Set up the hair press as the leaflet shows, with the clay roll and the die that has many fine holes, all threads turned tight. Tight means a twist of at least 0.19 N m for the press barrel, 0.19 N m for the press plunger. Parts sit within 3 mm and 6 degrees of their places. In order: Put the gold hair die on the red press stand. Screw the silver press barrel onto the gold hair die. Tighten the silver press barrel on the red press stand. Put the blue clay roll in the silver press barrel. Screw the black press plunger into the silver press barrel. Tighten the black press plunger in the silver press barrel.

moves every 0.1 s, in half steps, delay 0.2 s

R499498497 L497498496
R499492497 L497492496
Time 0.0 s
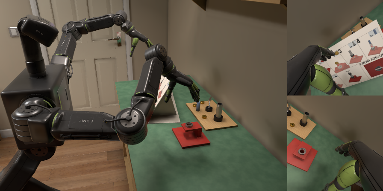C526 R534610465500600500599500513096t515488623i521606624m504606625r487607622l472604602e487596397 L494590570501600500401501486096t515512623i521394624m504394625r487393622l472396602e397559585

R496480498e499482502 L499478497e503482499
R496468498e500468500 L499464497e502466501
R497464496e500466500 L497464496e500464500
R499478497e500480500 L497478496e500478500
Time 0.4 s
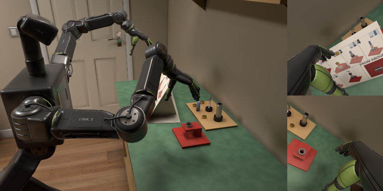C526 R534606465500600499599500513096t515488623i521606624m504606625r487607622l472604602e487592397 L494586570501600500401501486096t515512623i521394624m504394625r487393622l472396602e397555584

hold
hold
hold
R497496496
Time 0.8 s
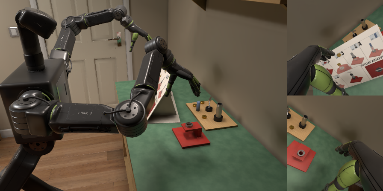C526 R535603465500600499599501513096t515488623i521606624m504606625r487607622l472604602e487590397 L494584570501600499401500486096t515512623i521394624m504394625r487393622l472396602e397552584

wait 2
R496498498502500501500
R495500502504500502500
R493502506507500503500e500500500
R489502510510500507500e499496497
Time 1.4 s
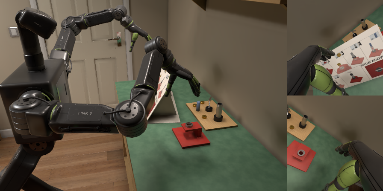C526 R534603465499600500599501513096t515488623i521606624m504606625r487607622l472604602e487590397 L494583570501600500401500486096t515512623i521394624m504394625r487393622l472396602e397552584

R486502511511500510500e500494496
R485504513513500510500e499492493 Le502496501
R481504517516500512500e498490490
R478504518521502516500e499494493
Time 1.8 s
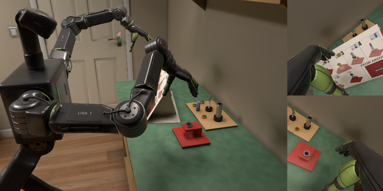C526 R532604468493599508599506513096t515488623i521606624m504606625r487607622l472604602e487589395 L494583570501600499401500486096t515512623i521394624m504394625r487393622l472396602e397552585

R475500521522504519500e498492490
R469500523525504523500e497490488
R466498526527506526500e498490486
R464496525528508531500e497490488
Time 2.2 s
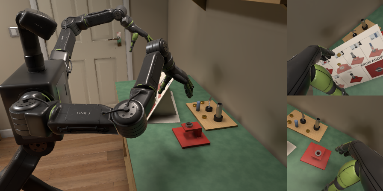C526 R527605474481596523598516513096t515488623i521606624m504606625r487607622l472604602e487587393 L494583570501600500401501486096t515512623i521394624m504394625r487393622l472396602e397553584

R461488526530510534500e496482485 L499496497
R460490523530512539500e495490482
R459476525533516542500e495484482
R460474523533518547500e494488480
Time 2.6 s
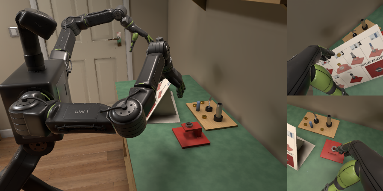C526 R518604481462581544592537512096t515488623i521606624m504606625r487607622l472604602e486584389 L494584570500600499401500486096t515512623i521394624m504394625r487393622l472396602e397553584

R464466521534522554500e494490480
R466458520534524558500e495488482
R474452517533528562500e492488479
R481444513534530565500e492488479
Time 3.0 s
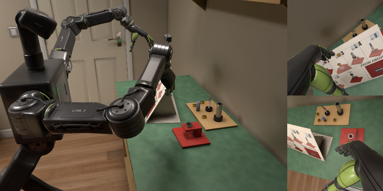C526 R510596487446549569575565512096t515488623i521606624m504606625r487607622l472604602e484581384 L494583570501600500401500486096t515512623i521394624m504394625r487393622l472396602e397552585

R489438508534532569500e490484475
R501434503531534574500e491488478
R515432496531536579500e491490478
R529432489532536583500e489486477
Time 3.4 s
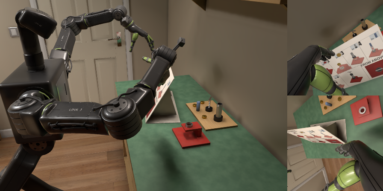C526 R507583491453502588538591518096t515488623i521606624m504606625r487607622l472604602e482578379 L494584570501600499401500486096t515512623i521394624m504394625r487393622l472396602e397552584

R540432481531536585500e486486473
R552438474531536590500e487486476
R563444465532536592500e487490476
R571452456534538593500e484490473
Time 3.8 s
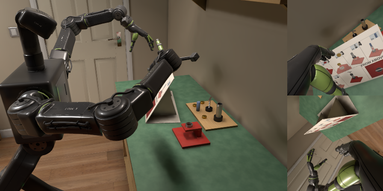C526 R516567489492462592486592537096t515488623i521606624m504606625r487607622l472604602e479575373 L494583570501600499401500486096t515512623i521394624m504394625r487393622l472396602e397552584

R578464446533536595500e482490472
R582476439534534596500e485494475
R583486431536534597500e485496475
R581500426538534598500e483494474
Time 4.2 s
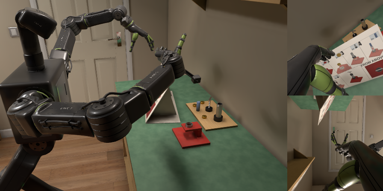C526 R535558479549455575446552566096t515488623i521606624m504606625r487607622l472604602e476573368 L494583570501600499401500486096t515512623i521394624m504394625r487393622l472396602e397552584

R575512420542532595500e482492476
R570524416542532593500e482494476
R563534413543532591500e482496476
R559540402544536589500e478496472
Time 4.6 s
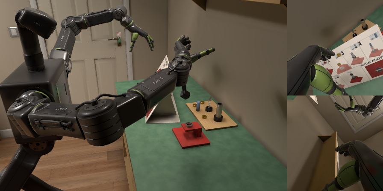C526 R552559464584483551448496585096t515488623i521606624m504606625r487607622l472604602e473571363 L494584570501600499401500486096t515512623i521394624m504394625r487393622l472396602e397552585

R560548378542542584500e475500468
R560552345539554576500e470504461
R552558314530562567500e463506456
R531560302517558557500e458510454
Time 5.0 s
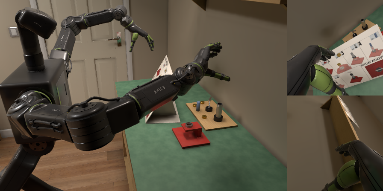C526 R567571441591531527494446584096t515488623i521606624m504606625r487607622l472604602e468570357 L494584570501600499401500486096t515512623i521394624m504394625r487393622l472396602e397552584

R511560304510554549500
R491558317506548545500
R472558334506542545500
R458558354508536544500
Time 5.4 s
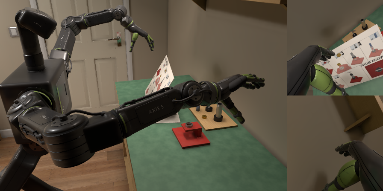C526 R573587393571570495559445559096t515488623i521606624m504606625r487607622l472604602e456573345 L494583570501600500401500486096t515512623i521394624m504394625r487393622l472396602e397552584

R448556372510532540500
R441552390511526538500
R437548408512520536500
R436542424511516534500
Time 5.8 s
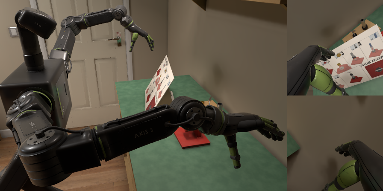C526 R564600364546588485584463539096t515488623i521606624m504606625r487607622l472604602e450576340 L494583570501600500401500486096t515512623i521394624m504394625r487393622l472396602e397552584

R439538438512514530500e472506485
R442532450511512527500
R446526459510508525500
R453522469510506520500
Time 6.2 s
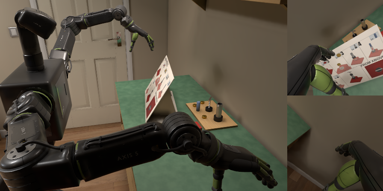C526 R549610347521597490595482524096t515488623i521606624m504606625r487607622l472604602e443579335 L494583569501600500401500486096t515512623i521394624m504394625r487393622l472396602e397552584

R460518477510506516500
R466514482507504512500
R475508488505502509500
R483504494504500506500
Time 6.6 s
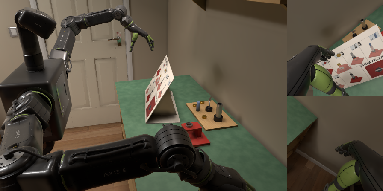C526 R538616339504600498598497518096t515488623i521606624m504606625r487607622l472604602e438582333 L494583569500600500401500486096t515512623i521394624m504394625r487393622l472396602e397552584

R490500498
hold
hold
hold
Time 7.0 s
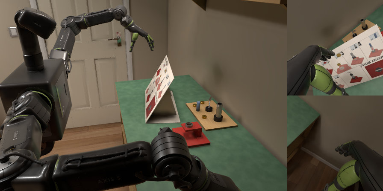C526 R535618338500600500598500517096t515488623i521606624m504606625r487607622l472604602e437582333 L494583569500600500401500486096t515512623i521394624m504394625r487393622l472396602e398552584

hold
hold
R497494501
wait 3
B500500502
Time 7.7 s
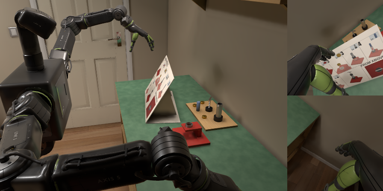C526 R535617338500600500598500517096t515488623i521606624m504606625r487607622l472604602e437582333 L494583569500600500401500486096t515512623i521394624m504394625r487393622l472396602e397552584

B501501508
B503502517
R496496503 B505503526
B507504534
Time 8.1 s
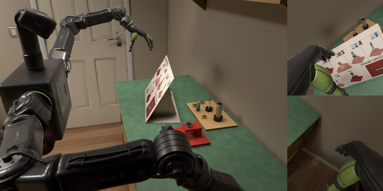C526 R538617342500600500598500520096t515488623i521606624m504606625r487607622l472604602e441582334 L491583572501600500401501484096t515512623i521394624m504394625r487393622l472396602e395552585

B508505542
B509506550
B510507557
B511508563
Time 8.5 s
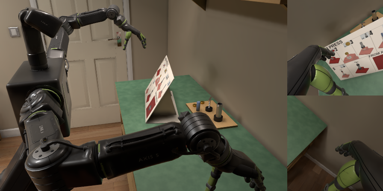C526 R554617364500600500595500532096t515488623i521606624m504606625r487607622l472604602e459582344 L480583587500600500404500472096t515512623i521394624m504394625r487393622l472396602e382552587

B512509568
B513509573
B514510577
B514510579
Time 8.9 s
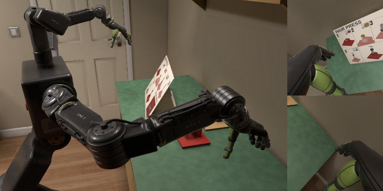C526 R575617404500600500586500551096t515488623i521606624m504606625r487607622l472604602e485582365 L456583607501600500412500453096t515512623i521394624m504394625r487393622l472396602e361552587

B514510581
B514510581
B515511581
B514511580
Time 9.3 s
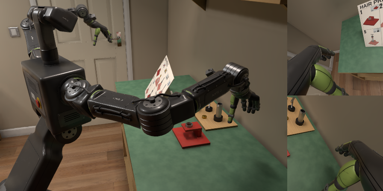C526 R588617456500600500571500570096t515488623i521606624m504606625r487607622l472604602e511582396 L424583624501600500426500433096t515512623i521394624m504394625r487393622l472396602e336552581

B514510578
B513509574
B512509570
B511508565
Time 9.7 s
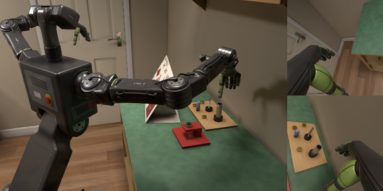C526 R589617502500600500555500583096t515488623i521606624m504606625r487607622l472604602e524582423 L393583632501600500442500419096t515512623i521394624m504394625r487393622l472396602e318552573

B511507559
R498498498 B510506552
B508506545
B507505538
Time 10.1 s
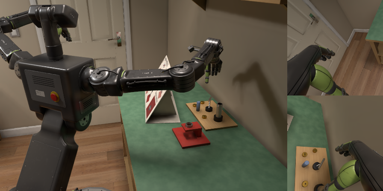C526 R580617547500600500536500593096t515488623i521606624m504606625r487607622l472604602e534582461 L361583633501600500460501408096t515512623i521394624m504394625r487393622l472396602e298552558

B505503530
B504502521
B502501511
hold
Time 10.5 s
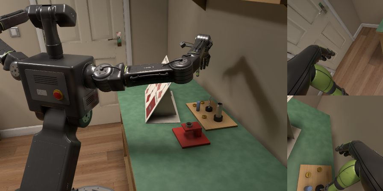C526 R573617567500600500527500596096t515488623i521606624m504606625r487607622l472604602e536582476 L347583631501600500469500405096t515512623i521394624m504394625r487393622l472396602e292552551

hold
hold
hold
hold
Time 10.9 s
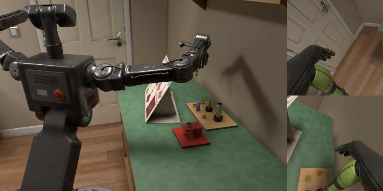C526 R573617568500600500527500596096t515488623i521606624m504606625r487607622l472604602e536582477 L347583631501600500470501405096t515512623i521394624m504394625r487393622l472396602e291552550

hold
E489500
E467499
E436498
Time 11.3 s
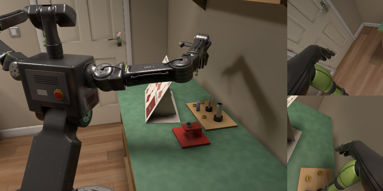C526 R573617568500600500527500596096t515488623i521606624m504606625r487607622l472604602e536582477 L347583631501600500470500405096t515512623i521394624m504394625r487393622l472396602e291552551

E405497
E378496
E358496
E347495
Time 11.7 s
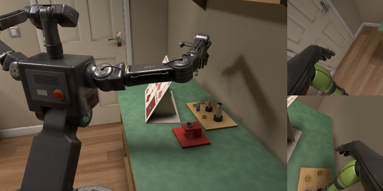C526 R573617568500600500527500596096t515488623i521606624m504606625r487607622l472604602e536582477 L347583631501600500470500405096t515512623i521394624m504394625r487393622l472396602e291552551

E345495
E353496
E371496
E396497
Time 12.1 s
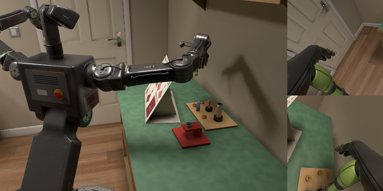C526 R573617568500600500527500596096t515488623i521606624m504606625r487607622l472604602e536582477 L347583631501600500470500405096t515512623i521394624m504394625r487393622l472396602e291552551

E428498
hold
hold
hold
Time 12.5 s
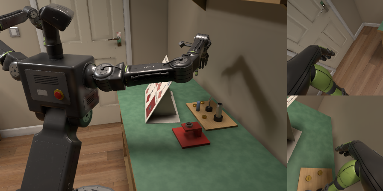C526 R573617568500600500527500596096t515488623i521606624m504606625r487607622l472604602e536582477 L347583631501600500470500405096t515512623i521394624m504394625r487393622l472396602e291552551

hold
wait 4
Ri501500500r500495501
Rm501500500r500472499l501485506
Ri502500500m502500500r501440477l505454502
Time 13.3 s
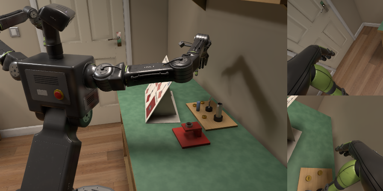C526 R573617568500600500527500596096t515488623i521606624m504606625r487607622l472604602e536582477 L347583631501600500470500405096t515512623i521394624m504394625r487393622l472396602e291552551

Rr502441452l507437478
Rr505466448l506453454
Rl504481457
Rr500500489l500500479
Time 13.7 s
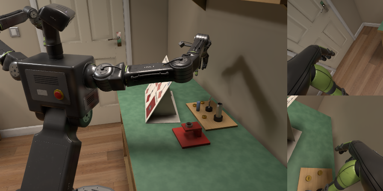C526 R573617568500600500527500596096t515488623i523606624m506606625r490542588l477546594e536582477 L347583631501600500470500405096t515512623i521394624m504394625r487393622l472396602e291552551

Rr500501497l501500496
R502508498t500509501i501487501m500490500l501501498
R510534503t500512501i501485501m500488500
R517562508500502500500t500513501i500487500m500488500
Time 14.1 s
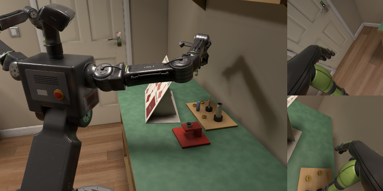C526 R573617568500600500527500596096t515488623i523605624m506606625r490540567l479538562e536582477 L347583631501600500470500405096t515512623i521394624m504394625r487393622l472396602e291552551

R524584514500504500500t500512500i500489500m500488500l500500499
R530596514t500513500i500495500m500488500
R532600515500504500500t500505500i500495500m500490500
R530598514t500505500i500496500
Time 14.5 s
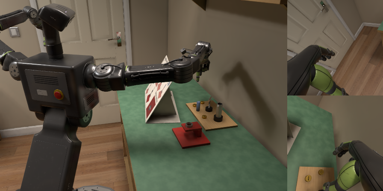C526 R577633570499600499528501596068t515504624i524586625m506589625r490541566l479539560e536585482 L347583631501600500470500405096t515512623i521394624m504394625r487393622l472396602e291552551

R528596514500504498500i500498500m500499500
R525586512t500512499i500494500m500496499r500500498l500500498e499524546
R517566508502502498500t500502500i500499500m500498500r500500499l500500499
R509540505m501500500l500500501
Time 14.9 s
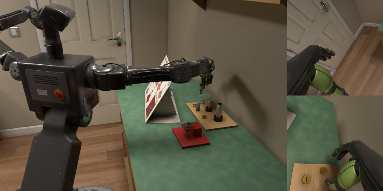C526 R584655573499600499531501595056t515511624i524582625m506582625r490541566l479539560e536590492 L347583631501600500470500405096t515512623i521394624m504394625r487393622l472396602e291552550

R502518500r500500501l500500501
Rm500501500
hold
hold
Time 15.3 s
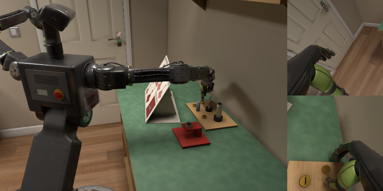C526 R586663574500600500531500595053t515513624i524581625m507581625r490540566l479539560e536593494 L347583631501600500470500405096t515512623i521394624m504394625r487393622l472396602e291552550

R498506500t500505500i500495500m500495500
R496516499
R496520499t500505500i500495500m500495500
R498520500t500504500i500495500m500495500
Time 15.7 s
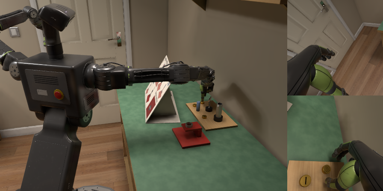C526 R586664574500600500531500595049t515515624i524579625m506579625r490540566l479539560e535594495 L347583631501600500470500405096t515512623i521394624m504394625r487393622l472396602e291552550

R498518498t500504500i500495500m500495500
R498514498t500504500i500495500m500495500
R498508500t500504500i500495500m500495500
R498506500t500504500i500495500m500495500
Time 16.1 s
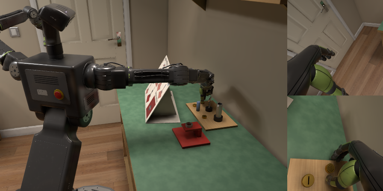C526 R586669574500600500531500595038t515520624i524573625m506573625r490540566l479539560e535596496 L347583631501600500470500405096t515512623i521394624m504394625r487393622l472396602e291552550

R498504500t500504500i500495500m500495500
Rt500504500i500495500m500495500
R498498498t500505500i500495500m500495500
Rt500505500i500495500m500495500
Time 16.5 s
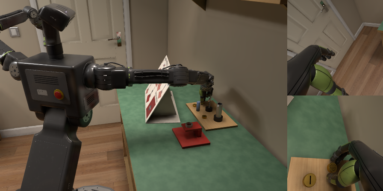C526 R586671575500600500531500595027t515524625i524566625m506567625r490540566l479539560e535597497 L347583631501600500470500405096t515512623i521394624m504394625r487393622l472396602e291552550

Rt500505500i500494500m500495500
Rt500501500i500499500m500499500
Rt500507498i499497499m500498499r500500499l500500499
Rt501514496i499495498m500495497r500500497l500500497
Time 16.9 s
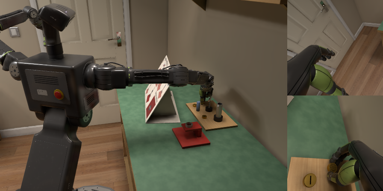C526 R586671574500600500531500595019t515528625i524562626m506562626r490540566l479539560e535597496 L347583631501600500470500405096t515512623i521394624m504394625r487393622l472396602e291552550

R498492498t501519494i499492497m500492496l501500497
R498468498t501517495r500500497
R495440493t501517495i498491497m500491497r500500497l501501498
R489416480l501500498
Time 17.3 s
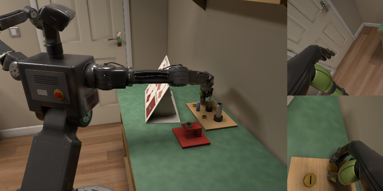C526 R586671574500600500531500595017t515530624i524561625m506562625r490540564l479539557e535597496 L347583631501600500470500405096t515512623i521394624m504394625r487393622l472396602e291552550

R483404465t502517495r500500497l500500498e505456438 Le500500500
R475408448r500500497l500500498
R469420433
R465434420498500500500m499491496r500501497l500501498
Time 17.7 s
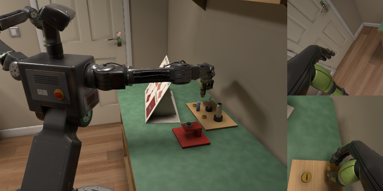C526 R583652569500600500531500595017t515529624i524561625m507562625r491540560l479540555e536588482 L347583631501600500470500405096t515512623i521394624m504394625r487393622l472396602e291552550

R462444414
R461456407
R459466405r499501499l500501499
R457474403e464544414
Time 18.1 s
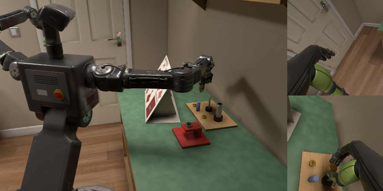C526 R576639552501600500532500595017t515529624i524561625m506562625r491541557l479541552e533592460 L347583631501600500470500405096t515512623i521394624m504394625r487393622l472396602e291552551

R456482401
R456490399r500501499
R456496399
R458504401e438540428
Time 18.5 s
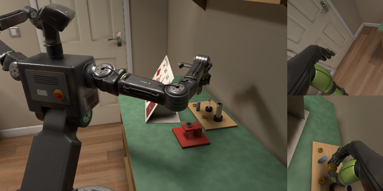C526 R567634531501600500532500595017t515529624i524561625m506562625r490542556l478541552e523601441 L347583631501600500470500405096t515512623i521394624m504394625r487393622l472396602e292552551

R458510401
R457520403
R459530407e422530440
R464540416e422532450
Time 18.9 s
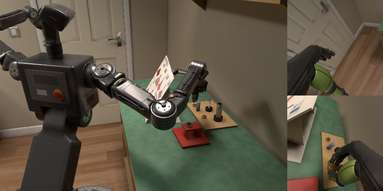C526 R558636509501600500532500595017t515529624i524561625m506562625r490542556l478541551e508609426 L347583631501600500470501405096t515512623i521394624m504394625r487393622l472396602e291552551

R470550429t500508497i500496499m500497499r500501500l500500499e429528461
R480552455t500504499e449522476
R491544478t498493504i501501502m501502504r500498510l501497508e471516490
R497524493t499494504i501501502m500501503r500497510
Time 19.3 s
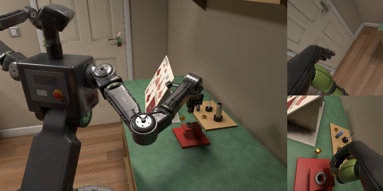C526 R550645492500600500532500595000t516544620i523554623m506553622r490543556l478542551e493616417 L346583631501600500470501405096t515512623i521394624m504394625r487393622l472396602e292552551

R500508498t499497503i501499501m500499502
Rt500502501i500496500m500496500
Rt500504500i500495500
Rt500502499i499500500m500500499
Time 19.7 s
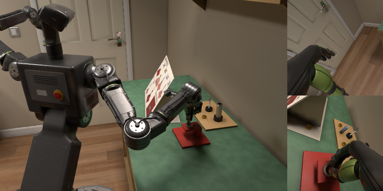C526 R549650490500600500531500595000t515539624i524554625m506554625r490540566l479538559e491617417 L346583631501600500470501405096t515512623i521394624m504394625r487393622l472396602e292552551

Rt500498500i500506501m500500499
Rt499485502i500519503m499493490
Rt499467503i497536503m499486472
Rt501461501i494542499m499491458
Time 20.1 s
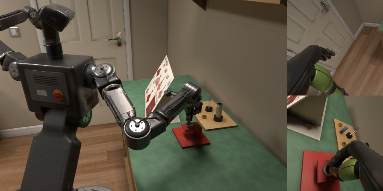C526 R549650490500600500531500595000t515540624i524556626m506552624r490540566l479538559e491617417 L346583631501600500470501405096t515512623i521394624m504394625r487393622l472396602e292552551

Rt501462497i492530496m501499463
Rt501475496i495519495m501503481
Rt500487497i497509497
Rm500502497
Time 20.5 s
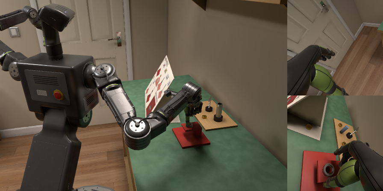C526 R549650490500600499531501595053t515501626i518597627m505540582r490540566l479538559e491617417 L346583631501600500470501405096t515512623i521394624m504394625r487393622l472396602e292552551

Rt500503501i499497501
R499498504500490498500t500512501i500489501
R499494508499474494500i500488501
R496492514497464492500t500512500i500488500
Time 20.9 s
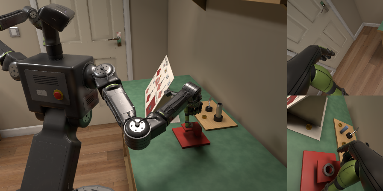C526 R549650490500600500530500595068t515490624i515603625m506544574r490540566l479538559e491617417 L346583631501600500470501405096t515512623i521394624m504394625r487393622l472396602e292552551

R495488518497460492500t500510500i500488500
R492488525499456490500t500512500i500487500e528498516
R491490533502452488500t500513500i500488500e531502521
R486496538502448488500t500503500i500498500e533502523
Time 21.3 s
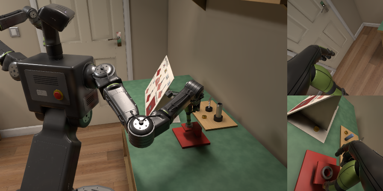C526 R549648493506600499503501600044t515506625i515586625m506544574r490540566l479538559e497615419 L346583631501600500470501405096t515512623i521394624m504394625r487393622l472396602e292552551

R482500542502446488500i500499500e533500523
R480508542504444488500t500502500i500498500e531502525
R478516543506444487500
R476522543508442487500t500504500
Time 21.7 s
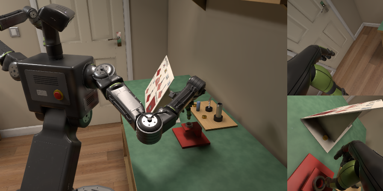C526 R546648502515599505464501593035t515512625i515579625m506544574r490540566l479538559e504616424 L346583631501600500470501405096t515512623i521394624m504394625r487393622l472396602e292552551

R474524541510442489500t500503500i500496500
R475528537509442491500t500501500i499500500
R475532537509442491500t500501500e528506530
R477532535511444494500
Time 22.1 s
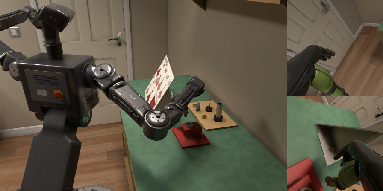C526 R541653511518597518428501569028t515516625i516575625m506544574r490540566l479538559e510615430 L346583631501600500470501405096t515512623i521394624m504394625r487393622l472396602e291552551

R479532533513444494500
R479532531513446496500
R480532527510450497500
R482528526510454497500
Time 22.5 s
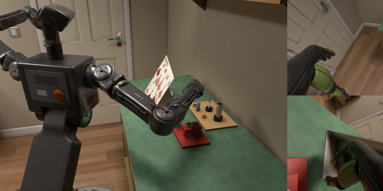C526 R536661519511594533405500532028t515517625i515577625m506544574r490540566l479538559e517614437 L347583631501600500470501405096t515512623i521394624m504394625r487393622l472396602e292552551

R485526522510456497500
R487522518510462499500e529472535
R490518515508470501500e528464532
R492512511504482501500e521464523
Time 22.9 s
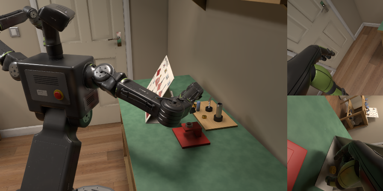C526 R532667525499591542400500498028t516517625i515577625m506544574r490540566l479538559e524610445 L347583631501600500470501405096t515512623i521394624m504394625r487393622l472396602e292552551

R495508507e512478514
R495504503500498500500e505492507
Re502498502
hold
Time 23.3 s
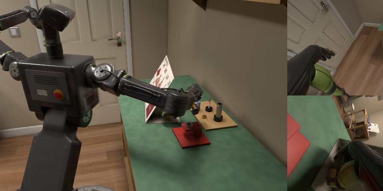C526 R530670527494590544401500487028t516517625i515577625m506544574r490540566l479538559e527605449 L347583631501600500470500405096t515512623i521394624m504394625r487393622l472396602e291552551

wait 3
R500500500
hold
hold
R498500512500500498500
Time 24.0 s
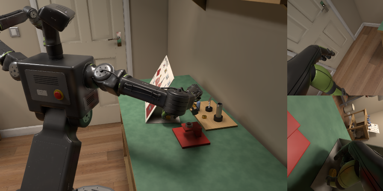C526 R530670527494590544401500486028t516517625i515577625m506544574r490540566l479538559e527604449 L347583631501600500470501405096t515512623i521394624m504394625r487393622l472396602e292552551

R497504524e516476527
R496506530e519464533
R496508530e521464539
R496508526e515472535
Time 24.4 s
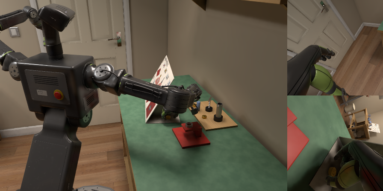C526 R530671530494590544401501486028t516517625i515577625m506544574r490540566l479538559e530600454 L347583631501600500470501405096t515512623i521394624m504394625r487393622l472396602e292552551

R495508518e511482524
R497504510e506488515
R497504504
hold
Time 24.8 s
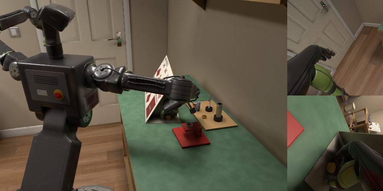C526 R529673535494590544401501486028t515517625i515577625m506544574r490540566l479538559e533595460 L347583631501600500470500405096t515512623i521394624m504394625r487393622l472396602e292552551

Rt500501500
hold
Ri501500500
Rt500505500i501494500
Ri500495500
Rt500505500i500495500
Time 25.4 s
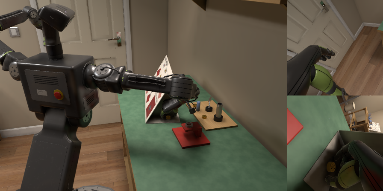C526 R529673536494589544401501486027t515518625i515576625m506544574r490540566l479538559e533595460 L346583631501600500470501405096t515512623i521394624m504394625r487393622l472396602e291552551

Rt500505500i500494500
Rt500505500i500494500
Rt500505500i500493500
Rt500505500i500493500
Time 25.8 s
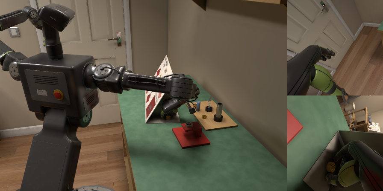C526 R529673536494589544401501486019t515524625i515572626m506544574r490540566l479538559e533595460 L346583631501600500470501405096t515512623i521394624m504394625r487393622l472396602e291552551

Rt501505500i501492500
Rt500505500i501491500
Rt500505500i501490499
Rt500505500i501490499
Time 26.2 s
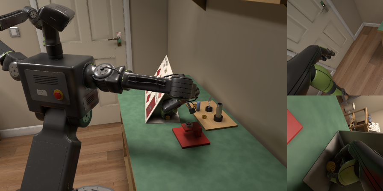C526 R529673536494589544401500486011t515529625i515567627m506544574r490540566l479538559e533595460 L346583631501600500470501405096t515512623i521394624m504394625r487393622l472396602e291552551

Rt500505499i501491498
Rt501511496i502486495m500500498r500500498l500501499
Rt502518494i504480493m500500497r500500497l501500497
Rt502519493i503480493
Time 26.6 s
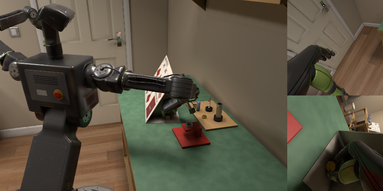C526 R529673536494589544401500486009t515530625i515564627m506544574r490540566l479539559e533595460 L346583631501600500470501405096t515512623i521394624m504394625r487393622l472396602e291552551

Rm500500497r500500497l501500497
Rm500500497r500500497
Rm500500497l500500498
Rm500500497r500500497l500500498
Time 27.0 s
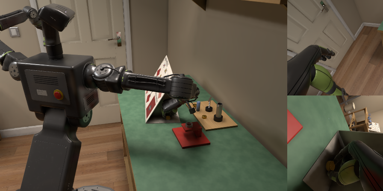C526 R529673536494589544401501486007t515531624i515562626m506544570r490540561l479539555e533595460 L346583631501600500470501405096t515512623i521394624m504394625r487393622l472396602e291552551

hold
Rm500500497r500501497l500501498
hold
Rm500500497
Rm500500497r499501499l500501499
hold
R500500498
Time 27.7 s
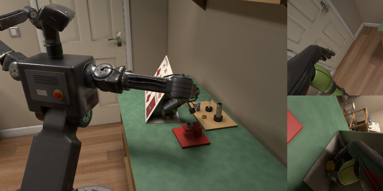C526 R529673536494589544401501486007t515531624i515562626m506544565r490541557l479540552e533595460 L346583631501600500470501405096t515512623i521394624m504394625r487393622l472396602e292552551

R500496498m500501499r500501499l500501499
R501492494
R500488484
R502486470e490506468
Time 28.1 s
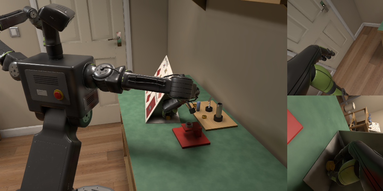C526 R529673536494590544401501486007t515531624i515562626m506545563r490542556l478541551e532595459 L347583631501600500470500405096t515512623i521394624m504394625r487393622l472396602e291552551

R504486460t501507498r500501499e487504464
R502488456t499495503i499504503m500498512r500498510l501497509e484504459
R501490466t499496503i499503503
R501494476t500498502i500501502
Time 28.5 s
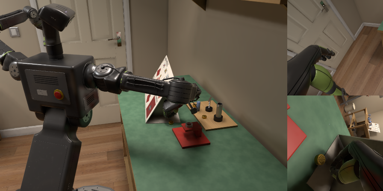C526 R530671530494590544401501486000t516541621i517551623m506545562r490542556l478542551e530596454 L347583631501600500470501405096t515512623i521394624m504394625r487393622l472396602e291552551

Rt500503501i500496500
R500498498t500504500
R500498500t500504500
Rt501504499i501495499
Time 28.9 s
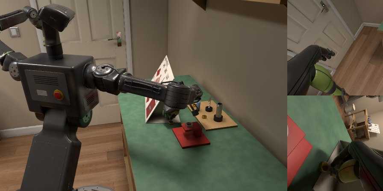C526 R530670525494589544401501486000t515539624i516553626m506543574r490540566l479538560e528597448 L347583631501600500470501405096t515512623i521394624m504394625r487393622l472396602e292552551

Rt501511497i502488496m500500498r500500498l500501498
Rt501510497i502490497l500500498
Rt500498500i500506501m500500507
Rt500479503i500529504m499506529
Rt498456500i503548501m499540549r500500501l500500501
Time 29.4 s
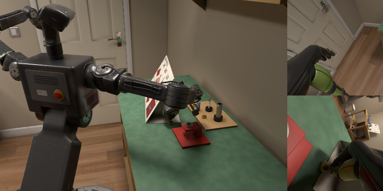C526 R530670524494590544401501486000t515540625i517550625m506543573r490540564l479539558e528597448 L347583631501600500470501405096t515512623i521394624m504394625r487393622l472396602e292552551

Rt501458499i504548498m501555542r500500502
Rt501470496i505530495m502549521
Rt501483497m500525504l501500501
Ri503506498m500514500
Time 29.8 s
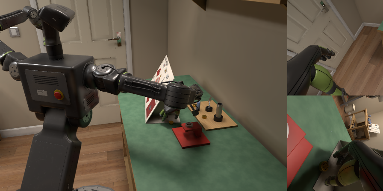C526 R530670524494590544401501486077t515499626i520597627m506585625r490540565l478539559e528597448 L347583631501600500470501405096t515512623i521394624m504394625r487393622l472396602e292552551

Rt500496499
hold
R498498500498502500500t500510502i501491500m500489500
R498496500496506501500t500516502i500490500m500489500
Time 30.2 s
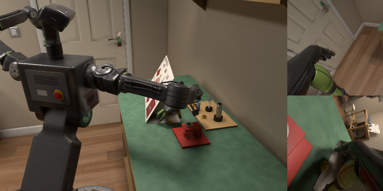C526 R530670524494590544401501486096t515488623i523602625m506605626r490540566l479539559e528597448 L347583631501600500470501405096t515512623i521394624m504394625r487393622l472396602e292552551

R500494498493512503500t500515501i500490500m500489500
R501494496489518505500t500510499i500491499m500489499
R501492496483524504500t500508500i500490500m500489500
R501490496481530505500t500505500i500491500m500490500
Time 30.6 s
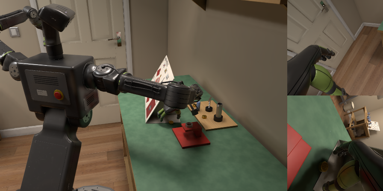C526 R530669524496591541400499493074t515504625i524592626m506594626r490540566l479539559e527597448 L347583631501600500470501405096t515512623i521394624m504394625r487393622l472396602e292552551

R503490496481532507500t500505500m500495500
R503490496479532507500m500497500
R501490496479530505500t500499500m500499500
R501490496481526505500t500503500i500497500m500497500r500500499
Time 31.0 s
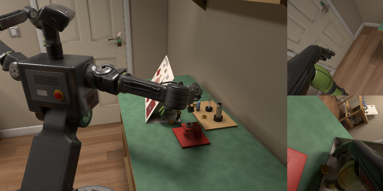C526 R531668523499596528401495515056t515510625i524581626m506582625r490540566l479539559e527597446 L347583631501600500470501405096t515512623i521394624m504394625r487393622l472396602e292552551

R503492496485522504500t500501500i500500499m500499500r500501500
R500494498490516503500t500505500i500498500m500498500r500500499
R500496498495510503500t499500500i500502500m500501500r500500501
R500498500498504502500
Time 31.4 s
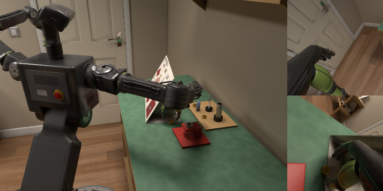C526 R532666522500599515406495535053t515512625i524580625m506580625r490540566l479539559e526596446 L347583631501600500470501405096t515512623i521394624m504394625r487393622l472396602e292552551

Rt500499500
hold
hold
R500508502t500505500i500495500m500495500
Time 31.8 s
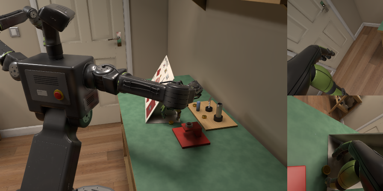C526 R532666522500599513407495538053t515513625i524581625m506581625r490540567l479539560e526596446 L347583631501600500470501405096t515512623i521394624m504394625r487393622l472396602e292552551

R499516504502498500500
R499520504t500505500i500495500m500495500
R500522502t500504500i500495500m500495500
R500520500t500504500i500495500m500495500
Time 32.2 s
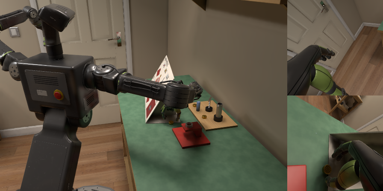C526 R532668522499599514407494537045t515517625i524577625m506577625r490540567l479539560e527596447 L347583631501600500470501405096t515512623i521394624m504394625r487393622l472396602e292552551

R500516502t500504500i500495500m500495500
R498510500t500504500i500495500m500495500
R498506500t500505500i500495500m500495500
R498504500t500505500i500495500m500495500
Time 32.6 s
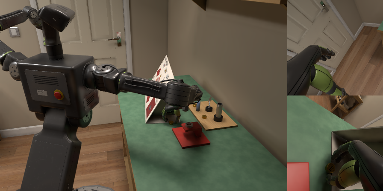C526 R532673522499599514407494536035t515521625i524571625m506571625r490540567l479539560e528596449 L347583631501600500470501405096t515512623i521394624m504394625r487393622l472396602e292552551

R500502500t500505500i500495500m500495500
Rt500506500i500495500m500495500
R498502500t500506500i500494500m500495500
R498502500500500500500t500507500i500494500m500495500
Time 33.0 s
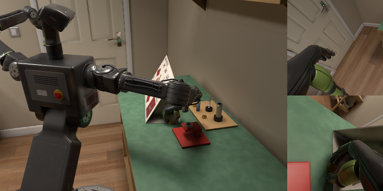C526 R532673522500599514407494537025t515525625i524565626m506565625r490540567l479539560e528596449 L346583631501600500470501405096t515512623i521394624m504394625r487393622l472396602e292552551

Rt500502500i500499500m500495500
Rt500502499m500494500
Rt501509498i499495499m500498499r500500499
Rt501516496i499492498m500496497r500500497l500501498
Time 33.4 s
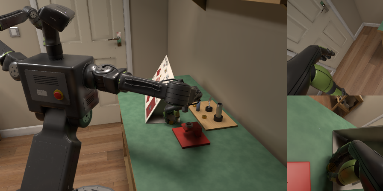C526 R532673522500599514407495537019t515526626i524562626m506560626r490540567l479539560e528596449 L346583631501600500470501405096t515512623i521394624m504394625r487393622l472396602e292552551

R499494496t502522493i498489496m500495496l500500497
R499486492t502522494i498489496m499494497r500500497
R502470486500504500500t503520494i498488496r500500497l501500497e486510474
R505456480498508500500m499493497r500500497e479512463
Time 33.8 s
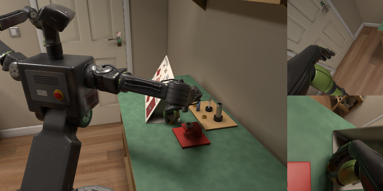C526 R532673522500599514407495537016t514529624i524562626m507559625r490540564l479539557e528596448 L347583631501600500470501405096t515512623i521394624m504394625r487393622l472396602e292552551

R510446471496518501500i498487496m500493497r500500497l501501498
R515440464493528503500r500500497l500500498
R520440458493534503500
R527440453492540503500m500494497r500501497l500500498
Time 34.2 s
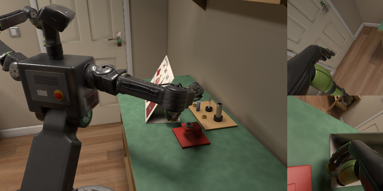C526 R534663517501599512411495546015t514530624i525562626m506558625r490540560l479540555e522598439 L347583631501600500470500405096t515512623i521394624m504394625r487393622l472396602e292552551

R534446448490544503500
R536456445490544503500
R539470443492540503500t504518494r499501499l500501499e468502467
R538482445493536503500e470506471
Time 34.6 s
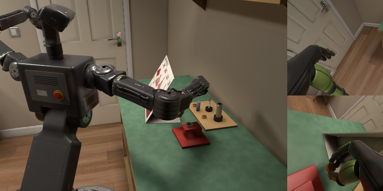C526 R540651506502600505430497571015t514530624i525562626m506558625r490541558l479540552e514597429 L347583631501600500470501405096t515512623i521394624m504394625r487393622l472396602e292552551

R533498452493530503500
R526510459494522501500t503518495i497486495r500501499l500501499
R516512472
R510510483
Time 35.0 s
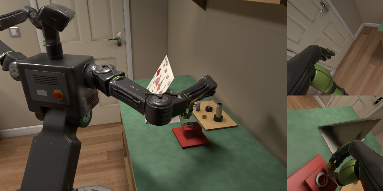C526 R548649494500600500450500587015t515530624i525562626m506558625r490542557l478541552e509598424 L347583631501600500470501405096t515512623i521394624m504394625r487393622l472396602e291552551

R505504495500500500500
R500500500
hold
hold
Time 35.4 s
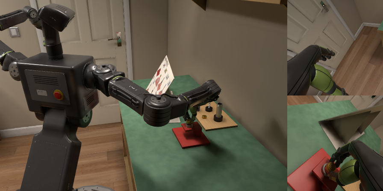C526 R550651490500600499453500588015t515530625i524562626m506558624r490542556l478541551e508598423 L347583631501600500470501405096t515512623i521394624m504394625r487393622l472396602e291552551

hold
hold
R500498502
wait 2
R502500502i497486495m500495498r500501500
R502500502498500500500
R502502502
R500504500
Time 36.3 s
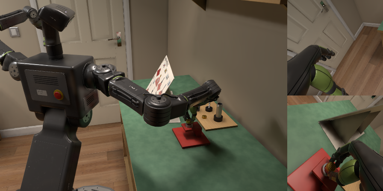C526 R550651491500600499453501588015t515530625i524562626m506558625r490543556l478541551e509598424 L347583631501600500470501405096t515512623i521394624m504394625r487393622l472396602e291552551

R500506500
R500506500
R500504502
R498504502
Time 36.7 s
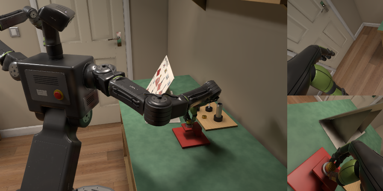C526 R550653491500600499453501588015t515530625i524562626m506558625r490543556l478541551e509598424 L347583631501600500470501405096t515512623i521394624m504394625r487393622l472396602e291552551

hold
R500500500
hold
hold
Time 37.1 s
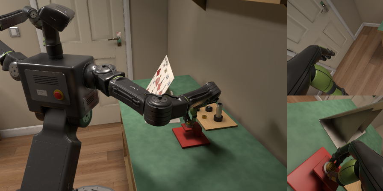C526 R550653491500600499453501588015t515529625i524562626m506558625r490543556l478541551e509598424 L347583631501600500470501405096t515512623i521394624m504394625r487393622l472396602e291552551

Rt503514496i498489496m500497499
Rt501505499i499496499m500499500
Rt500499500i500501500m500501500
Rt500497500i500503500m500503500
Rt500495500i500505500m500505500
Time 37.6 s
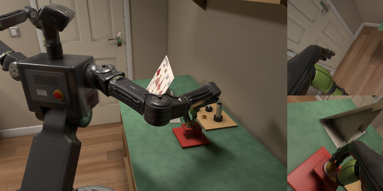C526 R550654490500600499453501588017t515529625i524563626m506558625r490543556l478541551e509598424 L347583631501600500470501405096t515512623i521394624m504394625r487393622l472396602e291552551

Rt500485499i500513499m500519500r500498503l500500503
Rt500483499i500519499m500519500r500497504l500499503
Rm500518500r500498506l501498506
Rt501495500i500508500r500500504l500499504
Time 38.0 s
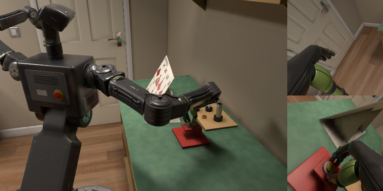C526 R550654491500600499453501588030t514522625i524569626m506565625r490543557l478541551e509598424 L347583631501600500470501405096t515512623i521394624m504394625r487393622l472396602e291552551

Rr500500503l500500503
Rr500500502l500500502
Rr500500502
R500494502r500500502
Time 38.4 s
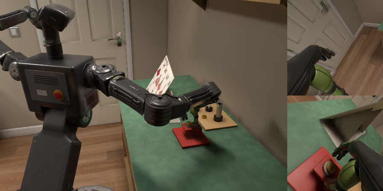C526 R550654491500600499453501588058t515510624i524584626m506583625r490540564l478540558e509598424 L347583631501600500470501405096t515512623i521394624m504394625r487393622l472396602e291552551

R503474507500504500500r500500502l501500501
R514454514500510500500
R536452529500518500500
R560458547500524500500l500500501
R574468559500530500500
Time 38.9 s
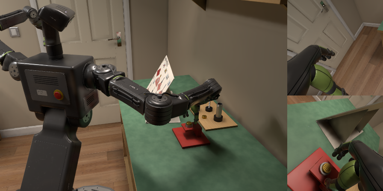C526 R553647493500600499457501590058t515510624i524584626m506583625r490540566l479540559e511597426 L346583631501600500470501405096t515512623i521394624m504394625r487393622l472396602e291552551

R578476564500534500500
R578480564500534500500
R578484562500536498500
R578490560500536498500
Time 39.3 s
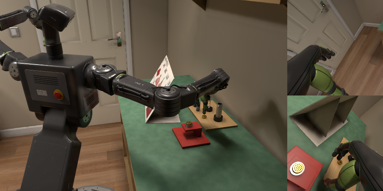C526 R569641505499600499479501598058t515510624i524584626m506583625r490540566l479539560e522594437 L347583631501600500470501405096t515512623i521394624m504394625r487393622l472396602e291552551

R578492560500534498500
R574500559500530498500
R569508554500526498500
R551516540498520498500
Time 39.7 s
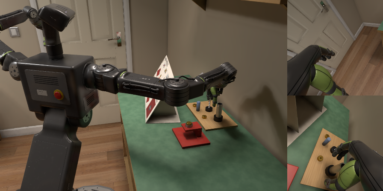C526 R587639518499600499505501600058t515510624i524584626m506583625r490540566l479539560e530591452 L347583631501600500470501405096t515512623i521394624m504394625r487393622l472396602e291552551

R531518525498512498500
R513512508
R502502500500502498500
hold
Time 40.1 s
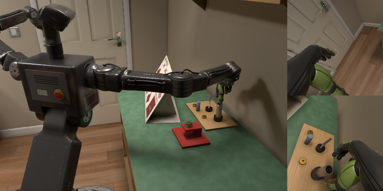C526 R597643526499600498517502598058t515510624i524584626m506583625r490540566l479539560e533591462 L347583631500600500470500405096t515512623i521394624m504394625r487393622l472396602e291552551

hold
hold
hold
hold
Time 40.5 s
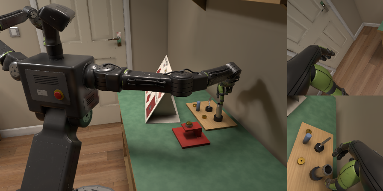C526 R597643526500600498518502598058t515510624i524584626m506583625r490540566l479539560e533591461 L347583631501600500470500405096t515512623i521394624m504394625r487393622l472396602e291552551

R496496497
hold
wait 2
R496508499t500505500i500495500m501495500
R496520497502500498500
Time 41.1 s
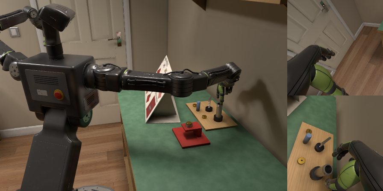C526 R597643526500600498518502598058t515510624i524584626m506583625r490540566l479539560e533591461 L347583631501600500470501405096t515512623i521394624m504394625r487393622l472396602e291552551

R499530496t500505500i500495500m500495500
R498534498t500504500i500495500m500495500
R498532500t500504500i500495500m500495500
R498530500t500504500i500494500m500495500
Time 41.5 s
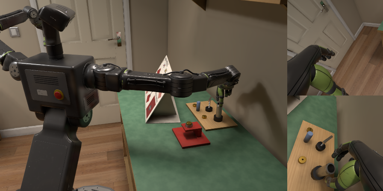C526 R596649525500600499518500598048t515515624i524578626m506578625r490540566l479539560e533591461 L347583631501600500470501405096t515512623i521394624m504394625r487393622l472396602e291552551

R498524500t499504500i500494500m500495500
R498518500t499504500i500494500m500495500
R498512500t500504500i500494500m500495500
R498506500t500504500i500494500m500495500
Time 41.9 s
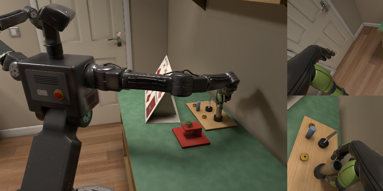C526 R596655525500600499518501598036t515520624i524571626m506571625r490540566l479539560e533592462 L347583631500600500470500405096t515512623i521394624m504394625r487393622l472396602e291552551

R498502500t500504500i500494500m500495500
R498500500t500505500i500494500m500495500
Rt500505500i499499500m500495500
Rt500500499m500495500
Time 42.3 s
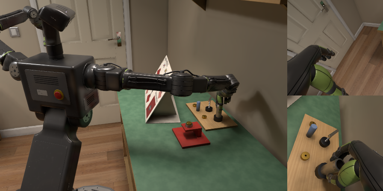C526 R596657525500600499518500598026t515524625i524565626m506565625r490540566l479539560e533592462 L347583631501600500470500405096t515512623i521394624m504394625r487393622l472396602e291552551

Rt501510498i499493498m500497499r500500499l500500499
Rt502519495i499487497m499493497r500500497l500500497
Rt502520495i499488497l501500497
Rt502520495m500492497r500500497
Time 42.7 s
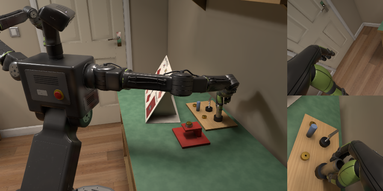C526 R596657525500600499518500598023t515525624i524564626m506563626r490540565l479539559e533592462 L347583631501600500470500405096t515512623i521394624m504394625r487393622l472396602e291552551

R496494499500498500500i497488496r500500497l501501498
R489476492500488500500t502520494m500492496l500500498
R476454484500476500500r500500497l500500498
R456446469500460500500t502522494i498487496m499491496r500500497l500500498
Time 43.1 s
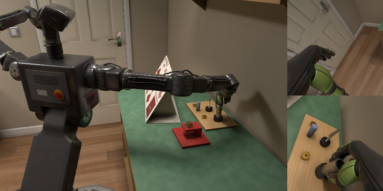C526 R596655525500600499514501599022t515526624i524563626m506563625r490540561l479540555e533592461 L347583631500600500470500405096t515512623i521394624m504394625r487393622l472396602e291552551

R440448455500448500500t502523493i498486495l500501498
R436456450500442500500t503526492i498485495m500489496r500501497l500501498e488504468
R438464453500438500500t503526491m500489495l500501498e491506478
R438470455500438502500e492504485
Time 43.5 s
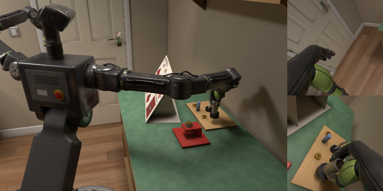C526 R586646518501600499484501599021t515526624i524563626m506562625r490540559l479540553e531591456 L347583631501600500470500405096t515512623i521394624m504394625r487393622l472396602e291552551

R440474457500438502500r499501499l500501499e490502484
R440478457500438500500e494504485
R438478457500438502500
R436478454500438502500r500501499
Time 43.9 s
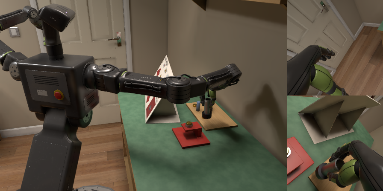C526 R572640507501600500437500578021t515527624i525563626m506562625r490542556l478542551e529592449 L347583631500600500470501405096t515512623i521394624m504394625r487393622l472396602e292552551

R434482452500438500500
R428486449498442500500
R430492450498446502500
R445504460500458502500e482490469
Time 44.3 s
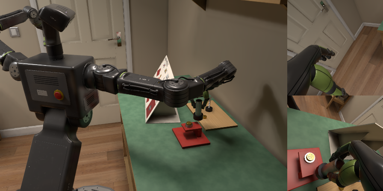C526 R558636496501600500409501542021t515527624i525563626m506562625r490542556l478542551e525593443 L347583631500600500470500405096t515512623i521394624m504394625r487393622l472396602e292552551

R463512475500474502500e487484478
R481510489500488502500e494490489
R492506497e499498496
Re500500500
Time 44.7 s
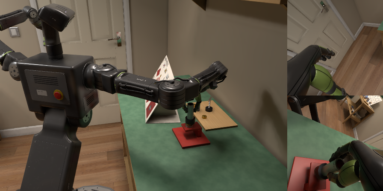C526 R550637490500600500402500522021t515526624i525562626m506562625r490543556l478542551e522591438 L346583631501600500470501405096t515512623i521394624m504394625r487393622l472396602e292552551

hold
R498498500498500500500
R498498502494500501500
R500498502492500501500i496485494r500501500e506490511
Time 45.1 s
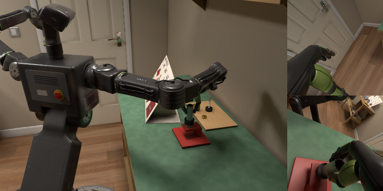C526 R549638490499600500402499521021t515526624i525562626m506562625r490543556l478542551e522591438 L347583631501600500470501405096t515512623i521394624m504394625r487393622l472396602e292552551

R500500502e505486509
R500502502498500500500e505488507
R498502502
R498502502
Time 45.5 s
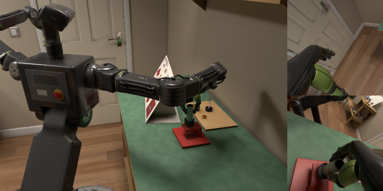C526 R550639490499600495402500521021t515526624i524563626m506562625r490543556l478542551e523588439 L347583631501600500470500405096t515512623i521394624m504394625r487393622l472396602e291552551

R498506500
R498506500
R498506500
R498504500
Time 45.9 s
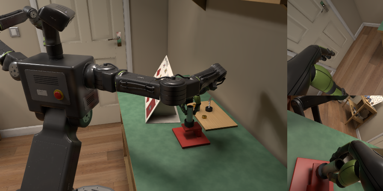C526 R550641490499600496402500521021t515526624i524563626m506562625r490543556l478542551e523588439 L347583631501600500470501405096t515512623i521394624m504394625r487393622l472396602e291552551

hold
hold
hold
R498502500500516500500
R498502500500540500500
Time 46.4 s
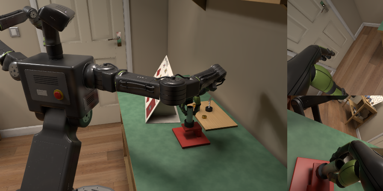C526 R549641490499600496402500521021t515526624i524562626m506562624r490543556l478542551e523588439 L346583631501600500470501405096t515512623i521394624m504394625r487393622l472396602e291552551

R500502500500570500500
R500502500500594500500
R500502500500604500500
R500502500500606500500
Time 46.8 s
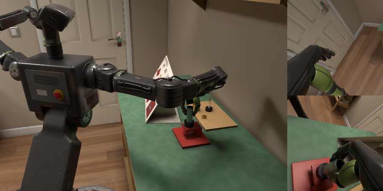C526 R550641490498600496423501564021t514526624i524562625m506562624r490543556l478542551e516587431 L347583631501600500470501405096t515512623i521394624m504394625r487393622l472396602e291552551

R502500500502608500500
R502500500502608500500
R502502498500606498500
R502502498500602498500
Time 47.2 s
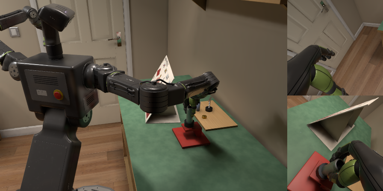C526 R550641490497600498482501598021t514526624i524562625m506562624r490543556l478542551e506585421 L346583631501600500470501405096t515512623i521394624m504394625r487393622l472396602e291552551

R500500500502584498500
R500500500502562500500
R502502500500550500500e489426521
R502500498500550498500
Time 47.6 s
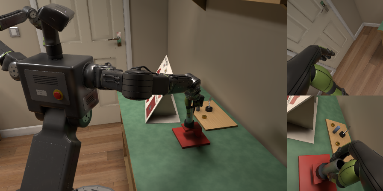C526 R550641490498600500551501586021t514526624i524562626m506562625r490543556l478542551e493567417 L346583631501600500470501405096t515512623i521394624m504394625r487393622l472396602e291552551

R500500500500546498500e503410551
R500502502500540500500e504452531
R500502502502538502500e499510494
R500502500502538500500e498548469
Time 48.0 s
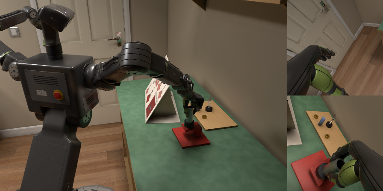C526 R550641490499600501577500564021t514526624i524562625m506562624r490543556l478542551e493552424 L346583631501600500470501405096t515512623i521394624m504394625r487393622l472396602e292552551

R500502500500540500500
R500502500500542500500
R500502500500562500500
R500502500500588500500
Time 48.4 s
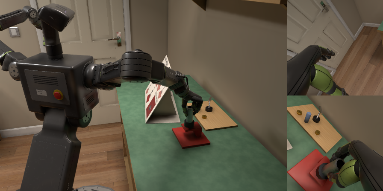C526 R550641490499600502592500539021t514527624i524563625m506563625r490543556l478542551e493560420 L346583631501600501470501405096t515512623i521394624m504394625r487393622l472396602e292552551

R500502500500602500500
R500502500500606500500
R500502500498608500500t505526491m500489496
R500502500498606502500
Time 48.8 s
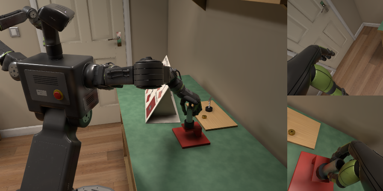C526 R550641490502600503595499469021t514526624i524563625m506563625r490543556l478542551e507567426 L346583631501600500470501405096t515512623i521394624m504394625r487393622l472396602e291552551

R500502500498588502500
R498502500498566500500
R498500500498540500500
Re508500511
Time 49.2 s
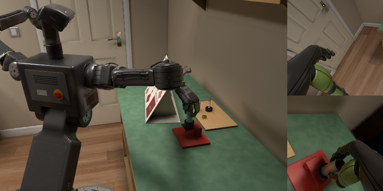C526 R550641490503600500557498418021t514526624i524563625m506563625r490543556l478542551e520574438 L346583631501600500470501405096t515512623i521394624m504394625r487393622l472396602e291552551

R500502500
hold
Rt504523493i498487496m499491496
R500502500500496500500t502510498i499494499m500496499
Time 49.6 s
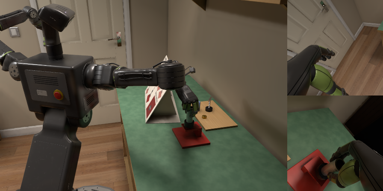C526 R550641490503600500551498414021t514526624i524563625m506563625r490543556l478542551e521574440 L346583631501600500470501405096t515512623i521394624m504394625r487393622l472396602e292552551

R500502500500490500500t500499500i500501500m500501500
R500502500500472502500t500497500i500503500m501503500
R502502500500450502500t499496500i500504500m500505500
R502500500500422500500t500493500i500510499m500510500r500498503l501498502
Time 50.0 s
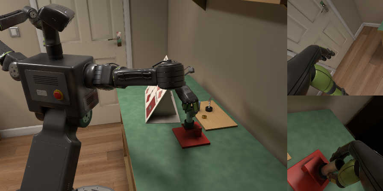C526 R550641490503600500560498420025t515524624i524565626m506564625r490543556l478542551e520573438 L346583631501600500470501405096t515512623i521394624m504394625r487393622l472396602e292552551

R502498500500400500500i499508499r500499503l500499502
R498496502500388500500t500498500m500505500r500498506l501498505
R498496502502386500500t500501500i500501500r500500504l500499504
R498496502502396500500r500499503
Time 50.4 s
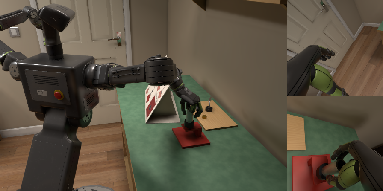C526 R551642490501600501594499467040t515518624i524573625m506573625r490542559l478541553e511566430 L347583631501600500470501405096t515512623i521394624m504394625r487393622l472396602e292552551

R500498502502408500500r500500502l500500502
R500500502502418500500r500500502
R502498502502438498500r500500502l500500502
R504496503502458498500r500500502e499450534
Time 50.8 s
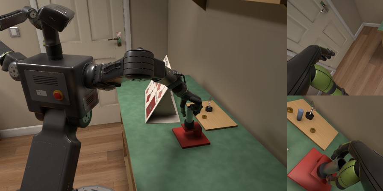C526 R550642490498600501588501547039t515520624i524573625m506574625r490541563l478539557e493554423 L346583631501600501470501405096t515512623i521394624m504394625r487393622l472396602e292552551

R504496501500468498500e503472523
R504496499500470498500r500499501l501500501e498516488
R502498498500468500500r500499501
R500500500500466500500
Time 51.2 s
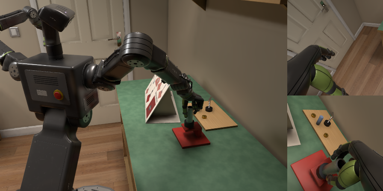C526 R550642490499600501572500569039t515520624i524573625m506574625r490541565l478539559e493549426 L346583631501600500470501405096t515512623i521394624m504394625r487393622l472396602e292552551

R498500500500462500500
R498500500500448502500
R498498502500430500500
R497498504500418500500
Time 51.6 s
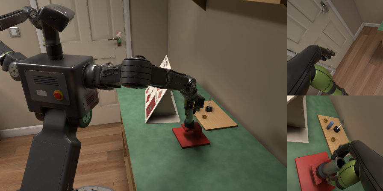C526 R550642489497600501548501588038t515520624i524573625m506574625r490540566l479539559e493568416 L346583631501600500470501405096t515512623i521394624m504394625r487393622l472396602e292552551

R500500502498404500500
R500500502498390500500
R500500502498386500500
R498500500498386500500
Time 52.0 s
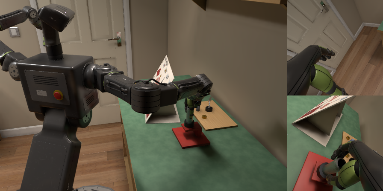C526 R550642490497600499489500599038t515520624i524573625m506574625r490540566l479539559e499582417 L346583631501600500470501405096t515512623i521394624m504394625r487393622l472396602e292552551

R498500500498386500500e572492573
R498500500498390500500
R498500500496410499500
R500500498496438499500
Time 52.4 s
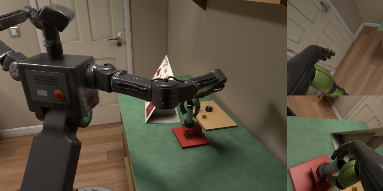C526 R549642490498600498413499548038t515520624i524573625m506574625r490540566l479539559e519586434 L347583631501600500470501405096t515512623i521394624m504394625r487393622l472396602e292552551

R498500498498468500500
hold
hold
hold
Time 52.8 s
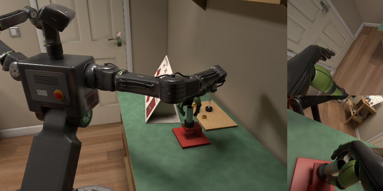C526 R549642489499600497402499521038t515520624i524573625m506574625r490540566l479539559e522586439 L347583631501600500470501405096t515512623i521394624m504394625r487393622l472396602e292552551

hold
hold
R500500502
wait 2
Rt500501500
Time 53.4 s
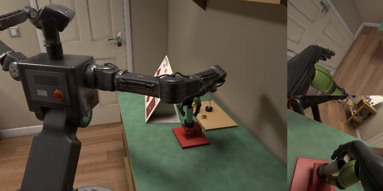C526 R550642489499600496402500521038t515520624i524573625m506574625r490540566l479539559e523586439 L347583631501600500470501405096t515512623i521394624m504394625r487393622l472396602e292552551

R500498502498502500500t500512500i500489500m500489500
R497496504498506500500
R497496504500514500500t500511500i500489500m500489500
R498498502500522500500t501504498i499502499m500502499
R498498502500540500500t501514495i499499498m500498497r500500497l500500498
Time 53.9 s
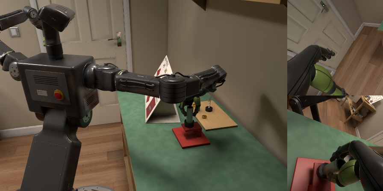C526 R550642490499600496404500527024t515526625i524564626m506565626r490540566l479539559e522586439 L347583631500600500470501405096t515512623i521394624m504394625r487393622l472396602e292552551

R498498502500562500500t503523492i498494497m500494496
R498498502500586500500t503523492i499492497m500492496r500500497l501500497
R496496501502602498500t504524492i498489497m499491497r500500497e439496433
R496496501502610498500r500500497l501500498
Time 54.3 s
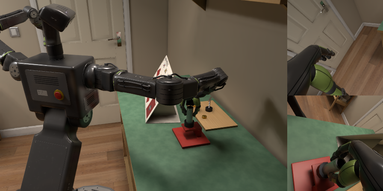C526 R550642490497600496425501566022t514528624i524565624m506565623r490540563l479539557e516585431 L347583631500600500470501405096t515512623i521394624m504394625r487393622l472396602e292552551

R498496502502614500500t505524492r500500497l500500498
R500496502500614500500r500500497l500500498
R502496502500610498500l500500498
R499496504502590498500r500501497l500501498
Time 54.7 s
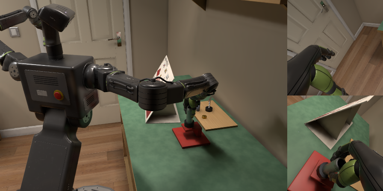C526 R550642490496600498498502600021t513528624i523565624m505564624r490540560l479540554e501580418 L346583631501600501470501405096t515512623i521394624m504394625r487393622l472396602e292552551

R499496504502568498500
R502496502500556498500
R502496502500554498500r499501499l500501499
R501496504500542498500
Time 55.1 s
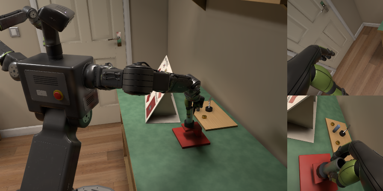C526 R550642490498600500553501585021t514528624i523565625m505564624r491541557l479540552e493563419 L346583630501600501470501405096t515512623i521394624m504394625r487393622l472396602e292552551

R503496505500528498500e508424556
R503496505502522500500i499489497r500502499l500501499e509442552
R501496504502522500500e505460539
R499498504500522500500
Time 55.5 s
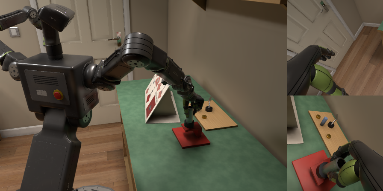C526 R550642489498600501572501569021t514528624i523565625m505564624r490542556l478542552e494545431 L346583631501600501470501405096t515512623i521394624m504394625r487393622l472396602e292552551

R501496504500522500500
R502496502502522500500
R502496502500522500500
R502496502500522500500
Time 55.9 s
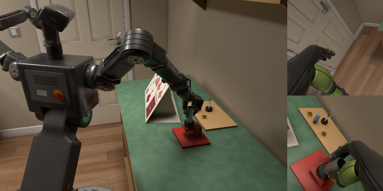C526 R550642490499600502582500557021t513528624i524565625m505564624r490543556l478542551e493547428 L346583631501600500470501405096t515512623i521394624m504394625r487393622l472396602e292552551

R502496502500522500500
R502498502500534500500
R502498502498564500500
R502498500498592500500
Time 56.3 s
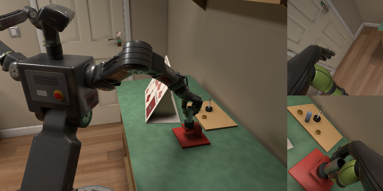C526 R550642490499600502592500540021t513528624i524565625m505564624r490543556l478542551e493554423 L346583631501600500470501405096t515512623i521394624m504394625r487393622l472396602e292552551

R502498500500608500500
R502496498498614500500
R502496498498614500500
R503496496498608500500
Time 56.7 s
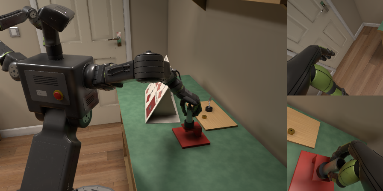C526 R550642490501600503597500477021t514528624i524565625m505564624r490543556l478542551e502561425 L346583631501600500470501405096t515512623i521394624m504394625r487393622l472396602e292552551

R503496496496588499500
R503496496496564499500
R503496494498534500500
Rt506524492
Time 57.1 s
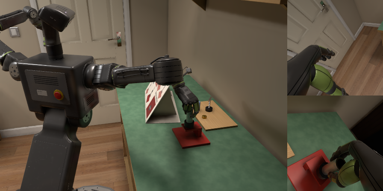C526 R550642490503600501559499419021t513528624i524564625m505564624r490543556l478542551e519569438 L346583631501600500470500405096t515512623i521394624m504394625r487393622l472396602e292552551

R503496494498504502500
hold
hold
R503496496500496500500t504517495i498493498m500494498
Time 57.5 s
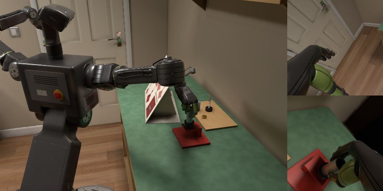C526 R550642490503600500550498414021t514528624i524564625m505564624r490543556l478542551e521572441 L346583631501600500470501405096t515512623i521394624m504394625r487393622l472396602e292552551

R502498498500488500500t501505499i499498499m500498499
R502498498500468500500t500499500i500501500m500501500
R504498499498444500500t500497500i501503500m500504500
R504498499498416500500t500495499i501506500m500506500
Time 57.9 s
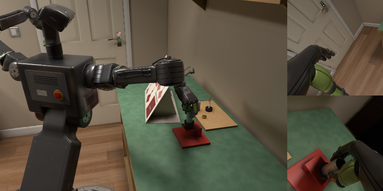C526 R550642490503600501560499420024t515526624i523565625m505564624r490543556l478542551e519570439 L346583631501600500470501405096t515512623i521394624m504394625r487393622l472396602e292552551

R500498500500394502500t499494500i500507501m501509501r500499502l500500503
R498496500500384502500m501506501r500498506l501498505
R498496500500384500500t500498500r500498505l501497506
R498498500500396500500t500501500i500501500r500497504l500499503
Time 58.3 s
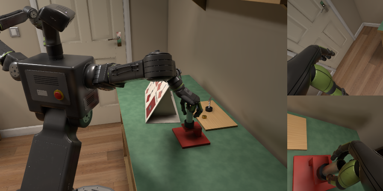C526 R551642490501600501598500481038t514519624i524572625m506573625r490542558l478542554e505560428 L347583631501600500470501405096t515512623i521394624m504394625r487393622l472396602e292552551

R498498500500408500500r500498503l500500502
R502498500500422500500r500499503l500500502
R504498501502448498500
R504498503502468498500e503456537
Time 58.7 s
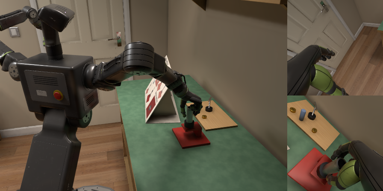C526 R550642490498600501587501549038t515520624i524573626m506573625r490539563l478540558e494549427 L346583631501600501470501405096t515512623i521394624m504394625r487393622l472396602e292552551

R502498500500476500500r500501501l500500501e505476523
R502496498500478500500r500501501e499508492
R502498498502478500500r500501501l501499501
R500500500500478500500e494548459
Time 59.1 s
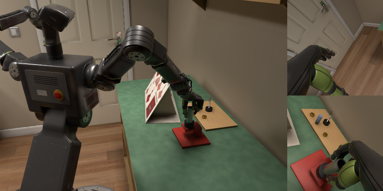C526 R550642490498600501575501566038t515520624i524573626m506573625r490540565l478540559e494545431 L346583631501600500470501405096t515512623i521394624m504394625r487393622l472396602e292552551

R500500500500478500500r500500501e495548465
R498498500500476500500
R498498502500476500500e496550469
R500500502498470500500
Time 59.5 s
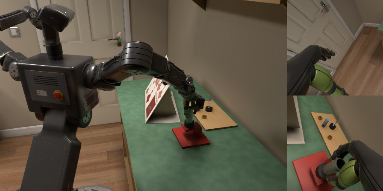C526 R550642490498600501563500578038t515520624i524573626m506573625r490540566l479539560e493556421 L346583631501600500470501405096t515512623i521394624m504394625r487393622l472396602e292552551

R500500500498448500500
R498500500500426500500
R498500502500410500500
R500498502498398500500
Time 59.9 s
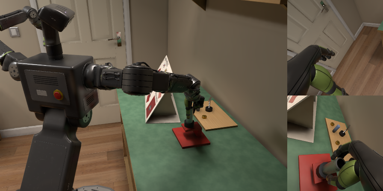C526 R550642490498600500529501596038t515520624i524573626m506573625r490540566l479539560e495574416 L346583631501600500470501405096t515512623i521394624m504394625r487393622l472396602e292552551

R500498502498388500500
R500500502498384500500
R498500502498384500500
R498500500498384500500e575496580
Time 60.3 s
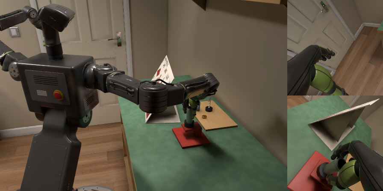C526 R550642490498600498450500587038t515520624i524573626m506573625r490540566l479539560e509586424 L347583631501600500470501405096t515512623i521394624m504394625r487393622l472396602e292552551

R498500500496394499500
R498500500496418499500
R500500500496446499500
R500500498498476500500
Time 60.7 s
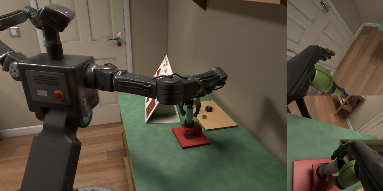C526 R549642490499600497404500529038t515520624i524573626m506573625r490540566l479539560e522586438 L347583631501600500470501405096t515512623i521394624m504394625r487393622l472396602e292552551

R498498498498494500500
hold
hold
hold
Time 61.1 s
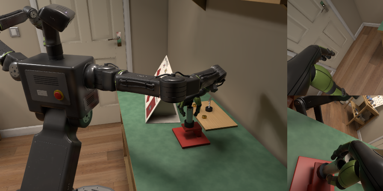C526 R550642489499600496402500518038t515520624i524573626m506573625r490540566l479539560e523586440 L347583631501600500470501405096t515512623i521394624m504394625r487393622l472396602e292552551

Re502512500
hold
Re500516498
R498500502500502502500t500512500i500488500m500489500
R497500504500504502500
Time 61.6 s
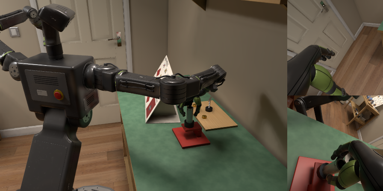C526 R550642489499600496402500518038t515520624i524573626m506573625r490540566l479539560e523588439 L347583631501600500470501405096t515512623i521394624m504394625r487393622l472396602e292552551

R497498504500510500500t500511500i500494500m500489500
R495498503500516500500t500502499i500498499m500501500
R497498504500532500500t501512497i499495498m500497498r500500499l500500499
R497498504500550500500t502522493i498490497m499492496r500500497l500500497e478506469
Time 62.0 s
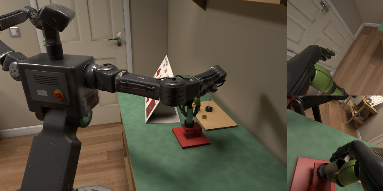C526 R550642490498600496402499522024t515525625i524564626m506565626r490540566l479539560e523589439 L347583631501600500470501405096t515512623i521394624m504394625r487393622l472396602e292552551

R498498502500574500500t503528490i498488496m499489495l501500497
R498498502500596500500t505527491r500500497
R498498502500610498500t505527491i498487496m500490496r500500497l501501497
R498496502500614498500r500500497
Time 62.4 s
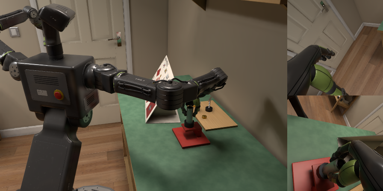C526 R550642490497600496423500564021t513527624i524563625m506564624r490540563l479539557e515589429 L347583631500600500470501405096t515512623i521394624m504394625r487393622l472396602e292552551

R500498502500614500500r500500497l500500498e420494436
R500498502502614500500t506527491r500500497l500500498
R500498502502604498500
R500498502500584498500
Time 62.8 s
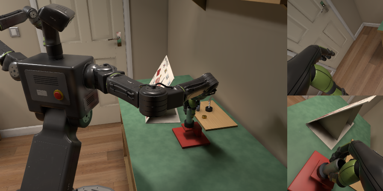C526 R550643490496600498497502600021t512527624i525562625m506564624r491540560l479539554e498586416 L346583631501600500470501405096t515512623i521394624m504394625r487393622l472396602e292552551

R502498500500572498500t507527491m500489496r499501498l500501498e472432498
R502498500500566498500
R500498500500560498500t507523493i497489497m500491497e490424517
R500498502500554500500t506519494i497490497m499493497r500502499l500501499
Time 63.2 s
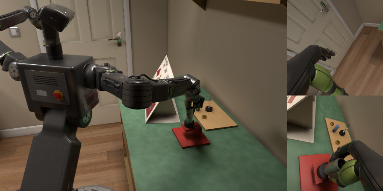C526 R550643490497600500551501586021t513527624i525562625m506564625r490540558l479540553e492575414 L346583631501600501470501405096t515512623i521394624m504394625r487393622l472396602e292552551

R500498502500552502500m499492497
R500498500500554502500
R498498500500568500500t505521493i498488496r500502499
R500498500500582500500t505524492i497487495m500490496
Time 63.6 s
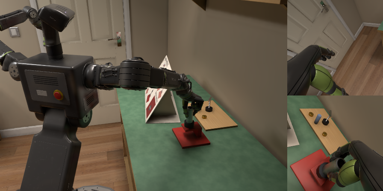C526 R550642490498600501584501554021t514527624i524563626m506564625r490542556l478541551e492564417 L346583631501600500470501405096t515512623i521394624m504394625r487393622l472396602e292552551

R500498500498594500500t505526491i497485495m500489496e561534525
R500498498498606500500
R500498498498612500500
R501498496498614502500t504526491e592538576
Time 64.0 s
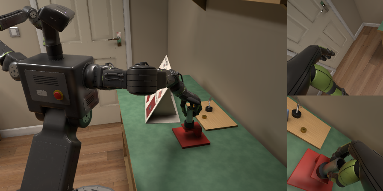C526 R550642490500600502600500493021t515528624i524564626m506564625r490543556l478541551e503571422 L346583631501600500470501405096t515512623i521394624m504394625r487393622l472396602e292552551

R501498496498606502500
R501496496498586502500e554510562
R499496496498558502500e532488547
R499496496498528502500
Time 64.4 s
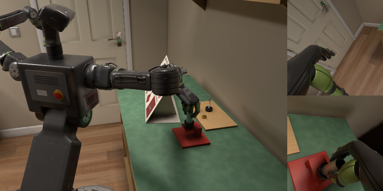C526 R550642490503600501565499424021t515527625i524563626m506563625r490544556l478541551e519576437 L346583631501600500470500405096t515512623i521394624m504394625r487393622l472396602e292552551

hold
hold
R500498498498496500500t502517496i498492498m500494498
R500498500498488500500t500503500i500499500m500499500
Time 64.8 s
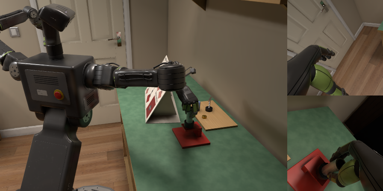C526 R550642490503600500550499414021t515527625i524563626m506563625r490544556l478541551e521575440 L347583631501600500470500405096t515512623i521394624m504394625r487393622l472396602e292552551

R500498500500468502500t500498500i500502500m500502500
R500498500500444502500t500497500i500503500m500504500
R500498500500416500500t500494499i500509499m500508499r500499501l500499501
R500500500500396502500t500493499i500509500m500509500r500499502l501497503
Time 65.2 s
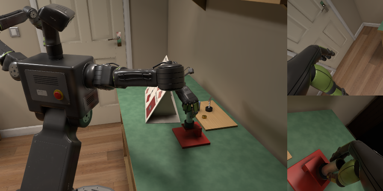C526 R550642490503600500565498424025t515524625i524564626m506565625r490544556l478541551e518572436 L347583631501600500470501405096t515512623i521394624m504394625r487393622l472396602e292552551

R498498500500386502500t500496499m500506500r500498506l500499504
R498498502502386500500t500499500i500502500r500499504l500499503
R498498502502398500500t500502500r500498506l500500505
R500498502502410500500r500499505
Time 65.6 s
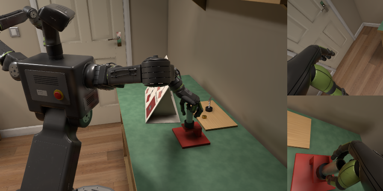C526 R550642490500600501600500491040t515518624i524573626m506573625r490542560l478540554e500563423 L346583631501600500470501405096t515512623i521394624m504394625r487393622l472396602e292552551

R500498502502422500500l501500504e469450508
R502498502502442500500
R502498502502460500500r500500501
R502498502500468500500e504466527
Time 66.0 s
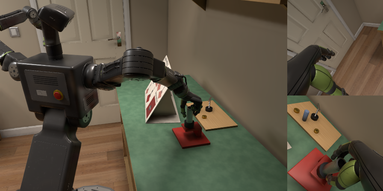C526 R550643490498600501585501552038t515520624i524573625m506573625r490540565l479539559e493552424 L346583631501600500470501405096t515512623i521394624m504394625r487393622l472396602e292552551

R504498501500470498500
R502498500500468498500
R500498500500466500500
R498500500500460502500
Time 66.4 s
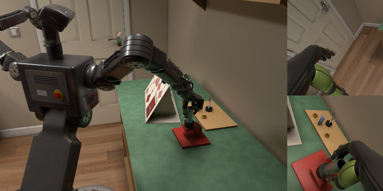C526 R550642490498600500570501572038t515520624i524573625m506573625r490540566l479539559e493553424 L346583631501600500470501405096t515512623i521394624m504394625r487393622l472396602e292552551

R498500500500444502500
R499498504500428500500
R499500504500414500500
R500500502500400500500
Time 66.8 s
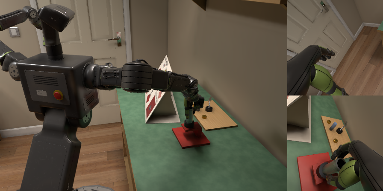C526 R550642490497600500540501592038t515520624i524573625m506573625r490540566l479539559e494575415 L346583631501600500470501405096t515512623i521394624m504394625r487393622l472396602e292552551

R498500502500388500500
R498500502498384500500
R498500502498384500500
R498498502498384500500
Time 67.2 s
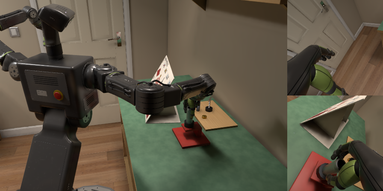C526 R549642490497600499464500593038t515520624i524573625m506573625r490540566l479539559e509587423 L346583631501600500470501405096t515512623i521394624m504394625r487393622l472396602e292552551

R498500500496394499500
R498500500496416499500
R500500498498444500500
R500500498498474500500
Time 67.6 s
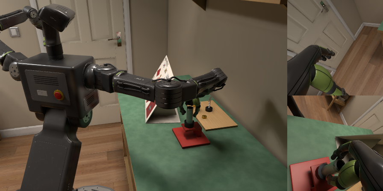C526 R549642490498600497408499538038t515520624i524573625m506573625r490540566l479539559e521588437 L347583631501600500470501405096t515512623i521394624m504394625r487393622l472396602e292552551

hold
hold
R498498500498500500500
hold
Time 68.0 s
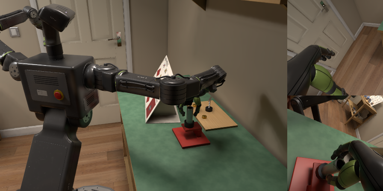C526 R549642490498600496402499521038t515520624i524573625m506573625r490540566l479539559e523588439 L347583631501600500470501405096t515512623i521394624m504394625r487393622l472396602e292552551

Rt500509500i500490500m500491500
R498498500500504500500t500511500i500488500m500488500
R498498500500508500500t500511500i500489500m500489500
R498498500500516500500t500498500m500495500
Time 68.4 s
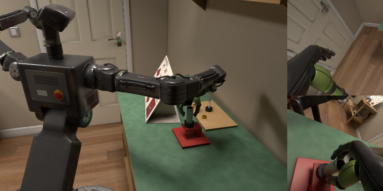C526 R549642490498600496402499521030t515523624i524568626m506569625r490540566l479539559e523588439 L347583631501600500470501405096t515512623i521394624m504394625r487393622l472396602e292552551

R498498502500528500500t501508498i499496499m500498499
R498498502500546500500t502518495i498492497m500494497r500500497l500500498
R500500500500568498500t504529491i498489496m500490495
R500498500500592498500t505528491i498489496r500500497l501500497
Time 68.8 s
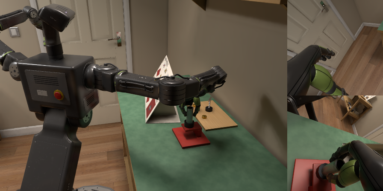C526 R549642490498600496407500537024t514524625i524562626m506563625r490540566l479539559e520587436 L347583631501600500470501405096t515512623i521394624m504394625r487393622l472396602e292552551

R500498502500606500500t505525492m500490496r500500497
R500498502500612500500t506527491i497487495m499488495l501501498
R500498500500614498500r500500497l500500498
R500498500500614498500r500500497l500500498
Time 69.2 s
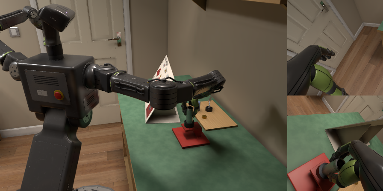C526 R550643490496600497454501589021t513526624i525562625m507563625r490540562l479539556e508584423 L347583631501600500470501405096t515512623i521394624m504394625r487393622l472396602e292552551

R500498500500604498500t507527491l500500498
R500498502502584498500r500501497l500501498
R500498500500570498500e473418508
R500498500498564498500
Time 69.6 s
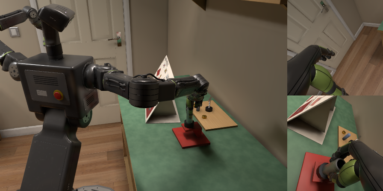C526 R550643490496600499524502597021t513527624i524562625m506563625r491540559l479540554e496576416 L346583631501600500470501405096t515512623i521394624m504394625r487393622l472396602e292552551

R500498502500552498500t506526491r499501499l500501499
R500498502500536498500
R500498502500528500500e510424560
R500498502500524500500t505522493i498488496m500491496r500501499l500501499
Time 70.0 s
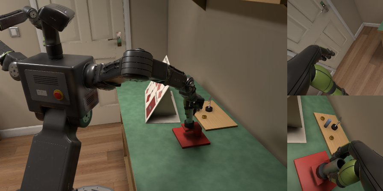C526 R550643490498600501566501575021t514527624i524563625m506563625r490541557l479541552e493555422 L346583631501600501470501405096t515512623i521394624m504394625r487393622l472396602e291552551

R498498502500524500500t505519495i498489497m500492497
R498498502502526500500t505521494i498488496m500491496r500501499
R500498502502528500500t506523493i497487496m500489496
R500498502500528502500t506526491i497486495m500488495
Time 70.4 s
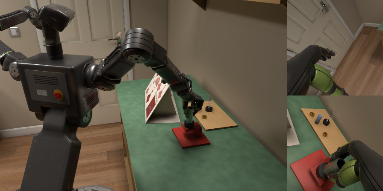C526 R550643490499600501580500559021t514526624i524563625m506563625r490542556l478542551e493549426 L347583631501600500470501405096t515512623i521394624m504394625r487393622l472396602e292552551

R500498502498532502500
R498500502498558500500t505519495i498489497m500492497
R498500502500588500500t505523493i498487496m500490496
R500498502500604500500t505525492i498486495m500489495
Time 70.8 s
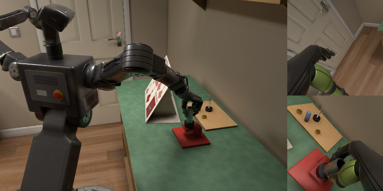C526 R550642490499600501593501538021t515526624i524563626m506563625r490543556l478542551e495557422 L346583631501600500470501405096t515512623i521394624m504394625r487393622l472396602e292552551

R500498502500610500500t506526492i497485495m500488495
R500500502498614500500t506526491
R498500502498612500500i497486495
R498498502498594500500e565552556
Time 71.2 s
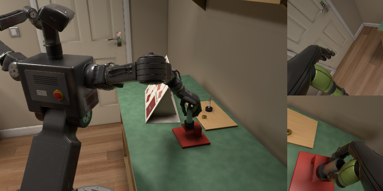C526 R550642490502600502592499462021t514526624i524562626m506563625r490543556l478542551e512566431 L346583631501600501470501405096t515512623i521394624m504394625r487393622l472396602e292552551

R498498502498572502500
R498498502500542502500
hold
hold
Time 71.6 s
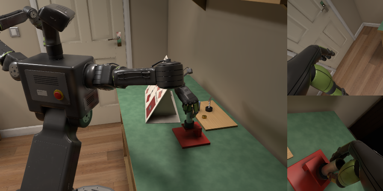C526 R550642490503600500552498415021t514526624i524563626m506563625r490543556l478542551e521574440 L347583631501600500470501405096t515512623i521394624m504394625r487393622l472396602e292552551

R500498500500496502500t505523493i498488496m499490496
R500498502500488502500t502510498i499495498m500496498
R500498502500470500500t500499500i500501500m500501500
R502498500500448500500t499497500i500502500m501503500
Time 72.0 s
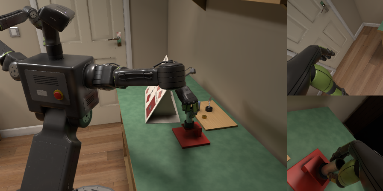C526 R550642490503600500552498415021t515526624i524563626m506563625r490543556l478542551e521574440 L346583631501600500470501405096t515512623i521394624m504394625r487393622l472396602e292552551

R502498502500424500500t499495500i500504500m500504500
R500500502500404500500t500493500i500510500m500510500r500500503l501498502
R498498500500396500500i500508500r500499503l500499503
R498498500500394500500t500499500m500505500r500498507l501498506
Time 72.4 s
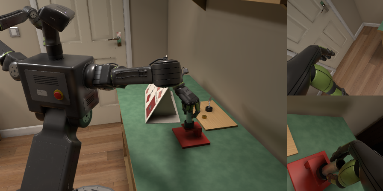C526 R551642490502600501584499446030t515522624i524567626m506567625r490543556l478542551e511566431 L347583631501600500470501405096t515512623i521394624m504394625r487393622l472396602e292552551

R498498502500396502500r500499504l500499503
R500498502500402502500t500502500
R500498500502428500500r500500502l500500502
R502498500502456498500
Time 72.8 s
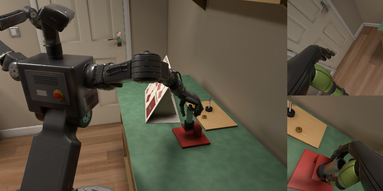C526 R550643490500600501599500513040t515519625i524573626m506574625r490541562l479540556e498560423 L346583631501600500470501405096t515512623i521394624m504394625r487393622l472396602e292552551

R502498502502470500500r500500502
R502498500502474500500r500500502l500500502
R500498500500476500500e502462529
R498500502500476502500e507460535
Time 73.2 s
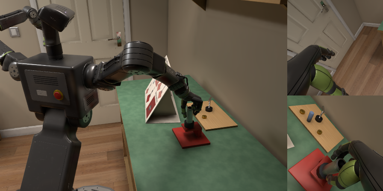C526 R550643490499600501584501554039t515520625i524574626m506574625r490541564l478540558e494550426 L346583631501600500470501405096t515512623i521394624m504394625r487393622l472396602e292552551

R500498500500476500500r500499501l501499501
R504498499500474498500
R502498498500466500500e489580434
R498500500500456500500
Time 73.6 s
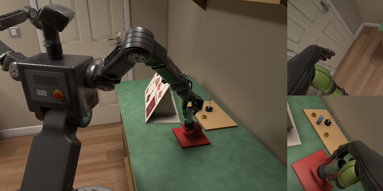C526 R550642490499600500573501568039t515520625i524574626m506574625r490540566l479539560e494547429 L346583631501600500470501405096t515512623i521394624m504394625r487393622l472396602e292552551

R498500500500450500500
R498498502500448500500
R498498502500434502500e524584487
R498500502498412502500
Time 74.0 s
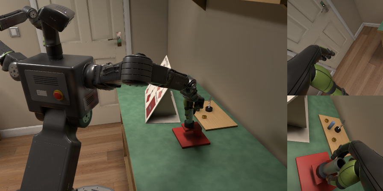C526 R550643489498600501547501588039t515520625i524574626m506574625r490540566l479539560e493569416 L346583630501600501470501405096t515512623i521394624m504394625r487393622l472396602e292552551

R499500504500398500500
R500500502500394500500
R500500500498394500500
R500500500498394500500
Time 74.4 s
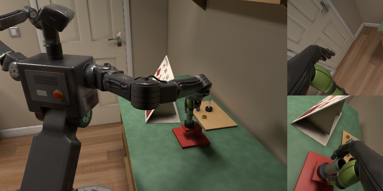C526 R549643490497600499492501600039t515520625i524574626m506574625r490540566l479539560e501582418 L346583631501600500470501405096t515512623i521394624m504394625r487393622l472396602e292552551

R498498502498394500500e569498570
R498500502498394500500
R498500500496408499500
R500500498496430499500
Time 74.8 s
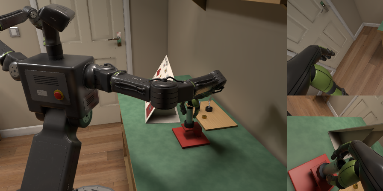C526 R549642490498600498417500556039t515520625i524574626m506574625r490540566l479539560e519585434 L347583631501600500470501405096t515512623i521394624m504394625r487393622l472396602e292553551

R500500498498456500500
R498500500498482500500
hold
hold
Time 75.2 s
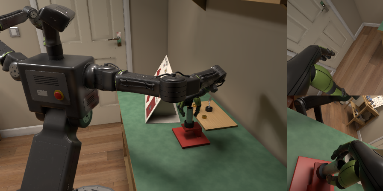C526 R550642490499600497401499514039t515520625i524574626m506574625r490540566l479539560e524586441 L347583631501600500470501405096t515512623i521394624m504394625r487393622l472396602e292553551

Rt500502500i500497500m500499500
Rt500513500i500487500m500488500
Rm500488500
Rt500507500i500493500m500492500
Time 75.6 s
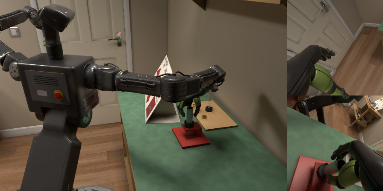C526 R549643489499600496401500514032t515523625i524570626m506571626r490540566l479539560e524586441 L347583631501600500470501405096t515512623i521394624m504394625r487393622l472396602e292553551

R498498500t501503499i499498499m500499499
Rt501514496i499494498m500494497r500500499l500501498
Rt502523492i498489496m500490495r500500497l500500497
Rt503529490i498486496m499487495l501500497
Rm499487495r500500497l501500497
Rr500500497
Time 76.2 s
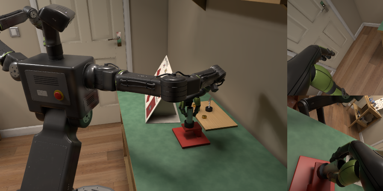C526 R550643489499600496401500514022t514526625i524562626m506565625r490540565l479539558e524586441 L347583631501600500470501405096t515512623i521394624m504394625r487393622l472396602e292553551

Rl500500498e500512498
Rr500500497l500500498
Re499516496
R498498502500512500500r500501497l500501498
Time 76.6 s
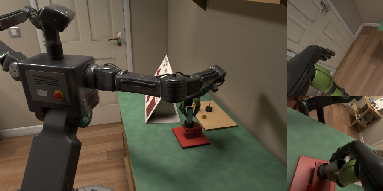C526 R550643489499600495401500514021t514527625i524561626m506564625r490540561l479539555e524587440 L347583631501600500470501405096t515512623i521394624m504394625r487393622l472396602e292552551

R497498504500532500500
R497498504500562500500
R497498504500590498500t504527491m500488495r499501498l500501498e456506441
R499498504502604498500
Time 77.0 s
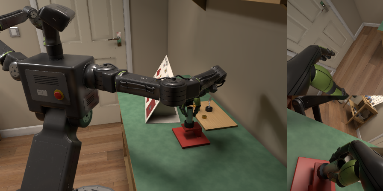C526 R550643489498600495405500530021t514527625i524562626m506564625r490541558l479540553e521589436 L347583631501600500470501405096t515512623i521394624m504394625r487393622l472396602e292552551

R499498504502608498500
R500498502500610500500t503526491i497488495r500502499l500501499
R502498502500610500500
R502498502502606498500e427482449
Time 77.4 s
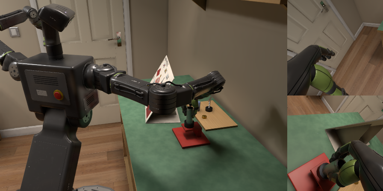C526 R549643490497600497454501589021t514527625i524562626m506564625r490541556l478541551e507588422 L346583631501600500470501405096t515512623i521394624m504394625r487393622l472396602e292552551

R502498500502602498500t504527491
R504498501500592498500e449444476
R504498501500574500500
R504498499500560500500
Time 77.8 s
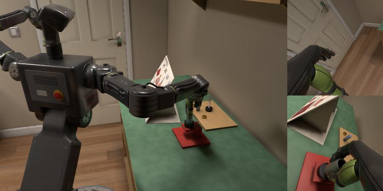C526 R550643490497600500530501595021t514527624i524562625m506565625r490543556l478542551e493580414 L346583631501600500470501405096t515512623i521394624m504394625r487393622l472396602e292552551

R504498499500556500500
R502498498500556498500
R502498498500554500500
R502498498500552500500
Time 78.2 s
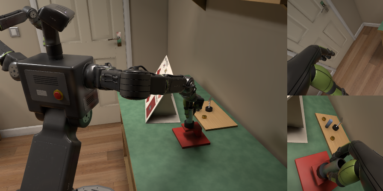C526 R550643490498600501569501572021t516527625i524563625m506564625r490543556l478542551e491564417 L346583631501600500470501405096t515512623i521394624m504394625r487393622l472396602e292552551

R502498498500552500500
R501498496500560500500
R501498496500578500500
R503498496500594500500t501526491i498485495m499487494
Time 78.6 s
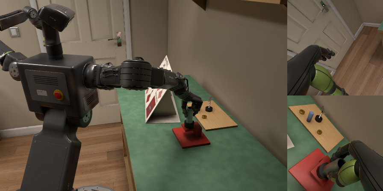C526 R550643490499600502589500545021t516527625i524563626m506564625r490543556l478542551e492565417 L346583631501600500470501405096t515512623i521394624m504394625r487393622l472396602e292552551

R503498494500604500500e580532548
R501498494498606500500
R501498494498596500500
R501498494498582502500
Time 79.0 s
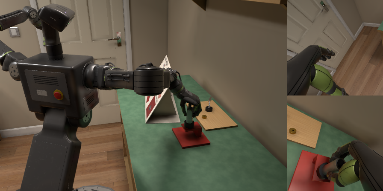C526 R550643490502600503596499471021t516527625i525562625m506564625r490543556l478542551e509573426 L346583631501600500470501405096t515512623i521394624m504394625r487393622l472396602e292552551

R499496492498568502500i496488496m500488495
R497496490498554502500t507528491i497490497e531506539
R495496489498542502500e520490529
R494496489498532502500t511527491m499487495e513486522
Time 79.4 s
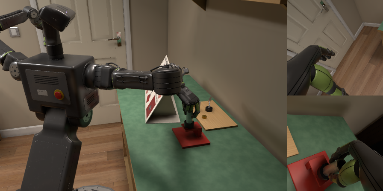C526 R551643490503600501565499424020t509527624i525560625m507565625r490543556l478542551e519577437 L347583632500600500470500405096t515512623i521394624m504394625r487393622l472396602e292552551

hold
R497498493500506502500t510526492i497491496m499490496
Rt510524492m499491496
Rt510524493
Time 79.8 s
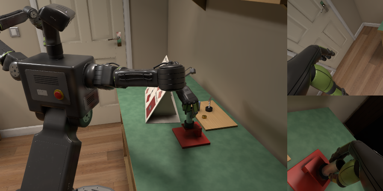C526 R550642490504600500551498414020t511526625i525560626m507563625r490543556l478542551e521575440 L347583631501600500470500405096t515512623i521394624m504394625r487393622l472396602e291552551

hold
R498498498500506500500t511527491i497490496
R498500500500512500500t511528490i497489496m499491496e506494513
R498500500500518502500m499490496
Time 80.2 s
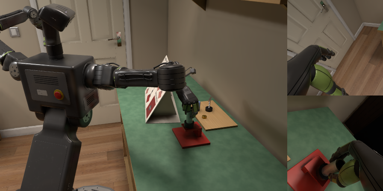C526 R550642490504600500549498413021t511526625i524561625m506563625r490543556l478542551e522576440 L347583631501600500470500405096t515512623i521394624m504394625r487393622l472396602e292552551

R498498498500522502500t512528490i497488496e508490517
R496498497500520502500m500489495
R496500497500514502500e503492507
R496500497502508502500i498487495
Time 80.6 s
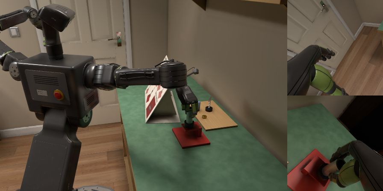C526 R550642490504600499537497407021t511527624i524562625m506564625r490543556l478542551e523574443 L347583631501600500470500405096t515512623i521394624m504394625r487393622l472396602e292552551

hold
Rt513528490m499487495
hold
Rt510520494i497491497m499491497
Rt503506499i499497499m500497499
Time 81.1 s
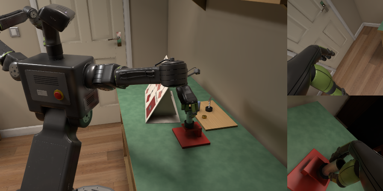C526 R550643490504600499535498406021t511527624i525561625m506564625r490543556l478542551e523573444 L347583631501600500470500405096t515512623i521394624m504394625r487393622l472396602e292552551

Rt500499500i500501500m500501500
Rt500497500i500503500m500503500
Rt501496500i500507500m500506500
Rt503486500i500517500m500515500r500499502l500499501
R500498500t503488500i499517500m500512500r500498506l501498505
Rt503493500i499510500r500498505l501497505
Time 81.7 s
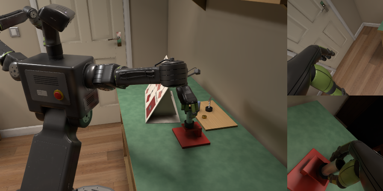C526 R550643489503600499534498406035t512520624i525570625m507572625r490543556l478542551e523573444 L347583631501600500470501405096t515512623i521394624m504394625r487393622l472396602e292552551

Ri499502500r500497505l501499506
Rt501501500i499499500r500498503
R498492500r500499503l500500503
R498466500500496500500t500501500e492478499
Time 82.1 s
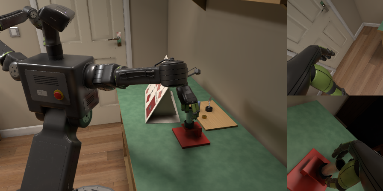C526 R550643489503600499534498406051t515513624i524580625m507579625r490539563l479539557e523573443 L347583631501600500470501405096t515512623i521394624m504394625r487393622l472396602e292552551

R499440504500488500500e484456498
R505424519498468500500r500501501l500500501e480440499
R511422536498448500500r500501501e475434505
R519440553498438500500r500501501e478434513
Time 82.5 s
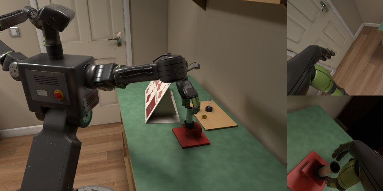C526 R551634490503600499540498409050t515514624i524580625m507579625r490539564l478539559e521568443 L347583631500600500470501405096t515512623i521394624m504394625r487393622l472396602e292552551

R523460564498436502500e489458519
R525472566498436502500r500500501e500486512
R525482564500438500500
R525488562502438500500
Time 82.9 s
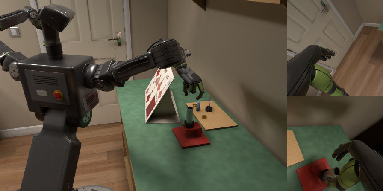C526 R555622504502600498581497441050t515514624i524580625m507579625r490540566l478539560e518556447 L346583631501600500470501405096t515512623i521394624m504394625r487393622l472396602e292552551

R523492562500436500500
R524496560500436500500
R524500560500438500500
R522506560500438500500
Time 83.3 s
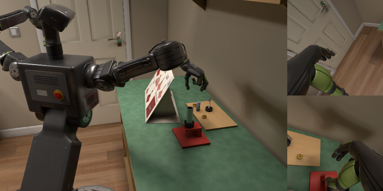C526 R561620517502600498599498485050t515514624i524580625m507579625r490540566l478539560e520559447 L347583631501600500470501405096t515512623i521394624m504394625r487393622l472396602e292552551

R522508558502436500500
R522512556502436500500
R522518556502438500500
R520524555500438500500
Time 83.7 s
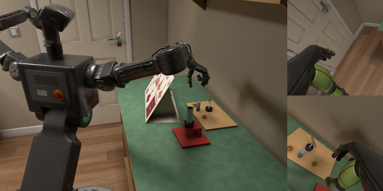C526 R565621528501600498596499527050t515514624i524580625m507579625r490540566l478539560e522563448 L347583631501600500470501405096t515512623i521394624m504394625r487393622l472396602e292552551

R521530553500436500500
R521538551502436502500
R519544549502438502500
R516552545500438500500
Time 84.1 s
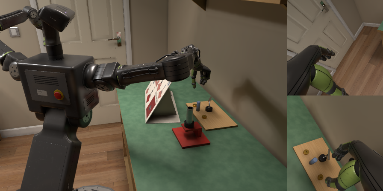C526 R571629542500600498569501573050t515514624i524580625m507579625r490540566l478539560e528573453 L347583631501600500470501405096t515512623i521394624m504394625r487393622l472396602e292552551

R515562538500436500500
R512572530502438500500
R507574521502442498500
R503564510500454498500
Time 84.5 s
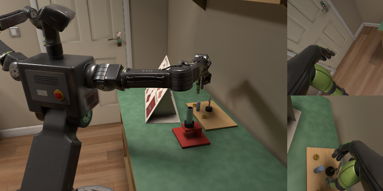C526 R574643550499600498528502596050t515514624i524580625m507579625r490540566l478539560e533587461 L347583631501600500470501405096t515512623i521394624m504394625r487393622l472396602e292552551

R499546504500470498500
R498522500500486500500
R498504498500496500500
hold
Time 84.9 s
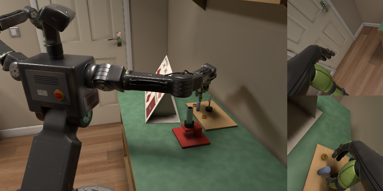C526 R574653552500600499505501600050t515514624i524580625m507579625r490540566l478539560e534594466 L347583631501600500470500405096t515512623i521394624m504394625r487393622l472396602e292552551

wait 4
R498496498
hold
hold
R498498498t500501500i500499500m500499500
R498506498t500505500i500495500m500495500
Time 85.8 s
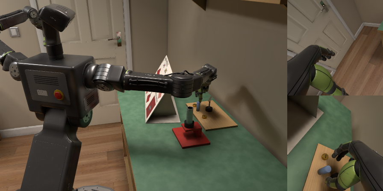C526 R574653552500600499504501600050t515514624i524580625m507579625r490540566l478539560e534595467 L347583631501600500470500405096t515512623i521394624m504394625r487393622l472396602e292552551

R498516498500498500500
R498520500t500505500i500495500m500495500
R498520500t500504500i500495500m500495500
R498518498t500504500i500495500m500495500
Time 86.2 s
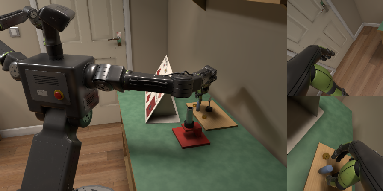C526 R574657552500600499503501600041t515519624i524575625m506574625r490540566l478539560e534596467 L347583631501600500470500405096t515512623i521394624m504394625r487393622l472396602e292552551

R498514498t500504500i500495500m500495500
R498510500t500504500i500495500m500495500
R498508500t500505500i500495500m500495500
Rt500505500i500495500m500495500
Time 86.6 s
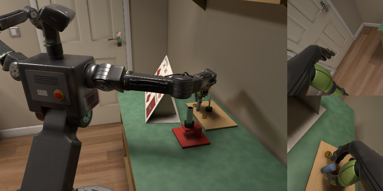C526 R574660551500600499503501600030t515523625i524568625m506568625r490540566l478539560e535597468 L347583631501600500470500405096t515512623i521394624m504394625r487393622l472396602e292552551

R498500498t500505500i500495500m500495500
Rt500505500i500495500m500495500
R498498500t500505500i500495500m500495500
Rt500505500i500494500m500495500
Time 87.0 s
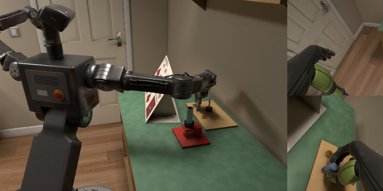C526 R574661551500600498503502600019t515528625i524563626m506562625r490540566l478539560e534597468 L347583631501600500470500405096t515512623i521394624m504394625r487393622l472396602e292552551

Rt500503499i500498499m500499499
Rt501510497i499496498m500497498r500501498l501500499
Rt501517494i498494497m499494497r500500497l501500497
R498492498t502518494i498492497m499493497
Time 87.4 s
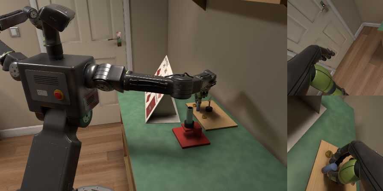C526 R574661551500600499503501600015t515530625i524560625m507560625r490540566l478539559e535597468 L347583631501600500470500405096t515512623i521394624m504394625r487393622l472396602e292552551

R499468496500504498500i499490497m499492497r500500497l501500497
R497440493500512498500i499490497r500500497l501500498
R491418480500520500500t501516495r500500497l501500498
R483408465500524500500r500500497l500500498
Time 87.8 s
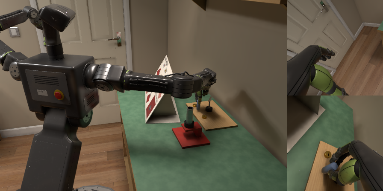C526 R575657551500600499506501600013t515532624i524561625m506559625r490540562l479539556e534596467 L347583631500600500470500405096t515512623i521394624m504394625r487393622l472396602e292552551

R479410449500530500500
R475418438500534502500r500501497l500500498
R470426429500536502500
R468432425500536500500
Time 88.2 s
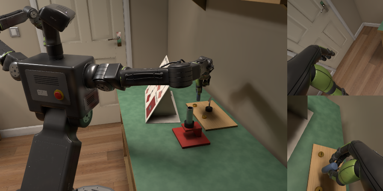C526 R571637541500600499529501596012t515532624i524560625m506559625r491540559l479539554e529574453 L347583631500600500470500405096t515512623i521394624m504394625r487393622l472396602e292552551

R467438420500538500500r499501499l500501499
R466444416500538502500
R466450412500538502500
R466458410500536502500t502516495i498490497r500501499l500501499
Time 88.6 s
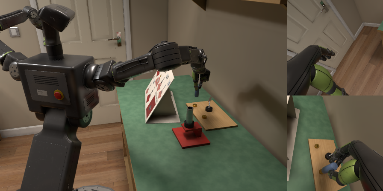C526 R564623524500600499555501583012t515532624i524560625m506559625r490541557l479540552e513554441 L347583631501600500470500405096t515512623i521394624m504394625r487393622l472396602e292552551

R465464408500534500500e413466447
R463472408500534500500e419502434
R465486408500530502500e430532427
R470502415498526502500e443558429
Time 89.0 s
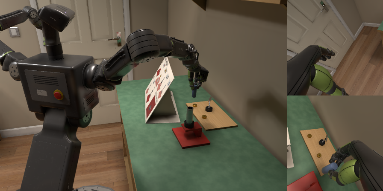C526 R556615504500600500576500565012t515532624i524560626m506559625r490542556l478541551e493547429 L346583631501600500470500405096t515512623i521394624m504394625r487393622l472396602e292552551

R480518441498518502500e467560447
R488528468498510502500e488548468
R497520490e500524488
R500506502498502500500e502508498
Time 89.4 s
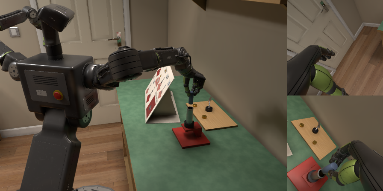C526 R551617490500600500584500554012t515532624i524560626m506559625r490542556l478541551e485556418 L346583630501600500470501405096t515512623i521394624m504394625r487393622l472396602e292552551

hold
hold
hold
hold
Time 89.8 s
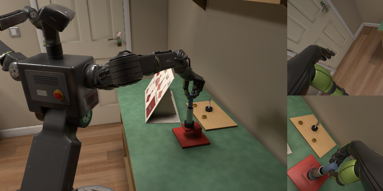C526 R550619490500600499585501553012t515532624i524560626m506559625r490542556l478541551e485559416 L346583631501600500470501405096t515512623i521394624m504394625r487393622l472396602e292552551

R502500500
R504500503
Ri497489496r500501499l500501500
hold
hold
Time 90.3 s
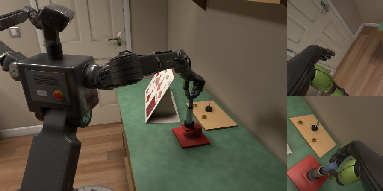C526 R551619490500600499585501553012t515532624i524560626m506559625r490542556l478541551e485559416 L346583631501600500470501405096t515512623i521394624m504394625r487393622l472396602e292552551

R498500500502500500500
R496504499504500501500e495516491
R498506500e499522490
R500508500e503524490
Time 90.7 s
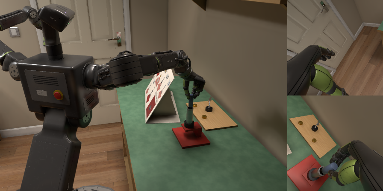C526 R550619490500600501585500553013t515532624i523560626m505559625r490543556l478542551e485560416 L346583631501600500470501405096t515512623i521394624m504394625r487393622l472396602e292552551

R500510502e505520493
R500516502500500500500e505526491
R500522502e507532491
R500526502e509540491
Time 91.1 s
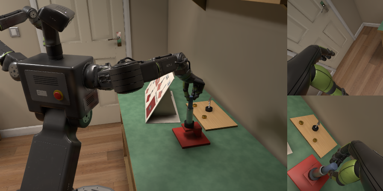C526 R550621489500600501585500553013t515532624i523560626m505559625r490543556l478542551e485564414 L346583631501600500470501405096t515512623i521394624m504394625r487393622l472396602e292552551

R500528502e509528495
R500528502e505514497
R500524502
R500518502
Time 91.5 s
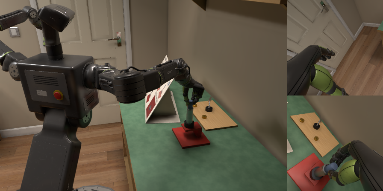C526 R550628489500600501585500553013t515532624i523560626m505559625r490543556l478542551e487572413 L346583631501600501470501405096t515512623i521394624m504394625r487393622l472396602e292552551

R500510502
hold
hold
hold
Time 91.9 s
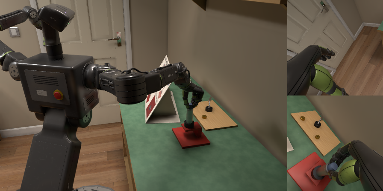C526 R550631490500600501585500553013t515532624i523560626m505559625r490543556l478542551e488572413 L346583631501600500470501405096t515512623i521394624m504394625r487393622l472396602e292552551

Rt501514496i499492497m500494497
Rt500502500i500505501m501502500r499500503l501499501
Rt500481503i500519503m501514503r500493523l503493511
Rt499463501i499533502m499536502r498515556l503498538
Rt501463499i498537497m498541500r497556562l497528554
Rt501472496i498524496m498529499r497569540l488564540
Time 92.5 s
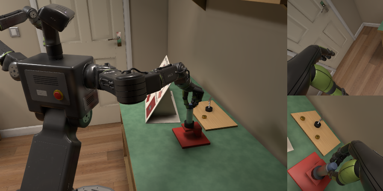C526 R550631490500600501585500553021t515529625i523567627m506563626r490540561l479539554e488572413 L346583631501600500470501405096t515512623i521394624m504394625r487393622l472396602e292552551

Ri498513496m499514498r499550510l491559516
Rt500494498m499506498r501518499l498535496
Ri500506498r501506499l501513494
R505490509t499509501i500492500m500490499r500490499l501498501
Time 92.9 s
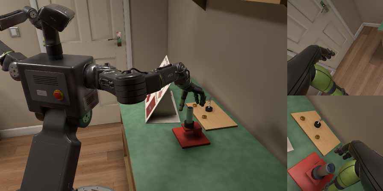C526 R550631490500600501585500553096t516489623i521601626m504604626r487603622l471595607e488572413 L346583631501600500470501405096t515512623i521394624m504394625r487393622l472396602e292552551

R515476524500502500500t500510501i500491500m500488500r500490499
R530476547500506500500t500509501i500496500m500494500r500491499
R544490573500508500500t500505500i500498499m500496500
R554506589498510500500t500506501i500498500
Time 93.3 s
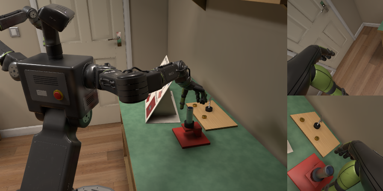C526 R552628493500600501585500552083t515497624i521594626m504596625r488595621l472596607e494571416 L346583631501600501470501405096t515512623i521394624m504394625r487393622l472396602e292552551

R555516593498510500500t500501500i500498500e598520575
R556520591500512500500
R556520589500512500500
R554522589500512498500
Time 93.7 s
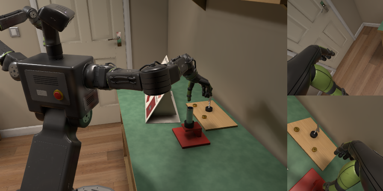C526 R564630512499600500589501546077t515501625i521593625m504593625r488594621l472595607e515574432 L347583631501600500470501405096t515512623i521394624m504394625r487393622l472396602e292552551

R552526588498512498500
R552530586498512498500
R552532586500512498500
R551534582500512498500
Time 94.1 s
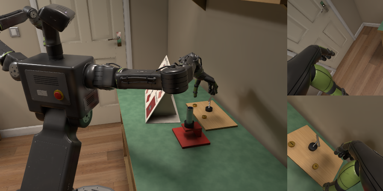C526 R576636531499600499593501537078t515500624i521594625m504593625r488594621l472595607e529583451 L347583631501600500470501405096t515512623i521394624m504394625r487393622l472396602e292552551

R549538578500510498500
R540538562498508498500
R526534542
R513522522500502498500
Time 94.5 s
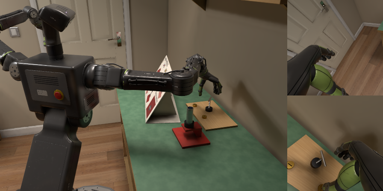C526 R586643547499600499595501530078t515500624i521594625m504593625r488594621l472595607e535593467 L347583631500600500470501405096t515512623i521394624m504394625r487393622l472396602e292552551

R503508505
R500498498
hold
hold
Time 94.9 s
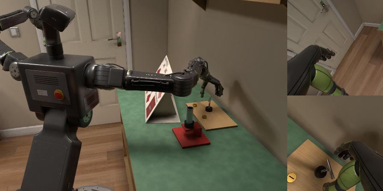C526 R590649553499600499596501528078t515500624i521594625m504593625r488594621l472595607e536597475 L347583631500600500470500405096t515512623i521394624m504394625r487393622l472396602e292552550

hold
hold
R496494497
hold
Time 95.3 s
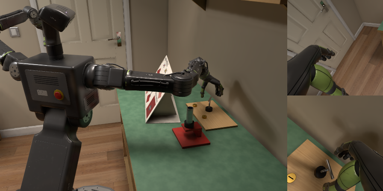C526 R590649553499600499596501528078t515500624i521594625m504593625r488594621l472595607e536597475 L347583631501600500470500405096t515512623i521394624m504394625r487393622l472396602e292552551

hold
hold
R498510500t500506500i500495500m500495500r500494500l500496502
R500526500500502498500
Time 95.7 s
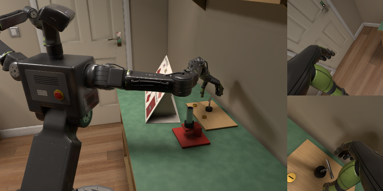C526 R590649553500600499596501528078t515500624i521594625m504593625r488594621l472595607e536597475 L347583631501600500470500405096t515512623i521394624m504394625r487393622l472396602e292552551

R500540498t500506500m500495500r500494500l500496501
R498548498t500505500i500495500m500495500r500494500l500493501
R498552498t500505500m500495500r500495500l500493501
R498550498t500505500i500495500m500495500r500495500l500494500
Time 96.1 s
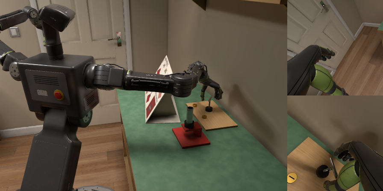C526 R590657553500600499596500527066t515507624i521588625m504587625r488586621l472589609e536599476 L347583631501600500470500405096t515512623i521394624m504394625r487393622l472396602e292552551

R498544500t500505500i500495500m500495500r500495500l500495500
R498536500t500505500i500495500m500495500r500495500l500496500e499504506
R500524498t500504500i500495500m500495500r500495500l500495500
R500516498t500504500i500495500m500495500r500495500l500495500
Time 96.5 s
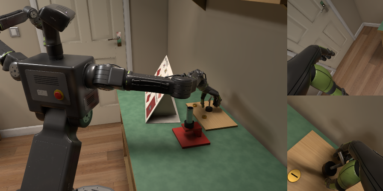C526 R590668553500600499596500527053t515513624i521581625m504581625r488580621l472581609e535601477 L347583631501600500470500405096t515512623i521394624m504394625r487393622l472396602e292552551

R498512498t500504500i501495500m500495500r500495500l500495500
R498506498t500504500i501495500m500495500r500495500l500495500
R498502500t500504500i500495500m500495500r500496500l500495500
Rt500504500i500495500m500496500r500496500l500495500
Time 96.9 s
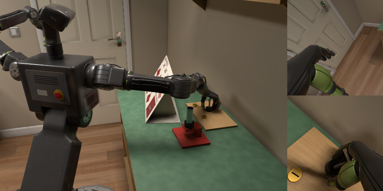C526 R590671552500600499596500527042t515517624i521575625m504574625r488574621l472575609e535602478 L347583631501600500470500405096t515512623i521394624m504394625r487393622l472396602e292552551

Rt500504500i500495500m500501500r500496500l500495500
Rt500501500i500499500m501500500r500496500l501498500
Rt501512498i500494499m500497499
Rt502523494i499488497m500493498
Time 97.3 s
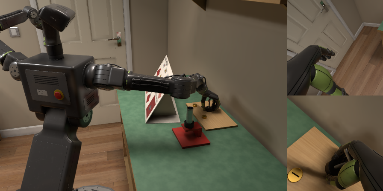C526 R590671553500600499596500527038t515519624i521572626m504573625r488569621l472569609e535602478 L347583631501600500470500405096t515512623i521394624m504394625r487393622l472396602e292552551

R498492498t502522495
R497466495500496500500t501521495i499486497m500492499r500498500l500498500
R493434491500492500500
R483412475500486500500t501523494i499485496m501491498
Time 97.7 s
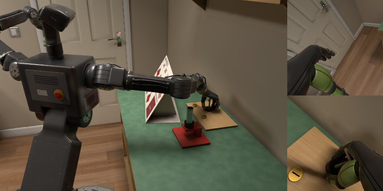C526 R590669553500600499596500528035t516522624i521572626m504572625r488567621l473569609e535601477 L347583631500600500470500405096t515512623i521394624m504394625r487393622l472396602e292552551

R471402460500482500500t502526492i499484495m501491497
R464406444500478500500t502529491i499482495m501490497
R457416435500476500500t502530490
R452428426500474500500
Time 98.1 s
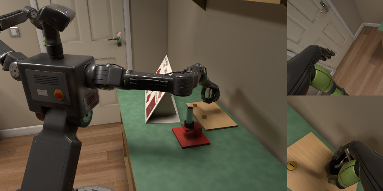C526 R586652547501600499592500538034t515522624i521571625m504572625r488566621l473567609e535594468 L347583631500600500470500405096t515512623i521394624m504394625r487393622l472396602e291552550

R447434422500474500500e457444407
R445442417500472502500
R443448415500472502500
R442454411500472502500
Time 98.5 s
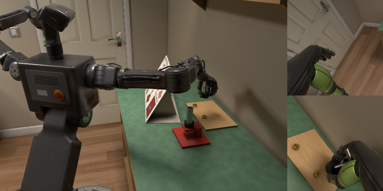C526 R576637531501600499583499555034t515523624i521571625m504572626r488566621l473567609e528581449 L347583631501600500470500405096t515512623i521394624m504394625r487393622l472396602e292552551

R440460411500474502500
R440468409500474500500
R440476409500476500500
R440488409500478502500e411516431
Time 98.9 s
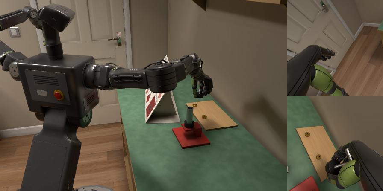C526 R561627509501600499569500573034t515523624i521571625m504572626r488566621l473567609e507570425 L347583631501600500470501405096t515512623i521394624m504394625r487393622l472396602e292552551

R445502417500480502500
R460518440500486502500
R479526467500492502500
R492520487
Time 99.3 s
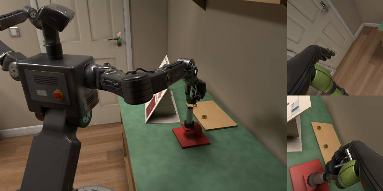C526 R550627492501600500558500581034t515523624i521571625m504572626r488566621l473567609e490574413 L346583631501600500470501405096t515512623i521394624m504394625r487393622l472396602e292552551

R498508498498498502500
hold
hold
hold
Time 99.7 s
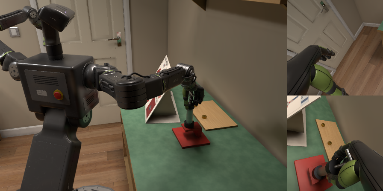C526 R549630490500600499556501583034t515523624i521571625m504572626r488566621l473567609e488576412 L346583631501600500470501405096t515512623i521394624m504394625r487393622l472396602e292552551

hold
Rt502529491m500489496
R502498502
hold
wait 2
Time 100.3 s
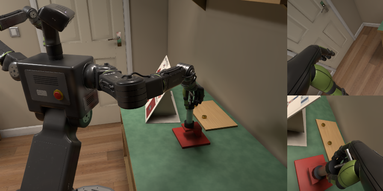C526 R549630490500600499557501582034t515523624i521571625m503572625r488566621l473567609e488576412 L346583631501600500470501405096t515512623i521394624m504394625r487393622l472396602e292552551

R499500504498500498500
R499500504496500497500
R499500504
R500502502
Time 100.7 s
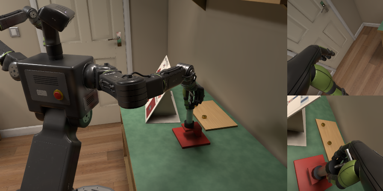C526 R549630490501600498557501582034t515523624i521571625m503572625r488566621l473567609e489575412 L346583631501600500470501405096t515512623i521394624m504394625r487393622l472396602e292552551

R500504502
R500504502
R500504502
R500506502
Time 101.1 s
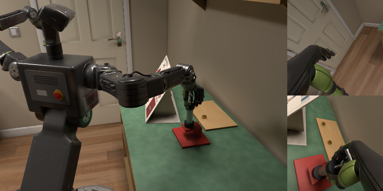C526 R549631490501600497557502582034t515523624i521571625m503572625r488566621l473567609e489575413 L346583631501600500470501405096t515512623i521394624m504394625r487393622l472396602e292552551

R500506502
R500504502
hold
hold
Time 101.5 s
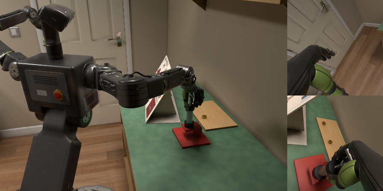C526 R549633490501600498557501582034t515523624i521571625m503572625r488566621l473567609e489575413 L346583631501600500470501405096t515512623i521394624m504394625r487393622l472396602e292552551

R500502502500510500500
R500502502500520500500
R500500502500532500500
R502502502500542500500
R502502502500546500500e505474511
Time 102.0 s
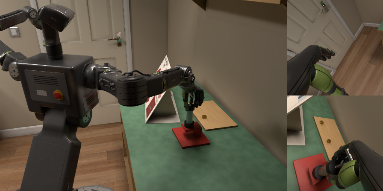C526 R549633490501600498565501576034t514523624i521571625m503572625r488566621l473567609e488571413 L346583631501600500470501405096t515512623i521394624m504394625r487393622l472396602e292552551

R502500502500546500500
R502502502500538500500
R502502502500526500500
R502498502500514500500
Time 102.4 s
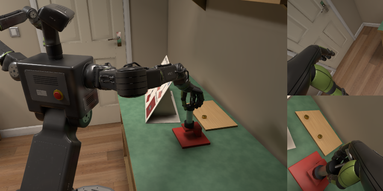C526 R549633491501600498584500554034t514523624i521571625m503572625r488566621l473567609e489568415 L346583631501600500470501405096t515512623i521394624m504394625r487393622l472396602e292552551

hold
R500496502
hold
hold
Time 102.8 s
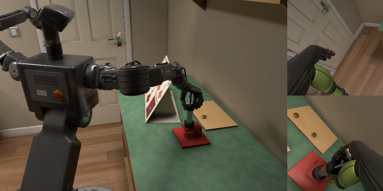C526 R549632491501600498590500543034t514523624i521571625m503572625r488566621l473567609e490567416 L346583631501600500470501405096t515512623i521394624m504394625r487393622l472396602e292552551

hold
Rt502522494i500487497m501492498
Rt501508498i500495499m500497499
Rt500499500i500501500m500501500r500501500l500501500
Rt500497500i500503500m500503500r500504500l500504500
Rt500496500i500505500m500505500r500506500l500506500
Rt501483500i500517500m500515500r500515501l499520500
Rt501483500m501515500r500520500l500520499
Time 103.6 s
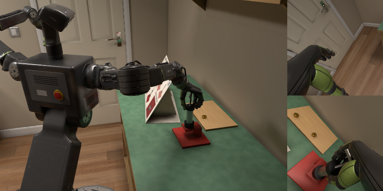C526 R549632491501600498590500543039t514520624i521574626m503575625r488568621l473570609e490567416 L346583631501600500470501405096t515512623i521394624m504394625r487393622l472396602e292552551

Rt501488500i500510500m501510500l500515498
Rr500509500
Rr500503500
R500494500t500501500
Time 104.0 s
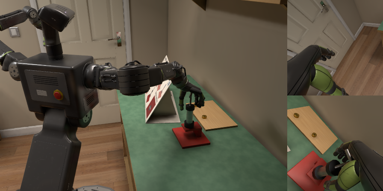C526 R549632491501600498590500543070t515504624i521589626m504589625r488588621l472591608e490567416 L346583631501600500470501405096t515512623i521394624m504394625r487393622l472396602e292552551

R500474500e494498499
R500450502e490496497
R500432502502500500500e493512493
R500426500e499532490
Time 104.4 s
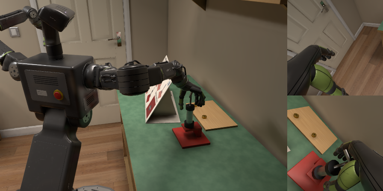C526 R549629491501600498590500543070t515504624i521589626m504589625r488589622l472591608e489566415 L346583631501600500470501405096t515512623i521394624m504394625r487393622l472396602e292552551

R500438500502500502500e509538493
R500454500502500502500e512532498
R502476502e508516499
R502492502e504506501
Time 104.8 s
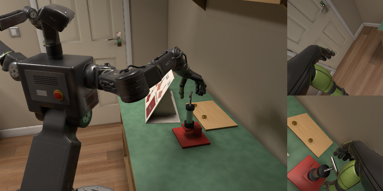C526 R549614491500600499590500543070t515504624i521589626m504589625r488590622l472591608e490573413 L346583631501600500470501405096t515512623i521394624m504394625r487393622l472396602e292552551

hold
hold
Rl501497501
Rt500498500i500503500m500501500r500499500
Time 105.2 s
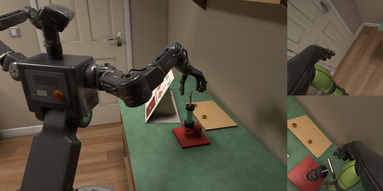C526 R549612491500600500590500543070t515504624i521589626m504589625r488590622l472591608e491574414 L346583631501600500470501405096t515512623i521394624m504394625r487393622l472396602e292552551

Rt500493500i501508500m501505500r500484496l501492502
Rt500488500i502510500m501511500r501460480l504469498
Rt500486499i502513499m502515500r502454456l507451477
Rm502512500r502470452l505459455
Ri501505499r501490470l502482457
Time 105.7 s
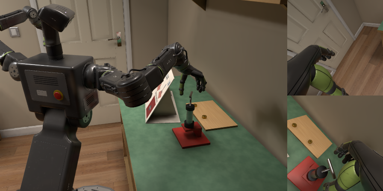C526 R550612491500600500590500543083t515497625i522597626m505594626r488570616l474578610e491574414 L346583631501600500470501405096t515512623i521394624m504394625r487393622l472396602e292552551

Rl500499474
Rr500500498l500501493
Rr500500498l501500498
R502500502t500510501i500495501m500494499r500500496l500501498
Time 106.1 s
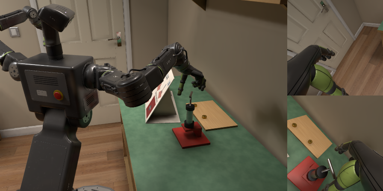C526 R549612491500600499590500543096t515488623i524606624m507606626r490540570l479538562e491574414 L346583631501600500470501405096t515512623i521394624m504394625r487393622l472396602e292552551

R507508507t500516501i500488501m500488499e514518502
R512516512t500515501i500487501m500489500e525532506
R516520516t500512500i500489500m500487500e525524508
R514516514t500506500i500489500m500488501
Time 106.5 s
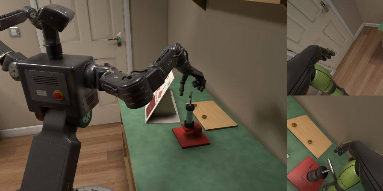C526 R551614492500600500590500543078t515502624i524594626m507596625r490540567l478539560e493577414 L346583631501600500470501405096t515512623i521394624m504394625r487393622l472396602e292552551

R508508517i500501500m500499500
R505502521t500512500i500497500m500498500r500501498l500500499
R510498526t500502500i500497500m500497500r500501500l501500500
R520498529500498500500i500497500
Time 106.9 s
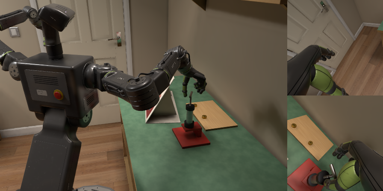C526 R553617495500600499590500543064t515510625i524589626m507589625r490540566l478539560e498578416 L346583631501600500470501405096t515512623i521394624m504394625r487393622l472396602e291552551

R529500524t500497500i500501500m500499500r500500501
R535500511500498500500t500498500i500498500m500499500
R535498497500498498500
R533498484500498498500
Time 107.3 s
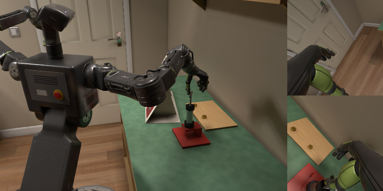C526 R558617500500600499590501544061t516510625i524586626m506585626r490540566l479539560e502577420 L346583631501600500470501405096t515512623i521394624m504394625r487393622l472396602e291552551

R524498473t498503500m500499500
R513500464500498500500
R499500462500496500500t496503500
R485500463t495501500
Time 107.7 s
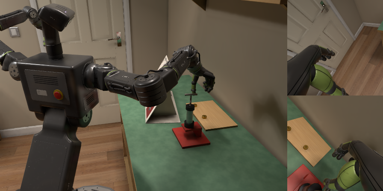C526 R564617496500600499589500545058t518510625i524583626m506584626r490540566l479539560e503578420 L346583631501600500470501405096t515512623i521394624m504394625r487393622l472396602e291552551

R471500474500496500500e467512477
R464500485t496497500
R460500498500496500500t498495500
R462498513t499494500
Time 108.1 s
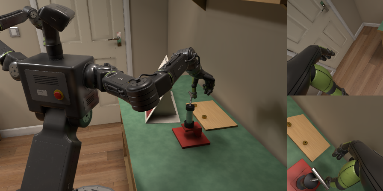C526 R559617489500600500588500547053t513515625i524583626m506584626r490540566l479539560e495580415 L347583631501600500470501405096t515512623i521394624m504394625r487393622l472396602e292552551

R470498528500498500500t501493500
R480500538500496500500t503494500
R494500542t504495500
R508498542500498500500t505498500
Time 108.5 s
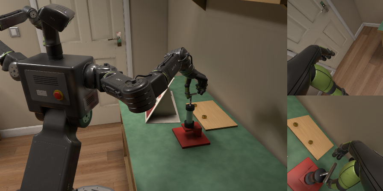C526 R553617493501600500587500550059t510509624i524583626m506584626r490540566l479539560e495579415 L346583631501600501470501405096t515512623i521394624m504394625r487393622l472396602e292552551

R521498535500498502500t506501500
R531500525500496500500t506504500
R537500509t505506500
R537498495500498500500t502507500
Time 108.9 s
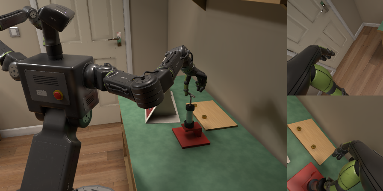C526 R556617500500600500586500551065t514503624i524583626m506584626r490540566l479539560e501578418 L346583631501600500470501405096t515512623i521394624m504394625r487393622l472396602e292552551

R531498482500498500500t500508500
R524500471500496500500t498508500
R511500463t496506500e480514483
R496500461500496500500t494503500
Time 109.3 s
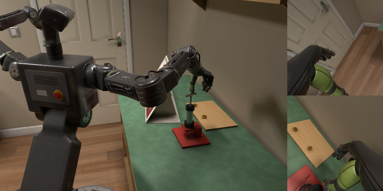C526 R563617498500600500585500553059t520509624i524583626m506584626r490540566l479539560e503578420 L346583631501600500470501405096t515512623i521394624m504394625r487393622l472396602e292552551

R481500467t493500500
R471500476498496500500
R464500487498496500500t495495500
R460500500500496500500t497493500
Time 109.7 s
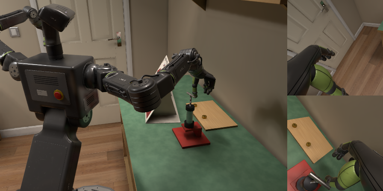C526 R560617491500600499583500556051t515517624i524583626m506584626r490540566l479539560e496580415 L347583631501600500470501405096t515512623i521394624m504394625r487393622l472396602e292552551

R463498517500496500500t499492500
R471498530500496500500t502493500
R482500538t504494501
R496500542500498500500t505496501
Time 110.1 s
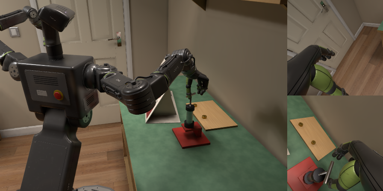C526 R553617493500600499582500558057t510511624i524583626m506584626r490540566l479539560e494580414 L346583631501600501470501405096t515512623i521394624m504394625r487393622l472396602e292552551

R510498540500496500500t506499501
R523498534t506502500
R533498521500498500500t505505500
R537498507500498500500t504507500
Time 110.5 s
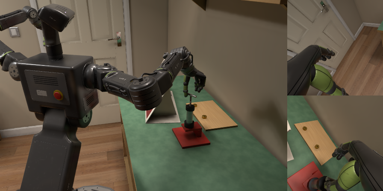C526 R554618500500600499580501560064t513504624i524583626m506584626r490540566l479539560e499579417 L346583631501600501470501405096t515512623i521394624m504394625r487393622l472396602e292552551

R535500493500498500500t501508500
R531500478500498498500t499508500
R521498469500498498500t497507500e488514488
R507498463500498500500t495505500
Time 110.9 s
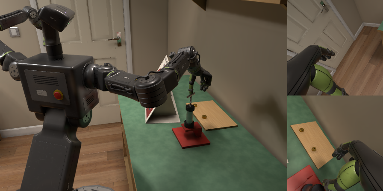C526 R561618500500600499579501561060t520508624i524583626m506584626r490540566l479539560e503579420 L346583631501600500470501405096t515512623i521394624m504394625r487393622l472396602e292552551

R493500463500496500500t494502500
R481502467t494499500
R469502477t495496500
R461500488500498500500t496494500
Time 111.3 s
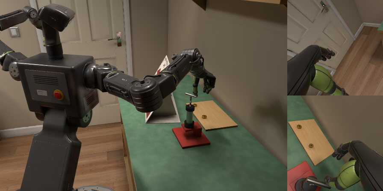C526 R561618492500600500578500562051t516517624i524583626m506584626r490540566l479539560e498581416 L347583631501600500470501405096t515512623i521394624m504394625r487393622l472396602e292552551

R461500504t498492500
R463500519500498502500t500492500
R472498524500498502500t502493500
R484498526500498500500t504495501
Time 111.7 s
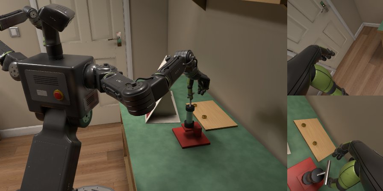C526 R554618492500600499577500563056t510512624i524583626m506584626r490540566l479539560e493581414 L347583631501600500470501405096t515512623i521394624m504394625r487393622l472396602e292552551

R493498523
R497498518t506499501
R499500504t505502500
R501502494t505503500
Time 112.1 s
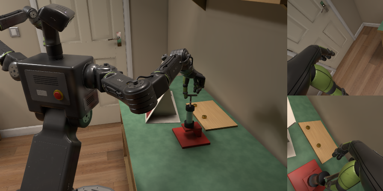C526 R551618496500600500577500564063t512505625i524583626m506584626r490540566l479539560e495580415 L346583631501600500470501405096t515512623i521394624m504394625r487393622l472396602e292552551

R504500488t504504500
R506498487
Rt499502500
hold
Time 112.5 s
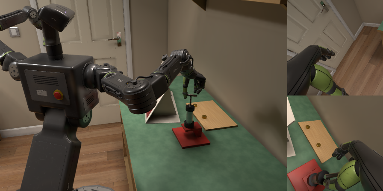C526 R552618494500600500577500564059t517509625i524583626m506584626r490540566l479539560e494581414 L346583631501600500470501405096t515512623i521394624m504394625r487393622l472396602e292552551

Rt498501500
hold
R498498500500498500500t499505500i500495500m500494500
R495498495500488500500t499512500i500489500m500488500
R489498490498476500500i500489500m500488500
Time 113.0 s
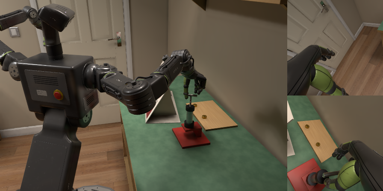C526 R552618493500600500576500565056t515511625i524582626m506582626r490540566l479539560e494581414 L346583631501600500470501405096t515512623i521394624m504394625r487393622l472396602e292552551

R488498488498472500500t500511500i500492500
R488498488500474502500t500504500i500494500m500494500
R493500493500492502500t500504500
R498500500500514500500t500502499i500497499m500498499
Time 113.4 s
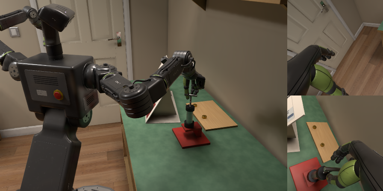C526 R549618491500600499563501578032t515523625i524570626m506570626r490540566l479539560e491584412 L346583631501600500470501405096t515512623i521394624m504394625r487393622l472396602e292552551

R499498504500532500500t501510497i500494498m500495498r500500498l500500498e496486499
R501498504500544500500t500501500i500499500m500499500r500500499l499500500
R502500502500556500500m500501501l500500501
R502500502500566500500i500503501m500502501r500500501l500500501e512462514
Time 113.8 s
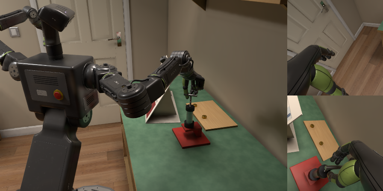C526 R549618491500600499575501567021t515529623i524565625m506566624r490540565l479539559e490582412 L346583631501600500470501405096t515512623i521394624m504394625r487393622l472396602e292552551

R504498503500570500500i500501500
R504498503500570500500
R504498503500570500500
R504500503500570500500t501501500e553474542
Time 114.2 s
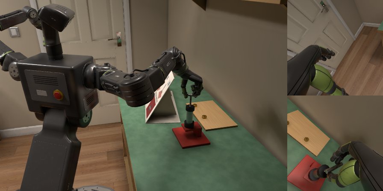C526 R550618491500600499598500517027t514526625i524567625m507568626r490540566l478539560e495572416 L346583631501600500470501405096t515512623i521394624m504394625r487393622l472396602e292552551

R504500501500570500500
R502498500498572500500m499499499
R502498500498572500500e555480556
R502500500500568500500t502502499m499498499e540464556
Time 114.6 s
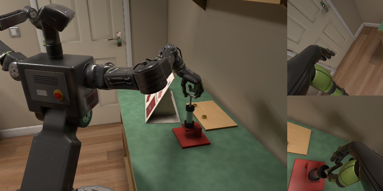C526 R550618491500600499596500471028t514525625i524567625m507568626r490540566l478539560e503568423 L346583631501600500470501405096t515512623i521394624m504394625r487393622l472396602e292552551

R500498498500562500500t503503499m499497499e525452552
R500498498500554500500e517454549
R500498498500544500500t506504500m499496499e512464540
R498498500500534500500t506503500m499497499e508470531
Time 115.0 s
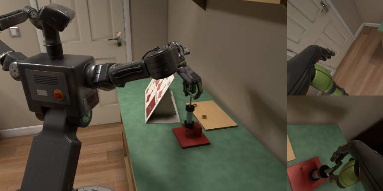C526 R551618491500600499568499427029t510524624i524567625m507570626r490540566l478539560e513559437 L347583631501600500470501405096t515512623i521394624m504394625r487393622l472396602e292552551

R498498500500526500500t506507499i500497499m499496498r500500499l501500499e505478525
R498498498500520500500t506510498i500496499m499494498r500500497l501500497
R498498498500512500500e501492510
Rt506510498i499498499m499493498r500500497l501500497
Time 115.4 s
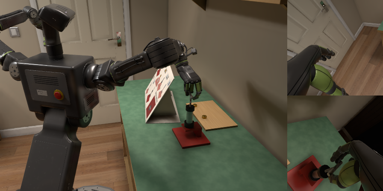C526 R551618491500600499552499415027t510525624i524565625m507570626r490540565l479539559e514554442 L347583631501600500470501405096t515512623i521394624m504394625r487393622l472396602e292552551

Rr500500497l501500497
Rt506509499i500499500
R498496498500504500500t506510498r500500497l500500498
R498496498500508500500r500501497l500500498e501492506
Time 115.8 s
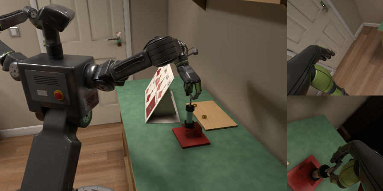C526 R551618491500600499551499414025t510526623i523563624m507570626r490540561l479539555e514553443 L347583631501600500470501405096t515512623i521394624m504394625r487393622l472396602e292552551

R498498498500512500500l500500498e500486512
R498496498500514500500t506508499i500501500r500501498l500501498
R498496498500514500500t506507499m499494498e498486514
Rt506506499i500502500r499501499
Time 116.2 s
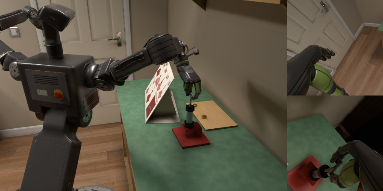C526 R551618491500600499546499411025t510526623i523562624m507570626r490541558l479540553e514551444 L347583631501600500470500405096t515512623i521394624m504394625r487393622l472396602e292552551

Rt506505500m499495499l500501500
Rr500501501l500501501
Rt506507499m498494498
R498498498500504500500m498494498
R498498498500508500500t506506499m498495498e499492508
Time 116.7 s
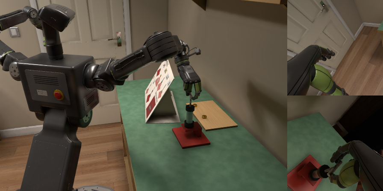C526 R551618491500600499543499410027t509525624i523564624m508570626r490542558l478541553e514550446 L347583631501600500470500405096t515512623i521394624m504394625r487393622l472396602e292552551

R498498498500512500500e498486512
R498496498500514500500t507507499m498494498e498484514
R498496498500514500500t508509499i500499500r500500499
Rt509510499m498493498l500500499e499492510
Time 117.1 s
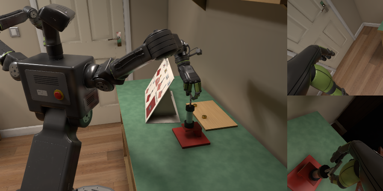C526 R552618490500600499538499407027t507525624i523564624m508570626r490542558l478541553e513548448 L347583631500600500470501405096t515512623i521394624m504394625r487393622l472396602e292552551

Rt509510499r500501498
Rl500500498
Rt509508499
R496496497500500500500t509507499i500501500m498494498
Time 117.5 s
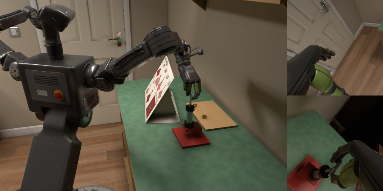C526 R552618491500600499536499407026t506526623i523563624m508571626r490543557l478541552e513547448 L347583631501600500470500405096t515512623i521394624m504394625r487393622l472396602e292552551

R496496499500478500500t509501500i500506501m499500499r499499502l501500501
R496494499500454500500t507488502i500517502m499510500r500498504l501498506
R496490499500446500500t505480501i500523501m499515500r500498505l501498507
R496482501500448500500t505479500i500519500m499518500l500499504
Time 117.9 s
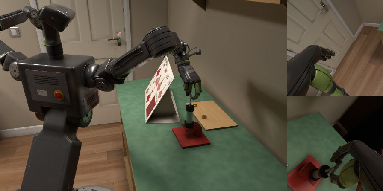C526 R551618491500600499552499415033t511523624i523570625m507573626r490542558l479541553e510546445 L347583631501600500470500405096t515512623i521394624m504394625r487393622l472396602e292552551

R494458501500468500500t503488499m499511499r500500502l500500502
R488434500500486500500t502496500r500500502l500500502
R462440497500476500500m500501500e461500460
R432456492500458500500r500500502e457530433
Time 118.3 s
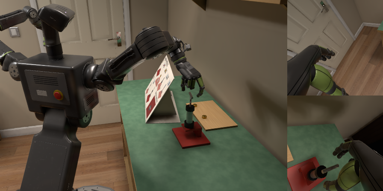C526 R550609491500600499572500431070t515504624i524589626m506590625r490541562l478539558e503544439 L346583631501600500470501405096t515512623i521394624m504394625r487393622l472396602e292552551

R417470490500450500500r500500502e464558424
R417478490500450500500e465560432
R430484492500458502500r500500502e473554450
R448488495498470502500r500499501e489548466
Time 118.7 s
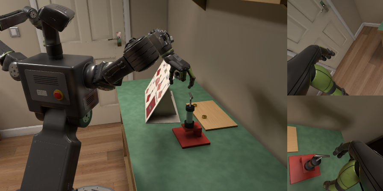C526 R533602489501600500591499460070t515504625i524589625m506590626r490541565l478539559e495554424 L346583631501600500470501405096t515512623i521394624m504394625r487393622l472396602e292552551

R474494500498484502500e502532484
hold
R500500502
hold
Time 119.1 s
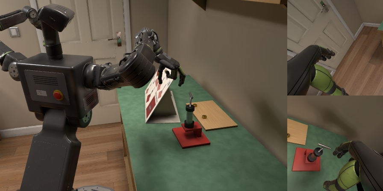C526 R526600488500600499596499473070t515504625i524589625m506590626r490540566l478539559e493561420 L346583631501600500470501405096t515512623i521394624m504394625r487393622l472396602e292552551

hold
hold
hold
hold
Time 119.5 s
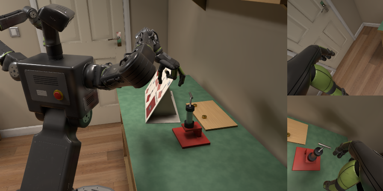C526 R526600488500600499596500473070t515504625i524589625m506590626r490540566l479539559e493561420 L346583631501600500470501405096t515512623i521394624m504394625r487393622l472396602e292552551

hold
hold
hold
hold
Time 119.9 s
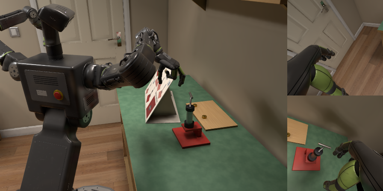C526 R526600488500600499596500473070t515504625i524589625m506590626r490540566l479539559e493560420 L346583631501600500470501405096t515512623i521394624m504394625r487393622l472396602e292552551

done
